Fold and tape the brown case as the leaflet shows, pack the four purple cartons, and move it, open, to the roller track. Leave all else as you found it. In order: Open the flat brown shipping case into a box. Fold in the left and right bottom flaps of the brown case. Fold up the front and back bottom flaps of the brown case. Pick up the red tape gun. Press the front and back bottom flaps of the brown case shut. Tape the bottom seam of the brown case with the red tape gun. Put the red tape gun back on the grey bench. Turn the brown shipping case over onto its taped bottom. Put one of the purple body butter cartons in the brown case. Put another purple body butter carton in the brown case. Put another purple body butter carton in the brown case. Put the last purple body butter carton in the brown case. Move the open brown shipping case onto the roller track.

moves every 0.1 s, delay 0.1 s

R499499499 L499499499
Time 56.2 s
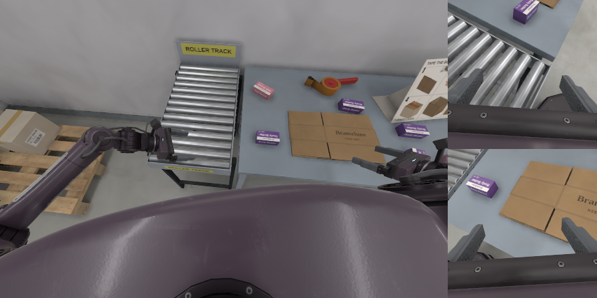C564 R625628308463565567591511541110e622513249 L468643324579557523533492406110e384591240 E491563

E490496
E465486
E431473
E402461
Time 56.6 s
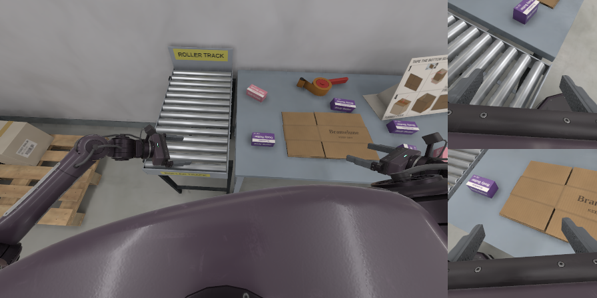C562 R618628317457565563587511548110e621513258 L461643321577557529541492409110e384591230 E486562

E387455
E390456
E412465
E447479
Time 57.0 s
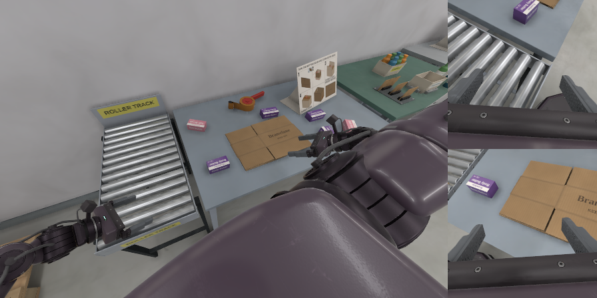C551 R568632358433565537556511582110e597517306 L425647290555557561577492437110e398595175 E460551

hold
hold
hold
hold
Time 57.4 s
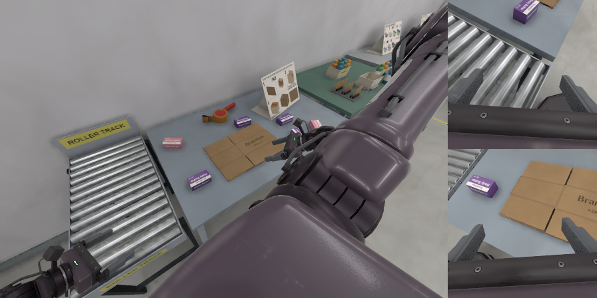C548 R551633365429565528545511589110e586518317 L418648279547557567585492448110e406596162 E452548

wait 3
R500494499e500496500 L500495499e500496501
R500487499e500488500 L500488499e500489501
R500480498e500482500 L500481498e500482501
R500475498e499477499 L501476498e499478500
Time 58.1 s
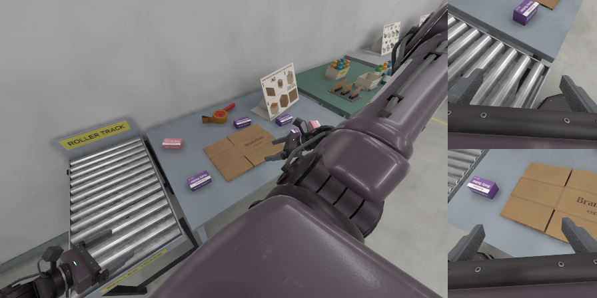C549 R551632365429565528545511589110e586517317 L418648279547557567585492448110e406596161 E452548

R501474498e499476499 L500474498e499478500
R500476498e499478499 L500476499e499479501
R500479499e500480500 L500479499e500481501
R500480499e500481501 L500480499e500481501
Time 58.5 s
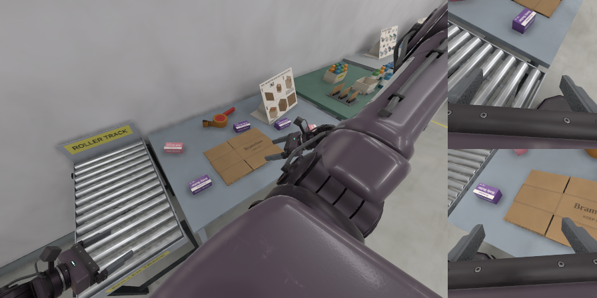C548 R551631365429565528545511589110e586515317 L418646279547557567585492448110e406594161 E452548

R500480499e500481501 L500481499e500481501
R500479499e500480500 L500480498e500480501
R500479498e500480500 L501480498e500480501
R500482498e501482501 L501482498e500481501
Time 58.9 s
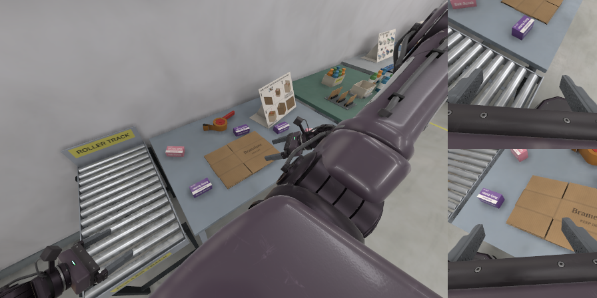C548 R551631365429565528545511589110e586516317 L418646279547557567585492448110e406595161 E452548

R500487498e502488503 L500487499e501484502
hold
hold
hold
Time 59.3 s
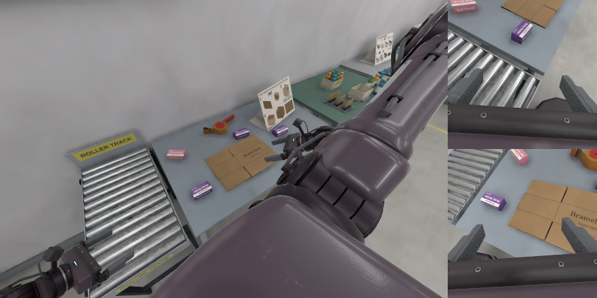C548 R551633365429564528545511589110e586518318 L418648280547557567585492448110e406596162 E452548

hold
hold
L500499498
B500497501
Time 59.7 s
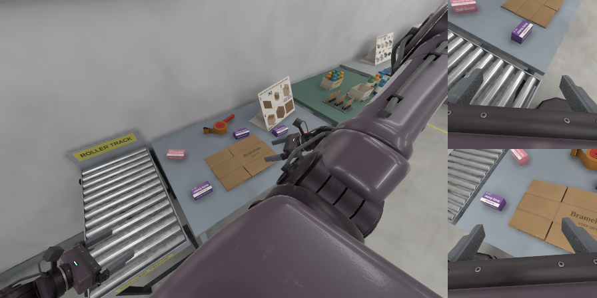C548 R551633365429565528545511589110e586518317 L418648279547557567585492448110e406596161 E452548

B499493502
B499488502
B499483503
B499477505
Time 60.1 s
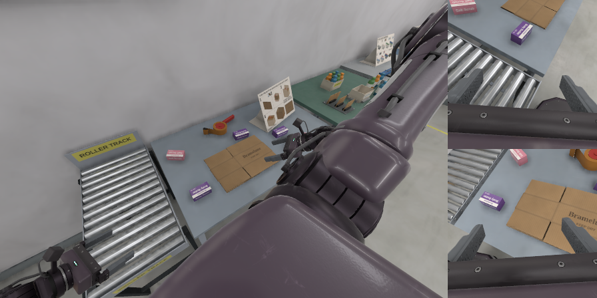C548 R551632365429565529545510589110e586518317 L419648280547557568585492448110e406596162 E452548

B498473506
B498469506
B497465507
B497461508
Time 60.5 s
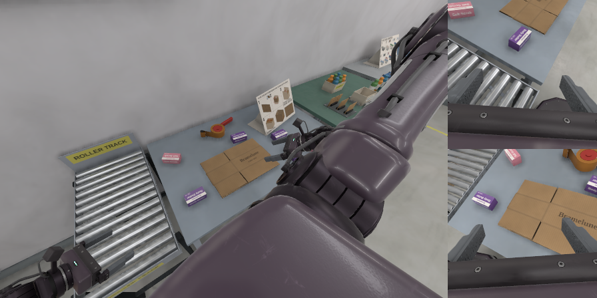C548 R551633365429565528545511589110e585518316 L418648280547557567585492448110e405596161 E452548

B497458509
B497454510
R501500500 B497451511
B497448511
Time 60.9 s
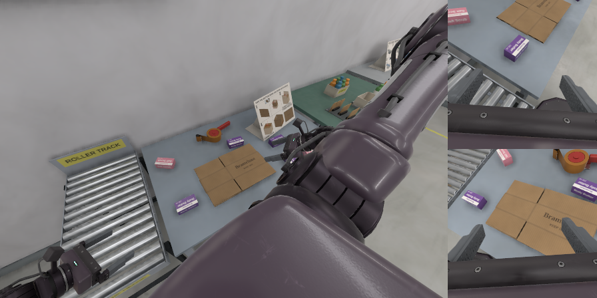C548 R551633365429565528545510589110e585518315 L418648280547557567585492448110e404596161 E452548

B497446511
B497443512
B496441512
B496440512
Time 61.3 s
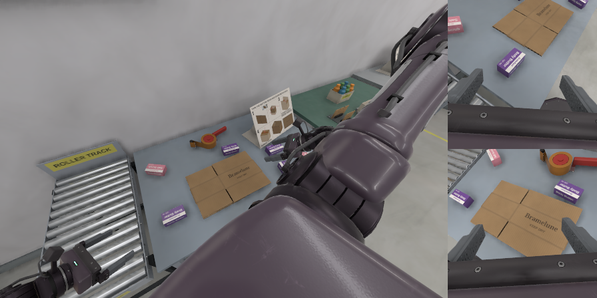C548 R551633365429565528545511589110e584518315 L418648280547557567585492448110e404596160 E452548

B496439513
B496439513
B496438513
B496438513
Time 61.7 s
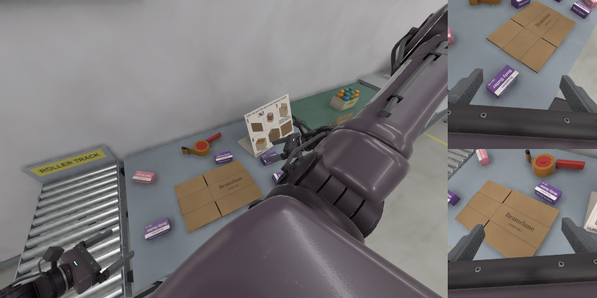C548 R551633365429565528545511589110e584518315 L418648280547557567585492448110e403596160 E452548

B496439513
B496440513
B497440513
B497442512
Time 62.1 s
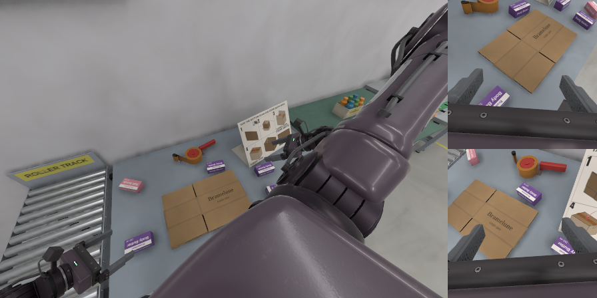C549 R551633365429565528545511589110e586518317 L418648279547557567585492448110e406596161 E452548

B496445511
B496447511
B497449511
B497452510
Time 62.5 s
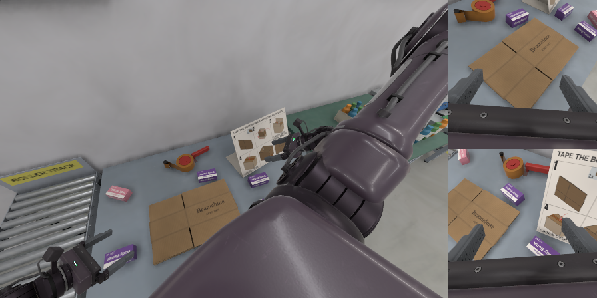C549 R551633365429565528545511589110e584518315 L418648279547557567585492448110e403596160 E452548

B497456509
B498460509
B498463508
B498467507
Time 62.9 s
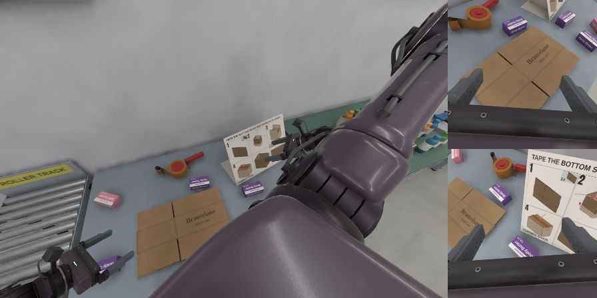C549 R551633365429565528545511589110e584518315 L418648279547557567585492448110e404596160 E452548

B498472506
B498476505
B498481504
B499486503
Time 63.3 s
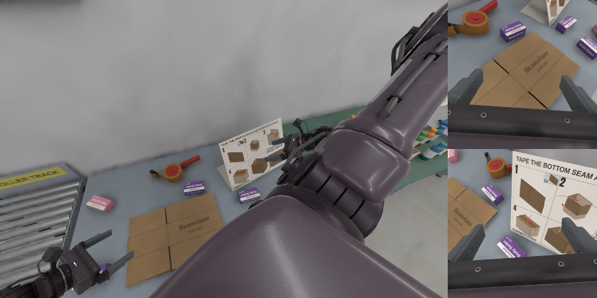C549 R551633365429565528545511589110e585518316 L418648279547557567585492448110e405596160 E452548

B499490502
hold
hold
hold
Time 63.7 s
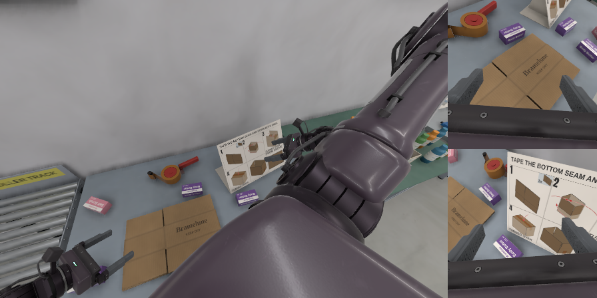C549 R551633365429565528545511589110e586517317 L418648279547557567585492448110e406596161 E452548

hold
hold
hold
E502500
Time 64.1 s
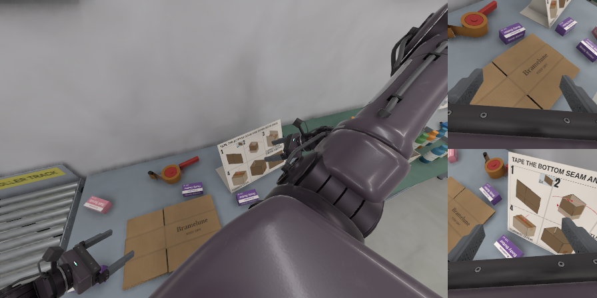C548 R551633365429565528545511589110e586518317 L418648280547557567585492448110e406596162 E452548

E519503
E549508
E584514
E611518
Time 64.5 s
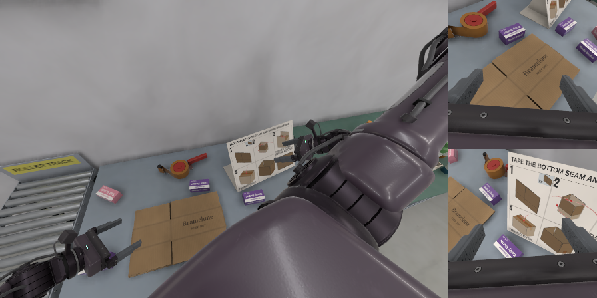C550 R567632358433565537555511583110e596517307 L425647289555557561578492438110e399595173 E459549

E625521
E623521
E606518
E574512
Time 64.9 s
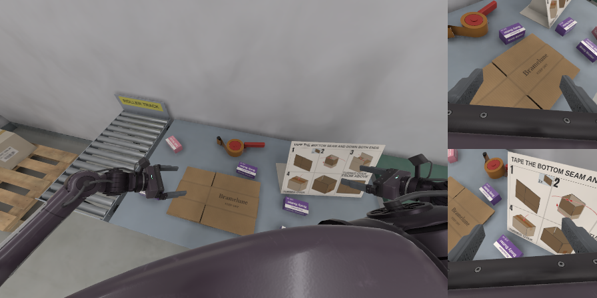C555 R622631310460565565589511544110e622516250 L465646321578557526537492407110e384594233 E489554

hold
hold
hold
hold
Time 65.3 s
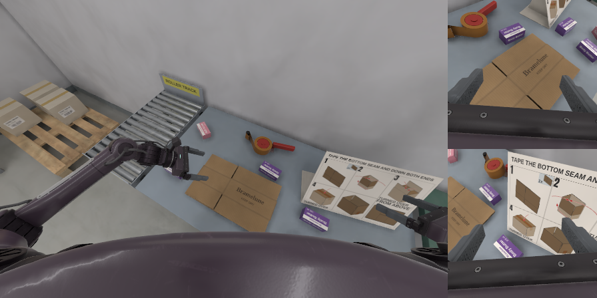C556 R635630286473565572596511526110e623515227 L483645326582557510518492402110e387593256 E500556

hold
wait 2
R489518506500500500496 L497505503500497501494
R480537513500500500492 L495511507499493503486
R477544516 L495514509499492503500
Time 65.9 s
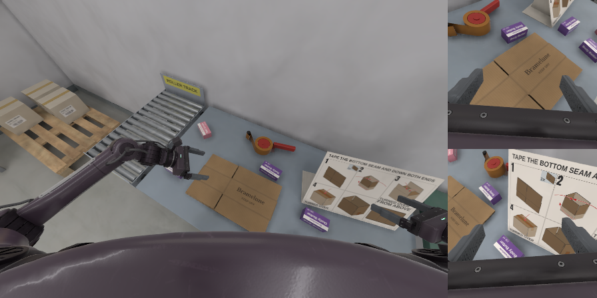C556 R632636287473565572596511526110e625517228 L482647328580558513521492403110e387593257 E500556

R477543515500500500487 L495515510499491503477
R475543514 L494517509499490504500
R474542514500500499490 L492517510499490505485
R472541513500501499500 L490520512499488505500
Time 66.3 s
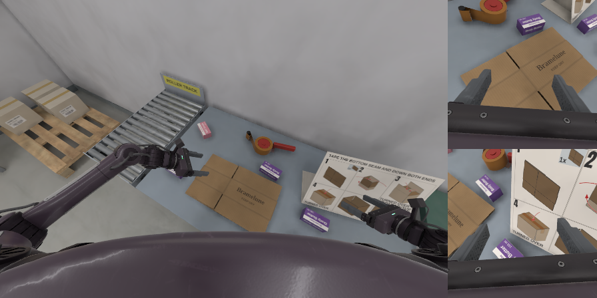C556 R622655294473564572596511526091e630534232 L480654332574563522535492407080e388595255 E500556

R471540512500502500491 L490524515498486506484
R468537511500507504500 L488528518498483507500
R465533510499513507488 L485532521498480509476
R460528507499519510500 L483538522498477510500
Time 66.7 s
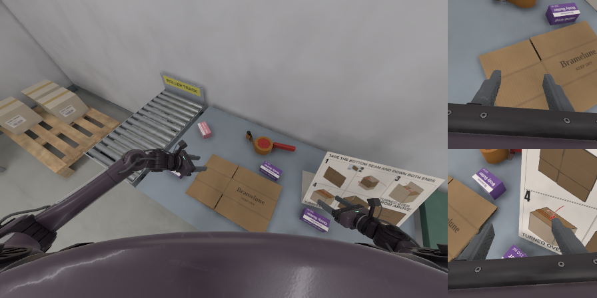C556 R609673300476563573597515519075e632553236 L475665340561571536556493418053e391599254 E500556

R457522504500524513491 L481541524498477510475
R454518500499525514500 L481541523498483507500
R453515500499524513500 L483539523499490504500
R453517500499521511500 L485536520500495502500
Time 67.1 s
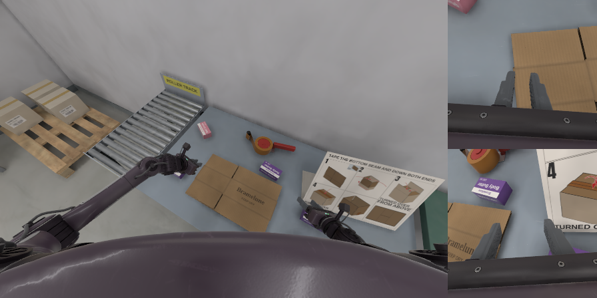C556 R592682302488561578594531489060e629571239 L469681349541578547577499436020e399606256 E500556

R453520501500519510500e477548506 L488531517
R455523503500517509500 L489527514
R459523504500513507500 L491523512
R475514501499508504500 L495513506
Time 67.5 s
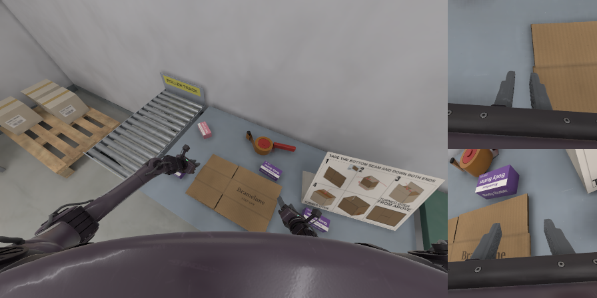C556 R570692303503562579579547461060e619592240 L463697358538579549579500439020e407609262 E500556

R492504500 L499503501
R500500498
hold
hold
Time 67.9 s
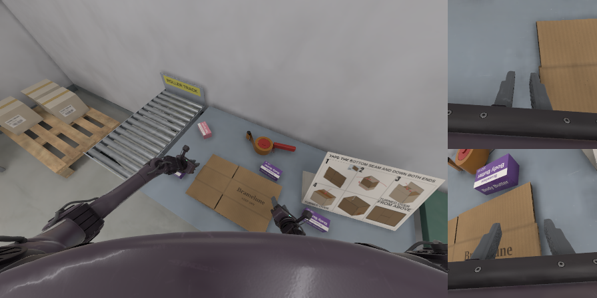C556 R566695303506562578576548456060e614598240 L463700359538579549579500439020e409609264 E500556

hold
L499499499
L499499499
hold
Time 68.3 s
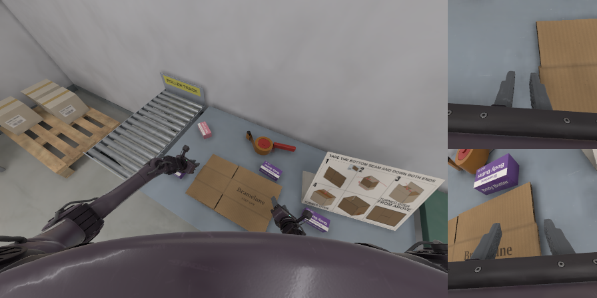C556 R566695303505562578576548457060e614598240 L462699359538579549579500439020e409609263 E500556

hold
R498509500501499501500 L501508498
R496518501 L502517496500500501500
R495517502 L504517496
R495511503 L504510497e511505501
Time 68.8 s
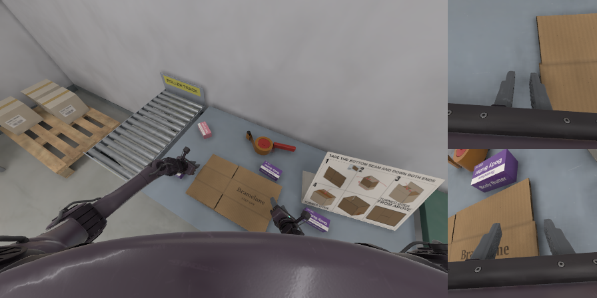C556 R565699304504562579576549458060e612601241 L463703359537579549579500439020e411610264 E500556

R494506503 L504505496e508504499
R492502502 L503502496e504503500
R493499502
R492499503
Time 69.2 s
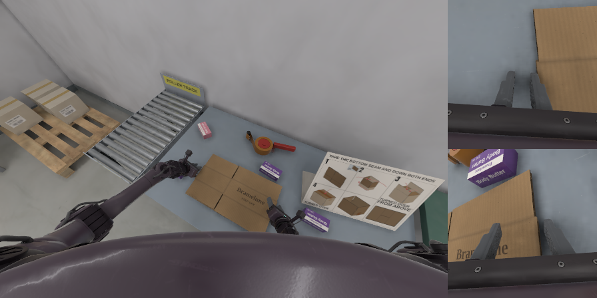C556 R563702305504561579576549458061e609604241 L464707358537579549579501439020e414612264 E500556

R493499504 L500500499
R493499503
R495499502
hold
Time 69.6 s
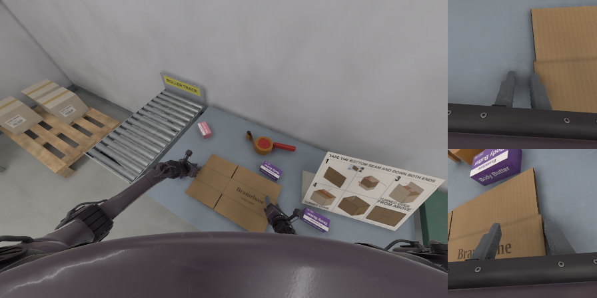C556 R561702306505562578576548457061e608605242 L464707358537579549580501439020e414612264 E500556

hold
R498492503502500504500
R499486505504500507497
R499483505506499509500
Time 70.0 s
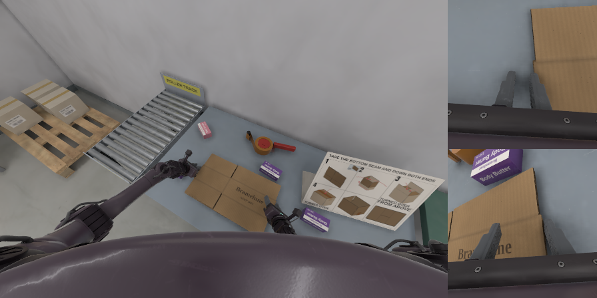C556 R560701307504561579576550457061e608604242 L464707358536579549580501440020e414612264 E500556

R498482504506499510500
R496480502507500512500
R495478501508500514493
R494477501509499515500
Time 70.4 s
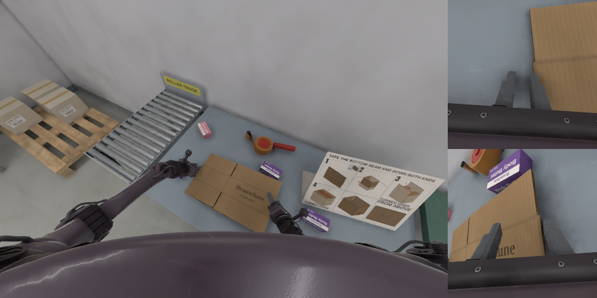C556 R561695308498556583570560461059e612601241 L463707358536579550580501440019e413612264 E500556

R494477502509499516494
R496477501509500516500
R496477501510500516493
R496479501510500516500
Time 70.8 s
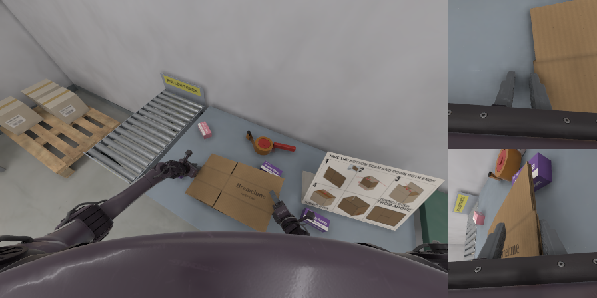C556 R559685309485542589552580471047e615598239 L464707358537579549580501439020e414612264 E500556

R496480501509500515488e499501501
R496483501508500514500 L500499499
R497488501507500512471
R500497499504500507500
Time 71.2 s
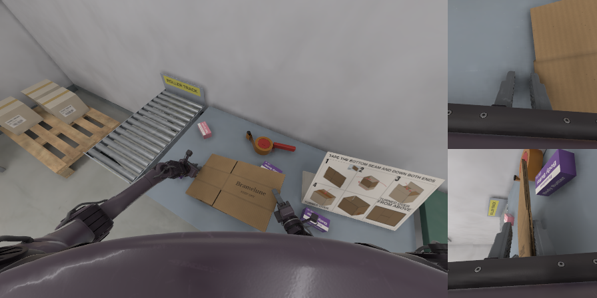C556 R558676310477525594532593482029e614598238 L465707357537579549579501439020e414612264 E500556

R502505498502500503500
R501505498
hold
hold
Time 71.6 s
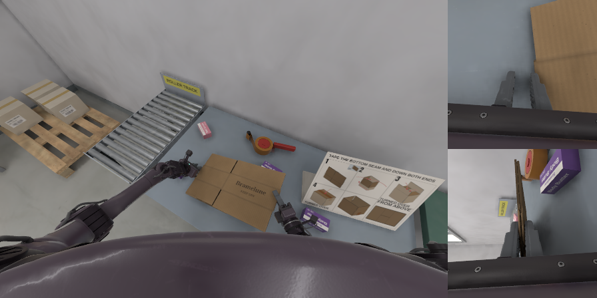C556 R558677310475520595525596486008e613601237 L465707357537579549579500439020e414612264 E500556

hold
hold
hold
R499499498
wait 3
L491490504
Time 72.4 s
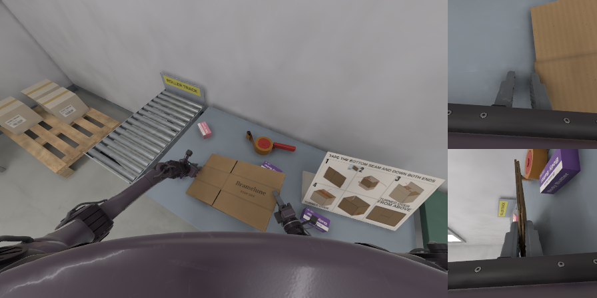C556 R558677309476520595525596486007e613601237 L465707357537579549579500439020e414612264 E500556

R500498500500499501500 L483479507499499499503
R500496503496498504500 L477470504496493494500
R500493506492498508500 L475467496493487489506
R499491508489498510500 L474465489490484485500
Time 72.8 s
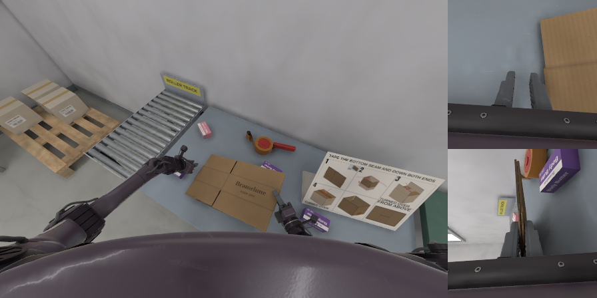C556 R558677310474523594524596484007e614599238 L459699359538579549582496443020e408609263 E500556

R499490510487497511500 L474466484488482483504
R498490511486496511500 L474469479486480483500
R498491511486496511500 L475474475485480483503
R498491510485496510500 L476478472485481483500e485493475
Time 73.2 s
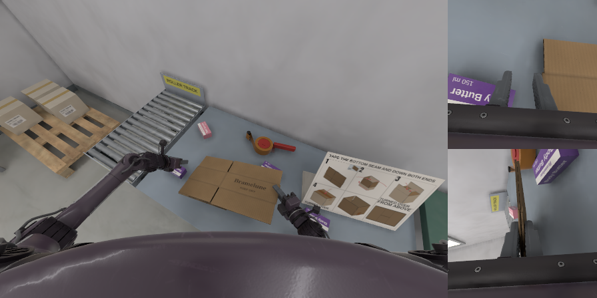C556 R558673315465536587511593465007e622587241 L447685353543578546590468470030e397605253 E500556

R497492510484495510500 L477482469485481484504
R496494510484495509500 L478486467484481484500
R496496510485495508500 L480489467483481484503
R495498510484495508500 L482492467482481485500
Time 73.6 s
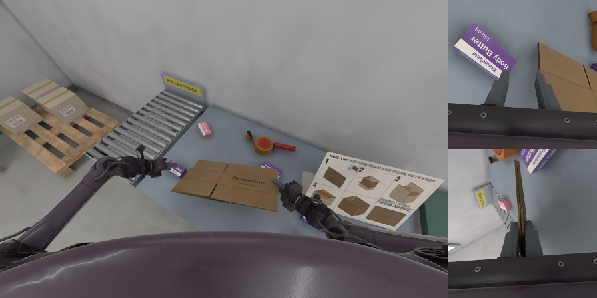C556 R556670320453550573502583445007e627576244 L437676340549576542582443507037e390601241 E500556

R495499510484495507500 L484494467482482485503
R494500510483495506500 L486497468482482486500
R494500509483494506500 L489500469481482487504
R494501508483494506500 L492502471480482487500
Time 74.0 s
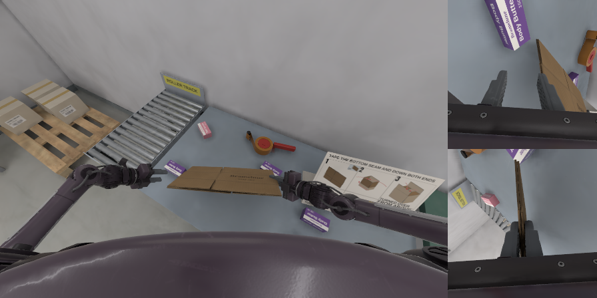C556 R554670324443561555500567426007e628572247 L430674326555575536560434545043e387597231 E500556

R493504508483494505500 L494504473480482487500
R493505509483494503500 L497506476480483488500e506506492
R492507508483494503500 L500508479479483489504
R492509508483494503500 L504509483479483490500
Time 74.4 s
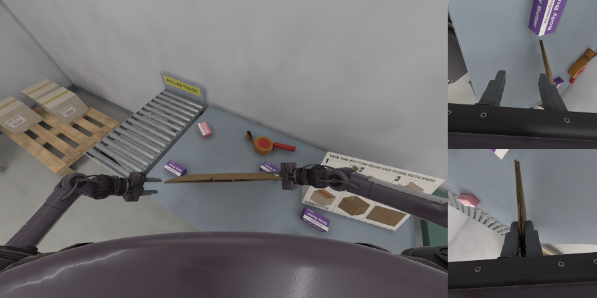C556 R551672329434569532504545411007e625575255 L427676315561574529531444577047e388597226 E500556

R492510507483494502500 L507510488479483490500
R492510507483493501500 L510511493478483491500
R492511507484493501500e471507542 L514512498478483491500
R492511507484493500500e464506544 L518513503477483492500e508510521
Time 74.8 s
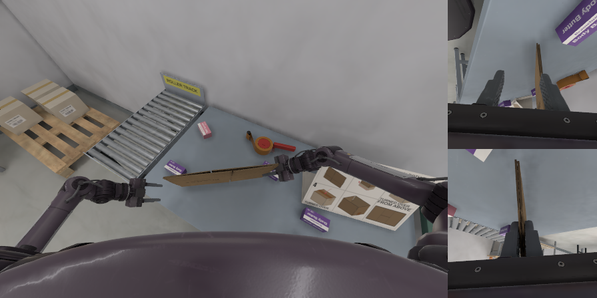C556 R548677332431572506513521403007e617581269 L430680310565573522501470596051e391601227 E500556

R493510506485494499500 L519513506478485493500e508509524
R495505503491496499500 L511507504487491496500e506506516
R498500500497499500500 L505502500
hold
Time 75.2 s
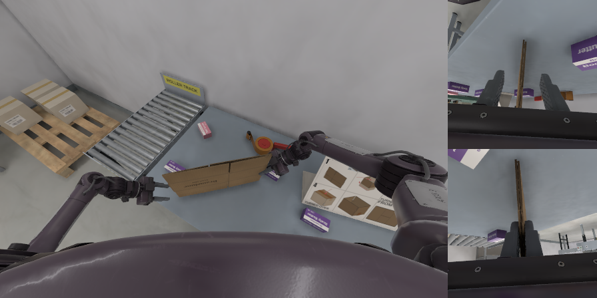C557 R545681334432572486522502402007e603583284 L436685311569571515480499598051e395605234 E500556

L501498497
hold
hold
L510500504500500500490
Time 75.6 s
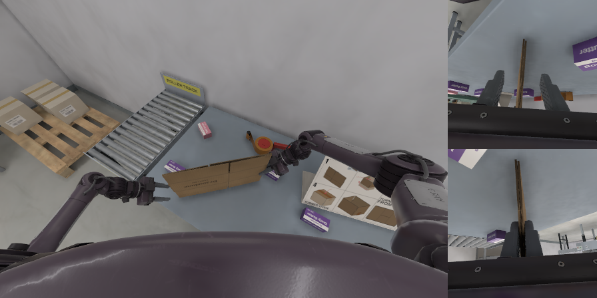C556 R545681335432572485522501402007e603583285 L437685311569571515479500598051e394605234 E500556

R500499499500500502509 L521500506500500499482
R501501499 L523500505
R501504498500500501512 L519500503500500500476
R500508498 L514499502
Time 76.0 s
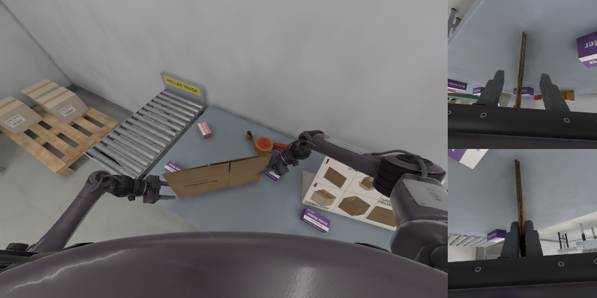C556 R545681335431571485522501402007e603584285 L443686313570570515479500598051e397607235 E500556

R499510498499501501519 L510499502
R498509498 L507499501
R497505499500501501505 L506499501500500500504
R496502498500500501500 L506499500
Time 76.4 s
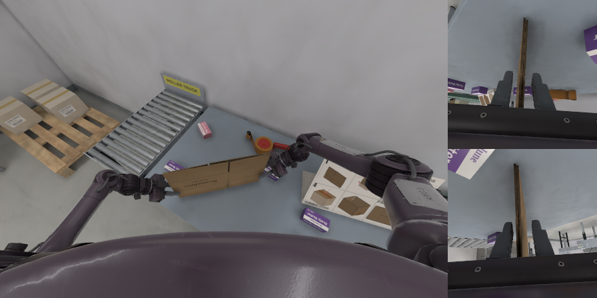C556 R544685335431571485521500402026e600586286 L448686314569571515479500598027e399609236 E500556

R496500497500500500505 L505499500501500500510
R496499498 L504500499
R497499498500500500507 L504500499500500500516
R496499498 L504499500
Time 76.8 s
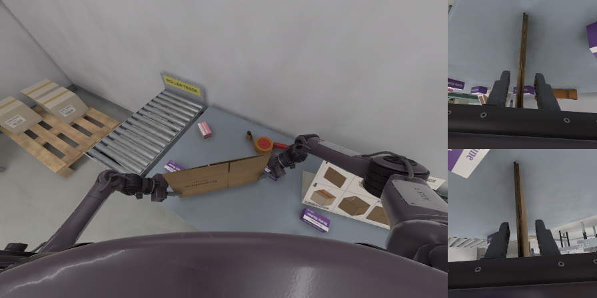C556 R543686334430570485521500402036e599586286 L450686315569570515479500598037e399609236 E500556

R495499498500500500510 L505499501500500500510
R493499497 L506499500
R492499497500499499513 L508499500500500501513
R490499496 L509499500500499501500
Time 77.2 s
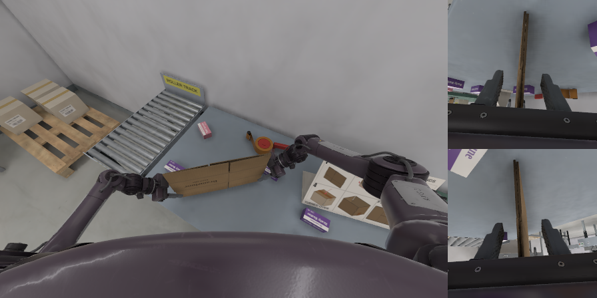C556 R542686334429569485520500402053e599587285 L451686315570570515479500598053e400610236 E500556

R487500496501497499513 L511500502500498502513
R486501495 L513501502500498503500
R489500496501497497511 L511500501499498503511
R490499496500496498500 L510499502499497502500
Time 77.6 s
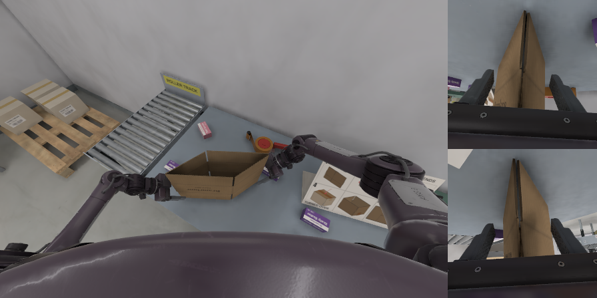C556 R539686333429569484522500403080e598587286 L454686316570569517477500597079e401611235 E500556

R488499496500496499509 L512500502500496501510
R486499495501496499500 L513500502500496501500
R486499494501495499508 L513499503500495501507
R485499494500494499500 L515499504500495501500
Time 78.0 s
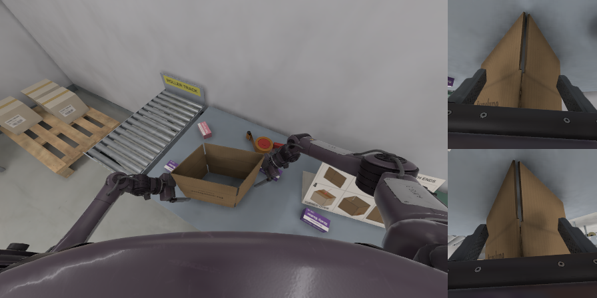C556 R535686332431569481527500404100e596587288 L458686317569570519472500596101e403612234 E500556

R484499494500494499500 L516499504500494501500
R484499495501493499500 L516499504500492501500
R485499493501491499500 L516499504500491500500
R484499493500490499500 L516499505500490500500
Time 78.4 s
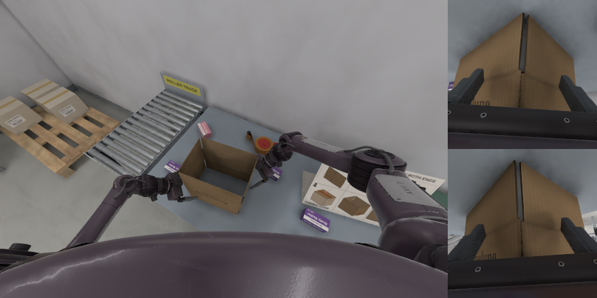C556 R528686330433570474537500407108e591587291 L465686319566571526463500593108e407614231 E500556

R484499494500491500500 L516500504500491501500
R485499494500492500500 L515499504500492501500
R486499493500493500500 L514499504500493500500
R486499493500494500500 L514499504501495500500
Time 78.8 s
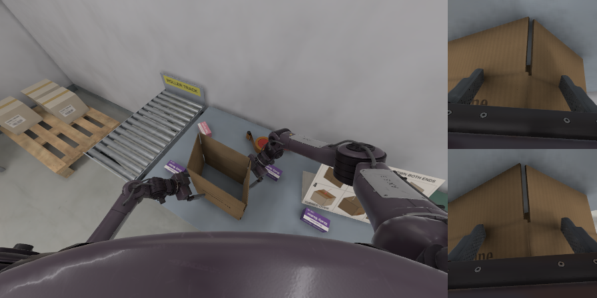C556 R521686328437570465549500413108e582587296 L472686322561571534451501587108e412617227 E500556

R489499494500496500500 L512500503501496500500
R492499495 L509500501500497500500
hold
R498500496500499500500 L502498501
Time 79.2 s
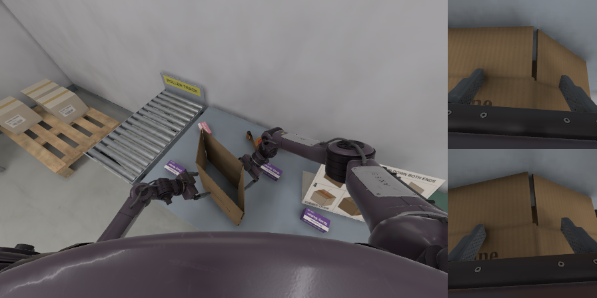C556 R517686327440570462554500416108e579587297 L476686323560571538446500584108e416618225 E500556

R498500496
hold
hold
R506499499500500500500 L494499497501501499500e500500500
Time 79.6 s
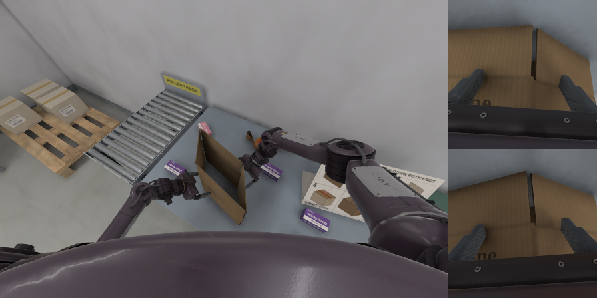C556 R516686327440570462553500415108e578587297 L477686323559571538446500584108e416618226 E500556

R514499503500503500500 L486499493501503499500
R520499506500506500500 L481499490500506500500
R519498507500508501500 L481498490500508500500
R518497507500510501500 L482496491500510500500
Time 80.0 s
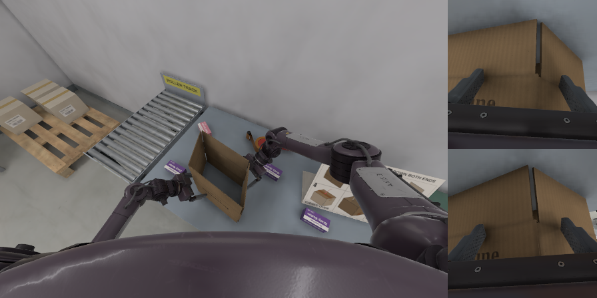C556 R521685329438570465549500413108e582586296 L472686321562571535451500587108e413617225 E500556

R518495507500512500500 L483495491500512500500
R518492505500512500500 L483493493500512500500
R518491502499511500500 L483491495500511500500
R518490501500511500500 L483489497500511500500
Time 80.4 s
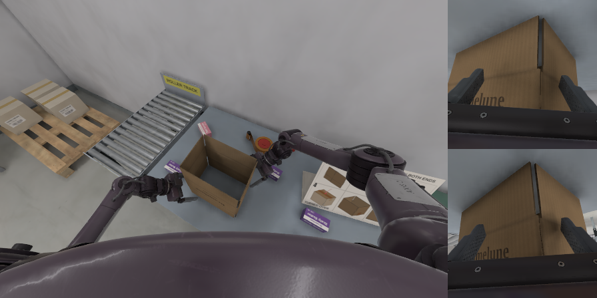C556 R529684332433570476534500406108e593587290 L464684317567571524466500594108e406613230 E500556

R516490500500510500500 L484491497500510500500
R510493500500506500500 L491494497500506500500
L497497498
hold
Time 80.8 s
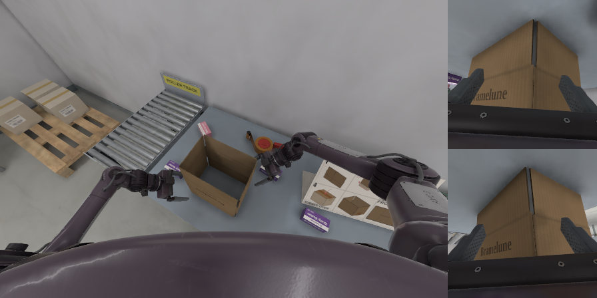C556 R535680333431570485521500402108e602586284 L457680317569571516478500598108e401610235 E500556

R500499499
hold
hold
L501500499
R501499498 L502500499
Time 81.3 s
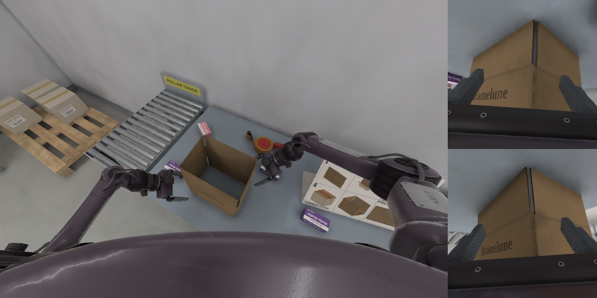C556 R536680333430570485521500402108e602586284 L457680316569571515479500598108e401610235 E500556

hold
hold
hold
R506493496500503500490 L491483513501504497490
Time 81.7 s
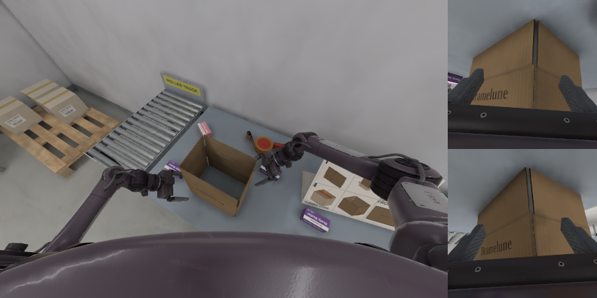C556 R536680333430570485521500402108e602586284 L458680316569571515479500598108e401610235 E500556

R513486493500507500476 L482468526503507494476e485485537
R516484490500509500500 L478462532503509493500e478475546
R514483488500509501460 L479463531503510493460e481470550
R513480485500510501473 L480463532502511493469e489467554
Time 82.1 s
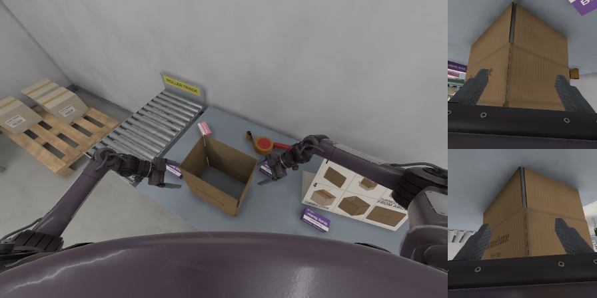C556 R541674330429570492510500401084e610583276 L451667328576564509489498599088e395604247 E500556

R511478483500512500460 L481466530502511494460e497467557
R507480480500512500470 L486472526501510497468e505470552
R503481480500511500500 L493478519501509499500e508471545
R502482480500510500500 L497482516501509500500e510468542
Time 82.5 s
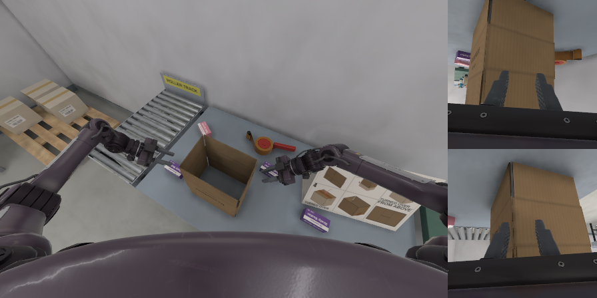C556 R545667323429570503495500400036e622578262 L444655339581558500503496600038e392591269 E500556

R499480478500512501472 L499483516500508501472e513466541
R493475472500516501500 L508486515500508505500e518473537
R486470467500520500480 L521490512500508508479e518480528
R479470469500521500500 L536495505499505511500e508487514
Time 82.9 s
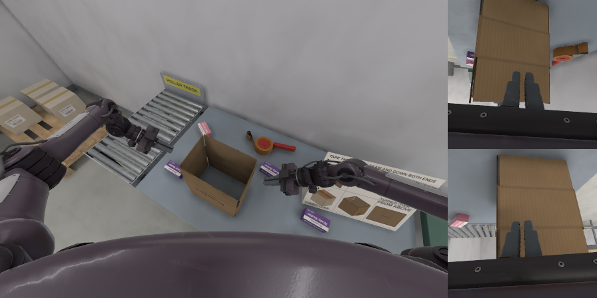C557 R543656311432571520472499404000e629568248 L445648347578561488517496598000e397578285 E500556

R475475478500518501500 L543498499499501511500e500493504
R474484492500511501500 L539498493500499507500e496496499
R474492505500504500500 L531498490500499504500e496498496
R474495512499501498500 L527498487501500503500
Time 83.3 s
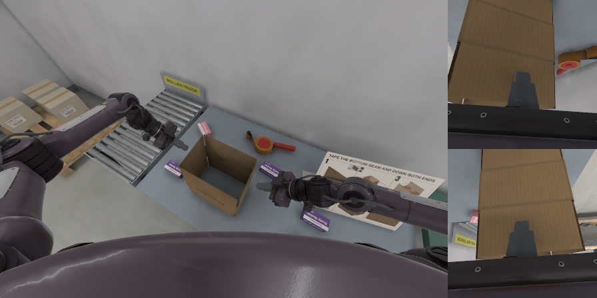C556 R534647305438570534451499413000e631561243 L460647348570570486520500598000e397573289 E500556

R474498514498500496500 L526499485501500503500
R474503514498499496500 L524502484501501504500
R475508512498499495500e482528531 L524507483501503505500
R477513511497500493500 L523514483502506507500
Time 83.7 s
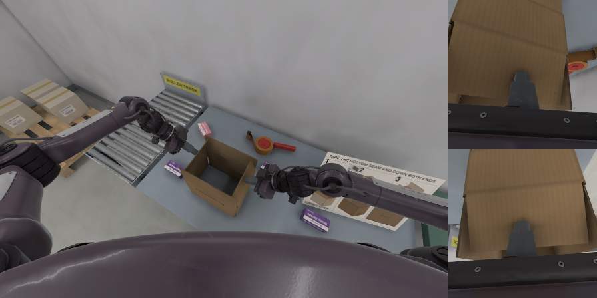C556 R523647311441574533451499413000e627573252 L471647342565574487520500598000e396575286 E500556

R480518510495500492500 L520519485503508509500
R484523508494500490500 L515524487503511511500
R489526505494500489500 L509527489504512512500
R494529502493500488500 L503529492505512513500
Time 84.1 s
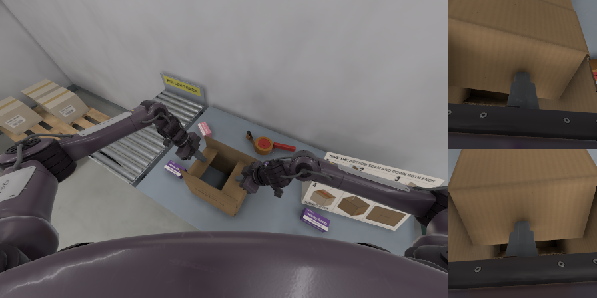C556 R514654315451583527450499413000e617584266 L480655337553583483531499595000e401576291 E500556

R499530499492500487500 L497530495505511513500
R505529496492499486500 L492529499506509514500
R510528493492499486500 L488528501507507515500
R514525490491500485500 L484524505508504516500
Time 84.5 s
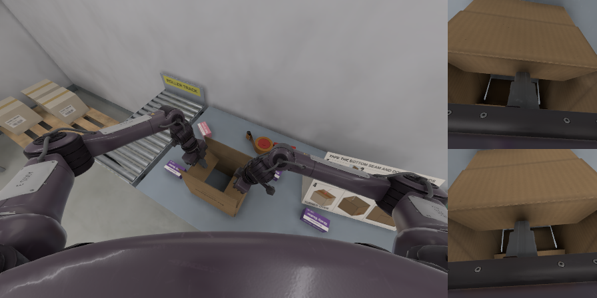C556 R514667315470594516451500413000e606591275 L479668336530594485547499588000e410577295 E500556

R516519488491500485500 L483518507508501515500
R515512490493500487500 L484512507507500513500
R512507492495500490500 L488507506506500510500
R508504494497500493500e490496512 L492503503504500506500
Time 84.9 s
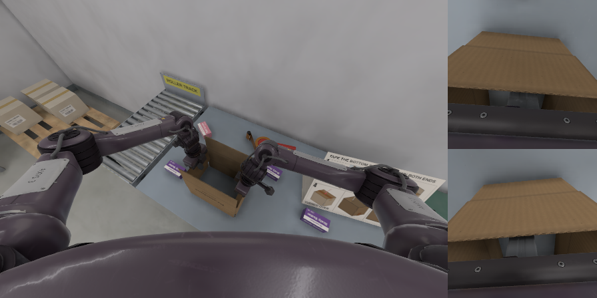C557 R520675311489599505451499413000e597593281 L473675338510599494549500587000e414578297 E500556

R504502496498500496500e494494511 L496501501502500503500
R503501497
hold
hold
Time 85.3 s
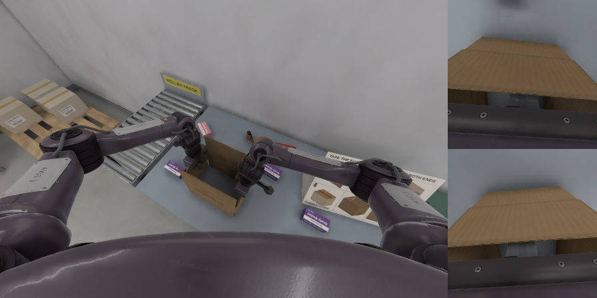C556 R521675311493600503450500413000e594592285 L472676339506600497549500587000e415577298 E500556

R496494502503500506500 L504493496497500495500
R488487506506500512500 L511486492493500489500
R484480508508500515500 L517480490492499485500
R485476507509500515500 L516477490492498485500
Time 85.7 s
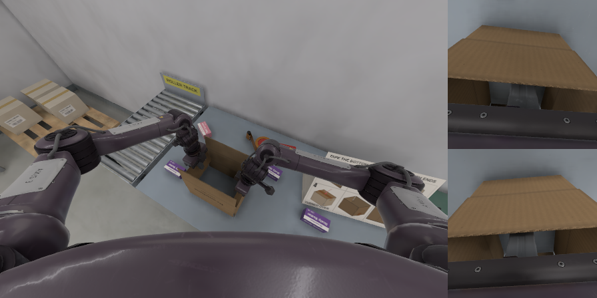C557 R519673312485599508450499413000e599591282 L474673338514599492549500587000e414577297 E500556

R488470506509500514500 L512470492492496485500
R492464504508499514500 L509464495493494486500
R496458505507499513500 L505459496494492486500e481491492
R500456505506498512500 L501456494494491487500
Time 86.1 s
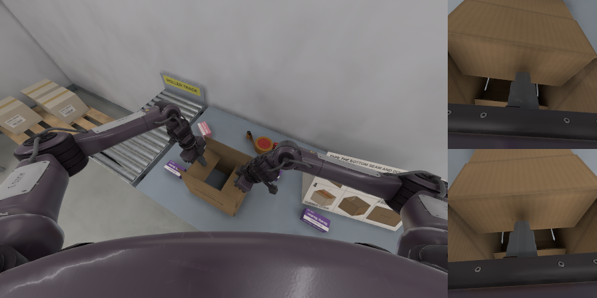C556 R514658315462590520451499413000e608588275 L480658335538591483542500591000e407576294 E500556

R504458509506495512500 L496457490495490488500
R507462513505491511500 L492462484496490489500
R511466518504488510500 L489466478497489489500
R512470523504487510500e509482497 L487470474497489490500
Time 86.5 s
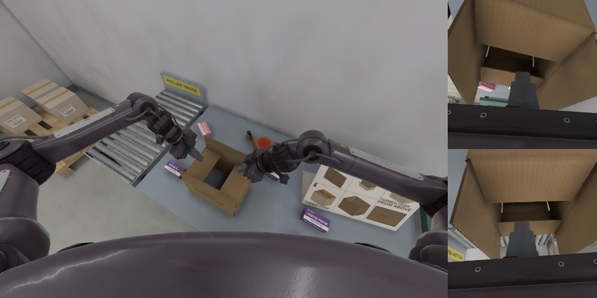C556 R515642320448582523458499409000e618579268 L478643331554583484530500596000e394573286 E500556

R508477528503487509500 L491477469498490492500
R502485532502488507500 L498486465499492493500
R493496538501489505500 L507497460499494494500
R486505543501490503500 L513505456499496496500
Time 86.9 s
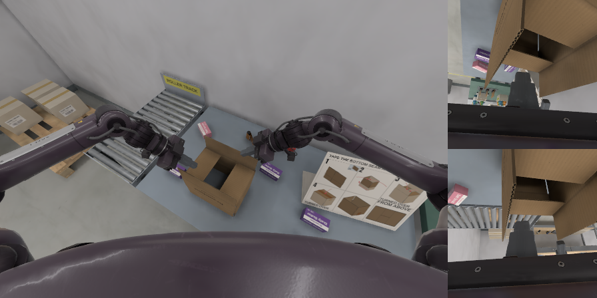C556 R519633332434574515476499403000e619575271 L475633319566575491514499599000e381570269 E500556

R483510543501491502500 L516510455499497497500
R484512538501493502500 L516512459499497497500
R487516519501496501500 L514516476
R490520499501498500500 L511520496500499499500
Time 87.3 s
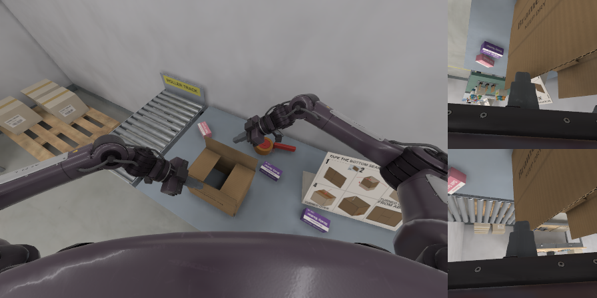C557 R512637352429570506491499400000e605578285 L482637299570571494508500600000e377570258 E500556

R492516487 L511515509
R492508483 L511508515
R491502481 L511503517e511508519
R491502480 L510502518
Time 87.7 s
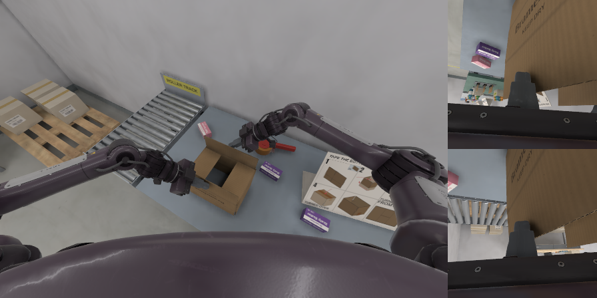C556 R507643347429570506492500400000e603582286 L487643304571570494508500600000e380575262 E500556

R489504480 L510503518
R489506479e501503497 L511505519
R489509479 L511508518
R489511480 L510510517
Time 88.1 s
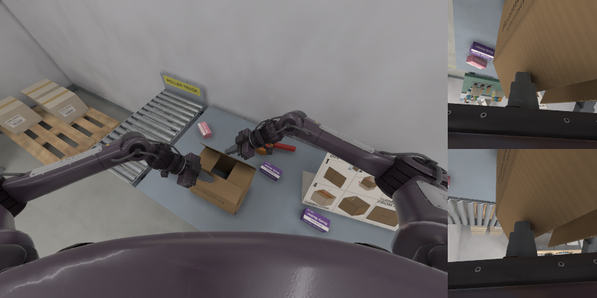C556 R503645340430571507491501400000e605583283 L491646311570571493508501600000e384579268 E500556

R490514481 L509513516
R491516482 L508514515
R492517484 L507514512
R493517486 L506515510
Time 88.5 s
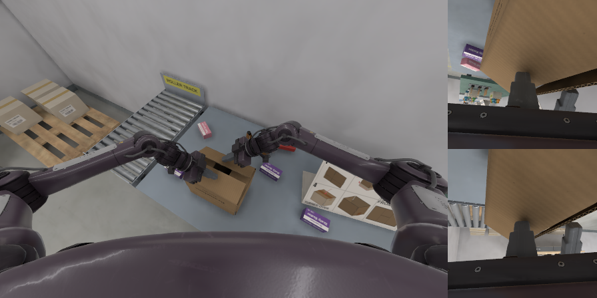C556 R501650335430571507491501400000e604586281 L493651316570571493509501600000e389582273 E500556

R495517489 L504515507
R496516491 L503514505
R497511493 L502509503
hold
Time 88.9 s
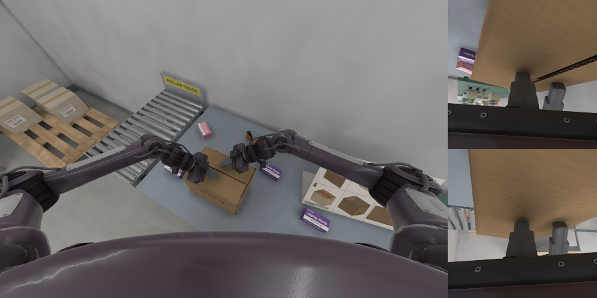C556 R499656332429570506492501400000e603589280 L495657319571571494508501600000e392585275 E500556

hold
L500501500
R500498498 L499498499
R502481502 L497480495
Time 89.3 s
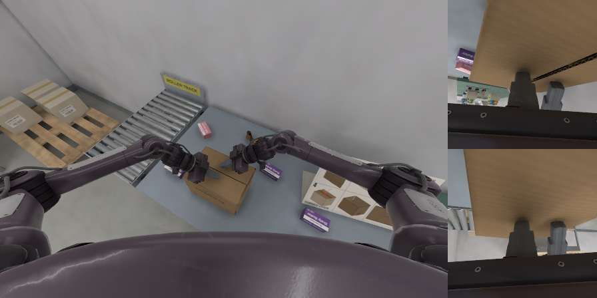C556 R498657332429570506492500400000e603589280 L495658319571570494508500600000e393586275 E500556

R506462507 L494461491
R508452511501499500500 L493453488
R510453511502496500510 L493455490500499500500
R517463514506489499508 L493467498500496499500
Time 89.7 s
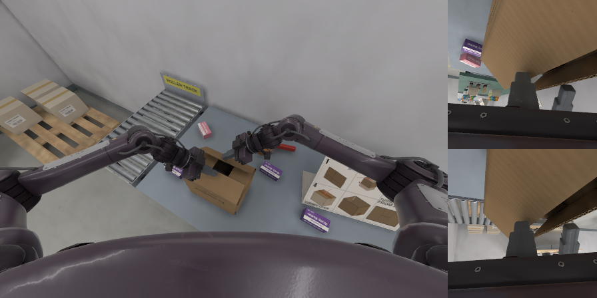C556 R501641335429570505493501400000e605584281 L493642315571571495507500600000e388581272 E500556

R524475516511482498511 L493481507500493499500
R528484518514478498500 L493490513500492499500
R529488518515475497516 L492493515500492499500
R528490516516474497500e494475517 L492494515500491498500
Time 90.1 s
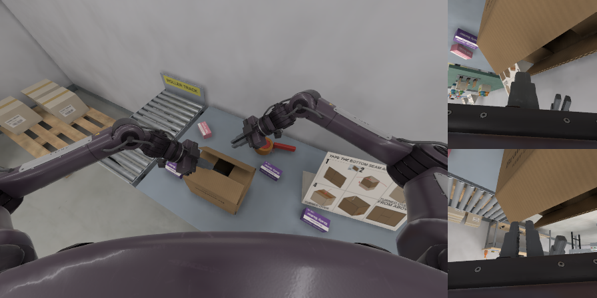C556 R512631343431572498521518404015e607575286 L490634319572570502497500600000e384576269 E500556

R526492514516474497506 L492494515501491498500e496494497
R525495513516475497500 L492493514501491499500
R523497513516475497505 L492493515501491499500
R523499512516475497500 L492494515500491498500
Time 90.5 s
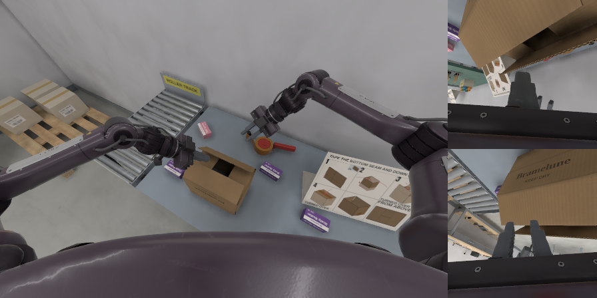C556 R523628350436576489556537426027e605565291 L486631326572568513483499599000e382574267 E500556

R523500512516474497506 L492494516500490498500
R523501511516474497500e485477515 L491494515500490499500
R522502510516475497505e487477512 L492494515501491499500
R523502510516475497500e486482509 L492494515501491499500
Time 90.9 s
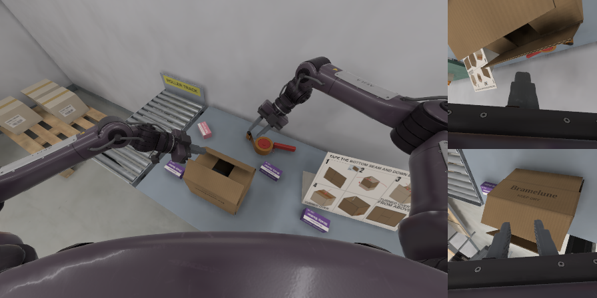C557 R533629356445582485580548464038e600557296 L482629334571567523469500595000e380573264 E500556

R523503509516475497506e487485508 L492493515500491499500
R524503510516475497500 L492493515500491499500
R525504510516474497506 L491494515501491499500
R525504510516474497500 L491494515501492499500
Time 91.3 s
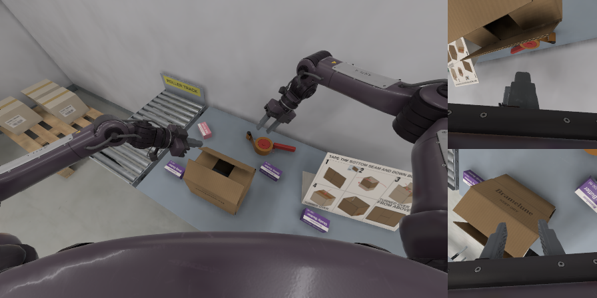C557 R544631361454588486588547508050e596550299 L479627341568565533456500590000e380573264 E500556

R525503510516475497504 L492494515500494499500
R528502509516475497500 L492494514
R529502509516475497500 L492494513500499500500
R531500510516475497500 L492493513
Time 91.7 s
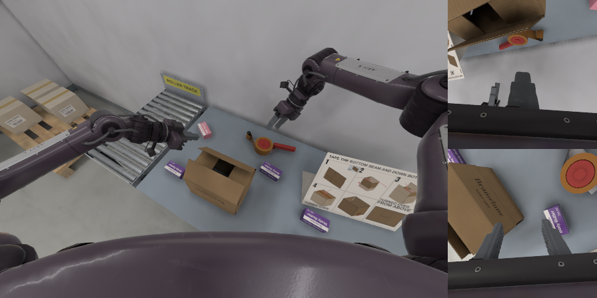C557 R555632366462592491578537551054e595546300 L475625348566565538450501587000e380572264 E500556

R532499511516475497500 L493493513
R534497511516474497500 L493494514
R536496511516474497500 L493494514
R539494512516475498500 L492494513
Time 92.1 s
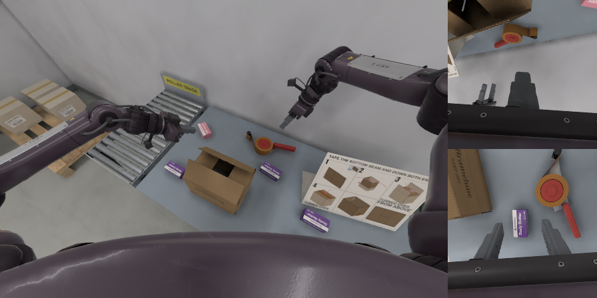C557 R570632371468595500552517584054e598542298 L471622354566565538450501587000e381572266 E500556

R538493511515477498500e502501497 L492494512
R524495506509486498500 L496496507
R507498501503495499500
L499499499
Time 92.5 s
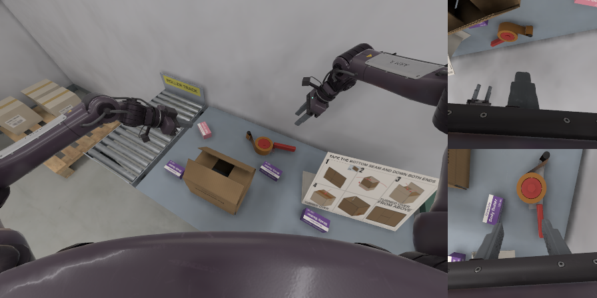C557 R582630376469595508527501596054e600540295 L469620359566565538450501587000e381572269 E500556

hold
hold
hold
L500499498
R499500497
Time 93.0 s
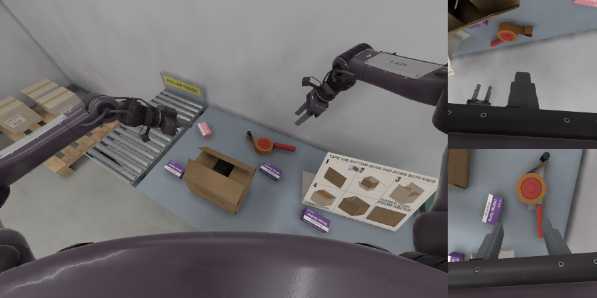C557 R582630376469595508527501596054e601540295 L469620359566565538450501587000e382572269 E500556

hold
hold
hold
B503500500
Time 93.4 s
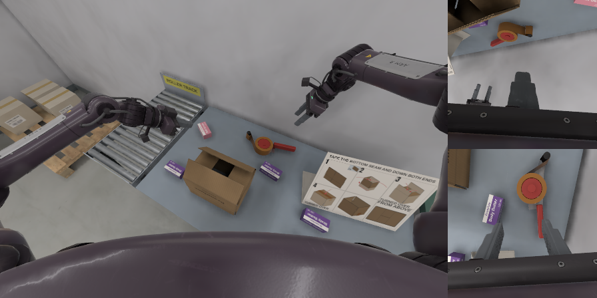C557 R582630375469595508527501596054e601540295 L468620359566565538450501587000e382572269 E500556

B511498501
B521496501
B529494502
B531494502
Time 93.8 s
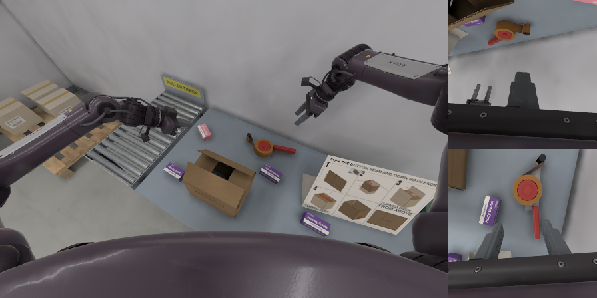C556 R582629377470595508527500596054e601540296 L469620360566564538450500587000e382572270 E500556

R501501501 B527494502
L500498496 B518496501
hold
hold
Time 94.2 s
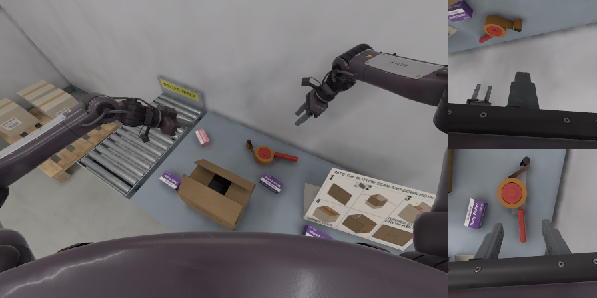C557 R582631374469595507527502596054e600539292 L468621358566565537450501587000e381571265 E500556

hold
hold
hold
hold
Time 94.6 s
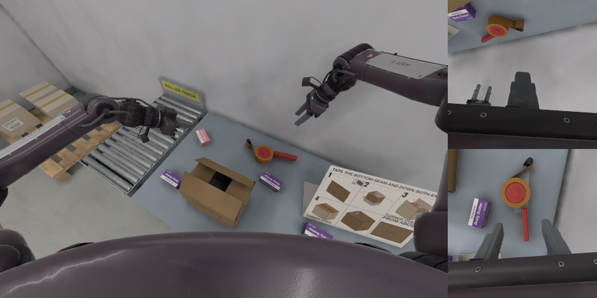C556 R582629376469595508527500596054e602540297 L468620359566564538450500587000e382572270 E500556

hold
hold
hold
hold
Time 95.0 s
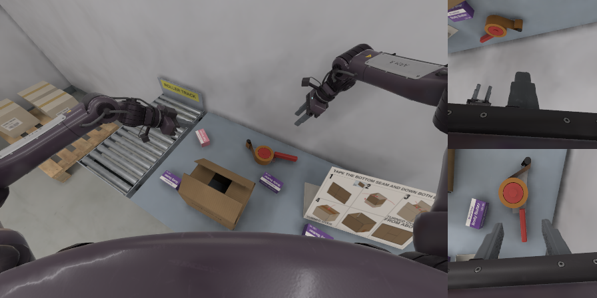C557 R582630375469595508527501596054e601540294 L468620358566565538450501587000e381571268 E500556

hold
R499504500e494506505 L500503501e503505504
R499509500e494511504 L500508501e503510504
R500513499e495515503 L500513499e502515503
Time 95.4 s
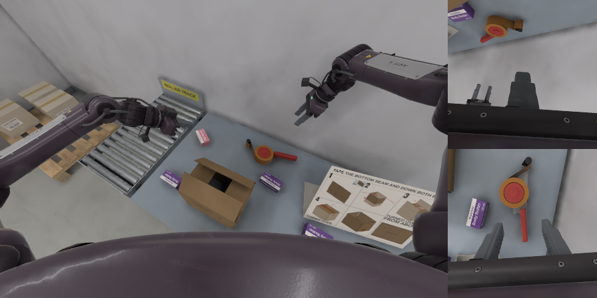C556 R582630376469595508527501596054e601540296 L468620359566565538450501587000e382571269 E500556

R500516498e496519503 L500517498e502519503
R500520497e496523503 L500520498e502521503
R500524497e495526504 L500525498e503523503
R500523498e495524504 L500523499e503522503
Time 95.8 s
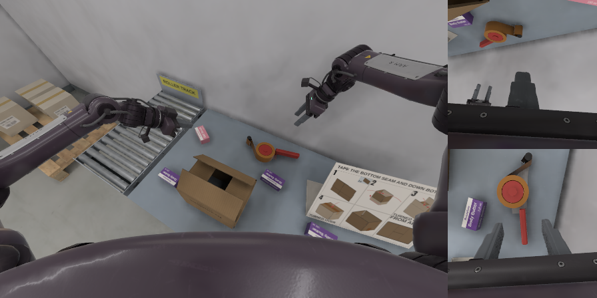C557 R582630376469595508527501596054e601540295 L468621359566565538450501587000e382572269 E500556

R500520499e495521504 L500520499e502521503
R500519499e495522504 L499519499e502521503
R499517498e495521503 L499518498e502521503
R499518498e496521503 L500518498e502521503
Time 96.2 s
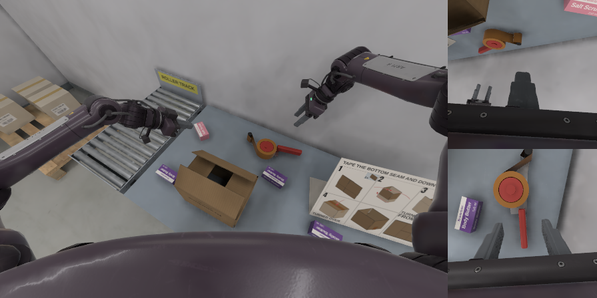C557 R582632376469595508527501596054e600541296 L468622359566565538450501587000e382572268 E500556

R500520498e496523503 L500520498e502522503
R500521498e495524504 L500521499e502523503
R500521499e495524504 L500520500e502522503
R500521499e495523504 L500520499e502522503
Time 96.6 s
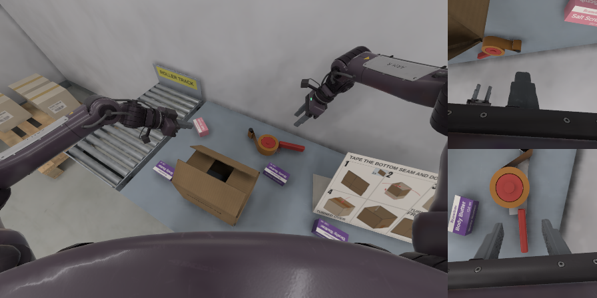C557 R582631376469595508527501596054e601541296 L468622359566565538450501587000e382572269 E500556

R500519498e496522503 L500519499e502522503
R499519498e496523503 L500520498e502522503
R500520498e496523503 L500520498e502522503
R500521498e496523503 L500521499e502522503
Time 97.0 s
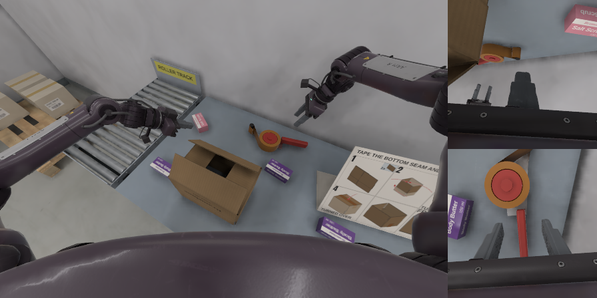C557 R582632376469595508527501596054e600540296 L468622359566565538450501587000e382571269 E500556

R500520498e496523503 L500520499e502522503
R500519498e496522503 L500519499e502522503
R500519499e496523503 L500519499e502522503
R499519499e496523503 L500519499e502522503
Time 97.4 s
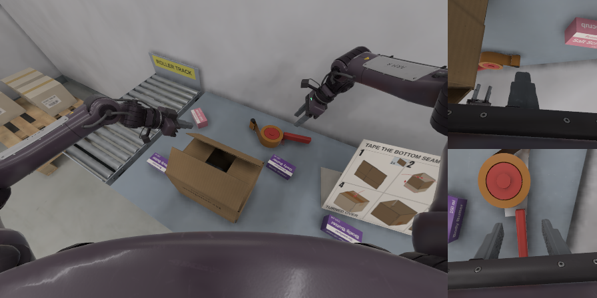C557 R582631376469595508527501596054e601539296 L468622359566565538450501587000e382571269 E500556

R499517498e496521503 L499517499e502521503
R500512498e496517503 L499512499e501518503
R500506498e496511503 L500507498e501511503
hold
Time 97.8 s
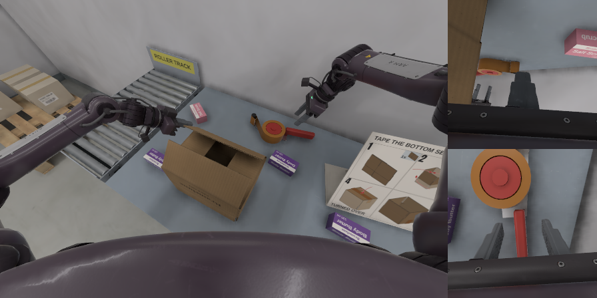C557 R582630376470595508527501596054e601539296 L468620359566565538450501587000e382571269 E500556

hold
L500500499
hold
R500500499
R500504498
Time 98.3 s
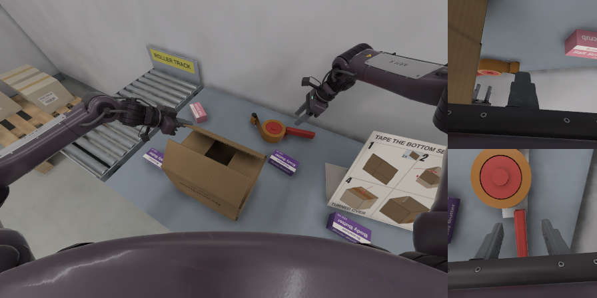C557 R582630376469595508527501596054e601540296 L468620359566565538450501587000e382571269 E500556

R499517496
R498529495
R498533495501500499500
R498531496
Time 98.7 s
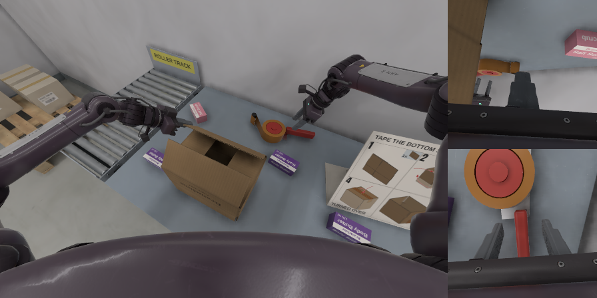C557 R581637375470595508527501596054e601543296 L468620359566565538450501587000e382571269 E500556

R499526496
R499522497500501500496
R499519499
R499516499
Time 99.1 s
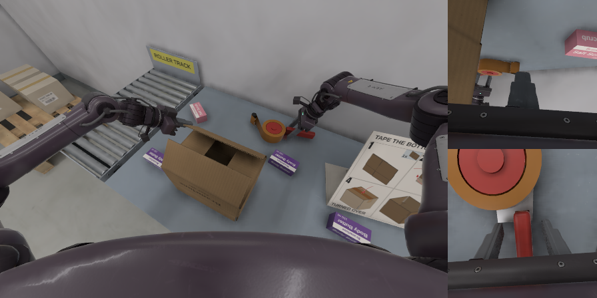C557 R581650374470595508528501596054e600550297 L468620359566565538450501587000e382571269 E500556

R500509499
hold
hold
R500499498501500500460
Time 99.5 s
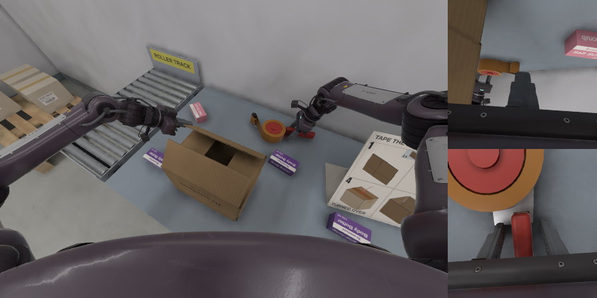C557 R581654374470595508528500596050e599552298 L468620359566565538450501587000e382571269 E500556

R500499498500500500460
R500499499500500500464
hold
hold
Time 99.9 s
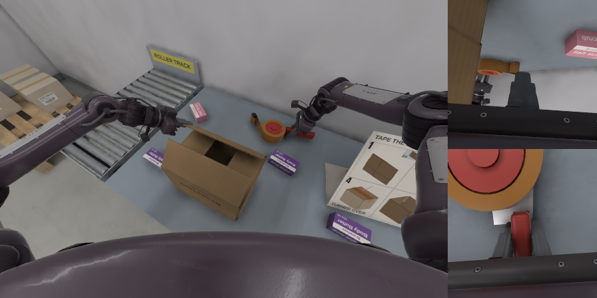C557 R581654374470595509528500596022e599552298 L468620359566565538450501587000e382571269 E500556

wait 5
R500499499
hold
hold
R500485499
R500471499
R499462499
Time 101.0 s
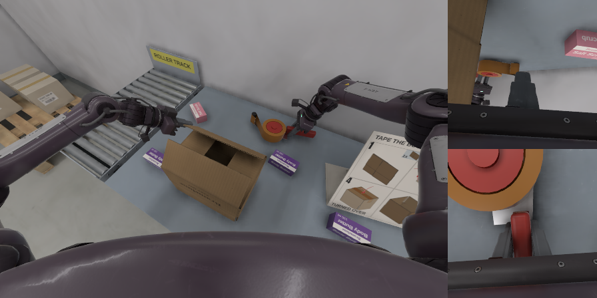C557 R581650374471595509528500596022e599551297 L468620359566565538450501587000e382571269 E500556

R498463496500501502500 L499497498500500500510
R492471493498507504500 L499488501500501501508
R485481489496515507500 L499478504499502502516
R479490485495521510500 L498470505498502503500
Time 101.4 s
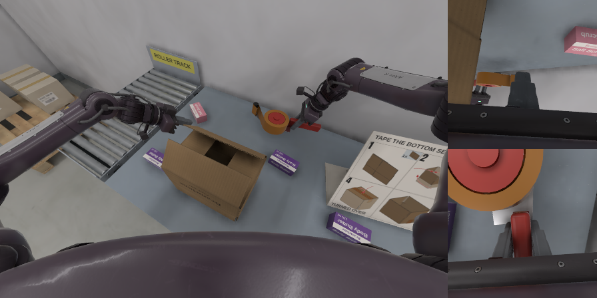C557 R579637372469595509535502594022e603544294 L468617360566565537451500587000e382571270 E500556

R476494484494525512500 L497464506498503504525
R475494485492527513500 L498463505499503505500
R475491488492527513500 L498465503499503505529
R476490492492526513500 L497469502498503504500
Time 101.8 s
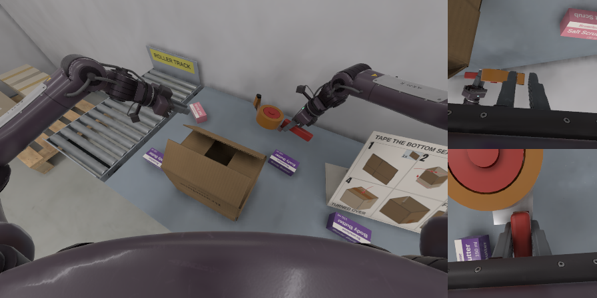C557 R570635367460591513563517575022e612547287 L467604362564570533454500589017e384566276 E500556

R477489495491526514500 L496471501498503504512
R479487497490526514500 L498474499498503504500e508480515
R481485499490525514500 L498475499498503504510e507475513
R482484501490525515500 L498477498498503504500e507475510
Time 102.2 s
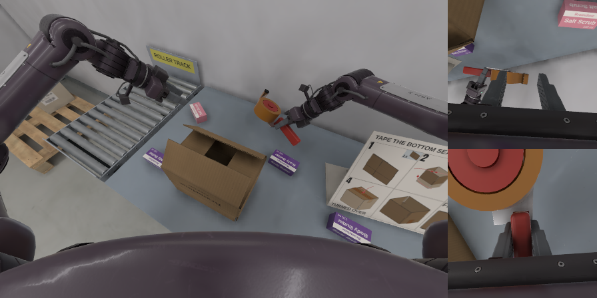C557 R559630365449584520583542535022e616551281 L466590363560575528458500591050e387558282 E500556

R483484503490525515500 L498480496499503504509e506479510
R485482506490525515500 L498482496499503504500e506479508
R486480507489524515500 L498484496498503504509e507479508
R488481508488523515500 L499487496498503504500e509481508
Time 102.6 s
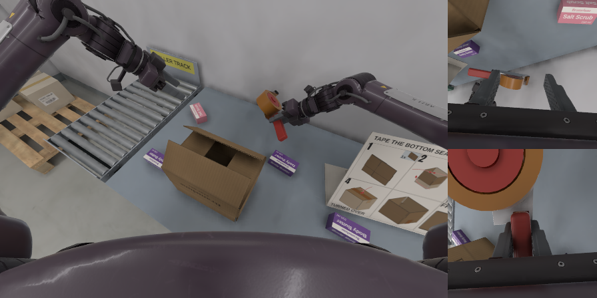C557 R552626367442577526580561499022e618555278 L465583362557578524462499593062e389549285 E500556

R489480510489523516500 L500488496498503504509e509485508
R491478512489522516500 L500488496499503504500e510485508
R493478512488522516500 L500490495499503504509e509486507
R493477513488522517500 L500493495498503504500e510486507
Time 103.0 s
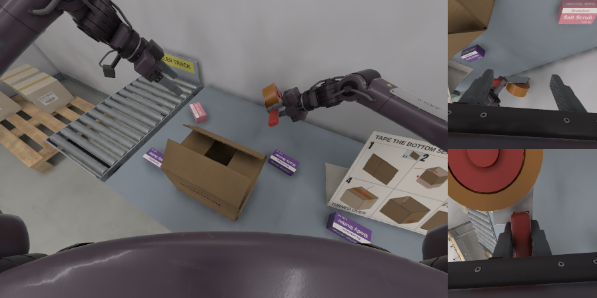C557 R547616373435567535552573457022e619557277 L465576361553583519467500594087e391541287 E500556

R495477514488522517500 L502495495498503504509e510485506
R497477515488521518500 L502496496499502503500e508489505
R498475516487520518500 L503497496499502502507e508490505
R500476516487520518500 L504498497e507492504
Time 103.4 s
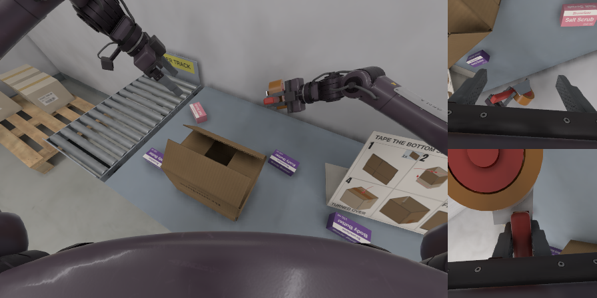C557 R546607379431558544513570430022e619560276 L466575360549586515471501596105e394536289 E500556

R502475516487519519500 L505499498500501501504e506495504
R504476516487519519500 L506501499e506496504
R505475517487519519500 L507503500e505496503
R507476516487518520500 L507504500e506496504
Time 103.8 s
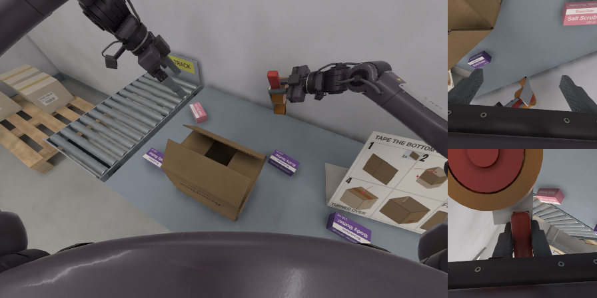C557 R547598386430549552477553419022e618562277 L468575360548587513472501596110e396533289 E500556

R509474516488517521500 L508504501e506497504
R511475515488517521500 L510506503e508495505
R512475515487517521500 L511507504e509495506
R515476515487516522500 L511508505e510494506
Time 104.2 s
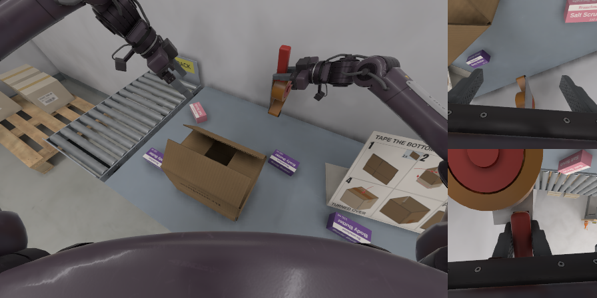C557 R551587394431539561443523421022e618564277 L472577361548587513472501596110e398531290 E500556

R515478513488514521500 L511509505e510494506
R509486507493509513500 L506505503e508496505
R502493502
hold
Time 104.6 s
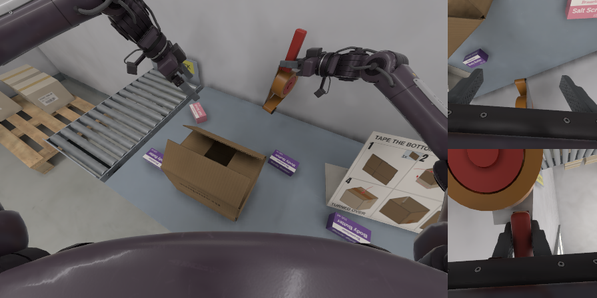C557 R556580400435531569426490434022e617566277 L476581364548587513472501596110e401528292 E500556

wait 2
R499498498
hold
R498497497
hold
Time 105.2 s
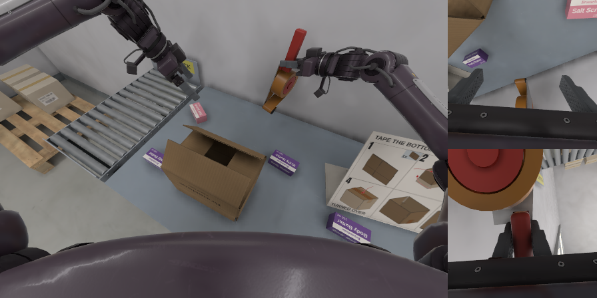C557 R556580400435531569426491434022e617566277 L476581364548587513472501596110e401528292 E500556

hold
hold
hold
B499503496
B497509490
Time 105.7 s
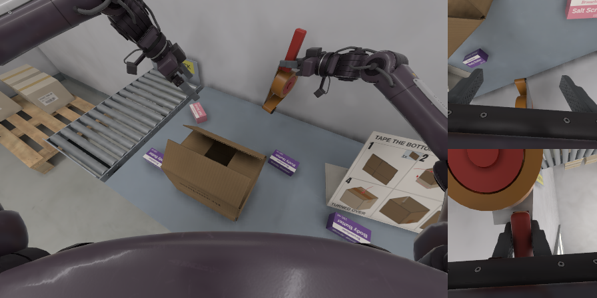C557 R556579400435531569426491434022e617566277 L476581364548587513472501596110e401528292 E500556

L499499498 B494515483
B491521477
B489527471
B487533464
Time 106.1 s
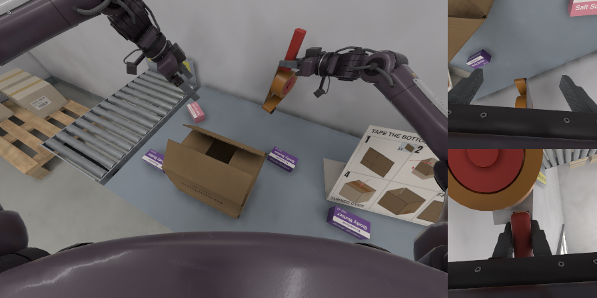C557 R555580400434531569426491434022e616566276 L476581363548587513472501596110e400528291 E500556

B485539457
B483544452
B482548447
B480552443
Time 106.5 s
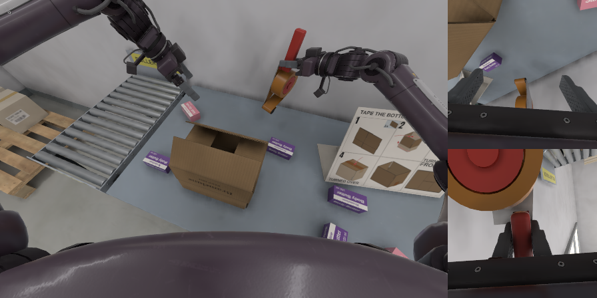C557 R556580400435531569426491434022e615566273 L476581364548587514472501596110e399528292 E500556

B479556439
B478559435
B478562432
B477565429
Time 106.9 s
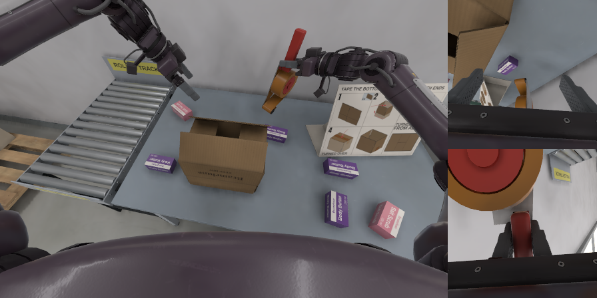C557 R556579400435531569426491434022e617566277 L476581364548587514472501596110e400528292 E500556

R498498499 B476566428
B476567427
B476568426
B476568426
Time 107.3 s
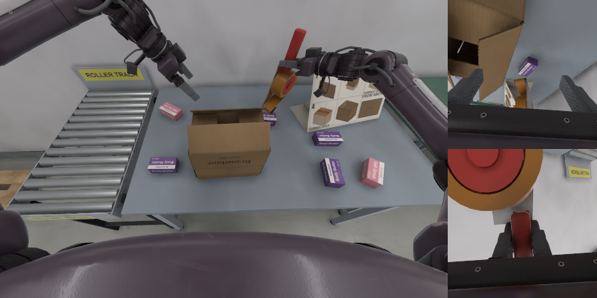C557 R556579400435531569426491434022e617566277 L476581364548587513472501596110e400529292 E500556

B476567428
B477565429
B478563431
B478560433
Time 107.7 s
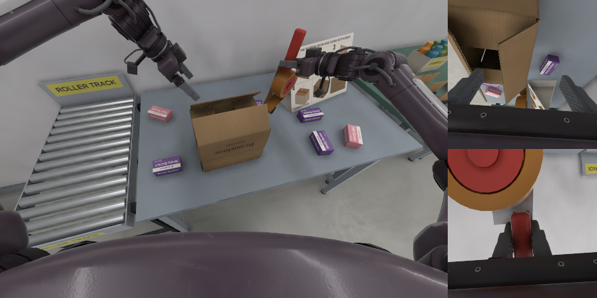C556 R556579400435531569426491434022e617566278 L477581364548587514472501596110e401528292 E500556

B479557437
B480554441
B481550446
B483545451
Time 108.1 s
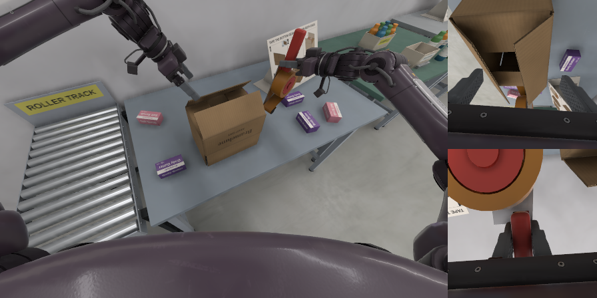C556 R556579400435531569426491434022e615566274 L477581364548587513472501596110e400528293 E500556

B485540456
B487534461
B488529467
B490523474
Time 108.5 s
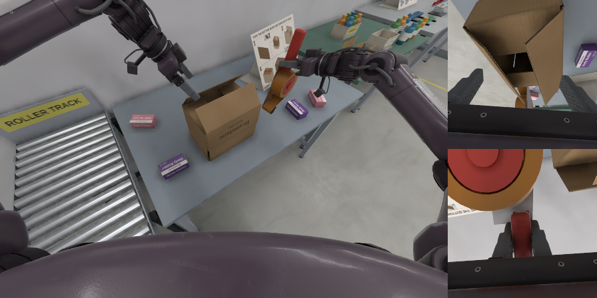C557 R556579400435531569426491434022e617566277 L477581364548587513472501596110e402528292 E500556

B493517481
B496511488
B498505495
hold
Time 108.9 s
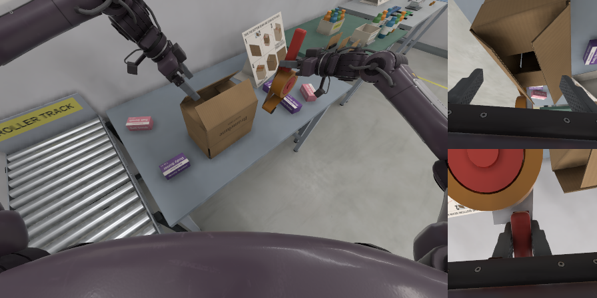C556 R556579400435531569426491434022e617566278 L477581364548587514472501596110e401528293 E500556

hold
hold
hold
hold
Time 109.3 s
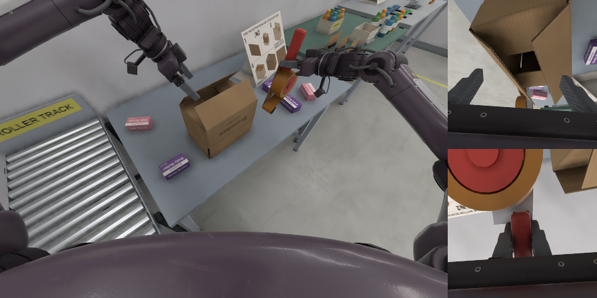C557 R556580400435531569426491434022e617566277 L477581364548587513472501596110e401528292 E500556

hold
hold
hold
hold
R485492512 L509501504
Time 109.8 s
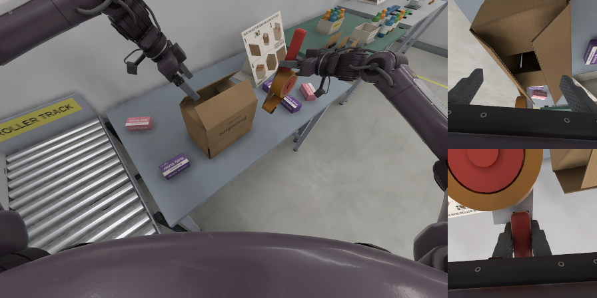C557 R556580400435531569426491434022e617566277 L477581364548587514472501596110e401528292 E500556

R470487525 L518503510
R463485532501501500500 L521507513
R467487529 L518509511501500500494
R477488518 L511513505
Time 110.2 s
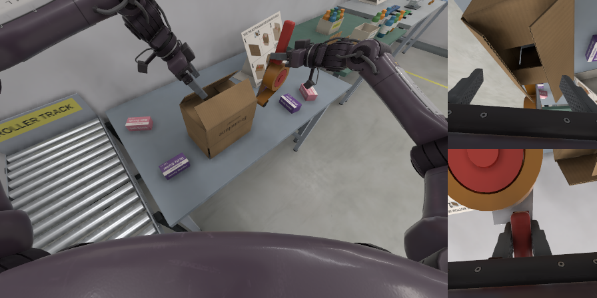C557 R546576409435531569426491434022e608565287 L483582368548587513472501596110e407529296 E500556

R489491506 L503518499501500500487
R495494501500501500500 L500521496
R495496502 L500521497500500500475
R494497503 L499521499
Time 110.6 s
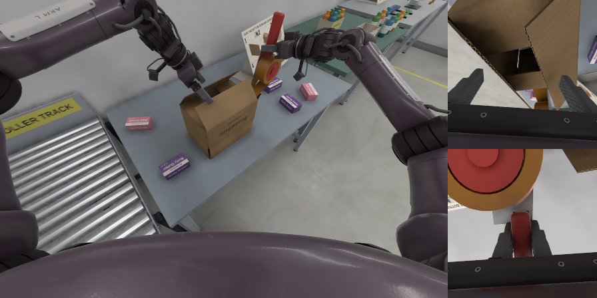C557 R540573415435531570425491434022e603563293 L486590369548587514472500596102e408532298 E500556

R494497504 L499521500500500500486
R494496504 L499520499
R494495503 L498519498500500500493
R494496502 L498517498
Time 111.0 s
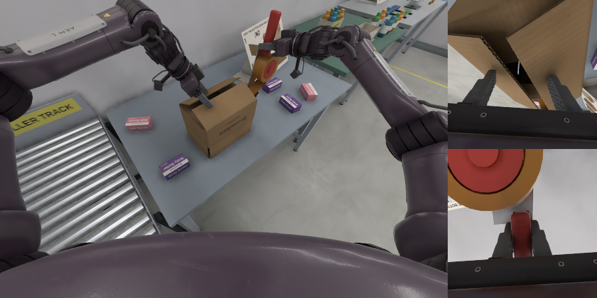C557 R537573418435531570425491435022e600563295 L487598370548586514472500596074e408537299 E500556

R495496502 L498516498500500501496e502504502
R496497503 L498516498499500501500
R496497502 L498514498
R497497500
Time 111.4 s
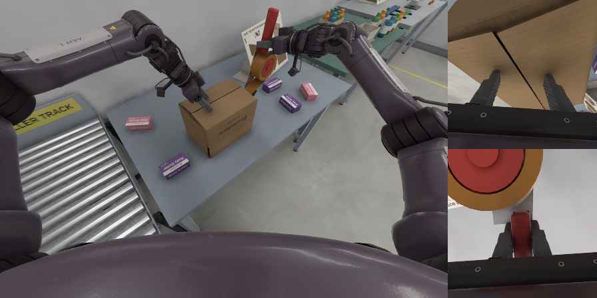C557 R536572420435531570425491435022e597562297 L487603370548586514473499596061e408538299 E500556

L498507498
R499498499
hold
R498499498
R494502493
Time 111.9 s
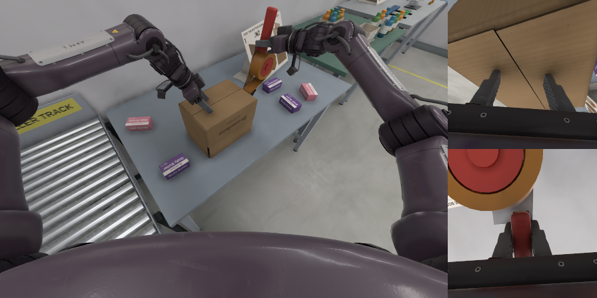C557 R535571420435531570425491435022e596561298 L487605370549586514473500596061e408539299 E500556

R489506489
R487507488501501499500
R487505488
R490503490500500500500
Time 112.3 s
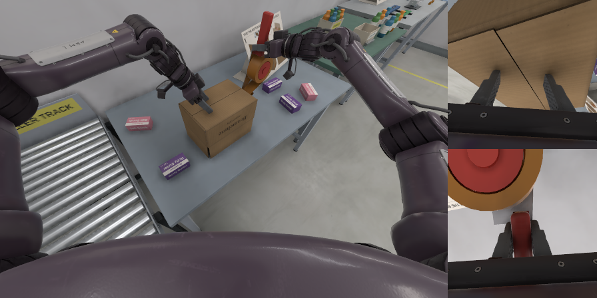C557 R532574417436531570425491435022e598564296 L487605370549586514473500596061e408539299 E500556

R493501493
R493500494
R493499493
R494499494
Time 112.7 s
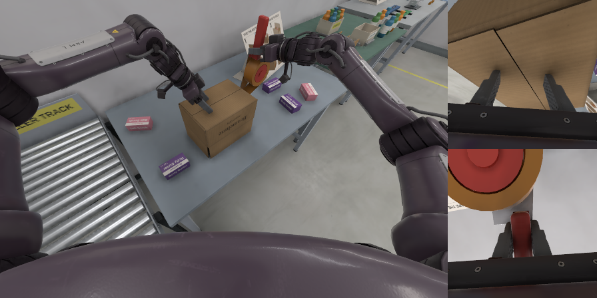C557 R528575414437531571424493435022e599566295 L486605370548586514473500596061e408539299 E500556

hold
hold
R496493497
R496487497
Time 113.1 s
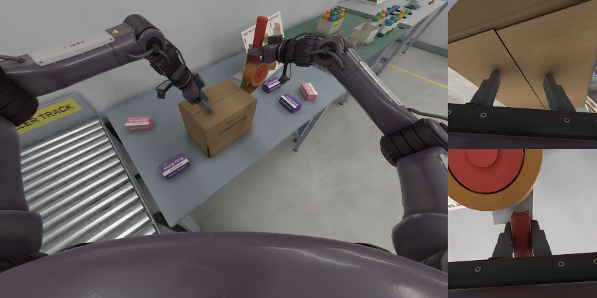C557 R527575413437531571424494436022e600567294 L486605370548586514473500596061e407539299 E500556

R496482497
R495481496e497490504
R495479496499499502500
R494479496499499501500
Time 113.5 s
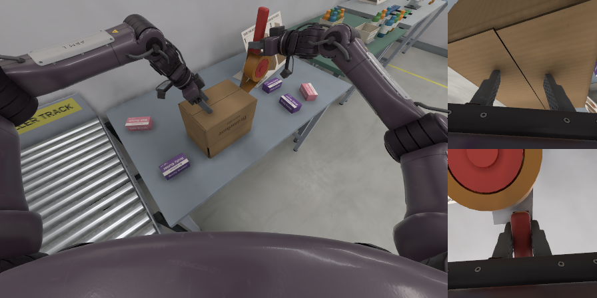C557 R527570413437531572424494436022e600564295 L486605370548586514473500596061e407539299 E500556

R493480494500499500500
R491482493501499500500
R490485492502500499500
R489487490502500498500
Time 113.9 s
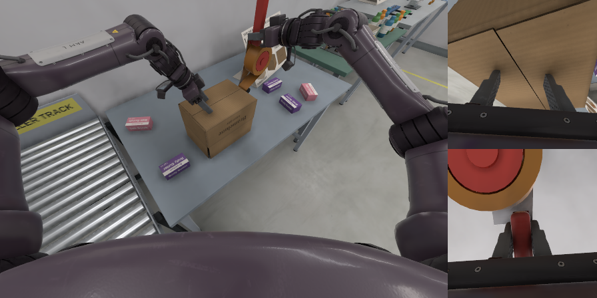C557 R525561412438531572424499435022e600560296 L486605370548586514473500596061e407539299 E500556

R488490490502499498500
R489493490502499498500
R489494490503499497500
R489494490503500497500
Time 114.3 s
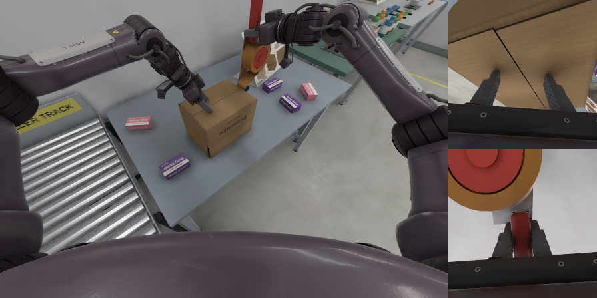C557 R521558408440531574424506435022e601559295 L486605370548586514473500596061e408539299 E500556

R489496491503500497500
R490497491503500497500
R490498491503500496500
R490499491503500496500
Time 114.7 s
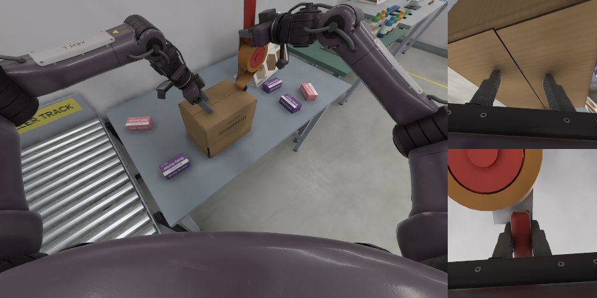C557 R517557405441530575424513436022e601559295 L487605370548586514473500596061e408539299 E500556

R490499490504500496500
R490500490504500496500
R490500491503500496500
R490500492503500496500
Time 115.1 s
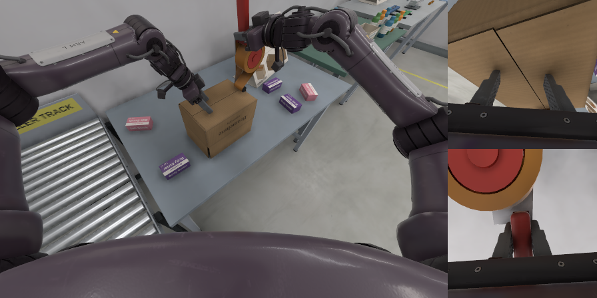C557 R513557401443530577425521437022e601560295 L486605370548586514473500596061e408539299 E500556

R494500494
R498500497
hold
hold
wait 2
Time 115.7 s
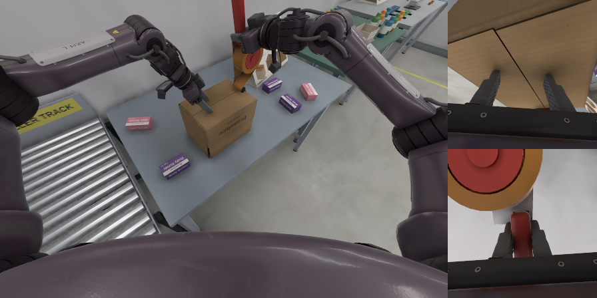C556 R511557399444530577426524437022e601560295 L486605370548586514473500596061e408539300 E500556

R500501500
hold
hold
R500503500
R500505500
Re500500500
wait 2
R494506495502500498500
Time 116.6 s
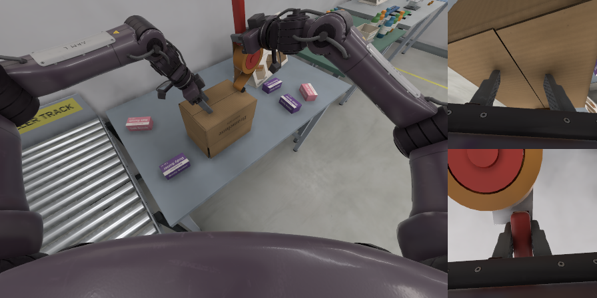C556 R511557400444530577426524437022e601559296 L487605370549586514473500596061e408539300 E500556

R489506491503500496500
R486507488503500496500
R485507488502499497500
R485507488502499497500 L498501499
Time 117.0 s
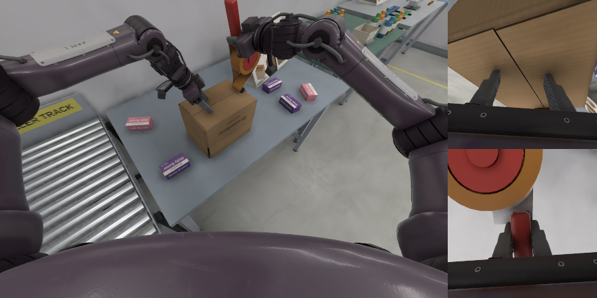C556 R507557396446528579428532439022e601560296 L486605370548586514473500596061e408539300 E500556

R485507488501500497500 L497498500500500500492
R485507488501500498500 L492494503500501498500
R485507488501500498500 L488490505501502495480
R486507488500500499500 L481492506502504491500
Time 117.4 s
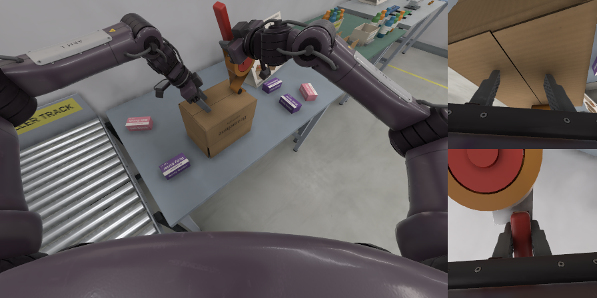C556 R501558391447528580430540441022e600560296 L484604371550585513474500596062e407539299 E500556

R488506489500500499500 L476496506503505487469
R488507490500500499500 L473499507503505484500
R489507490500500499500e495500503 L474499507504505484484
R490506490e495499503 L479501506503504488500
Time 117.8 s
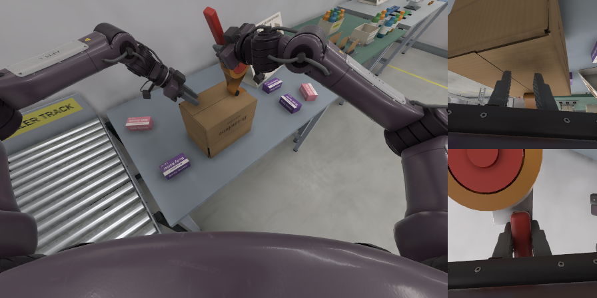C556 R496559387449527582432545442022e599560297 L474602374567573513481501598025e400543295 E500556

R491506491499500501500 L484504504502503491500
R492506492499500500500 L491507502501502495500
R492506492499499500500 L496510500
R488506488499499501500 L500507499
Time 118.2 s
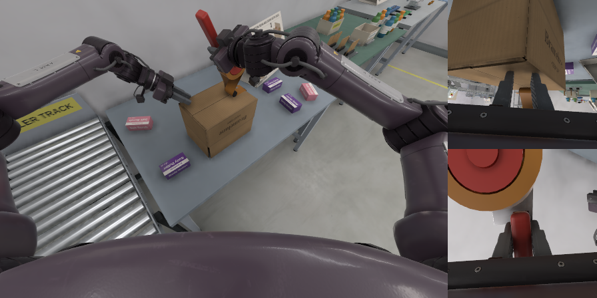C556 R492559384450527582433548443022e598559298 L468604376576564512485500599024e396547292 E500556

R484506485499500501500
R480506483499500501500
R478506483499500500500
R479507482 L500506499
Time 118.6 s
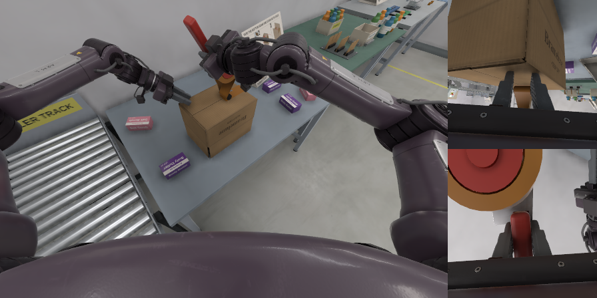C556 R485559378450526583434551444022e594559300 L468604377576564512485499599024e396548293 E500556

R479506481498500501500
R478506481499500501500e486501507
R478506481499499501500
R477506481499499501500
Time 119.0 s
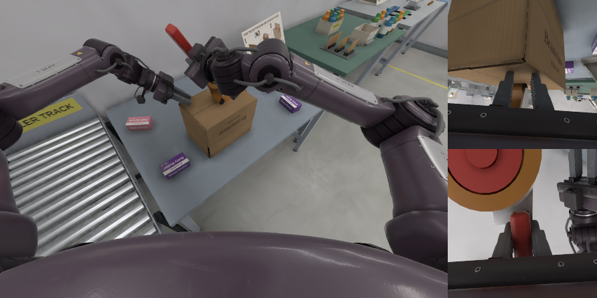C556 R476560370451525583435554446022e588560303 L468605377576563512485499599024e396548293 E500556

R477506481499500501500
R478506481498500501500
R478506481498500501500
R478506481499500500500
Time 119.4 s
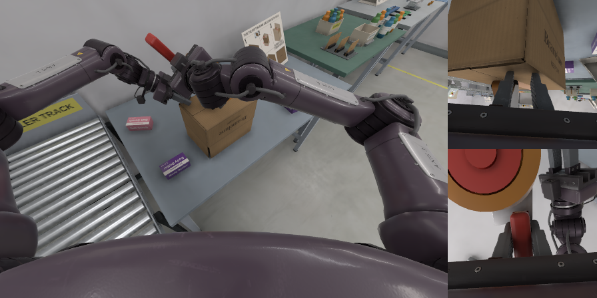C556 R468561363451525584437556447022e581560306 L468605377576563512485499599024e397548293 E500556

R478506481499500500500e479502506
R480506482499500501500e480501503
R481506483499499500500e481503502
R483506484500499499500e482504501
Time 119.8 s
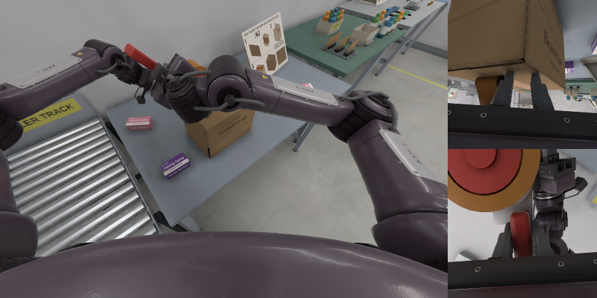C556 R458562355453524585439560449023e572560309 L468605377576563512485499599024e397548293 E500556

R484506486500500499500e482503502
R485505486500500499500e482502501
R485505486500500499500
R486505487501500499500
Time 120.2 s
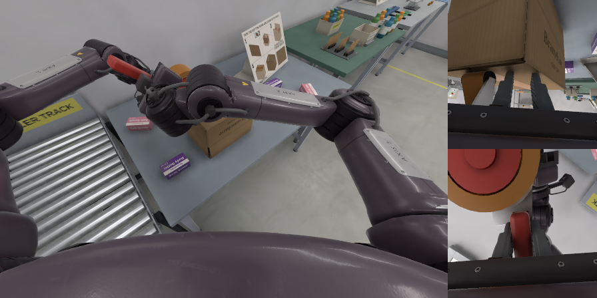C556 R452564349453523585442565451022e564560310 L468605377576563512485499599024e397548293 E500556

R487506487501500498500
R487505488501500498500
R487505488501499498500
R489505489502500498500
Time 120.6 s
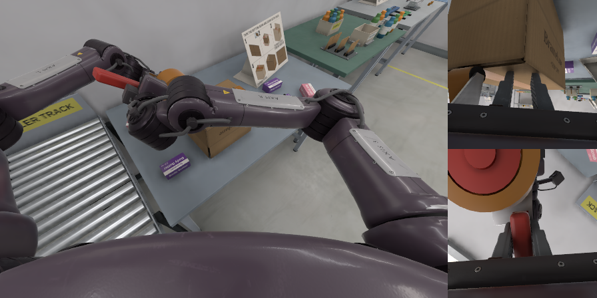C556 R446566344455522586445570454022e556560310 L468605377576563512485499599024e397548293 E500556

R491504490504500496500
R493506491504500495500
R494509492504500495500
R495511494505500495500
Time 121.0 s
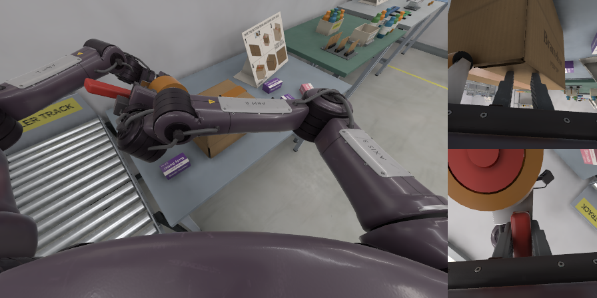C556 R441570340456521587449574456022e551559309 L468605377576563512485499599024e397548292 E500556

R496510495505500495500
R497510496504500495500
R499510497504500496500
R502507499503500497500
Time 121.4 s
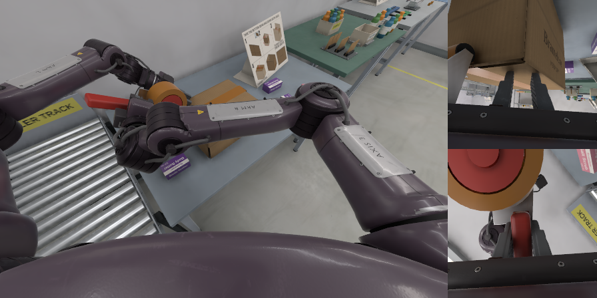C556 R439575338457519588454579460022e547556309 L468605377576563512485499599024e397548292 E500556

R504504502
R506501503
R507500503501500499500
R505499502
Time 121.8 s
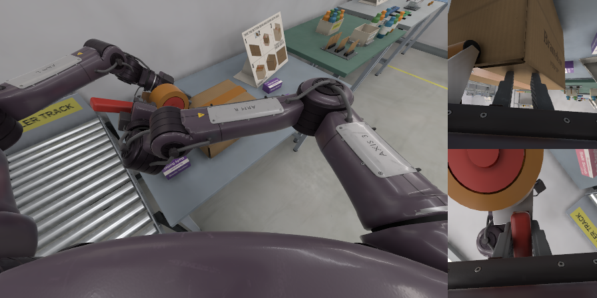C556 R440577339457519588455580461022e548554310 L468605377576563512485499599024e397548292 E500556

hold
hold
R502504501503500497500
R502508501
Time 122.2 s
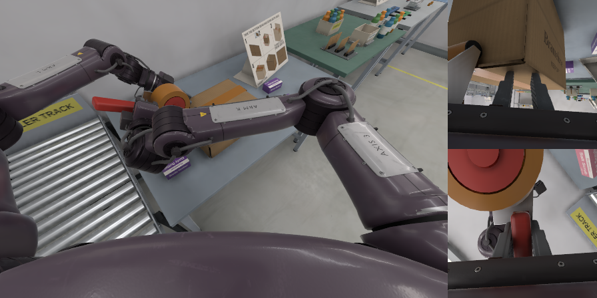C556 R441577339457519588455580461022e549554310 L468605377576563512485499599024e397548293 E500556

R503511501
R503513501
R503514501
R504513501
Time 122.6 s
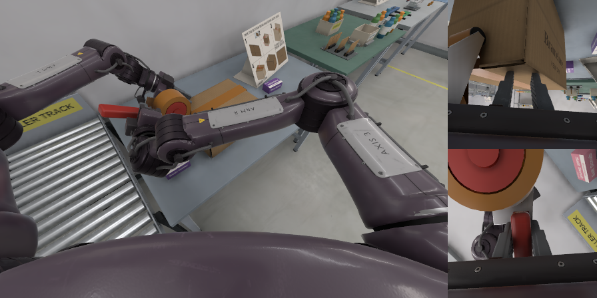C556 R441583340457518588455580461022e548551310 L468605377576563512485499599024e397548293 E500556

R505511503501500499500
R507507505499500501500
R512497508496501504500
R516488511494501507500e520498502
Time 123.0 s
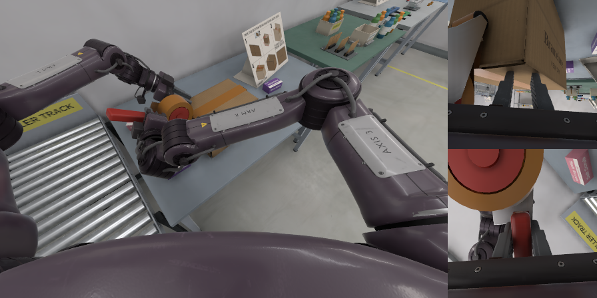C556 R442587340456519588453578459022e549550310 L468605377577563512485499599024e397548293 E500556

R517485513493500508500
R515486512494500507500
R510491508498501504500
R505496503
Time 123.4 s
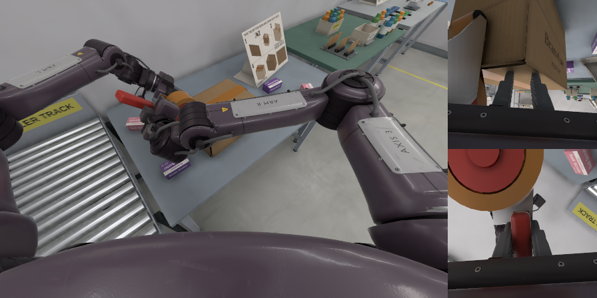C556 R448582346453524585442564450022e559550310 L468605377576563512485499599024e397548293 E500556

hold
R502499500501500498500
hold
hold
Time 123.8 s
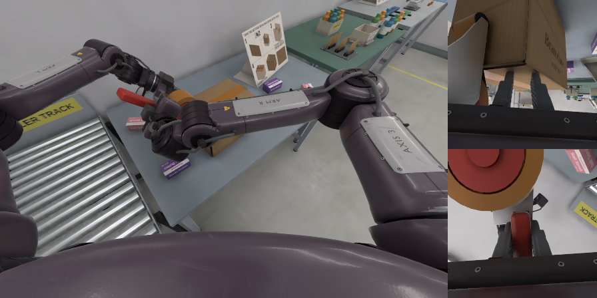C556 R448582346453523585442564450022e560550311 L468605377577563512485499599024e397548293 E500556

R494495494500501500500 L501505498
R487489488498501502500 L500503498
R486478486497500504500 L498494500
R491469490497500504500 L497483502500500501506
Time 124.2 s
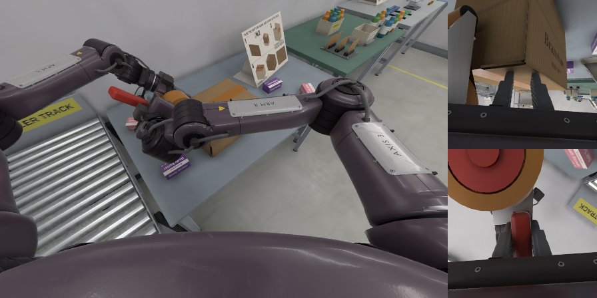C557 R444579343453525585440561449022e557554310 L468604377576564512485500599024e397548292 E500556

R499463495498500504500 L496471508
R504460499498499503500 L493467514500500501515
R508461503499498500500e495512497 L490467520
R512466506501497496500e495507498 L490470521500500500516
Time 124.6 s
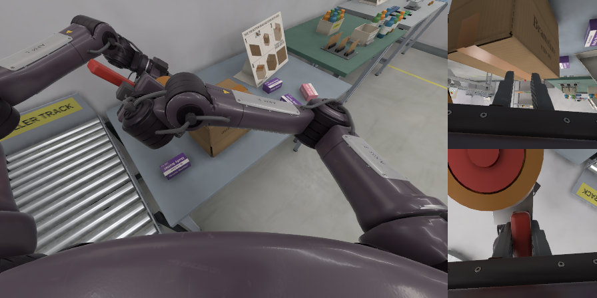C557 R444563342451526583438556445022e554565308 L465593382576564512485500599029e400543294 E500556

R517475506504494488500e500502501 L493479515
R521485506507491480500 L497489506
R524490505509488476500 L500495500
R525493505510487474500 L501498498
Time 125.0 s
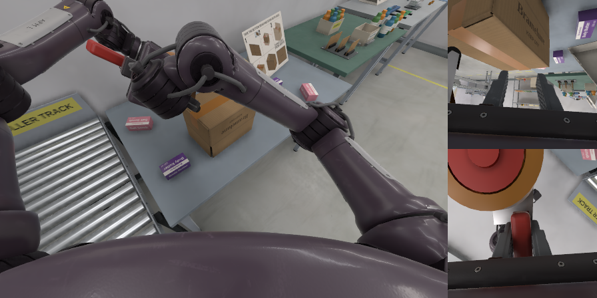C557 R451554345448532579458571444022e554567307 L461585388576564512485500599040e409536298 E500556

R527494506510487473500e525471505
R528495506509486473500e533456502
R529496505509485473500e538450499 Le506501503
R530496505509485473500e536452494
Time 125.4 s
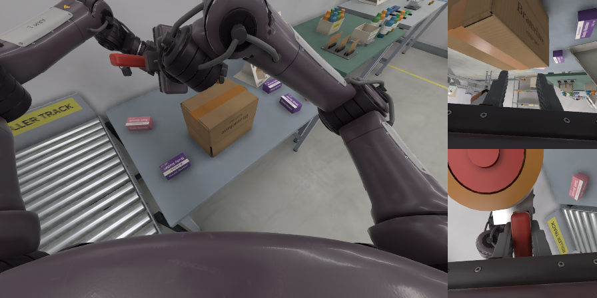C557 R462553348446543573502587450022e565555309 L461585388576564512485500599040e409536299 E500556

R531496505508485473500e533453489
R532497505508485474500e528460487
R532498505508484475500e526468485
R533500505507483474500e521475486
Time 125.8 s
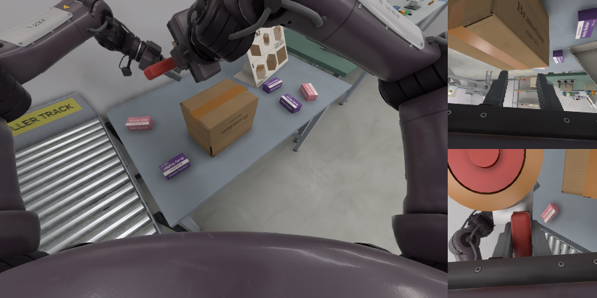C557 R475553351449556565546582466022e580535305 L461585388576564512485500599040e409536299 E500556

R534500506506483474500e518475485
R535501505506483475500e516479486
R536501505506482476500e515483486
R536503505505480476500e513477482
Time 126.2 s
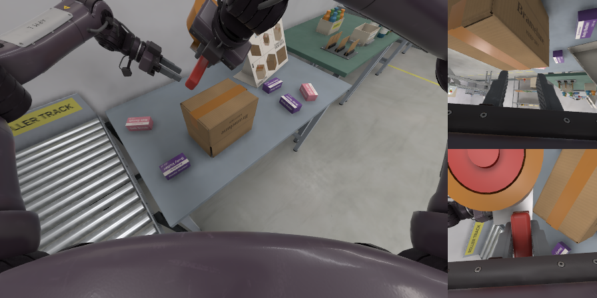C557 R488554354455568558577562486022e588524298 L461585388576564512485500599040e408536299 E500556

R537504506503480477500e510476482
R538504505503480478500e507480484
R539507505502478478500e505484487
R539509506501477479500e503489491
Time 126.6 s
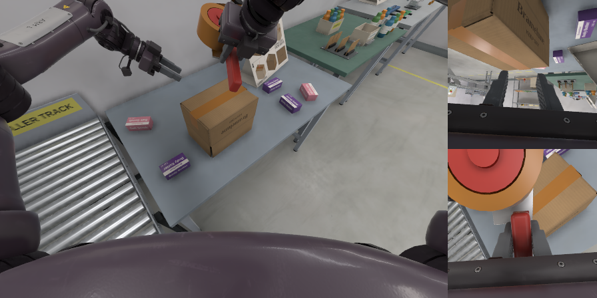C557 R506556357466582547594528520022e593514291 L461585388576564512485500599040e408536299 E500556

R539511506500476481500e501489492
R539513506499476483500e499489492
R539515507499475485500e498493496
R538518507498474487500e497501503
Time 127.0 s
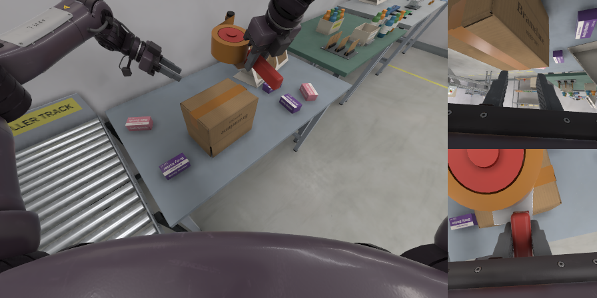C557 R523563360476591533584503554022e594509286 L461585388576564512485500599040e408536299 E500556

R537522508497472490500
R535527509496471492500
R531531510497471496500
R527534510498470499500
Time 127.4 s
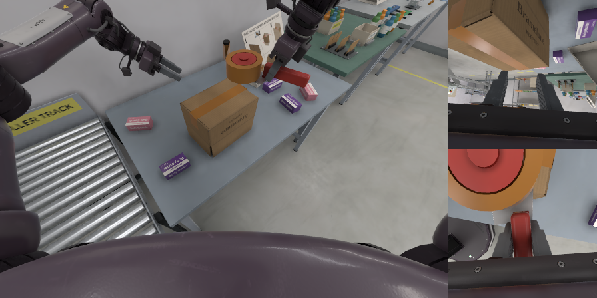C557 R538574365479596517553497585022e593510287 L461585388576564512485500599040e408536299 E500556

R523539511499470503500
R517539511500472506500
R510524506501483505500
R503506501
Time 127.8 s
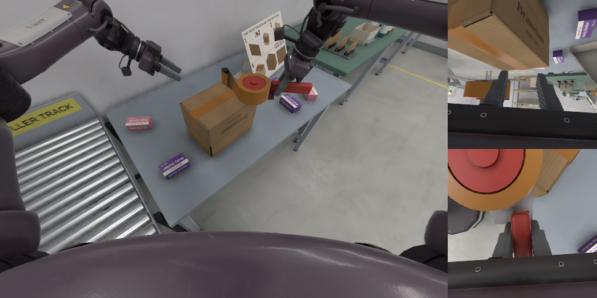C557 R547589369472596505516500599022e592516292 L461585388576564512485500599040e408536298 E500556

hold
hold
hold
R500499499499500501500
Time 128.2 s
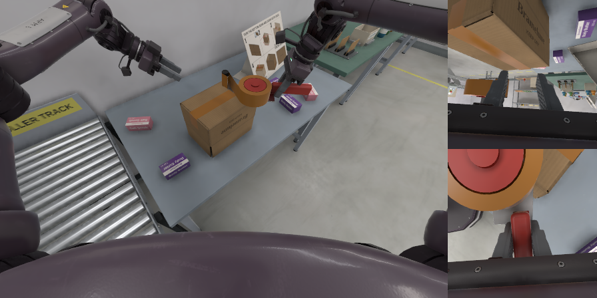C557 R548591370470595505511499599022e593517293 L461585388576564512485500599040e408536298 E500556

L501501498
L501501498
R500497497500499502500 L501500497
R500497497
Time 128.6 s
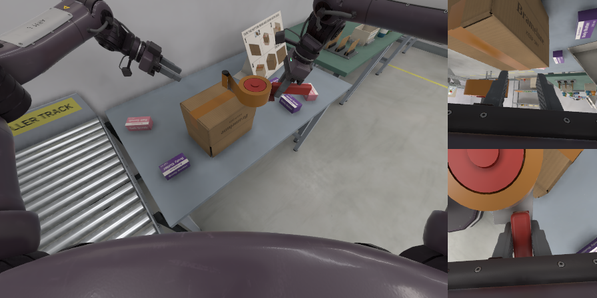C557 R548592370470595504511500599022e592517293 L461585388576564512485500599040e408536298 E500556

hold
hold
B501499502
B504495507
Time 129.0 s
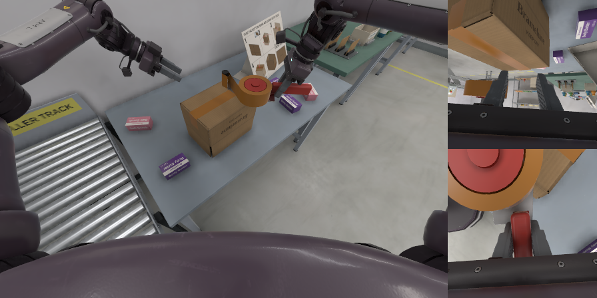C557 R548592370470595504510500599022e592517293 L461585388576564512485500599040e408536298 E500556

B508488514
B513482521
B517477528
B521472535
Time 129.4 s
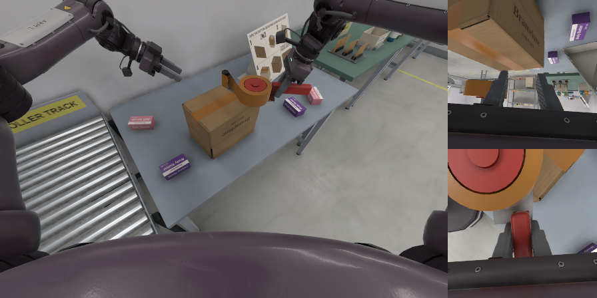C556 R548591370470595504510499599022e593517294 L461585388576564512485500599040e409536299 E500556

B525467542
B529462547
B532458552
B535455558
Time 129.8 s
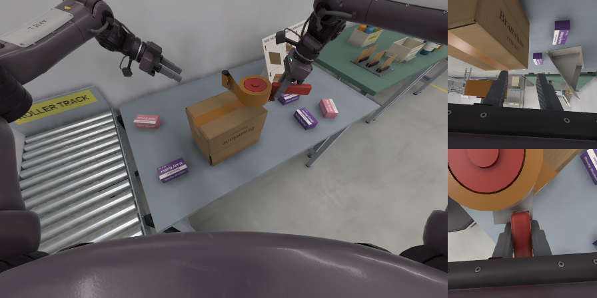C557 R548591370470595504510500599022e591517290 L461585388576564512485500599040e408536299 E500556

B538452562
B541449565
B543447567
B543446569
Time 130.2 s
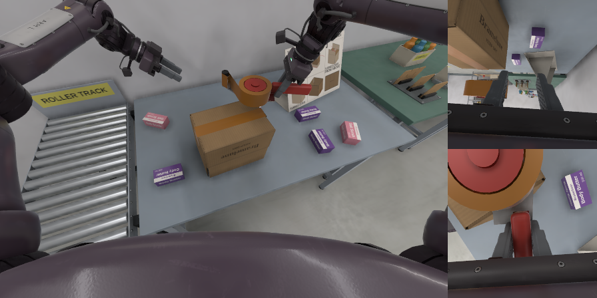C557 R548592370470595504510500599022e591517289 L461585388576564512485500599040e407536299 E500556

B544445571
B544445571
B545445571
B544446569
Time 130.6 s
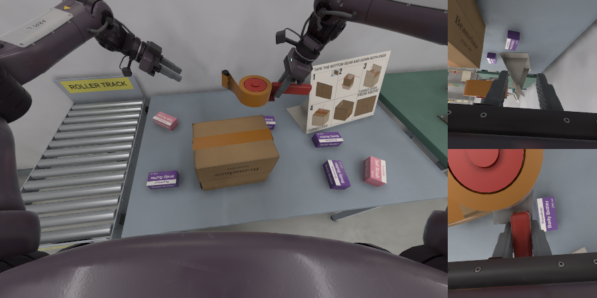C557 R548592370469595503510500599022e592517293 L461585388576564512485500599040e408536299 E500556

B542448567
B540450565
B538452562
B535455557
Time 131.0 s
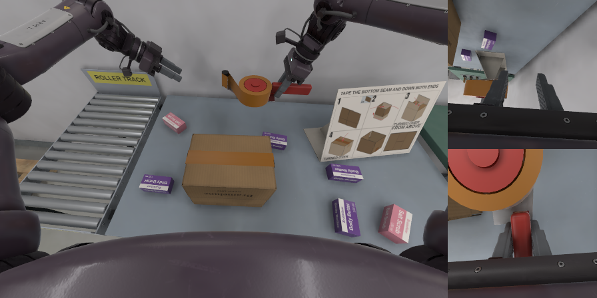C557 R548592370469595503510500599022e590517289 L461585388576564512485500599040e407536299 E500556

B532459552
B528463547
B525467541
B521472535
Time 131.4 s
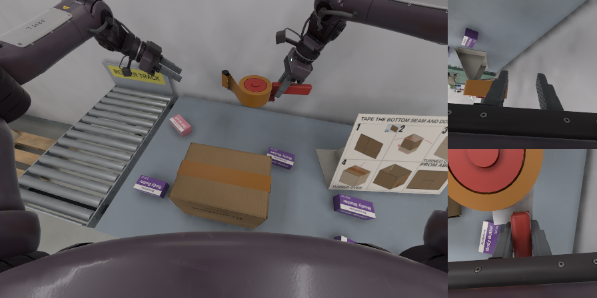C557 R548592370469595503510500599022e591517290 L461585388576564512485500599040e407536298 E500556

B517477528
B512483521
B508489514
B504495507
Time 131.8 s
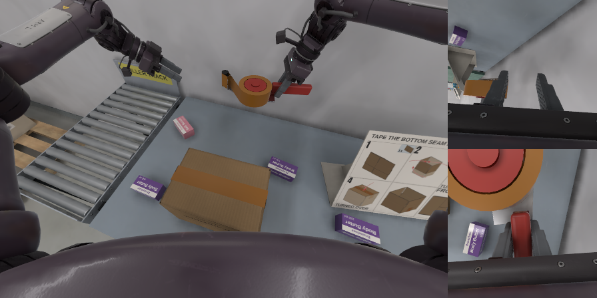C557 R548592369469595503510500599022e592517292 L461585387576564512485500599040e407536298 E500556

hold
hold
hold
hold
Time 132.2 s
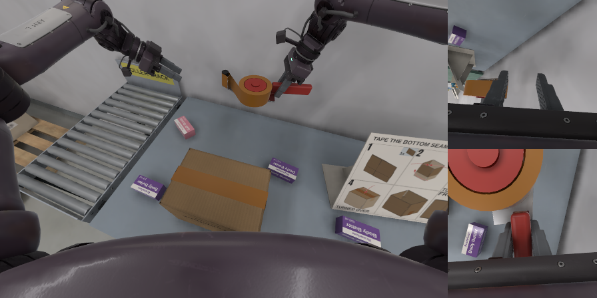C557 R548591370470595504510499599022e592517293 L461585388576564512485500599040e408536298 E500556

hold
hold
hold
hold
R511516497
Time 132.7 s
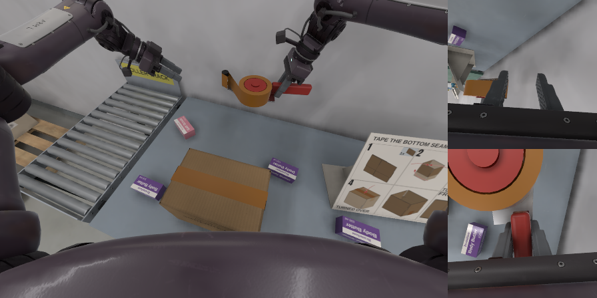C557 R548592370470595503510500599022e592517293 L461585388576564512485500599040e408536298 E500556

R523534496
R530542495
R530540495
R529539494
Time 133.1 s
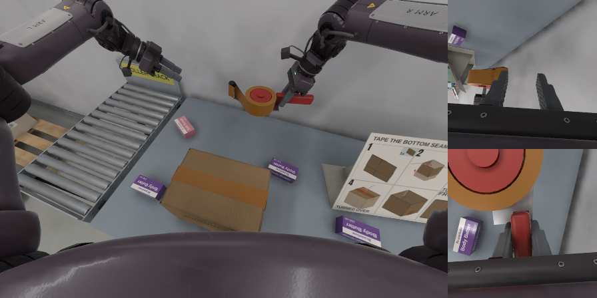C557 R556604369470595503510500599022e597523293 L461585388576564512485500599040e408536298 E500556

R528538493e512525500
R527538493500501501500e510527501
R525537495
R515522497
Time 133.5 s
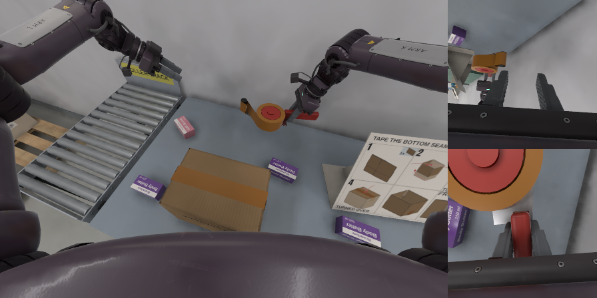C557 R567620367470595503510500599022e604533291 L461585388576564512485500599040e408536298 E500556

hold
hold
hold
hold
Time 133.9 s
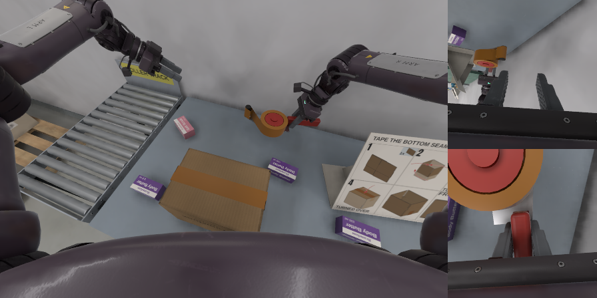C557 R572628366469595504511500599022e604536291 L461585388576564512485500599040e408536298 E500556

R500498498
hold
R500497497
hold
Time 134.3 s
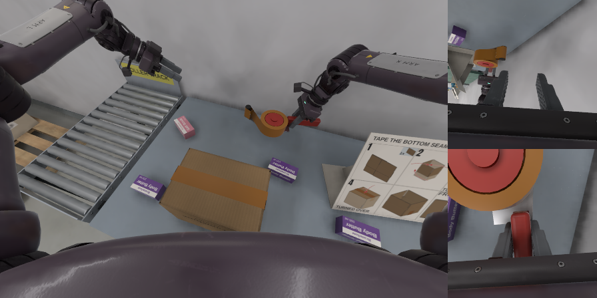C557 R572628366470595504511500599022e605536291 L461585388576564512485500599040e408536298 E500556

hold
hold
hold
R499515499
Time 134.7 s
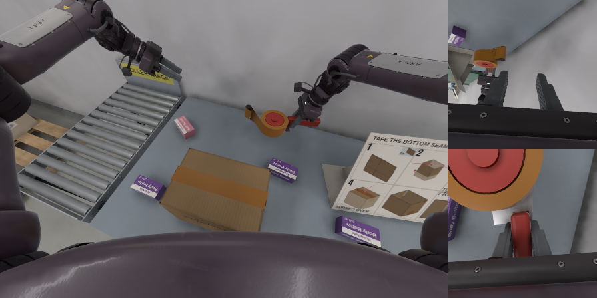C557 R572628366470595504511500599022e605536291 L461585388576564512485500599040e408536298 E500556

R499532500
R499538499
R499535500
R499530499
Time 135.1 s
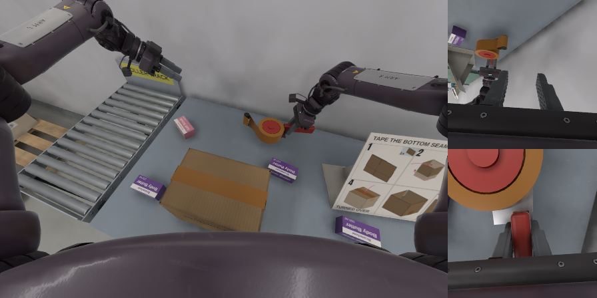C557 R572642367470595503511500599022e603542293 L461585388576564512485500599040e408536298 E500556

R499524498
R499516498
R500511498500500500533
hold
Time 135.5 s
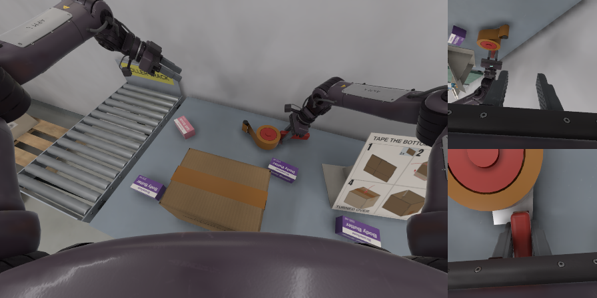C557 R572652367470595503511500599022e601548296 L461585388576564512485500599040e408536298 E500556

R499500498
hold
hold
hold
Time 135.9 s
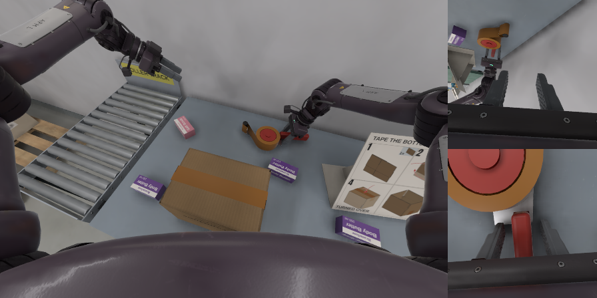C557 R572653367470595503511500599055e601549296 L461585388576564512485500599040e408536299 E500556

hold
hold
R500482498
R500466498501500500505
R500459499
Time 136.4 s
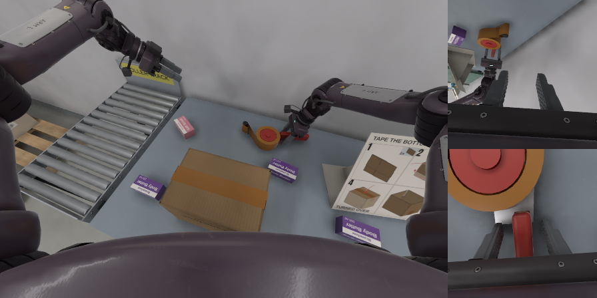C557 R572653366470595503511500599055e601548296 L461585388576564512485500599040e408536299 E500556

R497461498500500500518
R481467499
R463473499499500500514
R454476499
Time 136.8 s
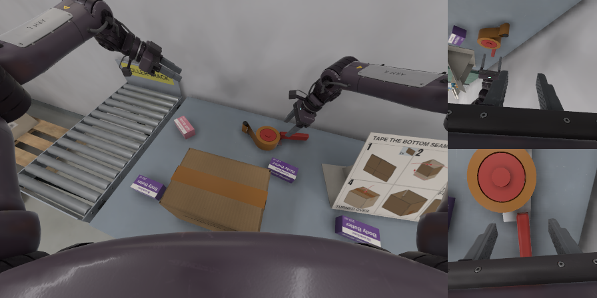C557 R569634367469595504511499599073e604539293 L461585388576564512485500599040e408536299 E500556

R457478498
R473486498
hold
R501499499
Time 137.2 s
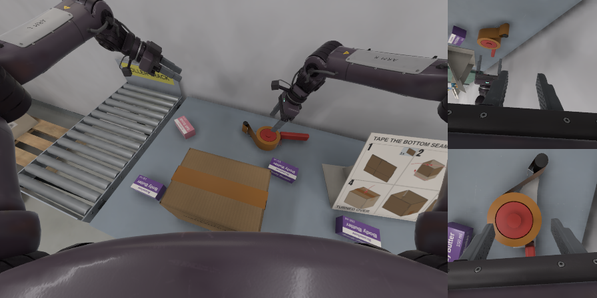C557 R552626367470595504511500599080e600535295 L461585388576564512485500599040e408536299 E500556

hold
hold
hold
B497502496
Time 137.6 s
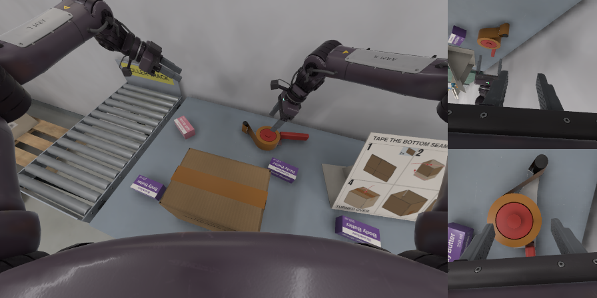C557 R552626367469595504511500599080e599535296 L461585388576564512485500599040e408536299 E500556

B488508484
B477517467
R499496495 B466525451
B459531441
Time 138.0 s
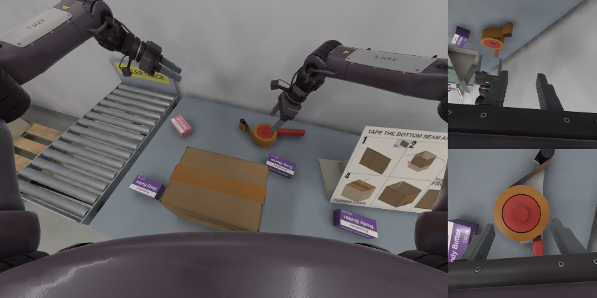C557 R552626366469595503511501599080e599535293 L461586387576564511485500599040e407536296 E500556

B455535435
B455535435
B458532440
B465527450
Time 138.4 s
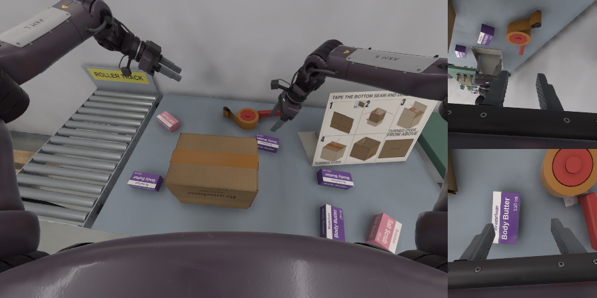C556 R552625367469595504511500599080e599535296 L461585388576564512485500599040e408536299 E500556

B475519463
B487510479
hold
hold
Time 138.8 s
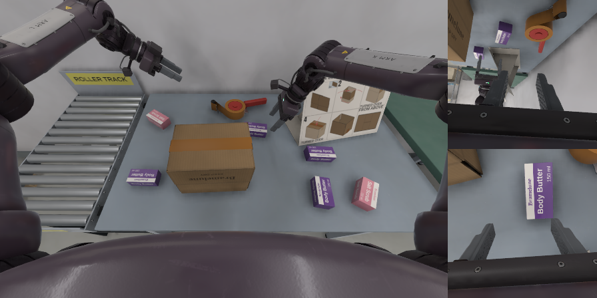C556 R552625368470595504511499599080e599536298 L461585389576564512485500599040e410536301 E500556

hold
hold
hold
hold
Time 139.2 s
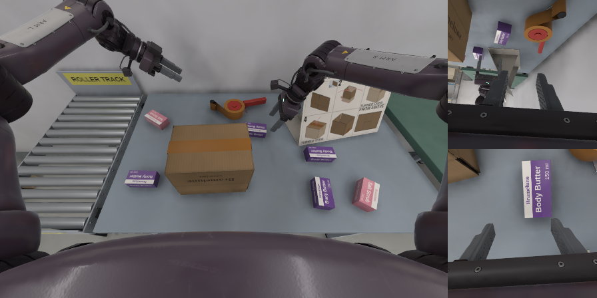C557 R552626366469595503511500599080e599535295 L461586388576564511485500599040e408536298 E500556

hold
hold
hold
hold
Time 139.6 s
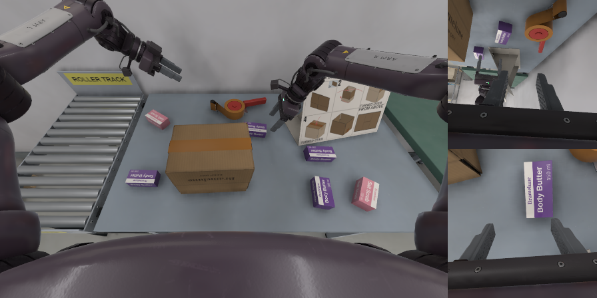C557 R552626367469595504511500599080e599535296 L461585388576564512485500599040e408536299 E500556

R495498488493510506500 L498504489498502496504
R490498479486520512500 L495509481496504491508
R489499478483523513500 L493512478496504490500
R490499480483523512500 L493511478497503490508
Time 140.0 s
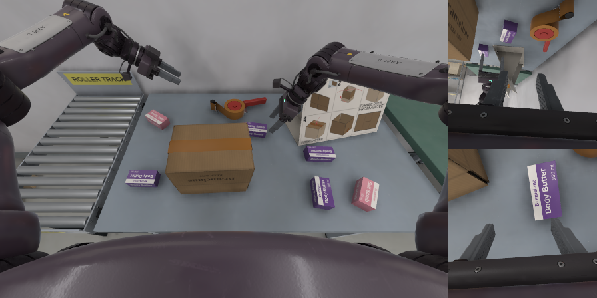C557 R550625363461592499526512596080e602538294 L460587384580560507488504599043e406538298 E500556

R491499481482522512500 L493511479497503490500
R491498483481522512500 L493510479497503490504
R492498485480522511500 L493509478498502491500
R493498485479521510500 L492509478498501491504
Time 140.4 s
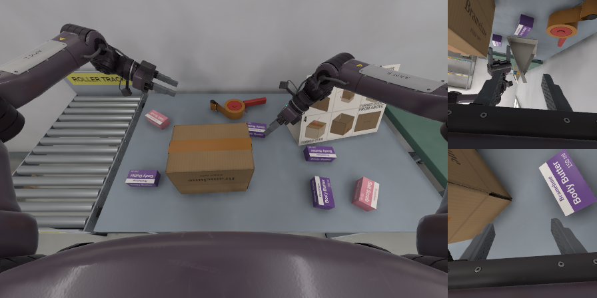C557 R546625356446584492548539578080e608545290 L457592377587549502493509599055e399545294 E500556

R493497486478520509500 L492509478498501491500
R494497488478520509500 L492509478499501492504
R495498489477520508500 L492509478500500493500
R495498489476519508500 L492509478500499493504
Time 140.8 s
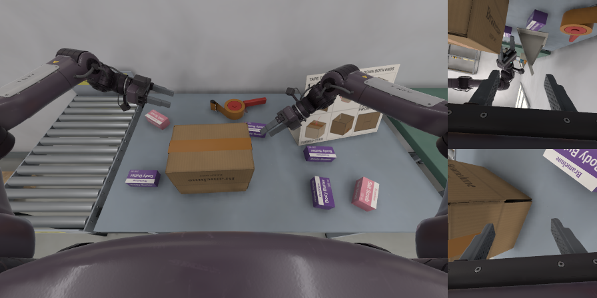C557 R543624350431571487561567543080e612552287 L454596368593537499496513599063e391552287 E500556

R495498489476518508500 L493509477500499493500
R496498490476518507500 L493509477501499494504
R495497490475517506500 L493509476502499495500
R496497490474516506500 L494510476502499495504
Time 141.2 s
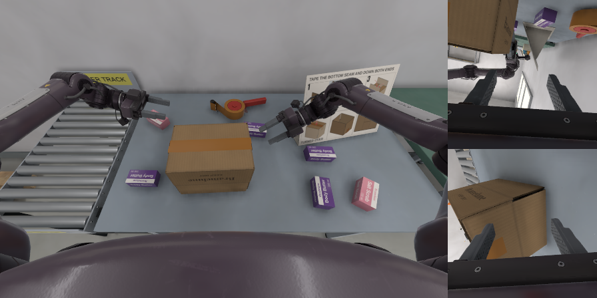C557 R541624346419557485558581497080e615560283 L450600359596527500496513599071e384559277 E500556

R495497489474516506500 L495510476502499496500
R495498489473516506500 L495511475502498497503
R496498488473515506500 L496511474502498497500
R495498487473514506500 L498513473502499498500
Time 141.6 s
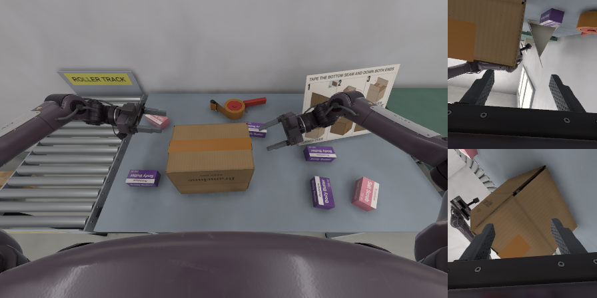C557 R538623342410542487542573447080e617567277 L447606347598520504494509599078e378564266 E500556

R495498486472513505500 L499514473503500499500
R494498485471512505500 L501515473503500499500
R493498484471511505500 L502516472503500499500
R492498481471511505500 L504517470504500500500
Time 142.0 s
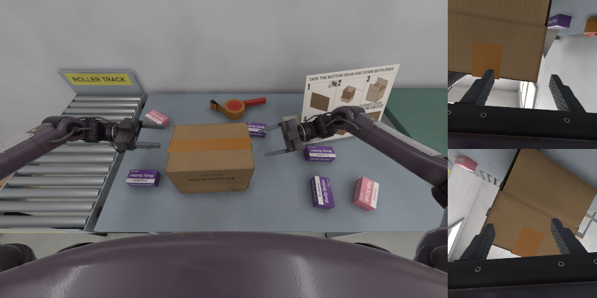C556 R536622336405530490523545414080e620573270 L447612336598518505494506600078e374564256 E500556

R492498478471510504500 L506518469504501501500
R492498477473509504500e507506479 L507518470503501502500
R495498486483505503500 L504511481
R498499495 L502504493
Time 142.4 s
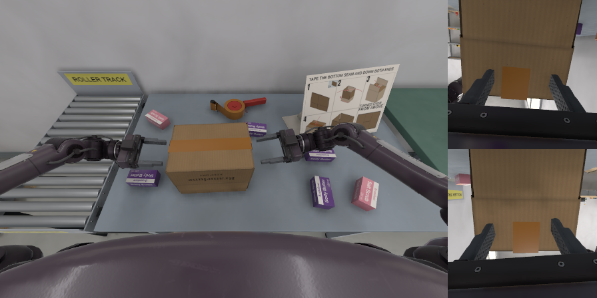C556 R532621328402521494507505400080e623577260 L449620324598519506494500600078e372562248 E500556

hold
R500500500500500500500
hold
hold
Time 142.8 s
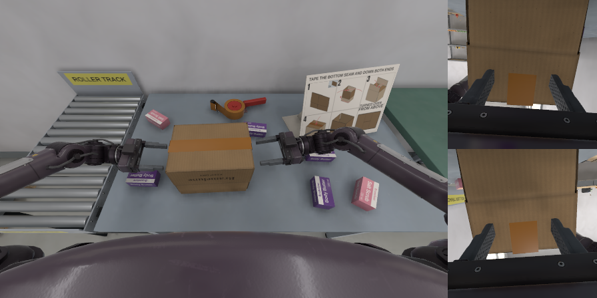C556 R532621327402519494506500400080e623578259 L449622322598519506494500600078e372562248 E500556

hold
L500498499
L499498500
hold
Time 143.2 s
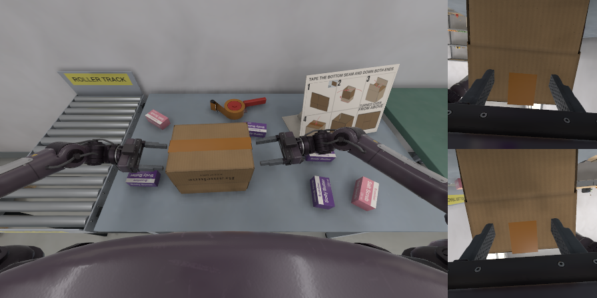C556 R532621327402519495506500400080e623578259 L449621322598519505494500600078e372562248 E500556

hold
hold
R493499497500501500500 L508500500501501500500
R486499496500502500500 L515500501501502500500
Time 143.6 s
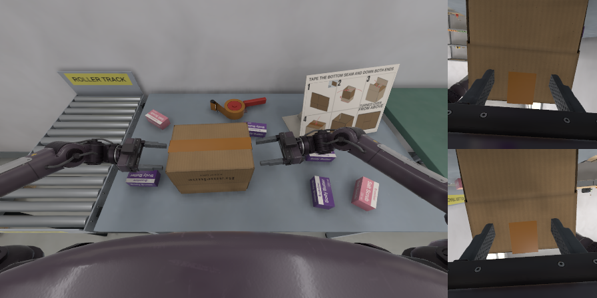C556 R532621327402519495506500400080e623578259 L449621322598519505494500600078e372562248 E500556

R485500497 L516500501500502500500
R488500498501501500500 L514500501
R490499498 L511499500
R492499498 L508499499
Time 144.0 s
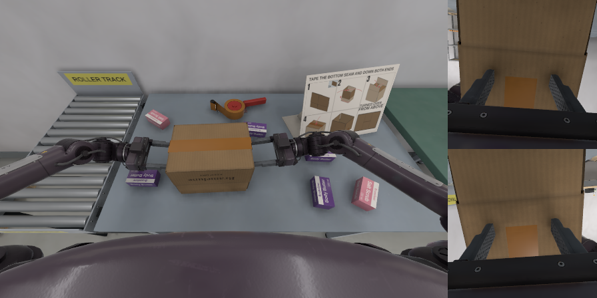C556 R525621326402519497503501400080e622580258 L456621323598519503497500600078e373565250 E500556

R494499498 L506500498
R494499498 L507500498
R493499498 L507500498500501499500
hold
L508500498
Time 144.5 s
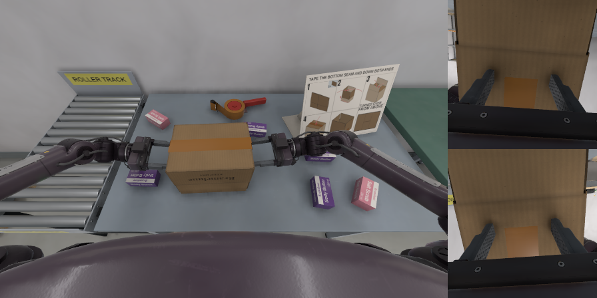C556 R524621326402519497503501400080e622580259 L457621324598519503497500600078e373565251 E500556

hold
R493497498501500501500 L508498498501500500500
R493488498508500501500 L508488498508500500500
R493478498516500501500 L508478498516501500500
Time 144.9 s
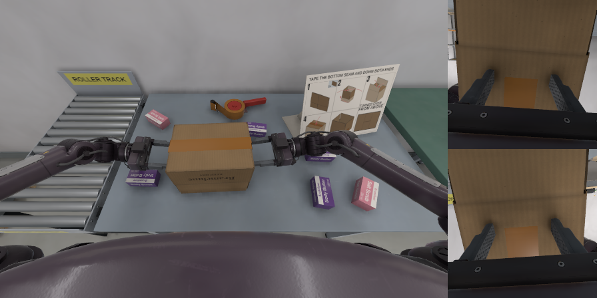C556 R524621326402519497503501400080e622580259 L457621324598519504496499600078e373565251 E500556

R493475497519500501500 L508475497519501500500
R494478497519500502500 L508478497520501500500
R494484499519500502500 L508484498520501499500
R493490500519499502500 L508489499520501499500
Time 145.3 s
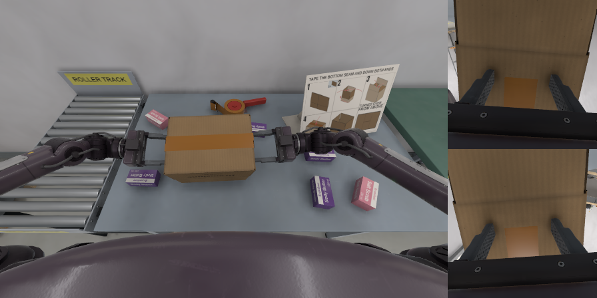C556 R524611326402518502503530405080e625576255 L457612324598518509497470595078e371560246 E500556

R493494500519499503500 L508493500520502499500
R493495499519499503500 L508496499520502498500
R493497499519499503500 L508498499520502498500
R493499499520498503500 L508499499520502498500
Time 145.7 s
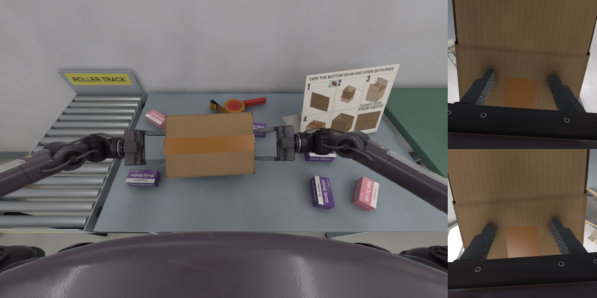C556 R524609327401514506503556417080e626575253 L457610325598513513497444583078e371559245 E500556

R493501499519498503500 L508501500520503499500
R493503499519498503500 L508503500519503499500
R493505500519498503500 L508505500519503498500
R493506500519497503500 L508507500519503499500e504510513
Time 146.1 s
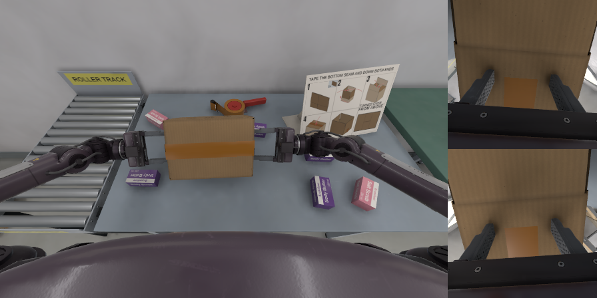C556 R524611328401508506502577437080e625576254 L457611326599508513498423563078e371561246 E500556

R493508500519497503500 L508508500520503499500
R493509501520497503500 L508509501520504499500
R493511501519497502500 L508512501519504499500
R493513501519497502500 L508514501519504500500
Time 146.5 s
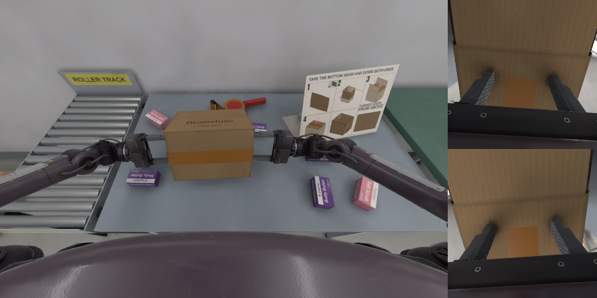C556 R524616329400503504502592461080e623579257 L457615327599503510499408539078e373565250 E500556

R493515500519496502500 L508515501520504500500
R493516501519496502500 L508516501519504500500
R493514501519496501500 L508515502519504500500
R493511501520496501500 L508511502520503501500
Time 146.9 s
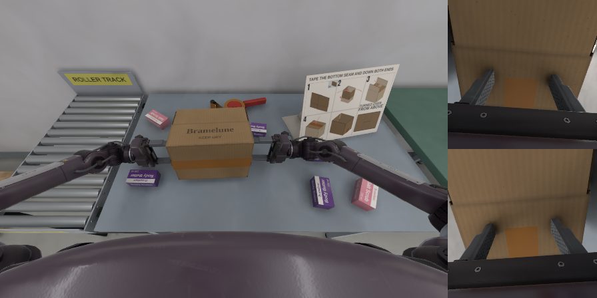C556 R524623330400501499501599489080e620581262 L457623328600500505499401511078e375570255 E500556

R493504501520496501500 L507503501520503501500
R493496500519496500500 L507497500519504501500
R493492500519496500500 L507493501519505501500
R494492500519496500500 L508492501519505502500
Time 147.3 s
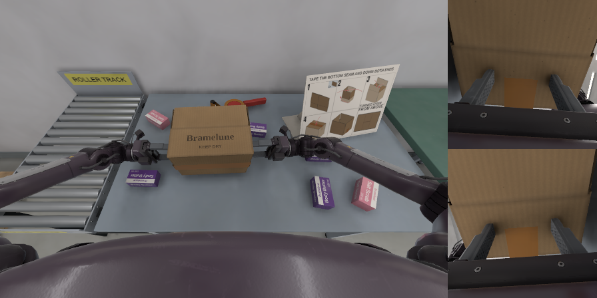C556 R524624332400501494500598518080e618581267 L457624329600500501500402482078e377571259 E500556

R494493501519496500500 L508493501519504502500
R494495501519496499500 L507495501519504502500
R493496500519496499500 L507496501519504502500
R493497500520497499500 L507497501520504502500
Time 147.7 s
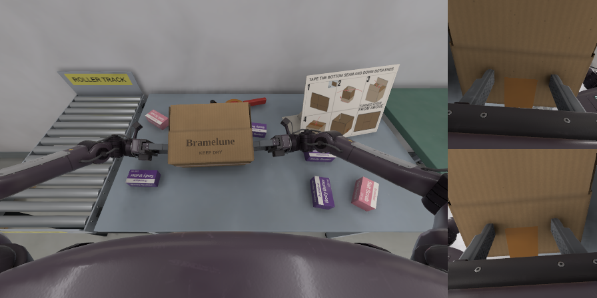C556 R524622333401503491499591541080e618577270 L457622330600503497501409459078e377568262 E500556

R493498499520497498500 L507498501520503502500
R494500499519497498500 L508499500519503503500
R494502500519497498500 L508501500519503503500
R493503500520498498500 L507503501519502503500
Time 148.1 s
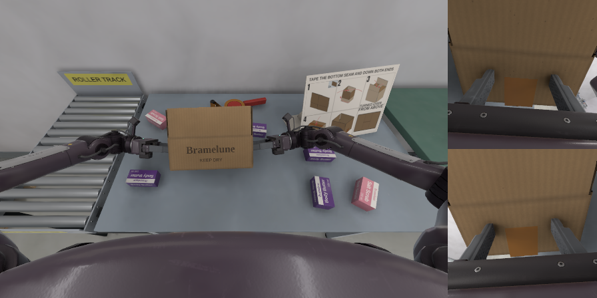C556 R524622334401508488498575566080e618574272 L457622332600508494502425434078e378565265 E500556

R493504500520498498500 L507504500520502502500
R493505499520498498500 L508504500520502502500
R494506499519499499500 L508505500519502503500
R494507499519499499500 L508507499519502502500
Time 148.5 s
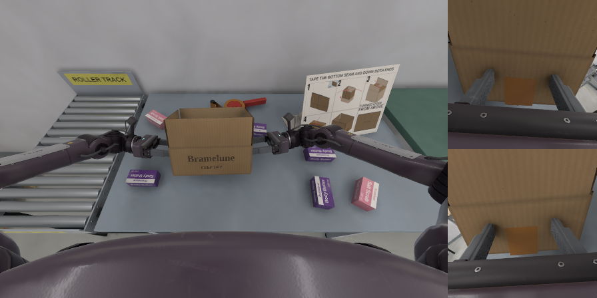C556 R524625335402514489497550587080e618571274 L457625333599514495503450414078e378563266 E500556

R493510499520499499500 L508509499520501502500
R493512499519499499500 L508511499519501502500
R493515499518500499500 L507515499518501501500
R493519499518500500500 L508519499518501501500
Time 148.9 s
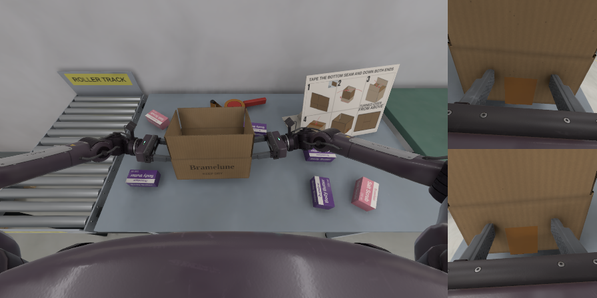C556 R524629335402517492497527596080e618571275 L457629333598518498503473404078e378562267 E500556

R493521498517500500500 L508521498517501501500
R493520498515500500500 L508519498515501500500
R493512498509500500500 L508512498509501500500
R493503498 L508503498504501500500
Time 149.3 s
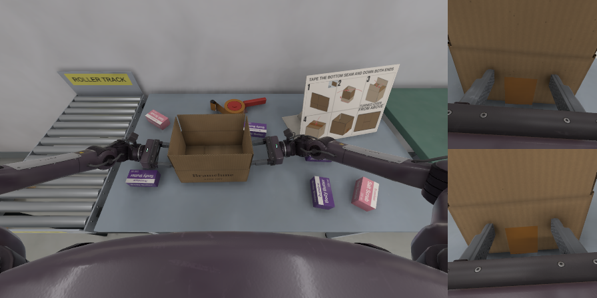C556 R524639335402519497497501600080e616573275 L456639333598519503503499400078e380566269 E500556

hold
hold
R502499498 L499499497
R511498499 L490499497
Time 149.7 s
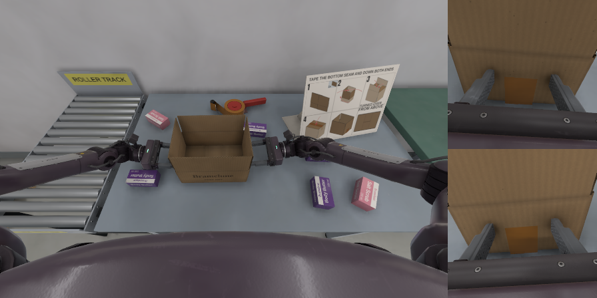C556 R524639336402519497497500600080e616574276 L457639333598519503503500400078e380566269 E500556

R519500500 L481500498
R521499500 L480499498
R513499499 L488499499
hold
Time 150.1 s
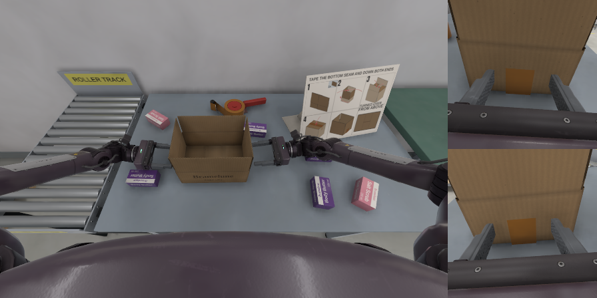C556 R531639336402519497497500600080e618572274 L449639333598519503503501400078e379566268 E500556

hold
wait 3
R501500500
hold
hold
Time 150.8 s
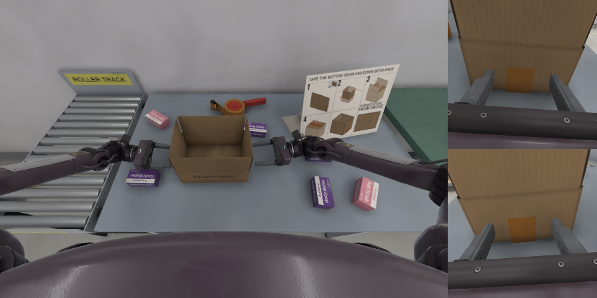C556 R532639336402519497497500600080e618572274 L449639333598519502502500400078e379566268 E500556

R500499499
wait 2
R500498499 L500498499
R500494499e499495502 L500495499e501496503
R501489499e499490502 L500490499e502490503
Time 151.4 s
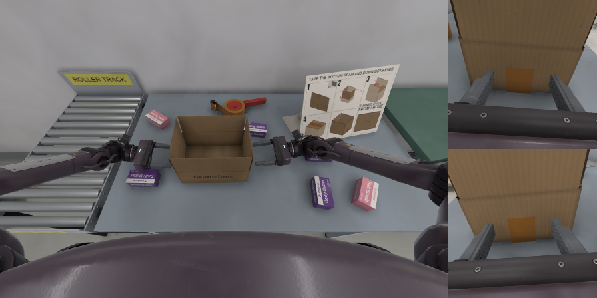C556 R532639336402519497497500600080e618572274 L449639333598519503502501400078e379566268 E500556

R501484499501500500500e498486502 L501484499e502486502
R500481499e498482502 L500480499e501482501
R500476499e499479502 L500476498e500479501
R500474499e500478501 L500473499e499477500
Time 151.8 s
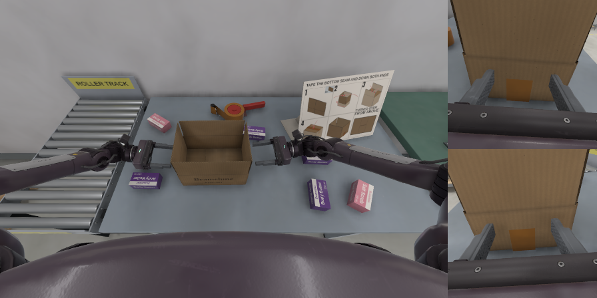C556 R532639336402519497497499600080e618573274 L449639333598519503503500400078e379567268 E500556

R500475499e500479501 L500474499e500478500
R500478499e499480501 L501478499e501480501
R500479499e498481502 L501479499e501481502
R500480499e498481502 L500480499e502482503
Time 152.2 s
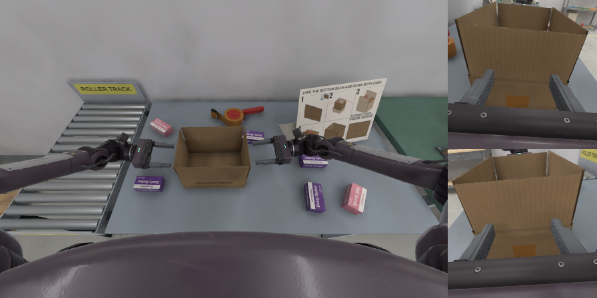C556 R532637336402519497497500600080e619571274 L449637333598519503503500400078e379564267 E500556

R500479499e498481502 L500480499e501481502
R500478499e499480502 L500478499e501481502
R501481499e498483502 L500481499e501483502
R501481499e498483502 L501481499e501483502
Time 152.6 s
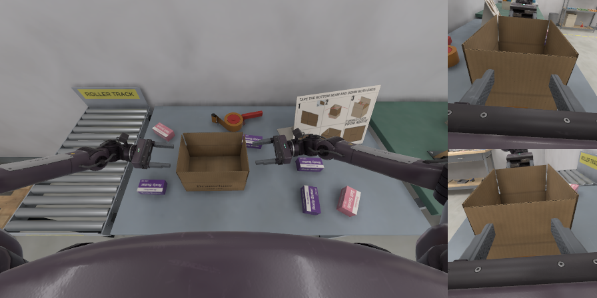C556 R532637336402519497497499600080e619572274 L449637333598519503502500400078e379565268 E500556

R500481498e498482502 L501480499e501482502
R500479499e498481502 L500479499e501481501
R500479499e498480502 L500479499e501481502
R500479499e498481502 L500479498e501481502
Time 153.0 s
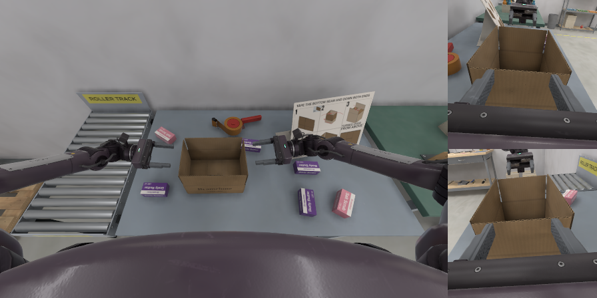C556 R532637336402519497497499600080e618572273 L449637333598519503503500400078e379566267 E500556

R500480498e498482502 L501480499e501482502
R501479499e498481502 L501479499e501481502
R501478499e499480502 L500478499e501480502
R500479499e498481502 L500479499e501481502
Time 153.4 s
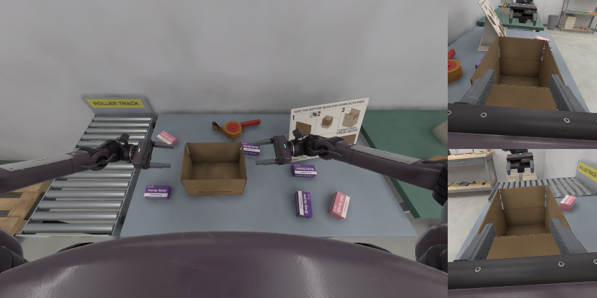C556 R532637336402519497497499600080e618572273 L449637333598519503502500400078e379566267 E500556

R500480499e498481502 L500479499e501481502
R500481499e498482503 L500481499e502482502
R500484499e497484503 L501484498e503485503
R500489498e496489503 L501489498e503490503
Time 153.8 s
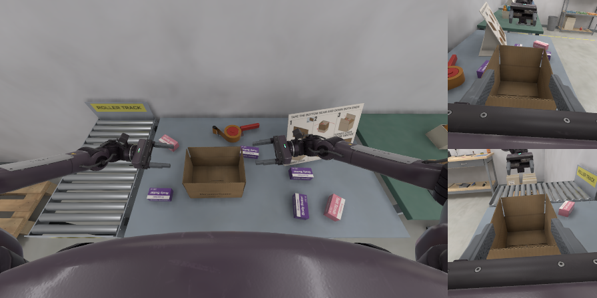C556 R532638336402519497497499600080e618572274 L449638333598519503503501400078e379566268 E500556

Re497495503 Le502496503
hold
hold
hold
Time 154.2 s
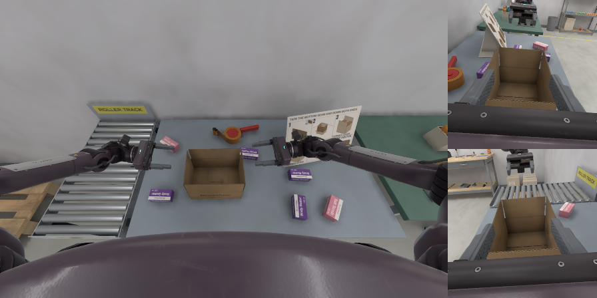C556 R532639336402519497497500600080e618572274 L449639333598519502502500400078e380566268 E500556

L500498499
hold
B502501507
B505503522
B510506539
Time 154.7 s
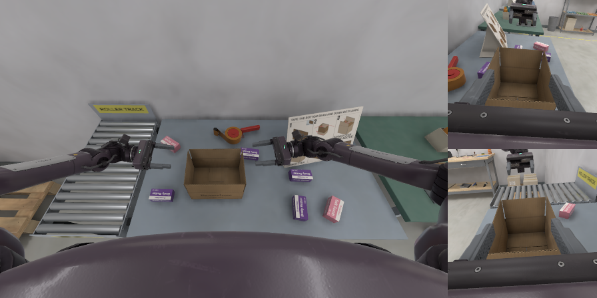C556 R532639336402519497497499600080e618572273 L449639333598519502502501400078e379565269 E500556

B513509552
B516511561
B516512565
B516511564
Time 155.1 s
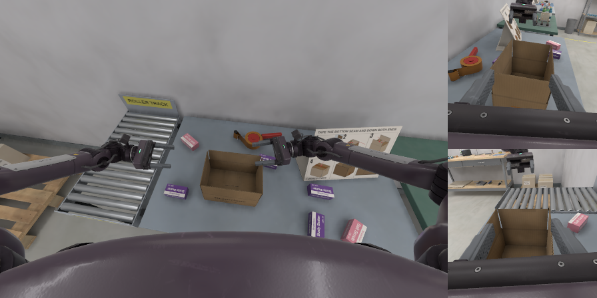C556 R531639336402519497497500600080e619572270 L449639333598519502502500400078e381566270 E500556

B514509556
B511507543
B506505527
B502502511
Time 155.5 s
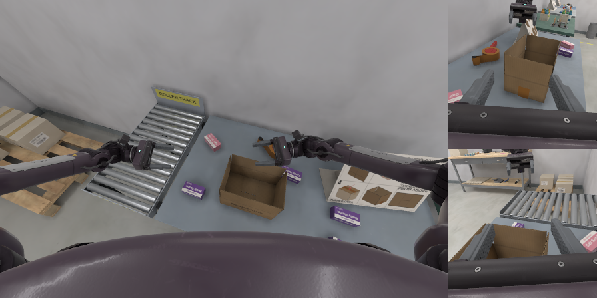C557 R532639335402519497497500600080e620572272 L449639332598519503502500400078e381565268 E500556

hold
hold
hold
hold
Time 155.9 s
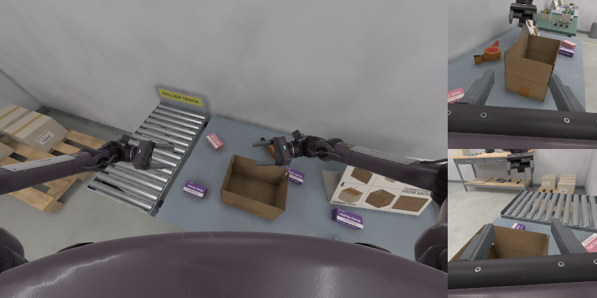C556 R532639336402519497497499600080e618572274 L449639333598519503502501400078e379565268 E500556

hold
hold
hold
hold
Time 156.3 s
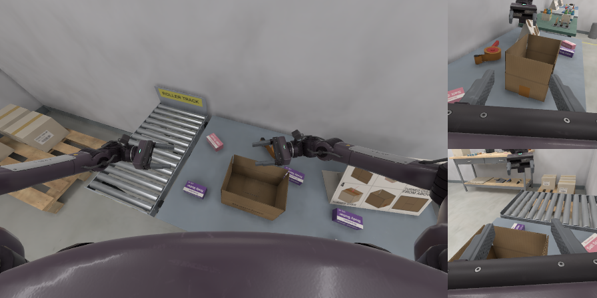C557 R532639336402519497497500600080e618572274 L449639333598519502502500400078e380565268 E500556

hold
R523499501499506493500 L501498498492490502503
R545499503498511487500 L501498497485481504500
R553500503498512485500 L501498494482477504500
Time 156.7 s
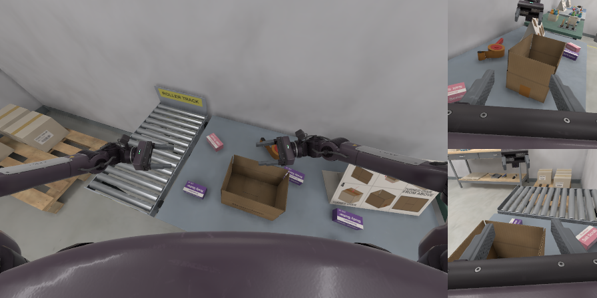C557 R539639336404526503503501600080e620570271 L449639332597521511513492401078e378564265 E500556

R550503504498512484503 L501498495481476504504
R545507507497511484500 L500501498480476503500
R540509508496510485500 L500503501480476501500
R536512509496509485500 L500506501480476500500
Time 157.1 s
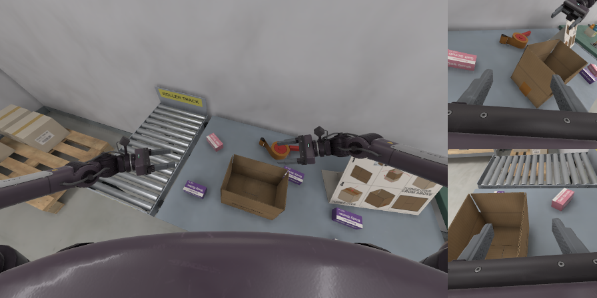C556 R559641340414548517521502598083e627561263 L449639332587533536547467418082e372560254 E500556

R534513509497508484500 L499506501480476500500
R531513507497507485500 L500507499480476500500
R528514505496507486500 L501509498480476500500
R525516505496506486500 L501511498480476500500
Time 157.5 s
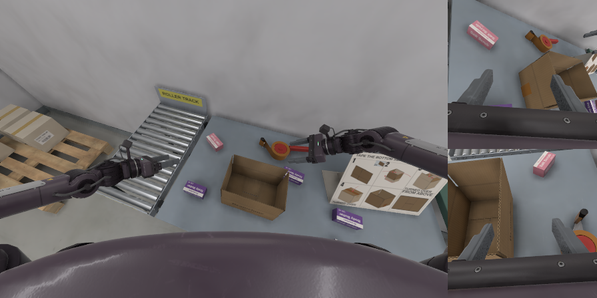C556 R572646343428565523531501595083e628558260 L450642332573545552568448449082e371558247 E500556

R523517505496506486500 L502513499480477501503
R521518505495505486500 L503516498480477501500
R518518504495504487500 L504517497481476501500
R516519502495504487500 L504519496480476502500
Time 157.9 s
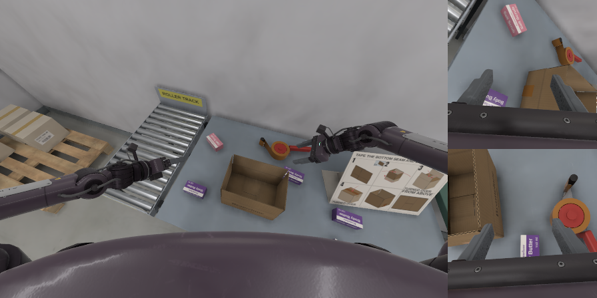C556 R584655346447582523540500591083e627557263 L451649332550565558580439500082e371558249 E500556

R515520500495504487503 L505520495480476503500e509507531
R513520500495503488500 L507522494480476504500e513510538
R511519499495503488500 L508523494480477504500
R509520497494502488500 L509526493479477505500
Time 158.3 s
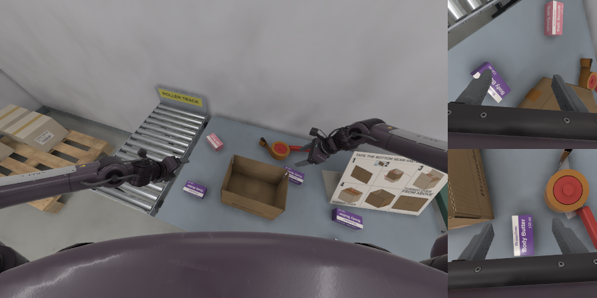C556 R590663346462590520545499589083e624558269 L453657330529581551575448540085e375562260 E500556

R508520496494501488500 L510527492479477506500
R507521495494501489500 L512528490479477507500
R506521493494501489500 L513530489479477508500
R504521491494501489500e484507520 L515531488479478509500
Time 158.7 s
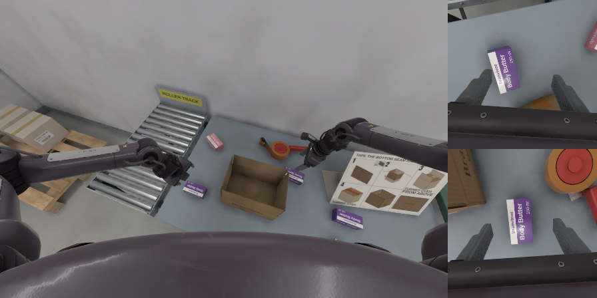C556 R593672345479597512547499588086e619561276 L458669327508595530558472576085e388571279 E500556

R502519491495500490500e484506519 L515530487480480509500
R501510494497500494500 L509518490487487505500
R500502497
hold
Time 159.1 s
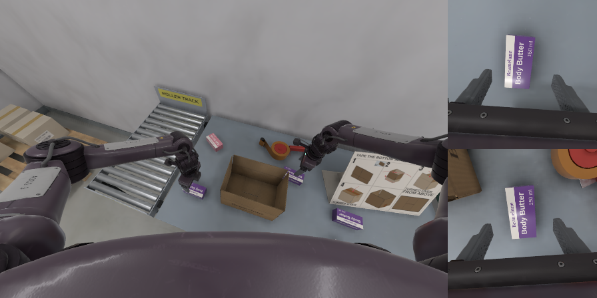C557 R595681342492600504547500588086e614563281 L463681322492600503535500594085e407580292 E500556

L498499498
hold
hold
R499500500 L500500501
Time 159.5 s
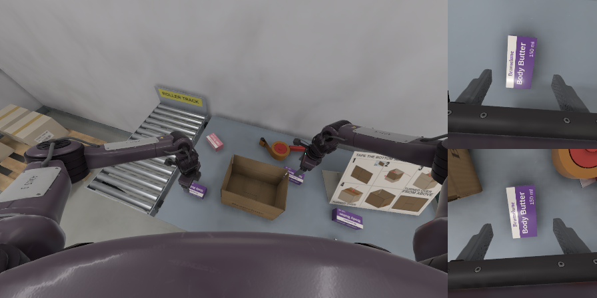C556 R595680342492600505547500588086e614563282 L463681323492600503535500594085e407580293 E500556

R499500500
hold
hold
hold
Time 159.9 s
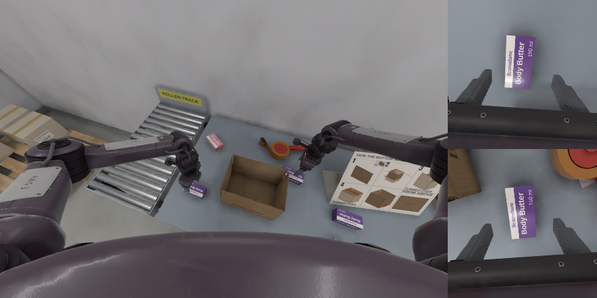C557 R595681342492600504547500588086e614563282 L463681323492600503535500593085e407580292 E500556

R497515499 L499500499
R496532498500500500495
R496539498
R498536499500500500487
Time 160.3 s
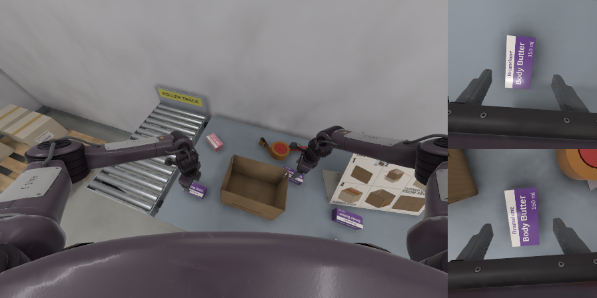C556 R594690342492600504547500588086e611567284 L463681323492600503535500593085e407580293 E500556

R499533498
R499529498500500499492
R499523498
R499516499
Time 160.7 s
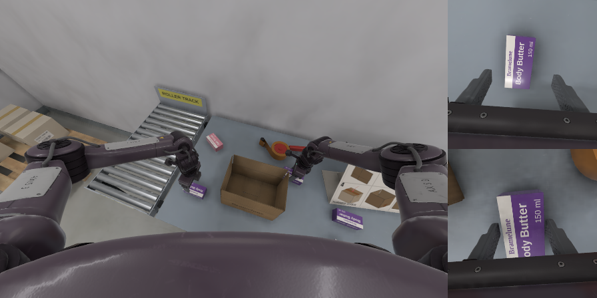C557 R593704342492600503547501588065e602578288 L463681323492600503536500593085e407580292 E500556

R500508499501500500500
hold
hold
R499498498500500500480
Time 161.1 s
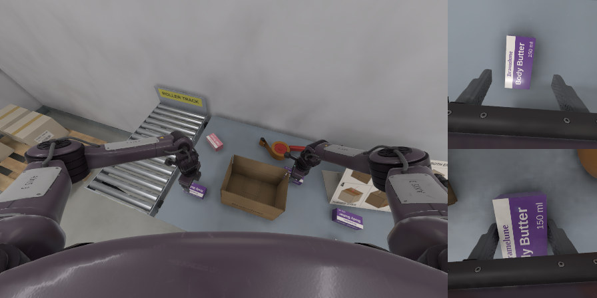C557 R594708342492600504547500588065e599581288 L463681323492600503535500593085e408580292 E500556

hold
hold
hold
hold
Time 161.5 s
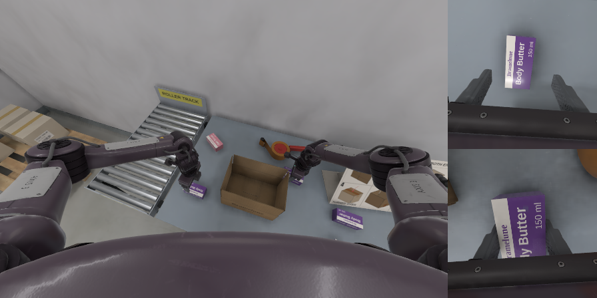C557 R594708342492600504547500588055e599581288 L463681323492600503535500593085e408580292 E500556

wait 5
R499498498
hold
hold
hold
R499482498
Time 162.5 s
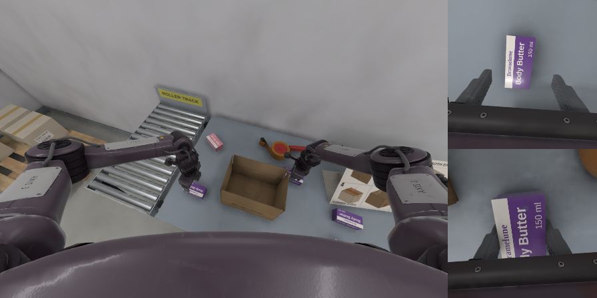C557 R594708342492600504547500588055e600581288 L463681323492600503535500593085e407580292 E500556

R499465498
R500457499500501500500 L499499499
R498458499500503500500
R496455499500511500500
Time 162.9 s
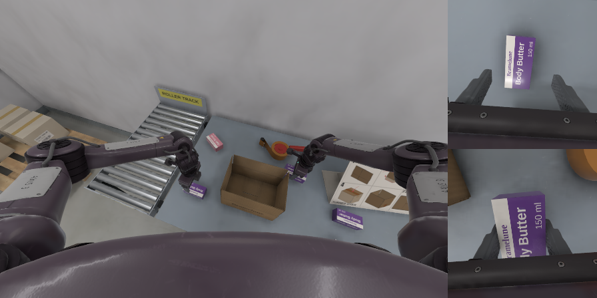C557 R593698341493600504547500588055e607572286 L463681323492600503535500593085e407580292 E500556

R494451498500519500500
R493449496500524500500 L499499499500500501500
R492449493499526500500
R491451489499527500500
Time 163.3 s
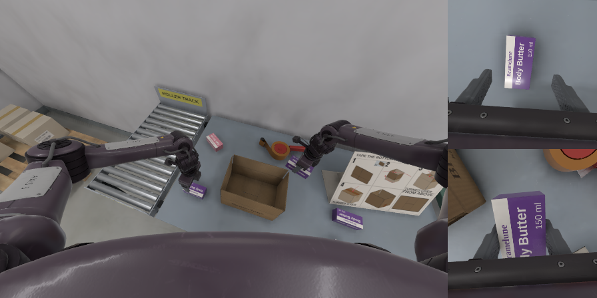C557 R592679341494600506564499577055e616562279 L463681323492600503535500594085e408580292 E500556

R488454485500528500500
R483460481500529500500e509486488 L499500498
R477466477499529500500
R469475473499528500500
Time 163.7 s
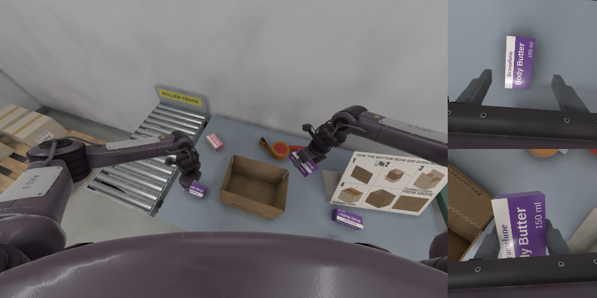C556 R586656335497600508592500538055e623555271 L463681323491600503535501593085e408580293 E500556

R463484471500527500500
R459493470500524500500
R457499472500521500500
R456504474499518500500
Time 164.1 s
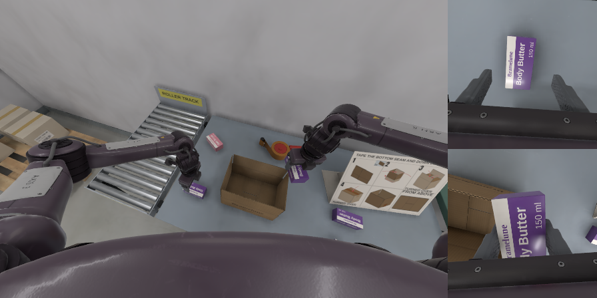C556 R574649325500600509600500503055e623555271 L463681323491600503535501594085e408580293 E500556

R456507474499516500500
R455509475500514500500
R458509477500512500500e475508530
R475505485500508500500e483501520
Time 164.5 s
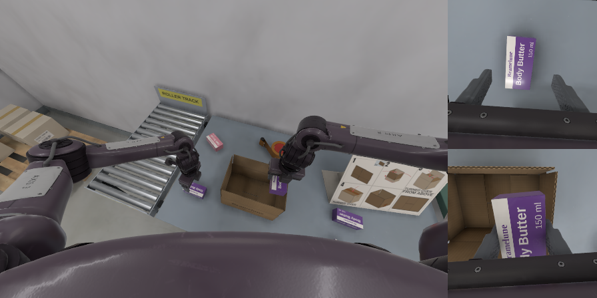C556 R555651314502600508597500477055e616560281 L463681323491600503535501593085e408580293 E500556

R491500494
hold
hold
L500499499
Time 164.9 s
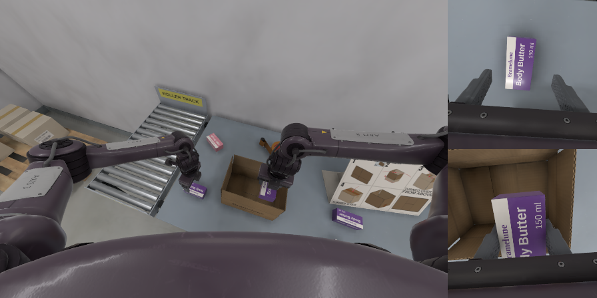C556 R546653309503600508595500468055e611560286 L463681323491600503535501593085e409580293 E500556

hold
R500499500 L498499499
hold
L499499498
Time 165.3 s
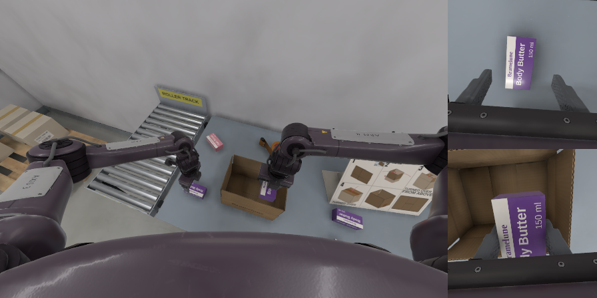C556 R546654309503600508595500468055e611560286 L463681323491600503535501594085e408580293 E500556

R500499499
hold
hold
R500510500
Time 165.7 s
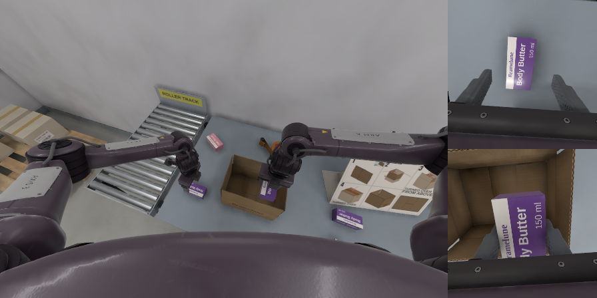C556 R546654309503600508595500468055e611560286 L463681323491600503535501593085e408580293 E500556

R501522500
R500533500
R499539499500500501500
R499541499
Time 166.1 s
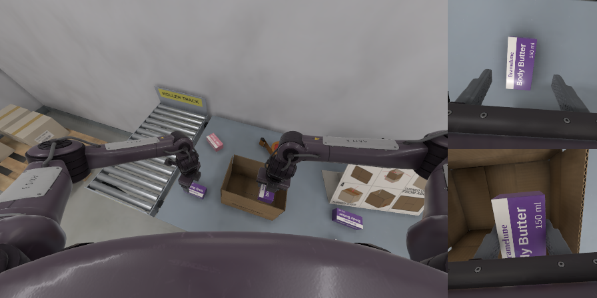C556 R547665310503600508595499468055e610565286 L463681323491600503535501593085e408580293 E500556

R500542499 L500499499
R500541499e488517504
R500541498
R499541499
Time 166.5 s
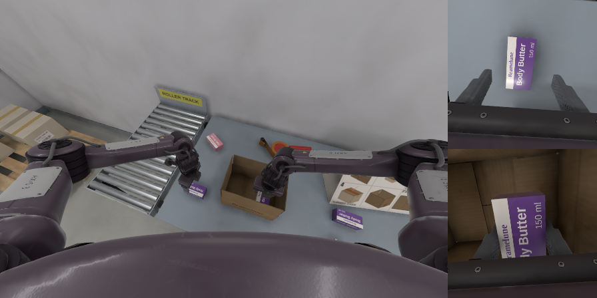C556 R547684310503600508595500468055e606573287 L463681323491600503535501593085e408580293 E500556

R499540499
R500533499
R500525499
R500518498
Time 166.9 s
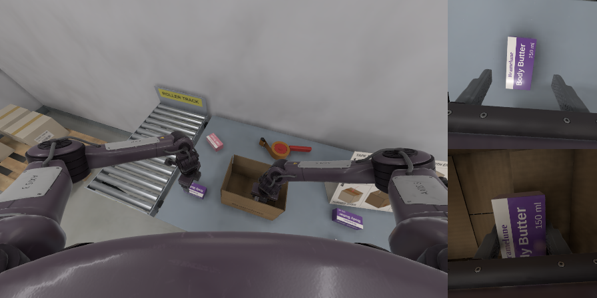C557 R547701309503600508595500468055e601581287 L463681323491600503535501593085e408580293 E500556

R500513498501500500517
R499507499
hold
hold
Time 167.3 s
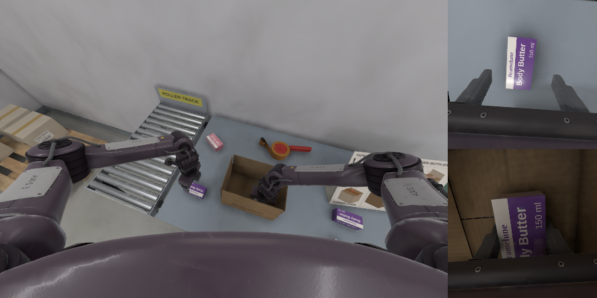C556 R547706309503600509595500468055e598585287 L463681323491600503535501593085e408580293 E500556

hold
hold
hold
hold
R500476499
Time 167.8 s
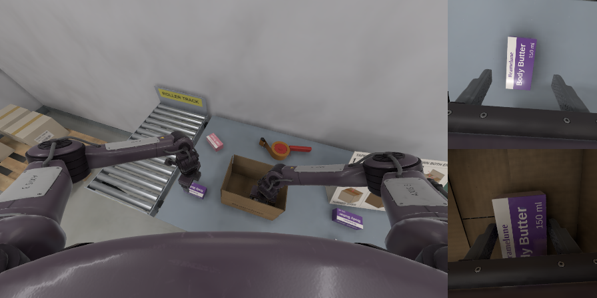C556 R546706309503600509595500468072e598585287 L463681323491600503535501593085e408580293 E500556

R500453499e516475502
R501444500
R501444499
R500444499
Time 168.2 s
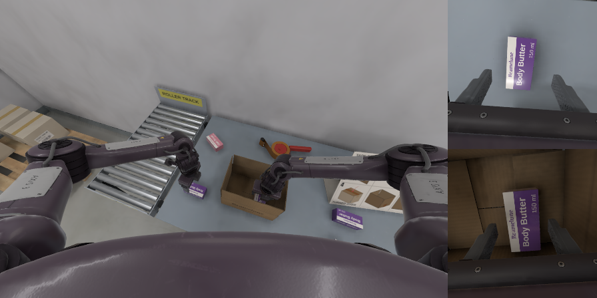C556 R547690309502600509595501468072e604577287 L463681323491600503535501594085e408580293 E500556

R500445499
R501445499
R504447499499500499503e508475500
R518457500e515474491
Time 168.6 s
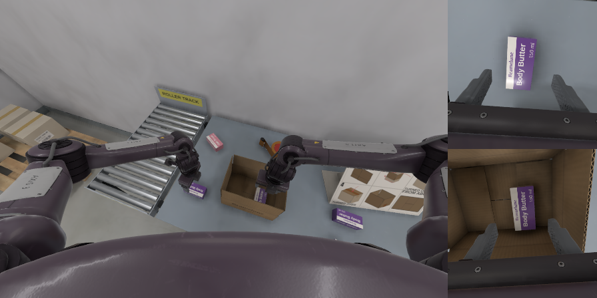C556 R547663309502600509595501468072e611567285 L463681323491600503535501593085e408580293 E500556

R533469500499500500504
R545481498
R551489496500500500500
R552496494500502500500
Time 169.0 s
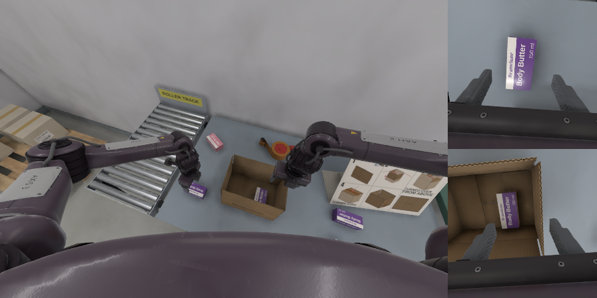C556 R562651309502600508595501468076e621557275 L463681323491600503535501593085e408580293 E500556

R551502492500505499503
R548507491500513499500
R546510490500521500500
R544513489500527500500 L500500499
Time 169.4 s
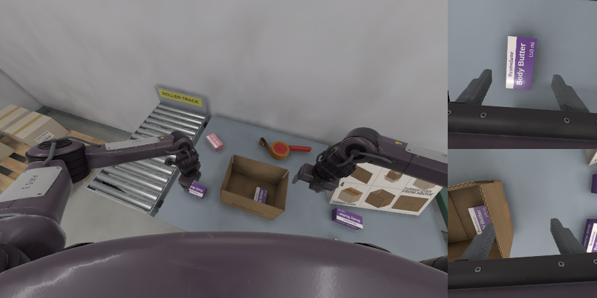C556 R584653307503600508589500455079e629554256 L463681323491600503535501593085e408580293 E500556

R543515488500529500504
R543517487500530499500
R544519485500531499500
R543520485500531500500
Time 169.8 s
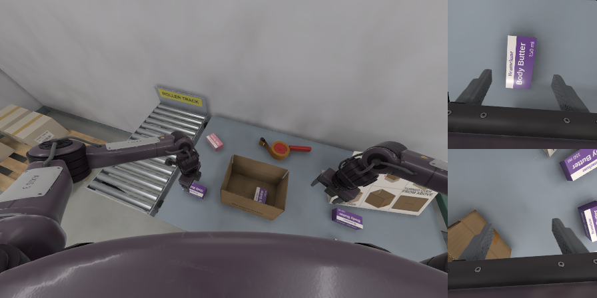C556 R601659302506600505565500424083e632553244 L463681323491600503535501594085e408580293 E500556

R543520485500531500500
R543520484500530500500
R543521483500530499503
R544521483500530499500
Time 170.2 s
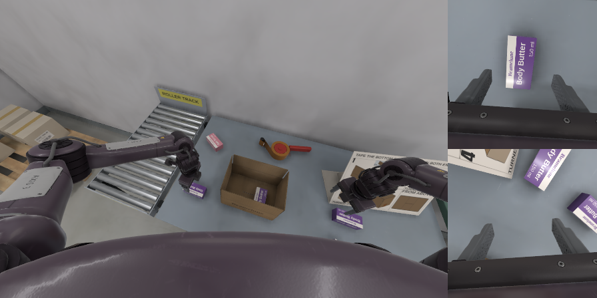C556 R623670295508600501518500402083e632552239 L463681323491600503535501593085e408580293 E500556

R544520483501530500500
R544519483501531500500
R540516484500528500500
R524509490500517499500
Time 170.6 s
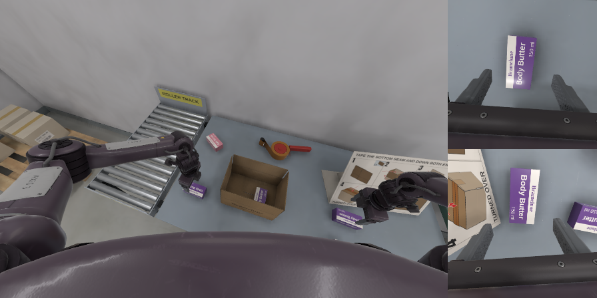C556 R643679288508600498472500404086e632553239 L463681323491600503535501593085e408580293 E500556

R507502496500506499500 L499499500
R499498499
hold
hold
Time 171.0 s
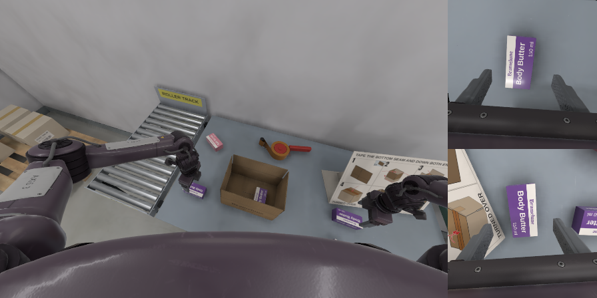C556 R647681286508600497462500408086e632554240 L463681323491600503535501593085e408580293 E500556

hold
hold
R498499499
R498499499
hold
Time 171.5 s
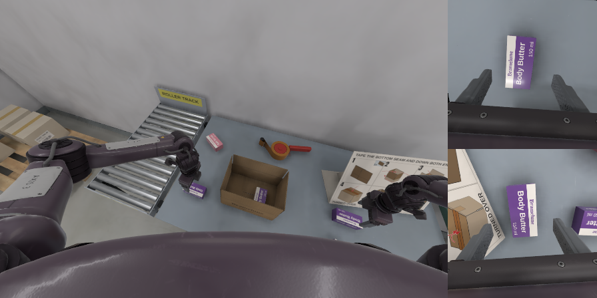C556 R647681286508600497462500407086e632554240 L463681323491600503535501594085e408580293 E500556

hold
R501516498
R503533498500500500495
R503538498 L500500499
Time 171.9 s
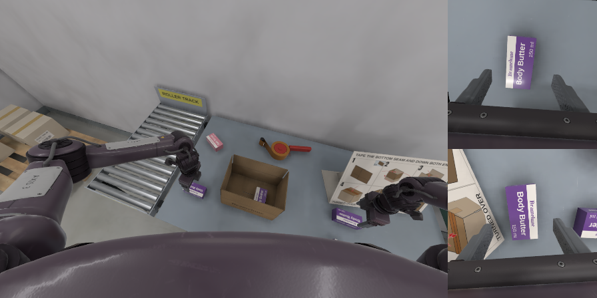C556 R647684286508600497462500407086e632556242 L463681323491600503535501593085e408580293 E500556

R502535499500500500488
R501532499
R499529499501500499478
R499523498
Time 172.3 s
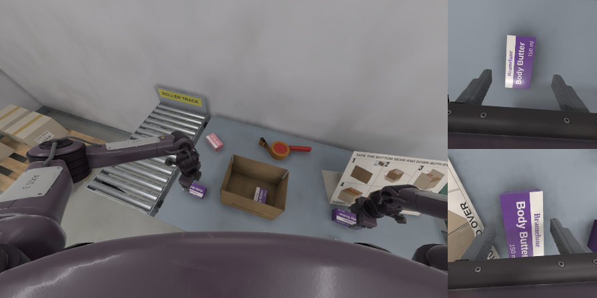C556 R649702286508600496462499407071e628565252 L463681323491600503535501593085e408580293 E500556

R499516498
R499508499500500500500
hold
hold
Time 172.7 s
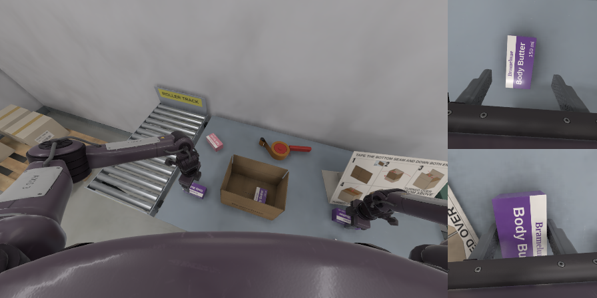C556 R649708286508600497462500407064e626572256 L463681323491600503535501594085e408580293 E500556

R499498499500500500481
hold
hold
hold
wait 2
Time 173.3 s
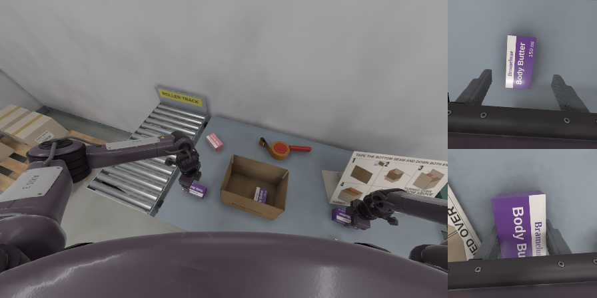C556 R649708286508600496462500407055e626572256 L463681323491600503535501593085e408580293 E500556

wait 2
R499482499
R499466500
R497460501
R492461502
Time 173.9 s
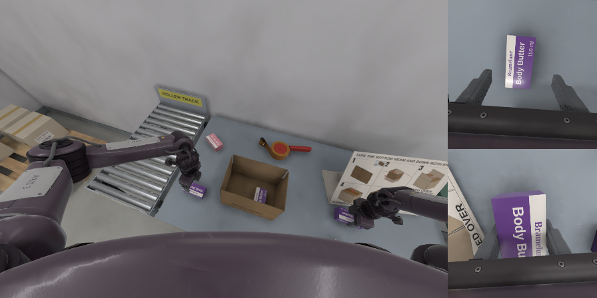C556 R648701286508600496462500407055e628566252 L463681323491600503535501593085e408580293 E500556

R481464507
R469467514
R463469517 L499500499500500499500
R463469519
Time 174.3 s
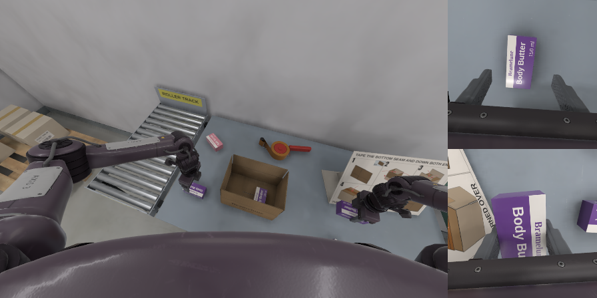C556 R641686290508600497462500407055e631557245 L463681323491600503535501593085e407580293 E500556

R463469520 L498499498
R463470520
R463471520500498500500
R462472521500494500500
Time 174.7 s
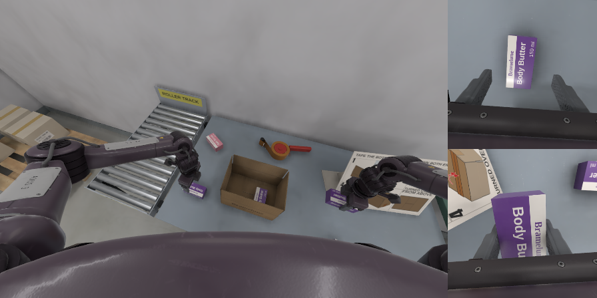C556 R625672298508600497462500407055e631555244 L463681323492600503535500594085e407580293 E500556

R461473522500488500500e497501520
R460474522500481500500e496500522 L499499498
R459475521500476500500e494501525
R457478519500474500500
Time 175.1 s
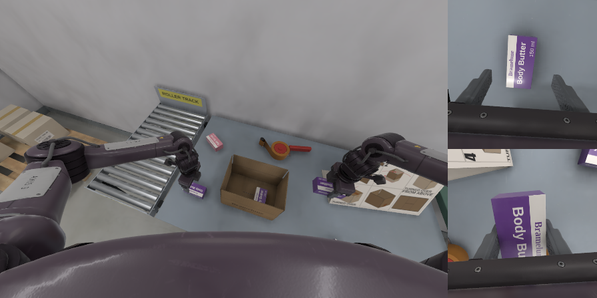C556 R610662307508600498475500403055e630555251 L463681323492600503535500593085e407580293 E500556

R456480518500473500500
R454482517500473500500 L499500498
R452484515500474500500
R451487512500474500500
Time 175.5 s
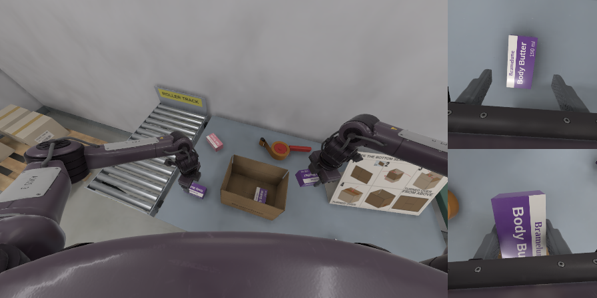C556 R589652317509600502520500402055e627556263 L463681322492600503535500594085e407580292 E500556

R450490509500474500500e481497536 L499499498
R449493507500475500500e478487539
R448496504500476500500e473486540
R448499501500477500500e470488538
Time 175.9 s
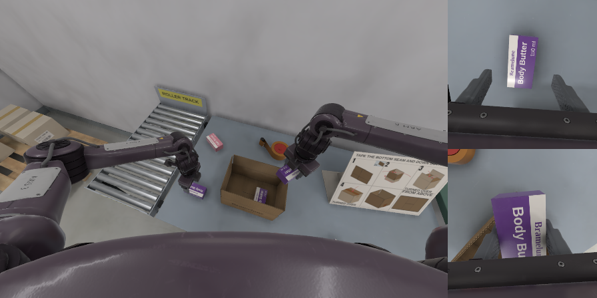C556 R568648321507600505557500417055e618555278 L463681322492600503535500593085e407580292 E500556

R449501498500478501500e467492534 L499499499
R449503496500480501500 L499499498
R449505493500481500500
R449507492501481500500
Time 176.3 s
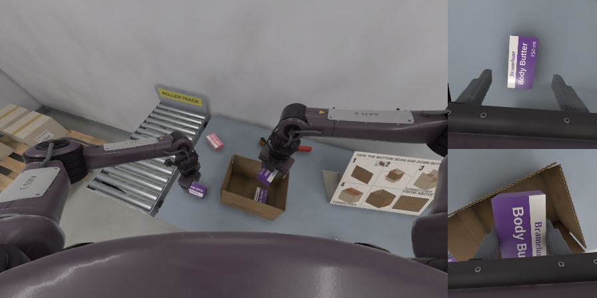C557 R546649321505600506581500441055e605551293 L463680321492600502535501593085e407580292 E500556

R450509490500481501500
R454509490500484501500
R472505493500491500500
R491501496500497500500
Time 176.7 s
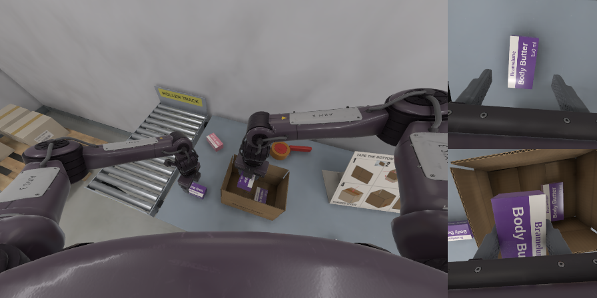C557 R524653318503600508594500465055e589555303 L463680321492600503535500594085e407580292 E500556

hold
hold
hold
hold
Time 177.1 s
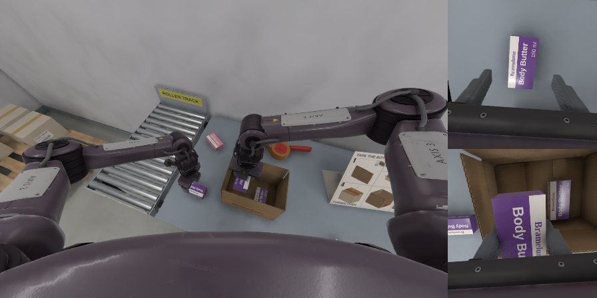C557 R522654317503600508595500468055e587556304 L463680321492600503535500593085e407580292 E500556

R501499499
hold
R501498499
hold
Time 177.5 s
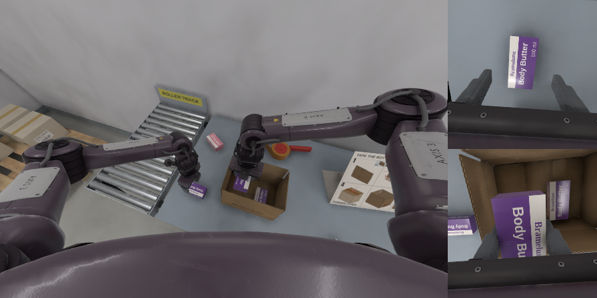C557 R522654317503600508595500468055e587556304 L463680321492600503535500593085e407580292 E500556

hold
hold
R500505499 L499516498501500500500
R501512500501499500500 L499532498
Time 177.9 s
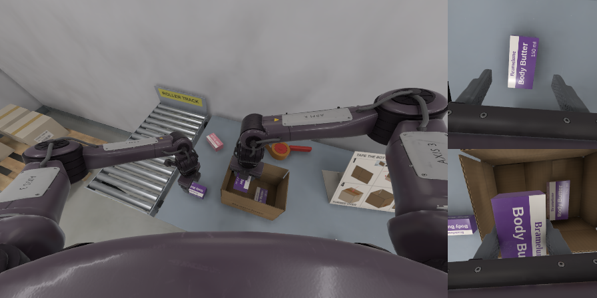C556 R522654318503600508595500468055e587556304 L463681322492600503535500593085e407580292 E500556

R501521500 L499533497
R500528500e492513501 L500525498501501500496
R500537499e491519500 L500519498
R501543499e490523499 L500514499500500500494
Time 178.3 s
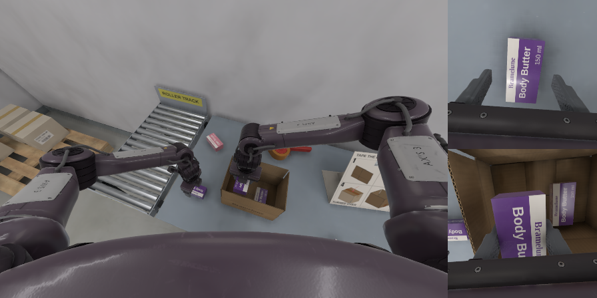C557 R522665318503600508595500468055e585560304 L463695321492600504536500593085e410586291 E500556

R501546498e489525498 L501511499
R500546499e488526497 L501510499500500500497
R500546499e486526496 L500511499
R500545499e485525496 L500512499501500500495
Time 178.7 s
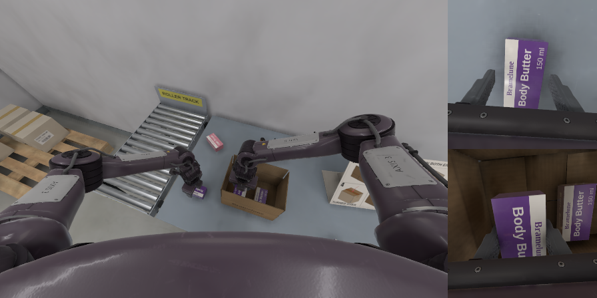C557 R522686318503600508595500468055e581571303 L463700321492600503536500593076e413588290 E500556

R500539499e486522495 L500511499
R500531499e488519495 L499511499500500500493
R500523499e490514496 L500511499
R501516499e492510497 L501510498
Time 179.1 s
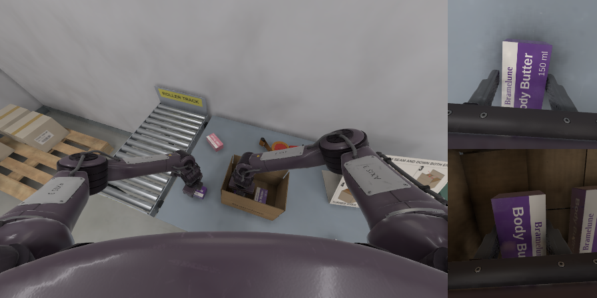C557 R522703318503600508595500468055e575581301 L463706321492600503536500593064e415590290 E500556

R500507499 L501505499
R501501498
hold
R500499499500501500517 L500499499500500500481
hold
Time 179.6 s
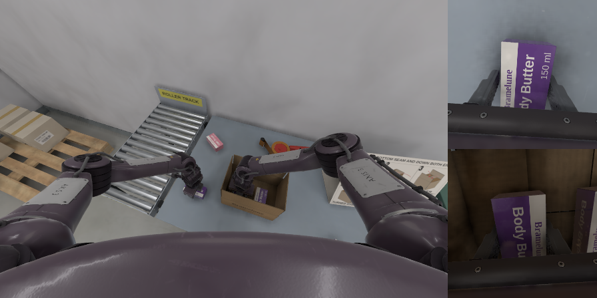C557 R522706318503600509595500469055e573584300 L463708321492600503536500593064e416592290 E500556

hold
hold
hold
R501499499
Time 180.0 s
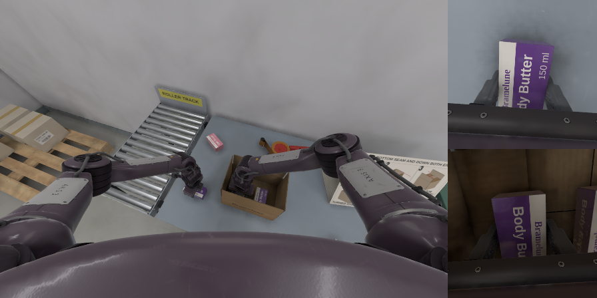C557 R522706318503600508595500468071e573584300 L463708321492600503536500593055e417592290 E500556

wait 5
L501499499
hold
hold
hold
R500475499 L501492498
R500451499 L500484498
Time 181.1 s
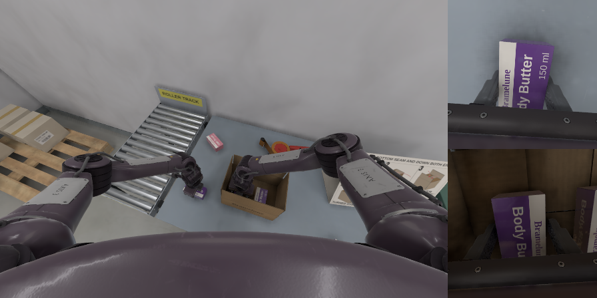C556 R522706318503600508595500468072e573584300 L463708321492600503536500593055e417592290 E500556

R501442500 L500480499
R501444498e515468507 L501480499
R500443499 L501480499
R500443499 L500481500
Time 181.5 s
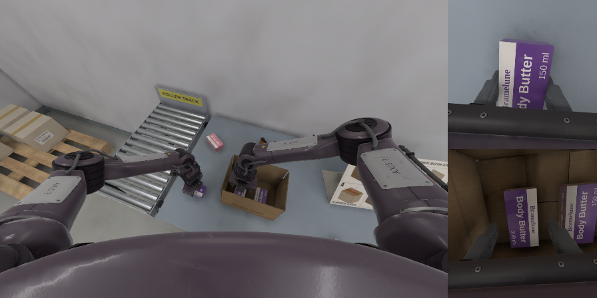C556 R522683318503600509595500468072e581571303 L463701321492600503536500593055e413589290 E500556

R501444498 L499482499
R501447498500499500503 L500481500500502499500
R502462496500497500500 L500477507501512499500
R504479493500495500507 L498474514502523499500
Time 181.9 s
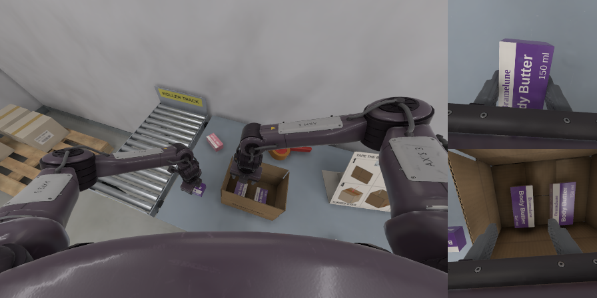C557 R522659318502600509595501468072e587559303 L463693321493600504537499593055e410586290 E500556

R505487491500494500500 L496468515501529499500e489475507
R505490491500494499503 L495461513501531499500e487471506
R505491491499495499500e504491499 L494455510501531500500e486470503
R505490490499495500503 L494452507501531500500
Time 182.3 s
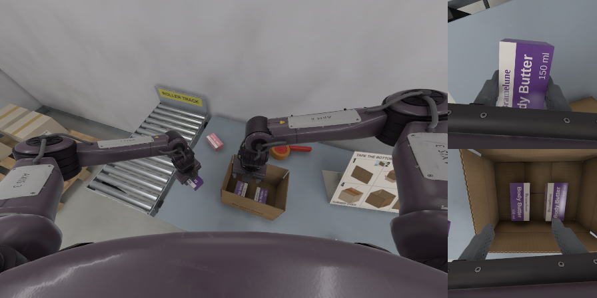C557 R524652315502600510597501476082e590555302 L461679327497600508571497570055e404575292 E500556

R505490490500496500500 L494449504500531501500
R506490490500497500500 L494447502500531502500
R506490491e505492498 L494448502500531502500e492470499
R506491492e503489499 L494454501499529502500e494465500
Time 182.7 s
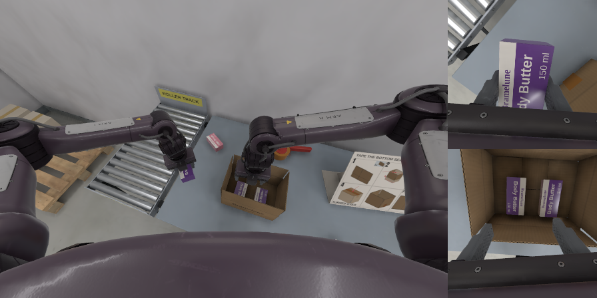C556 R526648311501600509598500482085e593552301 L459657330500600510596497529055e398562291 E500556

R503494494 L496472499499518502500e499474502
L499490499e501491502
hold
L501499499500500500500
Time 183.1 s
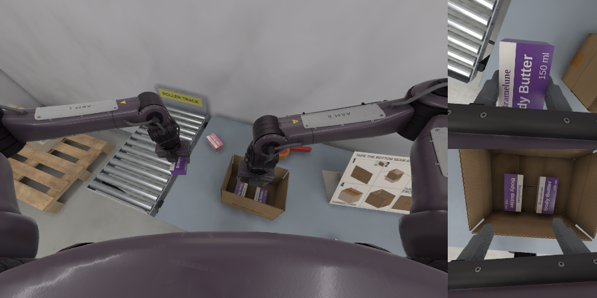C556 R528646309501600509598500483085e594549301 L457644331500600509600500502055e395552291 E500556

B500499499
B497495491
B492487475
B486477458
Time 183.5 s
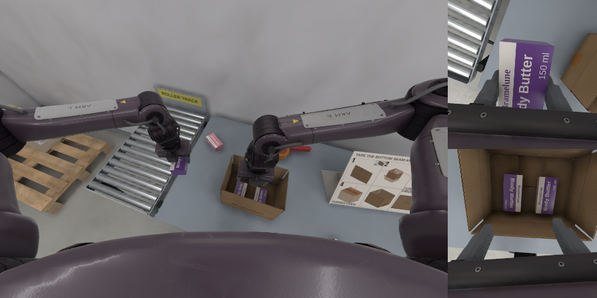C557 R528646309502600508598500483085e595548300 L457644330501600509600499501055e397552290 E500556

B481470445
B479466438
B478464436
B479466439
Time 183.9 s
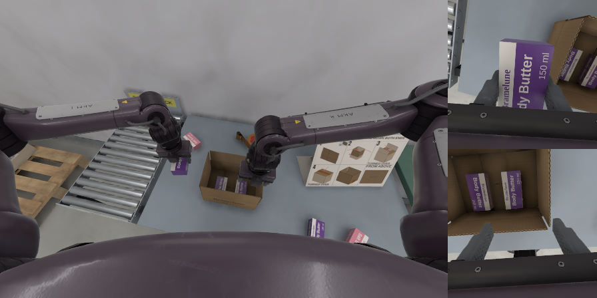C557 R529646308501600509598500482085e596548299 L458644330500600509600500501055e396552291 E500556

B482471447
B486479459
B492488476
hold
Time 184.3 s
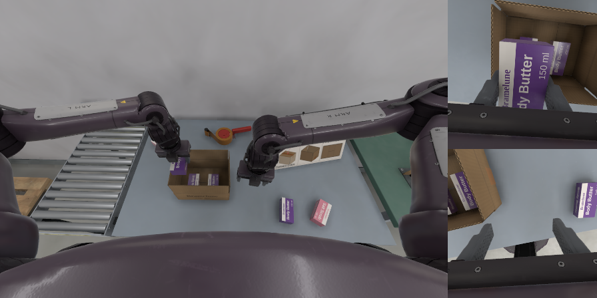C556 R527646309501600509598501483085e592549301 L456644331500600509600500502055e393552292 E500556

R496500501
hold
hold
hold
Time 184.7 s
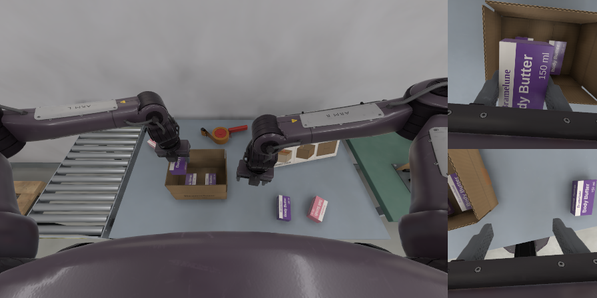C557 R528646309501600508598500483085e595549300 L457645331500600509600499502055e396552291 E500556

hold
L502498498
hold
hold
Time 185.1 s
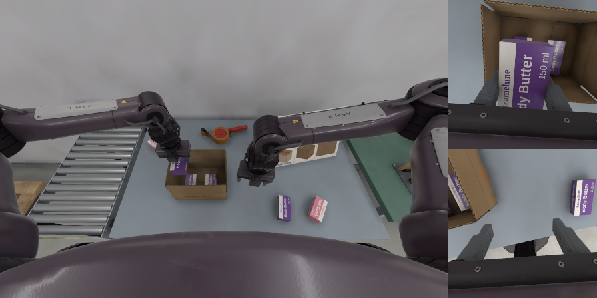C556 R528646309501600509598500483085e594549301 L457644330500600509600500502055e395552291 E500556

hold
R518513497 L500501498
R537526494 L502504498
R546531491 L503505497
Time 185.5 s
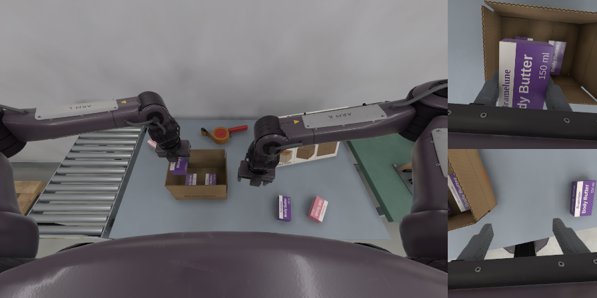C557 R531648309502600509598500483085e598550299 L457645330500600509600499502055e396552291 E500556

R546531491 L503505497
R544530490 L502506498
R543529489e527507470 L500507499
R541529488e526510467 L500508499
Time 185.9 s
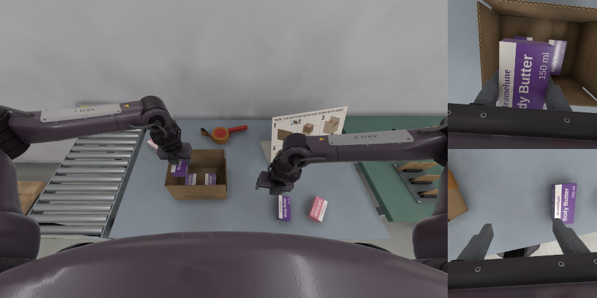C556 R549662306501600508598500483085e611555287 L457648330500600509600500501055e395554292 E500556

R541529488e524512465 L500509498
R541531488500501500500e520513466 L501509497
R538530490e514511472 L501508497
R524519493 L500505498
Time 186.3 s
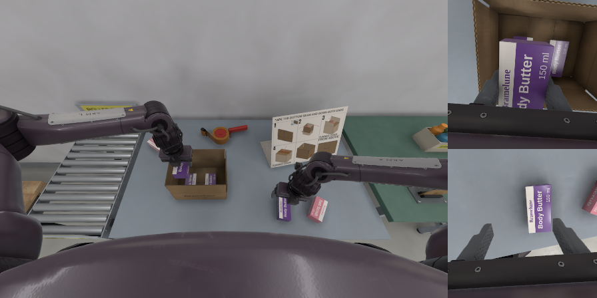C556 R568675301501600508598500482085e622560271 L458652330500600509600500502055e397556292 E500556

hold
hold
hold
L499499499
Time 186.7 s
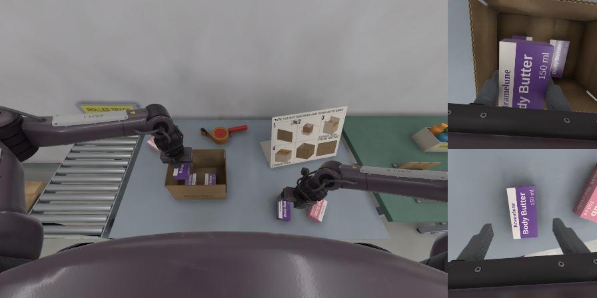C556 R574681299501600508598500482085e624561267 L458654330500600509600500502055e397557292 E500556

hold
hold
R499499498
hold
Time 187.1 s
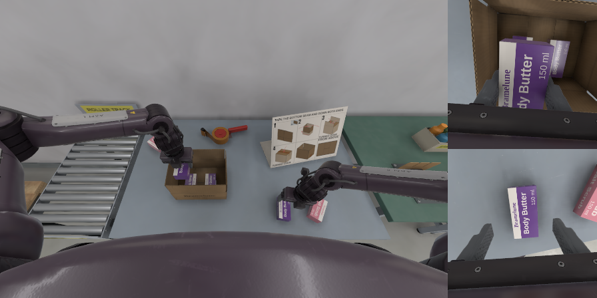C556 R574680299501600508598500482085e624561267 L458654330500600509600500502055e397557292 E500556

hold
hold
R500516500 L500504499500501500500
R501532501 L501511499
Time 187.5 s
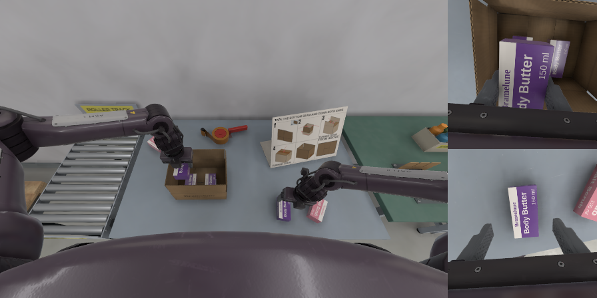C556 R574681300501600508598500482085e624561267 L458654330500600509600500501055e397557292 E500556

R501534501501500499500 L501520499
R500528502501500499495 L500528499
R500522500 L499537498
R500516499500500500492 L499544498
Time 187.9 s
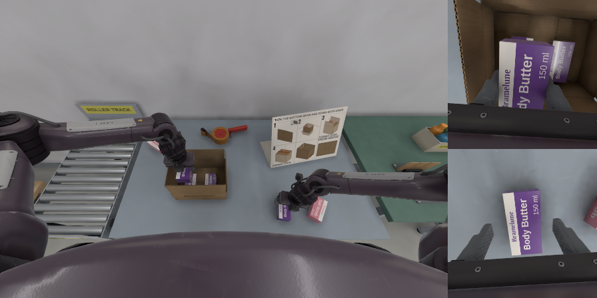C556 R574695300502600509598499482085e619568272 L458665330500600508600500501055e399561293 E500556

R500514499 L499546498
R499515499501500500487 L499545498
R500515499 L500540499e515518504
R500513499500500500492 L500532499
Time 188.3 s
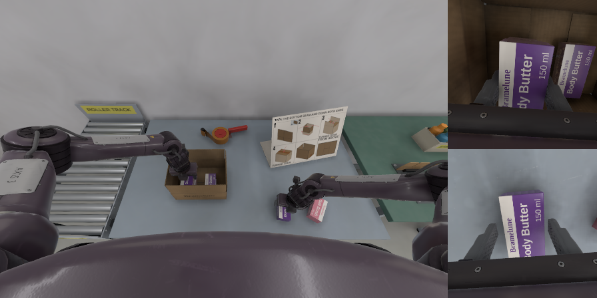C556 R574702300502600509598499482072e617573275 L458685329500600508600500501055e404571294 E500556

R500512499 L500523499
R499511499 L499515499
L499507499
hold
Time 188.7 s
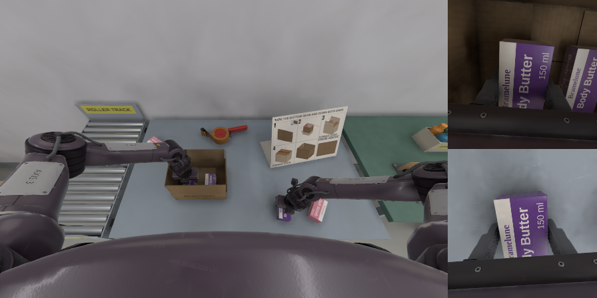C556 R574708300502600509598499482064e614576276 L458695329500600509600500501055e408576295 E500556

R500499499
R500500499500500500481 L500499499500500500517
hold
hold
hold
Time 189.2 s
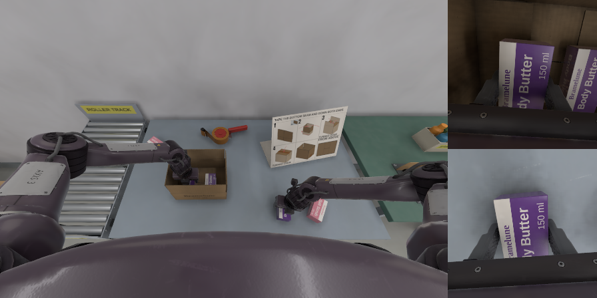C556 R574708300502600509598499482064e614577276 L458695330500600509600500501058e408577295 E500556

hold
hold
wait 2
R500489499 L499476499
R500480499e510491491 L499452499
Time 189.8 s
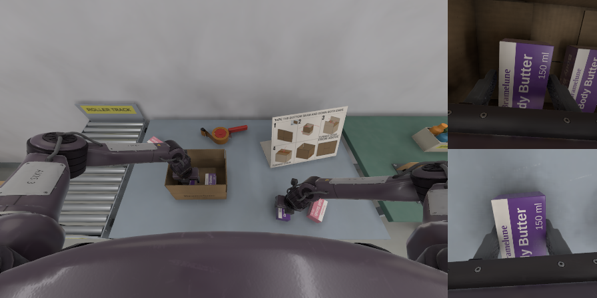C556 R574708300502600509598499482055e614577276 L458695330500600509600500501072e408577295 E500556

R499475499 L499442499
R499476497 L499443498
R499476500 L499442499
R498475499 L499444499
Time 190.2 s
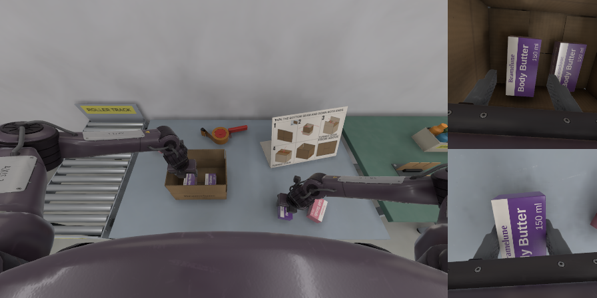C556 R574700300502600509598500482055e619572272 L458676329500600509600500501072e400566293 E500556

R492468497500499500500 L499454499
R484461494 L500464499e498482501
R478456491500499500500 L499470499
R478456491 L499474499
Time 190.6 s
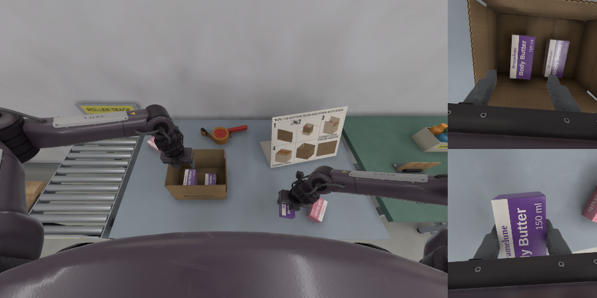C556 R571685299502600509598500483055e622566269 L458653330500600509600500501072e396556292 E500556

R486472494 L499484499
hold
hold
hold
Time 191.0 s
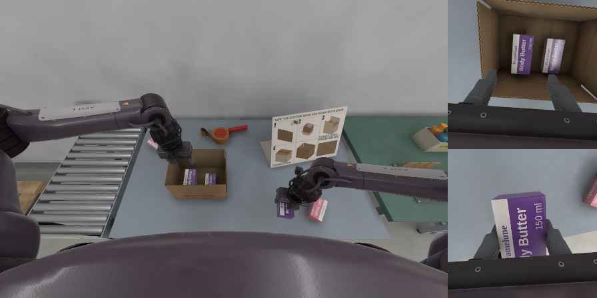C556 R565673297502600509599500483055e624563268 L458645330500600509600500501072e396553292 E500556

R500499499
hold
hold
L499500498
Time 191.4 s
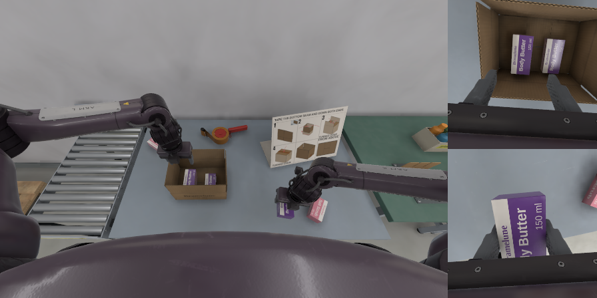C556 R565673297502600509599500483055e623563268 L458645330500600509600500501072e396553292 E500556

L499500498
hold
hold
B499503501
B496512506
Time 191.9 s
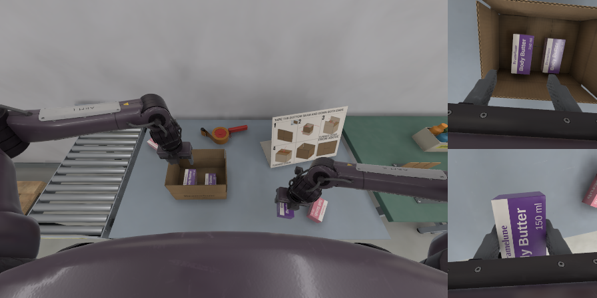C556 R565673297502600509599500483055e623563268 L458646329500600509600500501072e396553292 E500556

B492525512
B489537519
B486546523
B483553527
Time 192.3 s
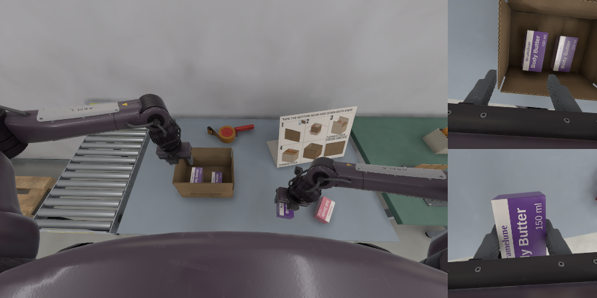C557 R563674296501600509599501483055e617563268 L456645329499600508600501501072e389553289 E500556

B482556528
B482555528
B483551525
B486545522
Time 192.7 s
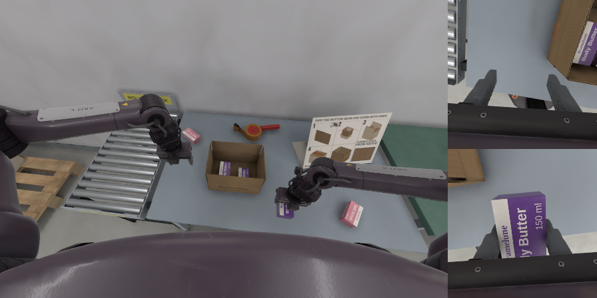C556 R565673297502600509599499483055e625563268 L458646329500600509600500501072e397553292 E500556

B489535518
B492523513
B496511506
hold
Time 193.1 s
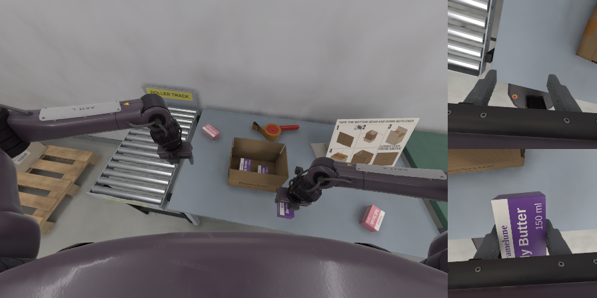C556 R566673297502600509599499483055e626563269 L459646330501600509600499501072e398553292 E500556

hold
hold
hold
hold
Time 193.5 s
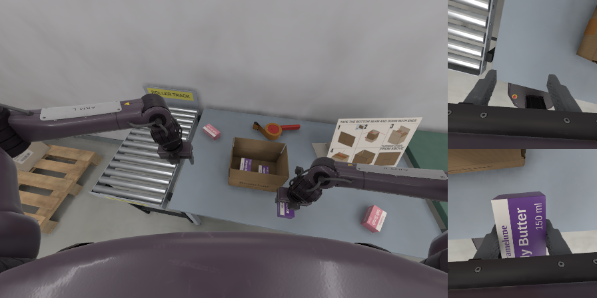C557 R565673297501600509599500483055e622563268 L458645330500600509600500501072e395553292 E500556

L496499498
hold
hold
hold
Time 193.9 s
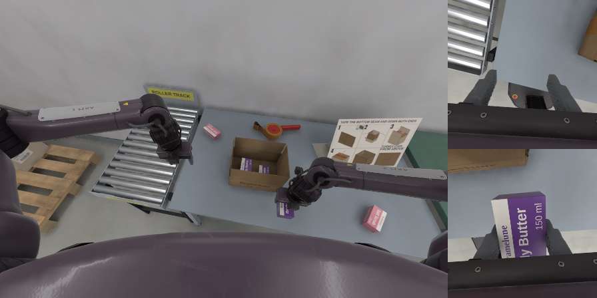C556 R565673297502600509599500483055e624563268 L458645330500600509600500501072e396553292 E500556

R495480500500499500500
R489461502500498499500
R488457509500498499500
R489462519
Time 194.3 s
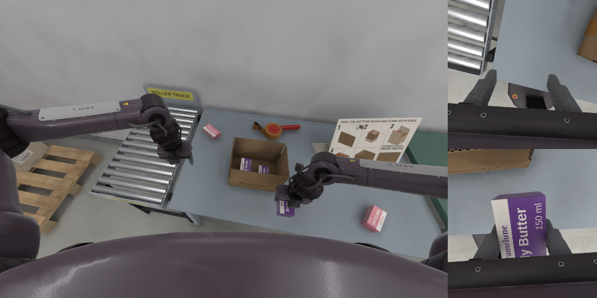C556 R562665297502600509599500485055e623561268 L458645330500600509600500501072e395553292 E500556

R491471530
R492480539
R493488543500501500500e484493526
R494494544
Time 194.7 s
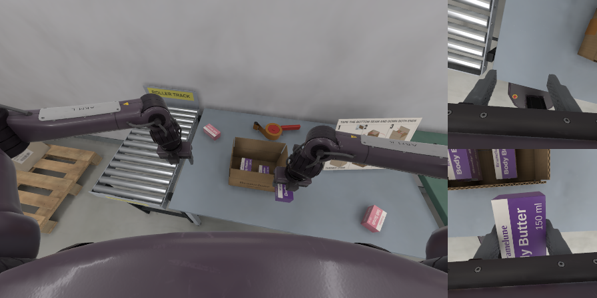C556 R559652310502600509599499486055e620557276 L458645330500600509600500501072e396553292 E500556

R495499544
R495501544
R495504544500501501500
R495505541
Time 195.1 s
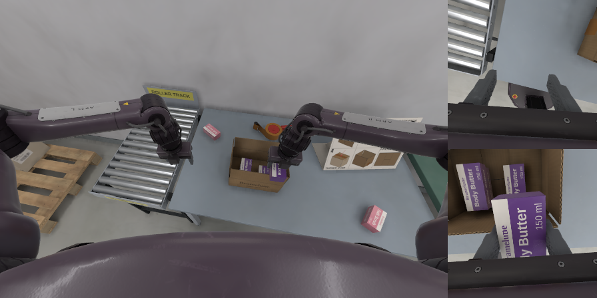C557 R557652330502600508599499485055e612556286 L458645329500600509600500501072e396553291 E500556

R497503524
R499500507
hold
hold
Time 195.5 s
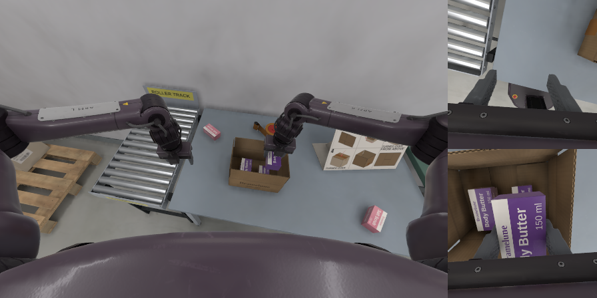C557 R555654341501600508599500484055e607558290 L458645329500600508600500501072e396553291 E500556

hold
hold
hold
hold
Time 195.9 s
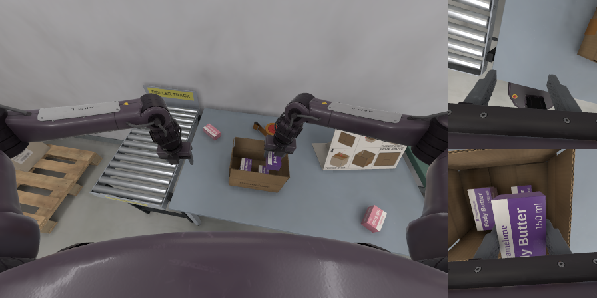C556 R555654342501600508599500484055e607558291 L458645329500600509600500501072e396553292 E500556

R500499499
hold
hold
hold
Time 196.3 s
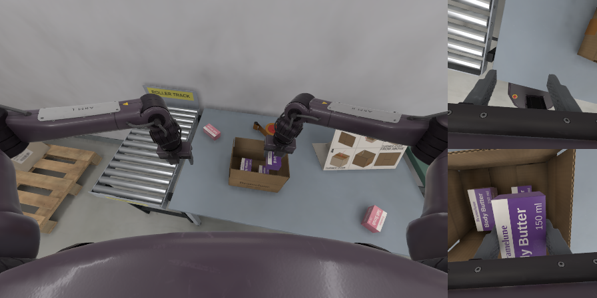C557 R555654342501600508599500484055e607558291 L458645329500600509600500501072e396553291 E500556

R499510498
R499522497
R499532497
R500537499501500500500e489514506
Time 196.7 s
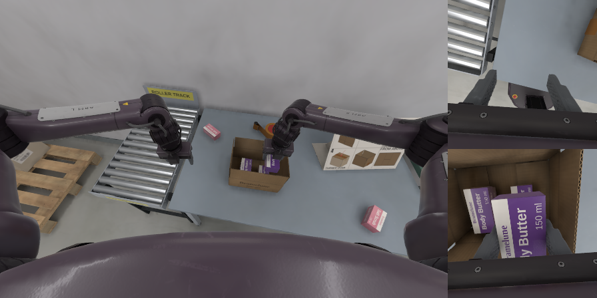C557 R555661341501600508599500484055e606560291 L458645329500600509600500501072e396553291 E500556

R500540499
R500540499
R500540498
R500538499
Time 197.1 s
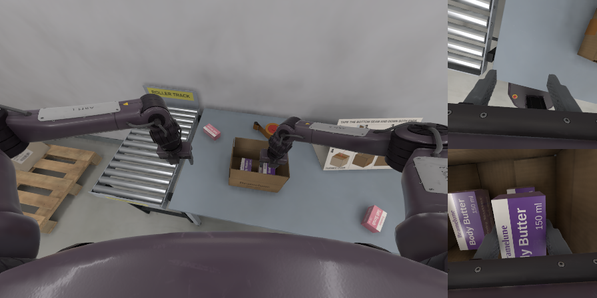C557 R555679341501600508599500484055e601567293 L458645329500600509600500501072e396553291 E500556

R500531499
R500523499
R500516499
R500512498500500500517
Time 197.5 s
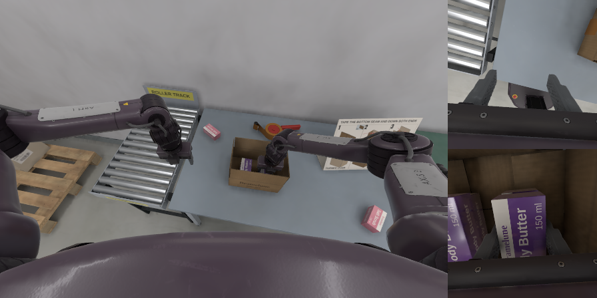C557 R555692341501600509599500484055e596575294 L458645329500600509600500501072e396553291 E500556

R500506499
hold
hold
hold
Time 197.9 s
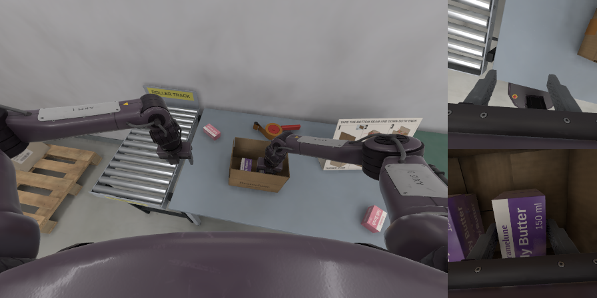C557 R555695341501600509599500484072e595577294 L458645329500600509600500501072e396553291 E500556

hold
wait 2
R500476499
R499453498
R500444499
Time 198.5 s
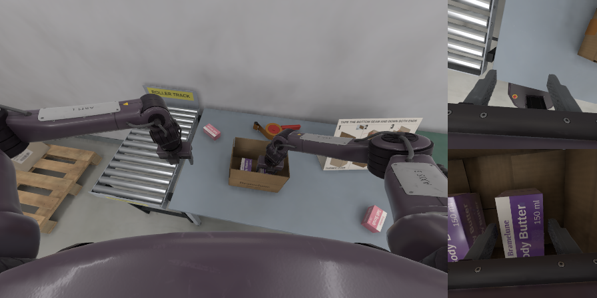C557 R555688341501600509599500484072e596575293 L458645329500600509600500501072e396553291 E500556

R500445498
R500444499e511473499
R501447498500500499496e510474498 L502500500501500500496
R507457496503500499500e514480492 L514503505505502500500
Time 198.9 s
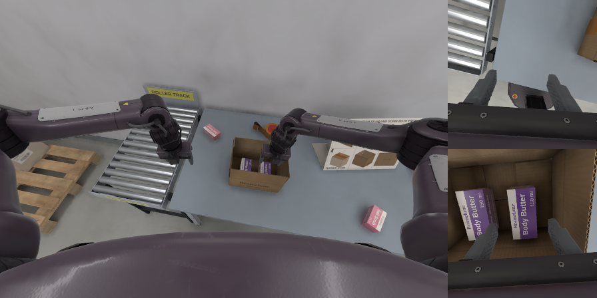C556 R555664341501600509599500484072e604564292 L458645329500600509600500501072e396553292 E500556

R514470493506500499490 L528505510510504499490
R519482492508500498500 L541506514514506499500
R520489493510500498483 L549505517516507499494
R519495494511500498500 L551505517517507499500
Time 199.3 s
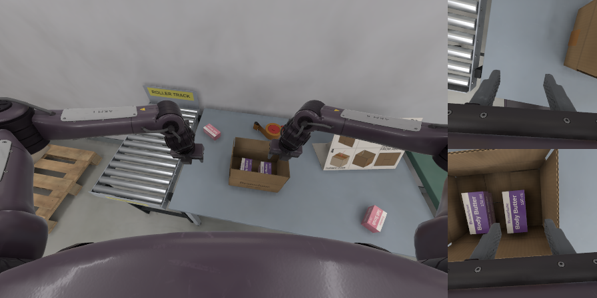C556 R561653339504598519599500484056e613557285 L472648335502597524600499494056e402555296 E500556

R517497495512500498495 L551504516517507498495
R515498495512500498500 L550504515514505498500e539509516
R514498494511500498500 L549504513509503499500
R515500493511500498500 L550504511
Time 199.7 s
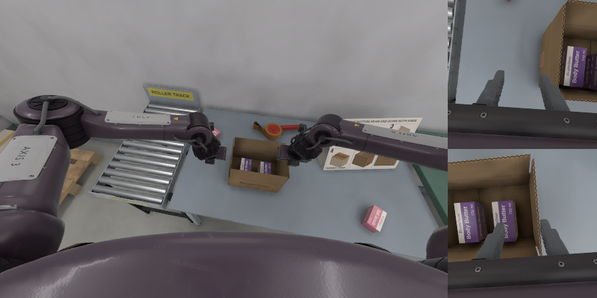C556 R568652338506594534599500484050e621556275 L491650342507590543599500485051e417560304 E500556

R515500493510500499500 L547504509
R510500495506500499500 L529503504
hold
L497499500
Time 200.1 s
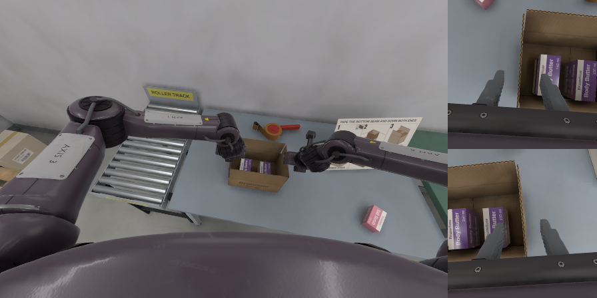C556 R574652335508588546599500483050e625556265 L509652346507589546599500484051e434563308 E500556

hold
hold
hold
R502499498
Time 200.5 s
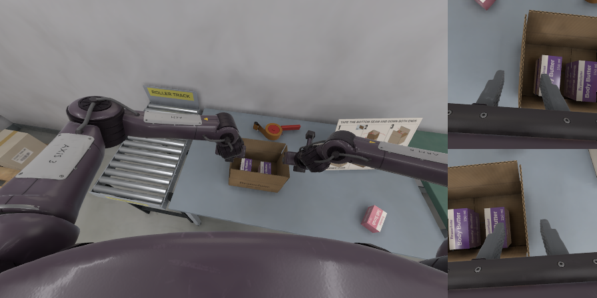C557 R574652335508588547599499484050e626556265 L510652346507589546599500484051e435563308 E500556

hold
hold
hold
R498509506500499500500 L497509504501500500500
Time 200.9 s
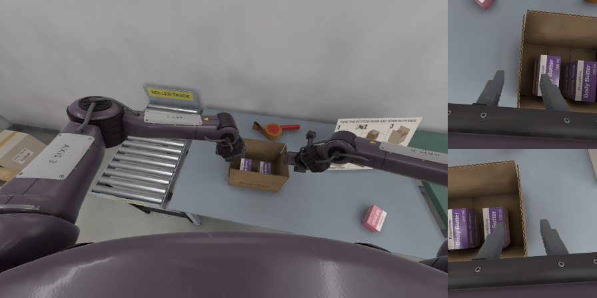C556 R574652335508588547599500484050e625556264 L509652346507589546599500484051e434563308 E500556

R499520512500498501496 L497520509501499500495
R500525514 L499525512
R501525513500499500490 L501524512500500499490
R501525512 L501524512
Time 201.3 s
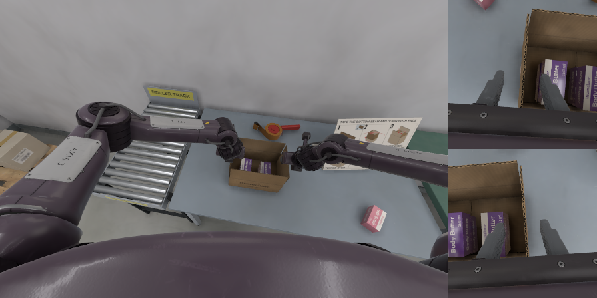C556 R574661341507588546599500485048e624559268 L509661350507588546599500485051e436567308 E500556

R501522511500500500490e489507517 L500523511501500500482
R500518509 L501519509
R500513507 L500514506
R500507502 L500507503
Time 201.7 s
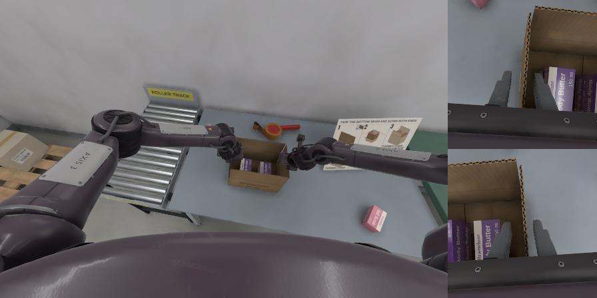C557 R575670345506589546599500486030e620562274 L510670355507588547599500485031e440572306 E500556

hold
R499499499
R499499499500500500470 L499498499500500500470
L499499499
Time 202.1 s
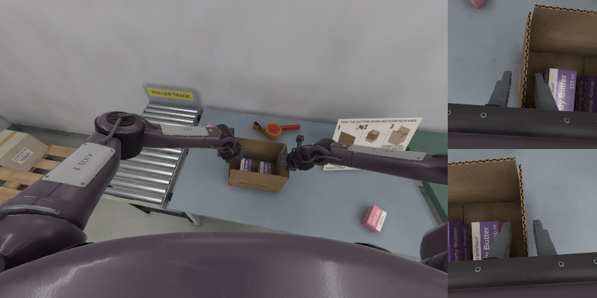C556 R575672346506589546599500486030e619563275 L510672356507588547599500485031e441573306 E500556

L499499499
hold
hold
hold
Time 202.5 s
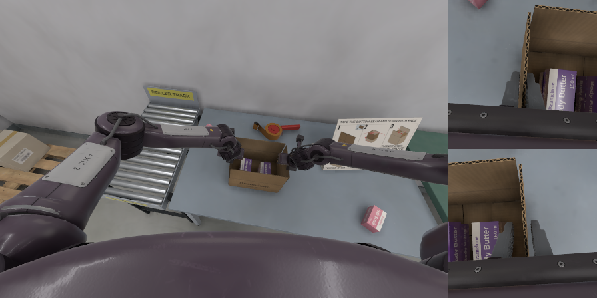C557 R575672346506589546599500486024e619563275 L510672356507588547599500485008e441573306 E500556

hold
hold
hold
hold
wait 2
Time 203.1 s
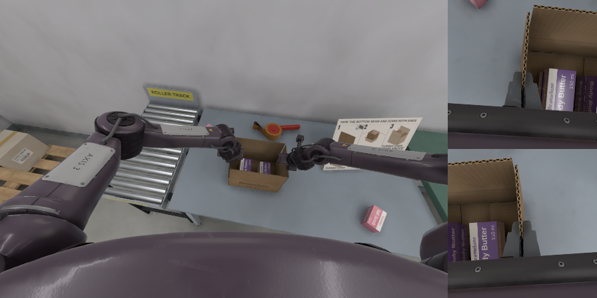C557 R575672346507589546599499485003e618563275 L510672356507588547599500485003e441573306 E500556

L498499499
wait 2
R497492499 L498492499
R497483499 L498483499
R498472499 L499472499
R498465498 L500465498e495483504
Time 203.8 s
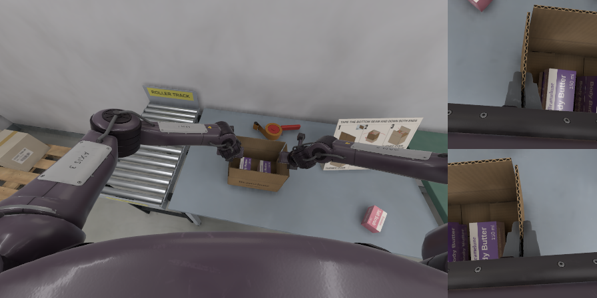C557 R575668346507589546599500485003e619562274 L510667356507588546599500485003e439571306 E500556

R499462498 L500462498e496482504
R499465498 L500465498e497484503
R499479499 L499479499e498490502
R498492500 L499491499
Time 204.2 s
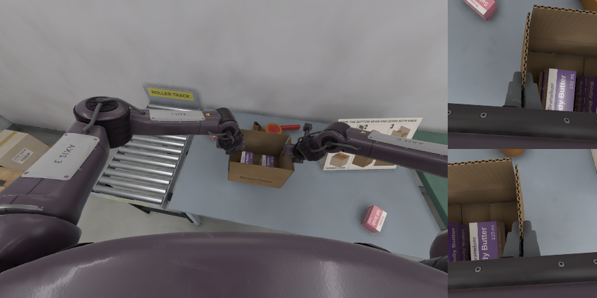C557 R575653346507589546599500485003e622557270 L510653356507588547599500485003e437564308 E500556

R498498499 L499498499
hold
hold
R498497498500499500500
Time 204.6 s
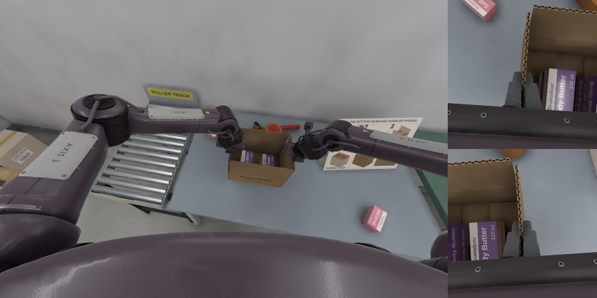C557 R575653346507589546599500485003e623556270 L510653356507588547599500485003e436563308 E500556

hold
L499498497
hold
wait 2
B500503500
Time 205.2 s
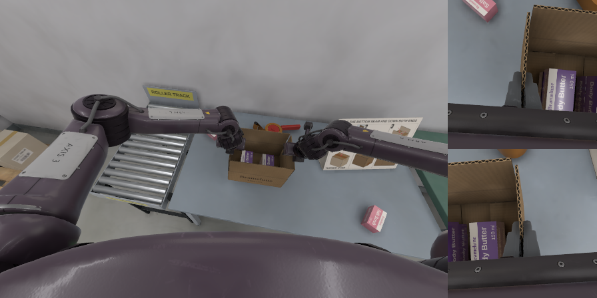C557 R575653346507589546599500486003e623556270 L510653356507588547599500485003e436563308 E500556

B501509500
B502516500
B503523499
R495497499 B503529499
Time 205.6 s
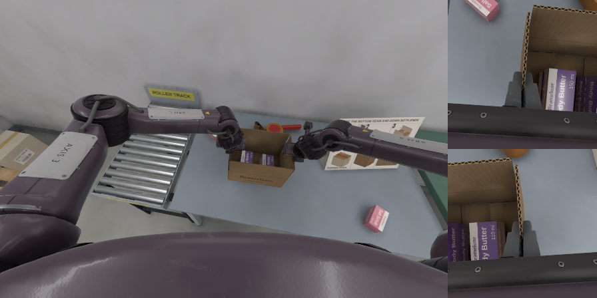C557 R574653346506589546599500486003e621556270 L509653356506588547599501485003e434563308 E500556

B503535499
B504540499
B505545499
B506550498
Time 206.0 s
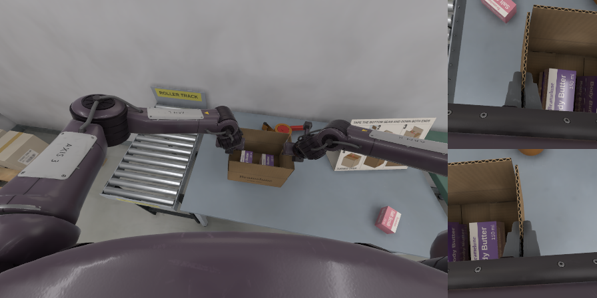C557 R574653346507588546599500486003e622556270 L509653356507588547599500485003e436563308 E500556

L499498498 B506554498
B506559498
B507562498
L499497498500501499500 B507565498
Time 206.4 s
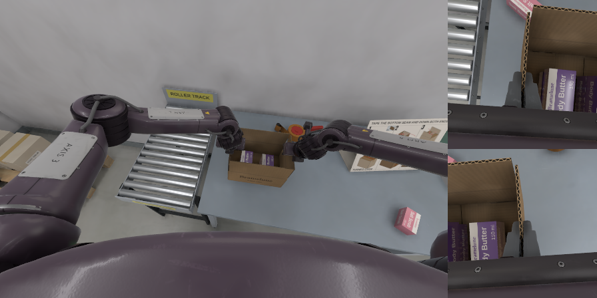C557 R574653346507589546599500486003e622556270 L509653356506588547599501485003e435563308 E500556

L499498498 B507567498
L500498498 B507569498
B508571498
B508572498
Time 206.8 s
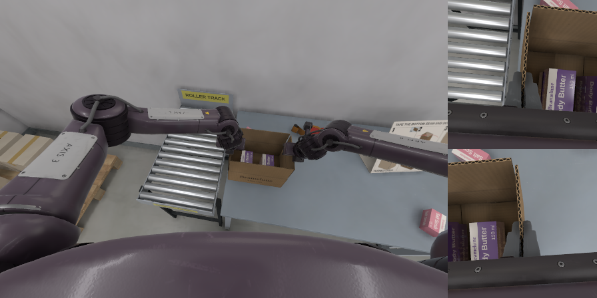C557 R575653346507588546599500486003e623556270 L510653356507588547599500485003e436563308 E500556

B508571498
B508570498
B507570498
B507568497
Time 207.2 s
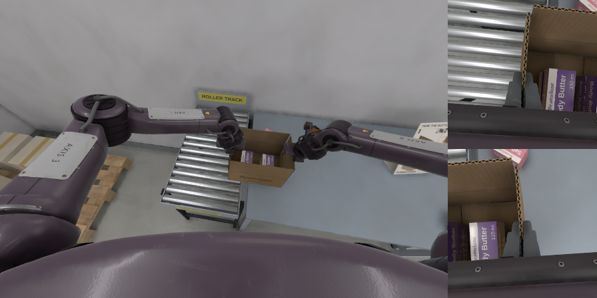C557 R575653346507588546599500486003e623556270 L510653356507588547599500485003e437563308 E500556

B507565498
B507562498
B507559498
B506555498
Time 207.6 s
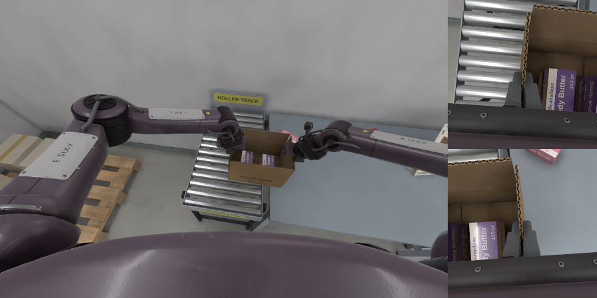C557 R575653346507588546599500486003e620556270 L510653356507588547599500485003e434563309 E500556

B505551499
B505546499
B505541498
B504535498
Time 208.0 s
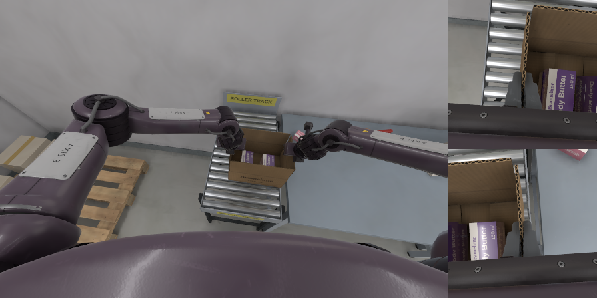C557 R576653346507588546599500486003e624556270 L510653355507588547599500485003e437563308 E500556

B503529499
B502523500
B501517500
B501510499
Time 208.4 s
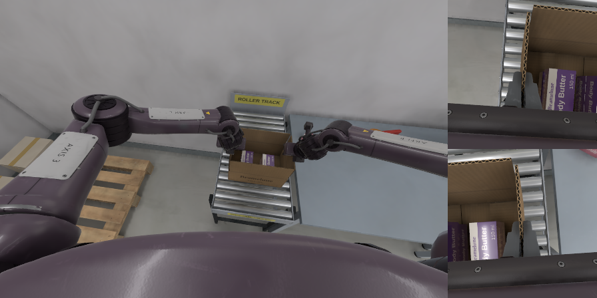C557 R576653346507588546599500486003e623556270 L510653355507588547599500485003e436563308 E500556

B501504499
hold
hold
hold
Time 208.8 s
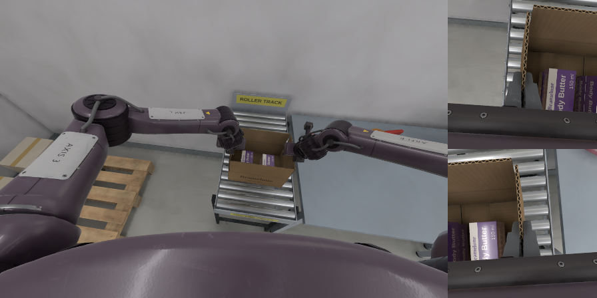C557 R575653346507588546599500486003e623556270 L510653356507588547599500485003e437563308 E500556

hold
hold
hold
hold
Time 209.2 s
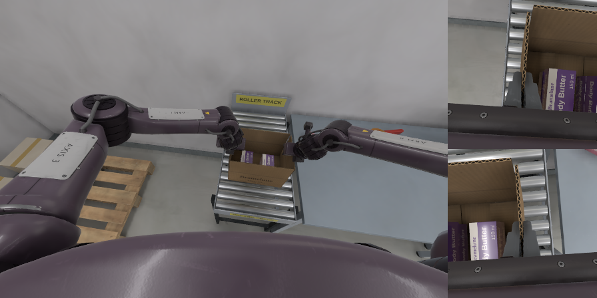C557 R575653346507588546599500486003e623556270 L510653356507588547599500485003e436563308 E500556

hold
hold
R501508498 L501508498
R503519498 L502519497
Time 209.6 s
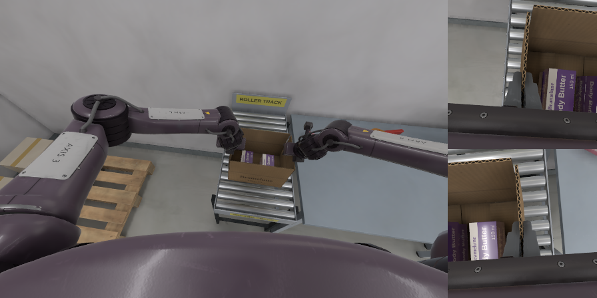C557 R575653346507588546599500486003e623556270 L510653356507588547599500485003e436563308 E500556

R503523497 L503524497
R503522498 L503522498500500500500
R501520498 L501520498
R500518497 L500518497
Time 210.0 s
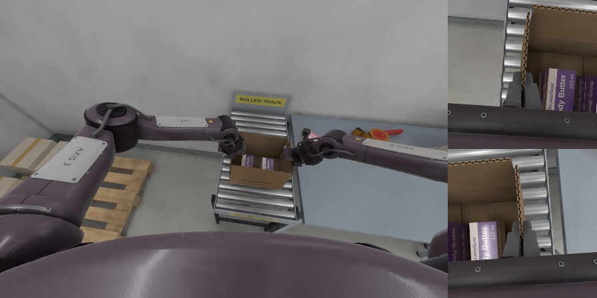C557 R577663346506588546599500486003e622560271 L511663356507588547599500485003e440568307 E500556

R499513497 L498513498
R499508498 L498508498
R499505498 L499506498
R499506498500500499537 L499506498500500500537
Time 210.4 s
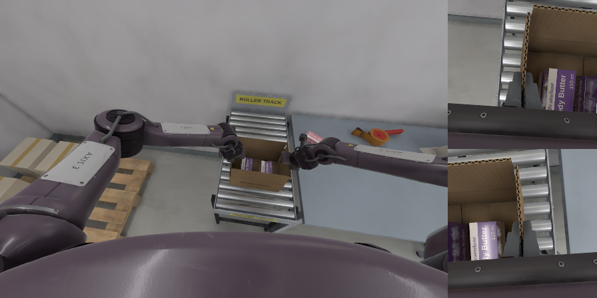C557 R577670346506588546599500486003e620563272 L512670355507588547599500485003e441572306 E500556

L499503498
hold
L499500499
hold
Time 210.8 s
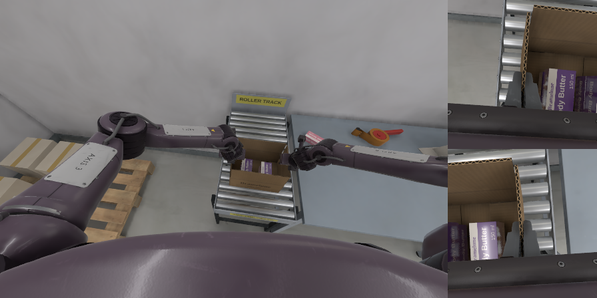C556 R577672346507588546599499486010e620564274 L512672355507588547599500485006e442573306 E500556

hold
hold
hold
hold
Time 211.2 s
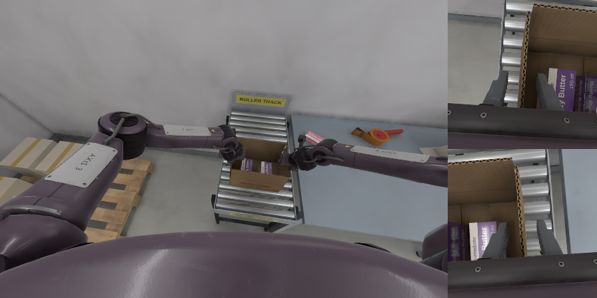C557 R577672346507588546599500486040e620564273 L512672355507588547599500485040e442573306 E500556

hold
hold
hold
R498499499 L499499500
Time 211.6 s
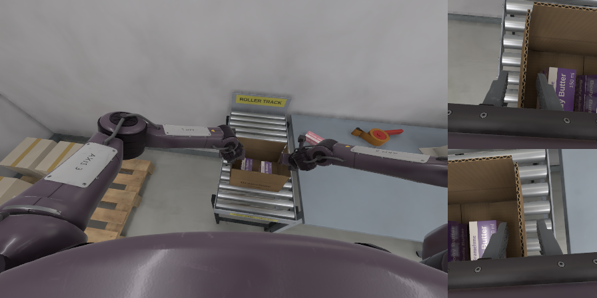C556 R577672346507588546599499486040e620564273 L512672356507588547599500485040e442573306 E500556

hold
L499499500
hold
hold
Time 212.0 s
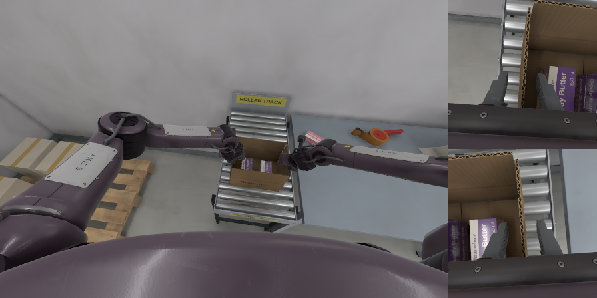C557 R577672346507588546599499486040e620564274 L512672356507588547599500485040e442573306 E500556

hold
R498485492 L498485491
R497471485 L497472484
R497465482 L496466481
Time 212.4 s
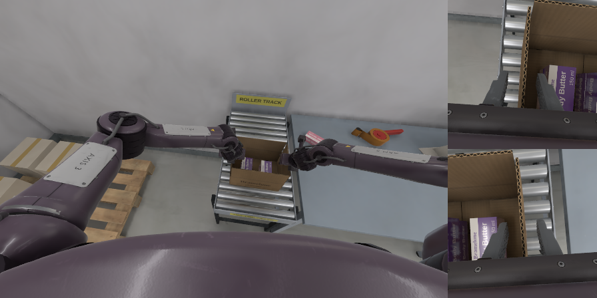C557 R577670345507588546599500486040e620563272 L512670354507588547599500485040e441572306 E500556

R496467481 L496466481
R496465483e508486487 L496465482e494484503
R497464483 L497464483
R497462483 L496462483
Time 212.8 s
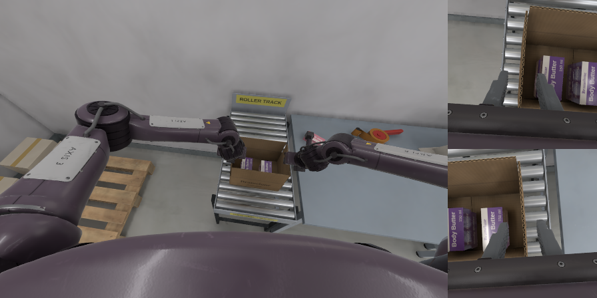C556 R575654338507588547599500486040e626557265 L511655347507588547599500485040e436565308 E500556

R497460482 L496459482
R497458482 L497458482e500475503
R497460483 L497461483e504463504
R498475489 L498476488e505472503
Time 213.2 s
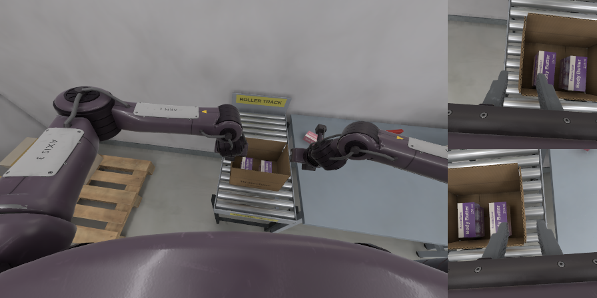C556 R575637330507588547599500486040e629552256 L509637340507588547599500485040e433556309 E500556

L498492495e503488501
Le501498499
L499500501
hold
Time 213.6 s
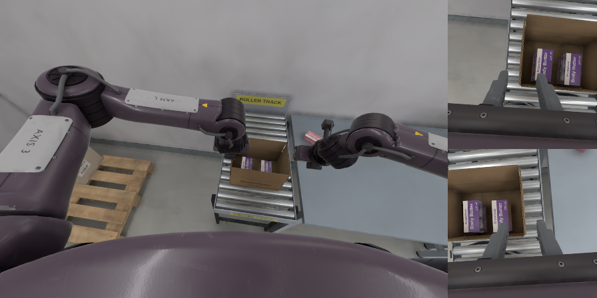C556 R574631328507588547599500486040e629551255 L509631338507588547599500485040e434549310 E500556

hold
R498498497 L499498497
R498498497 L499498497
hold
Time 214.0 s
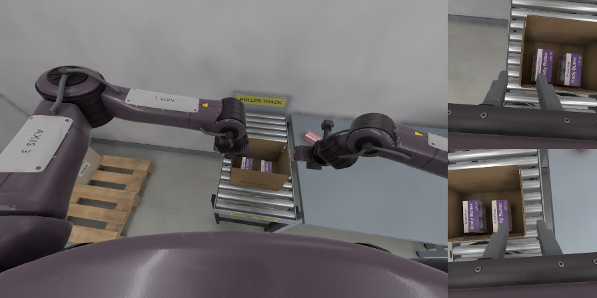C556 R574631328507588546599500486040e629551255 L509631337507588547599500485040e434549309 E500556

hold
L499500499
hold
hold
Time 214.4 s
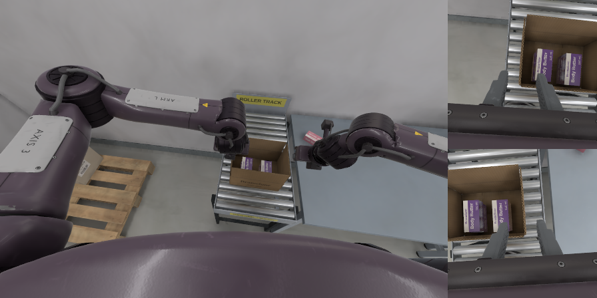C556 R574631328507588546599500486040e629551255 L509631337507588547599500485040e434549309 E500556

hold
hold
hold
hold
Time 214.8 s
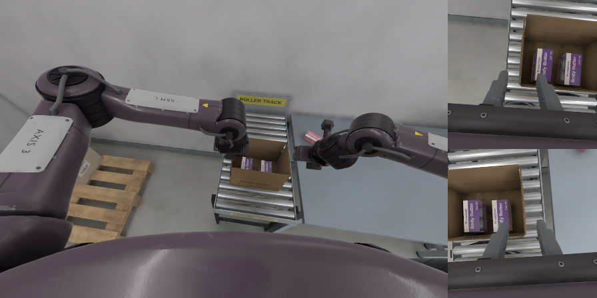C556 R574631328507588546599500486040e629551255 L509631337507588547599500485040e434549309 E500556

hold
hold
hold
hold
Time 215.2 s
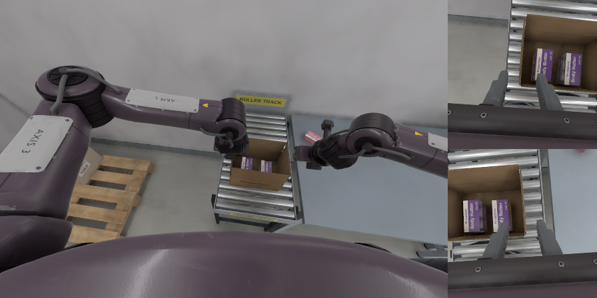C556 R574631328507588546599500486040e629551255 L509631337507588547599500485040e434549309 E500556

done
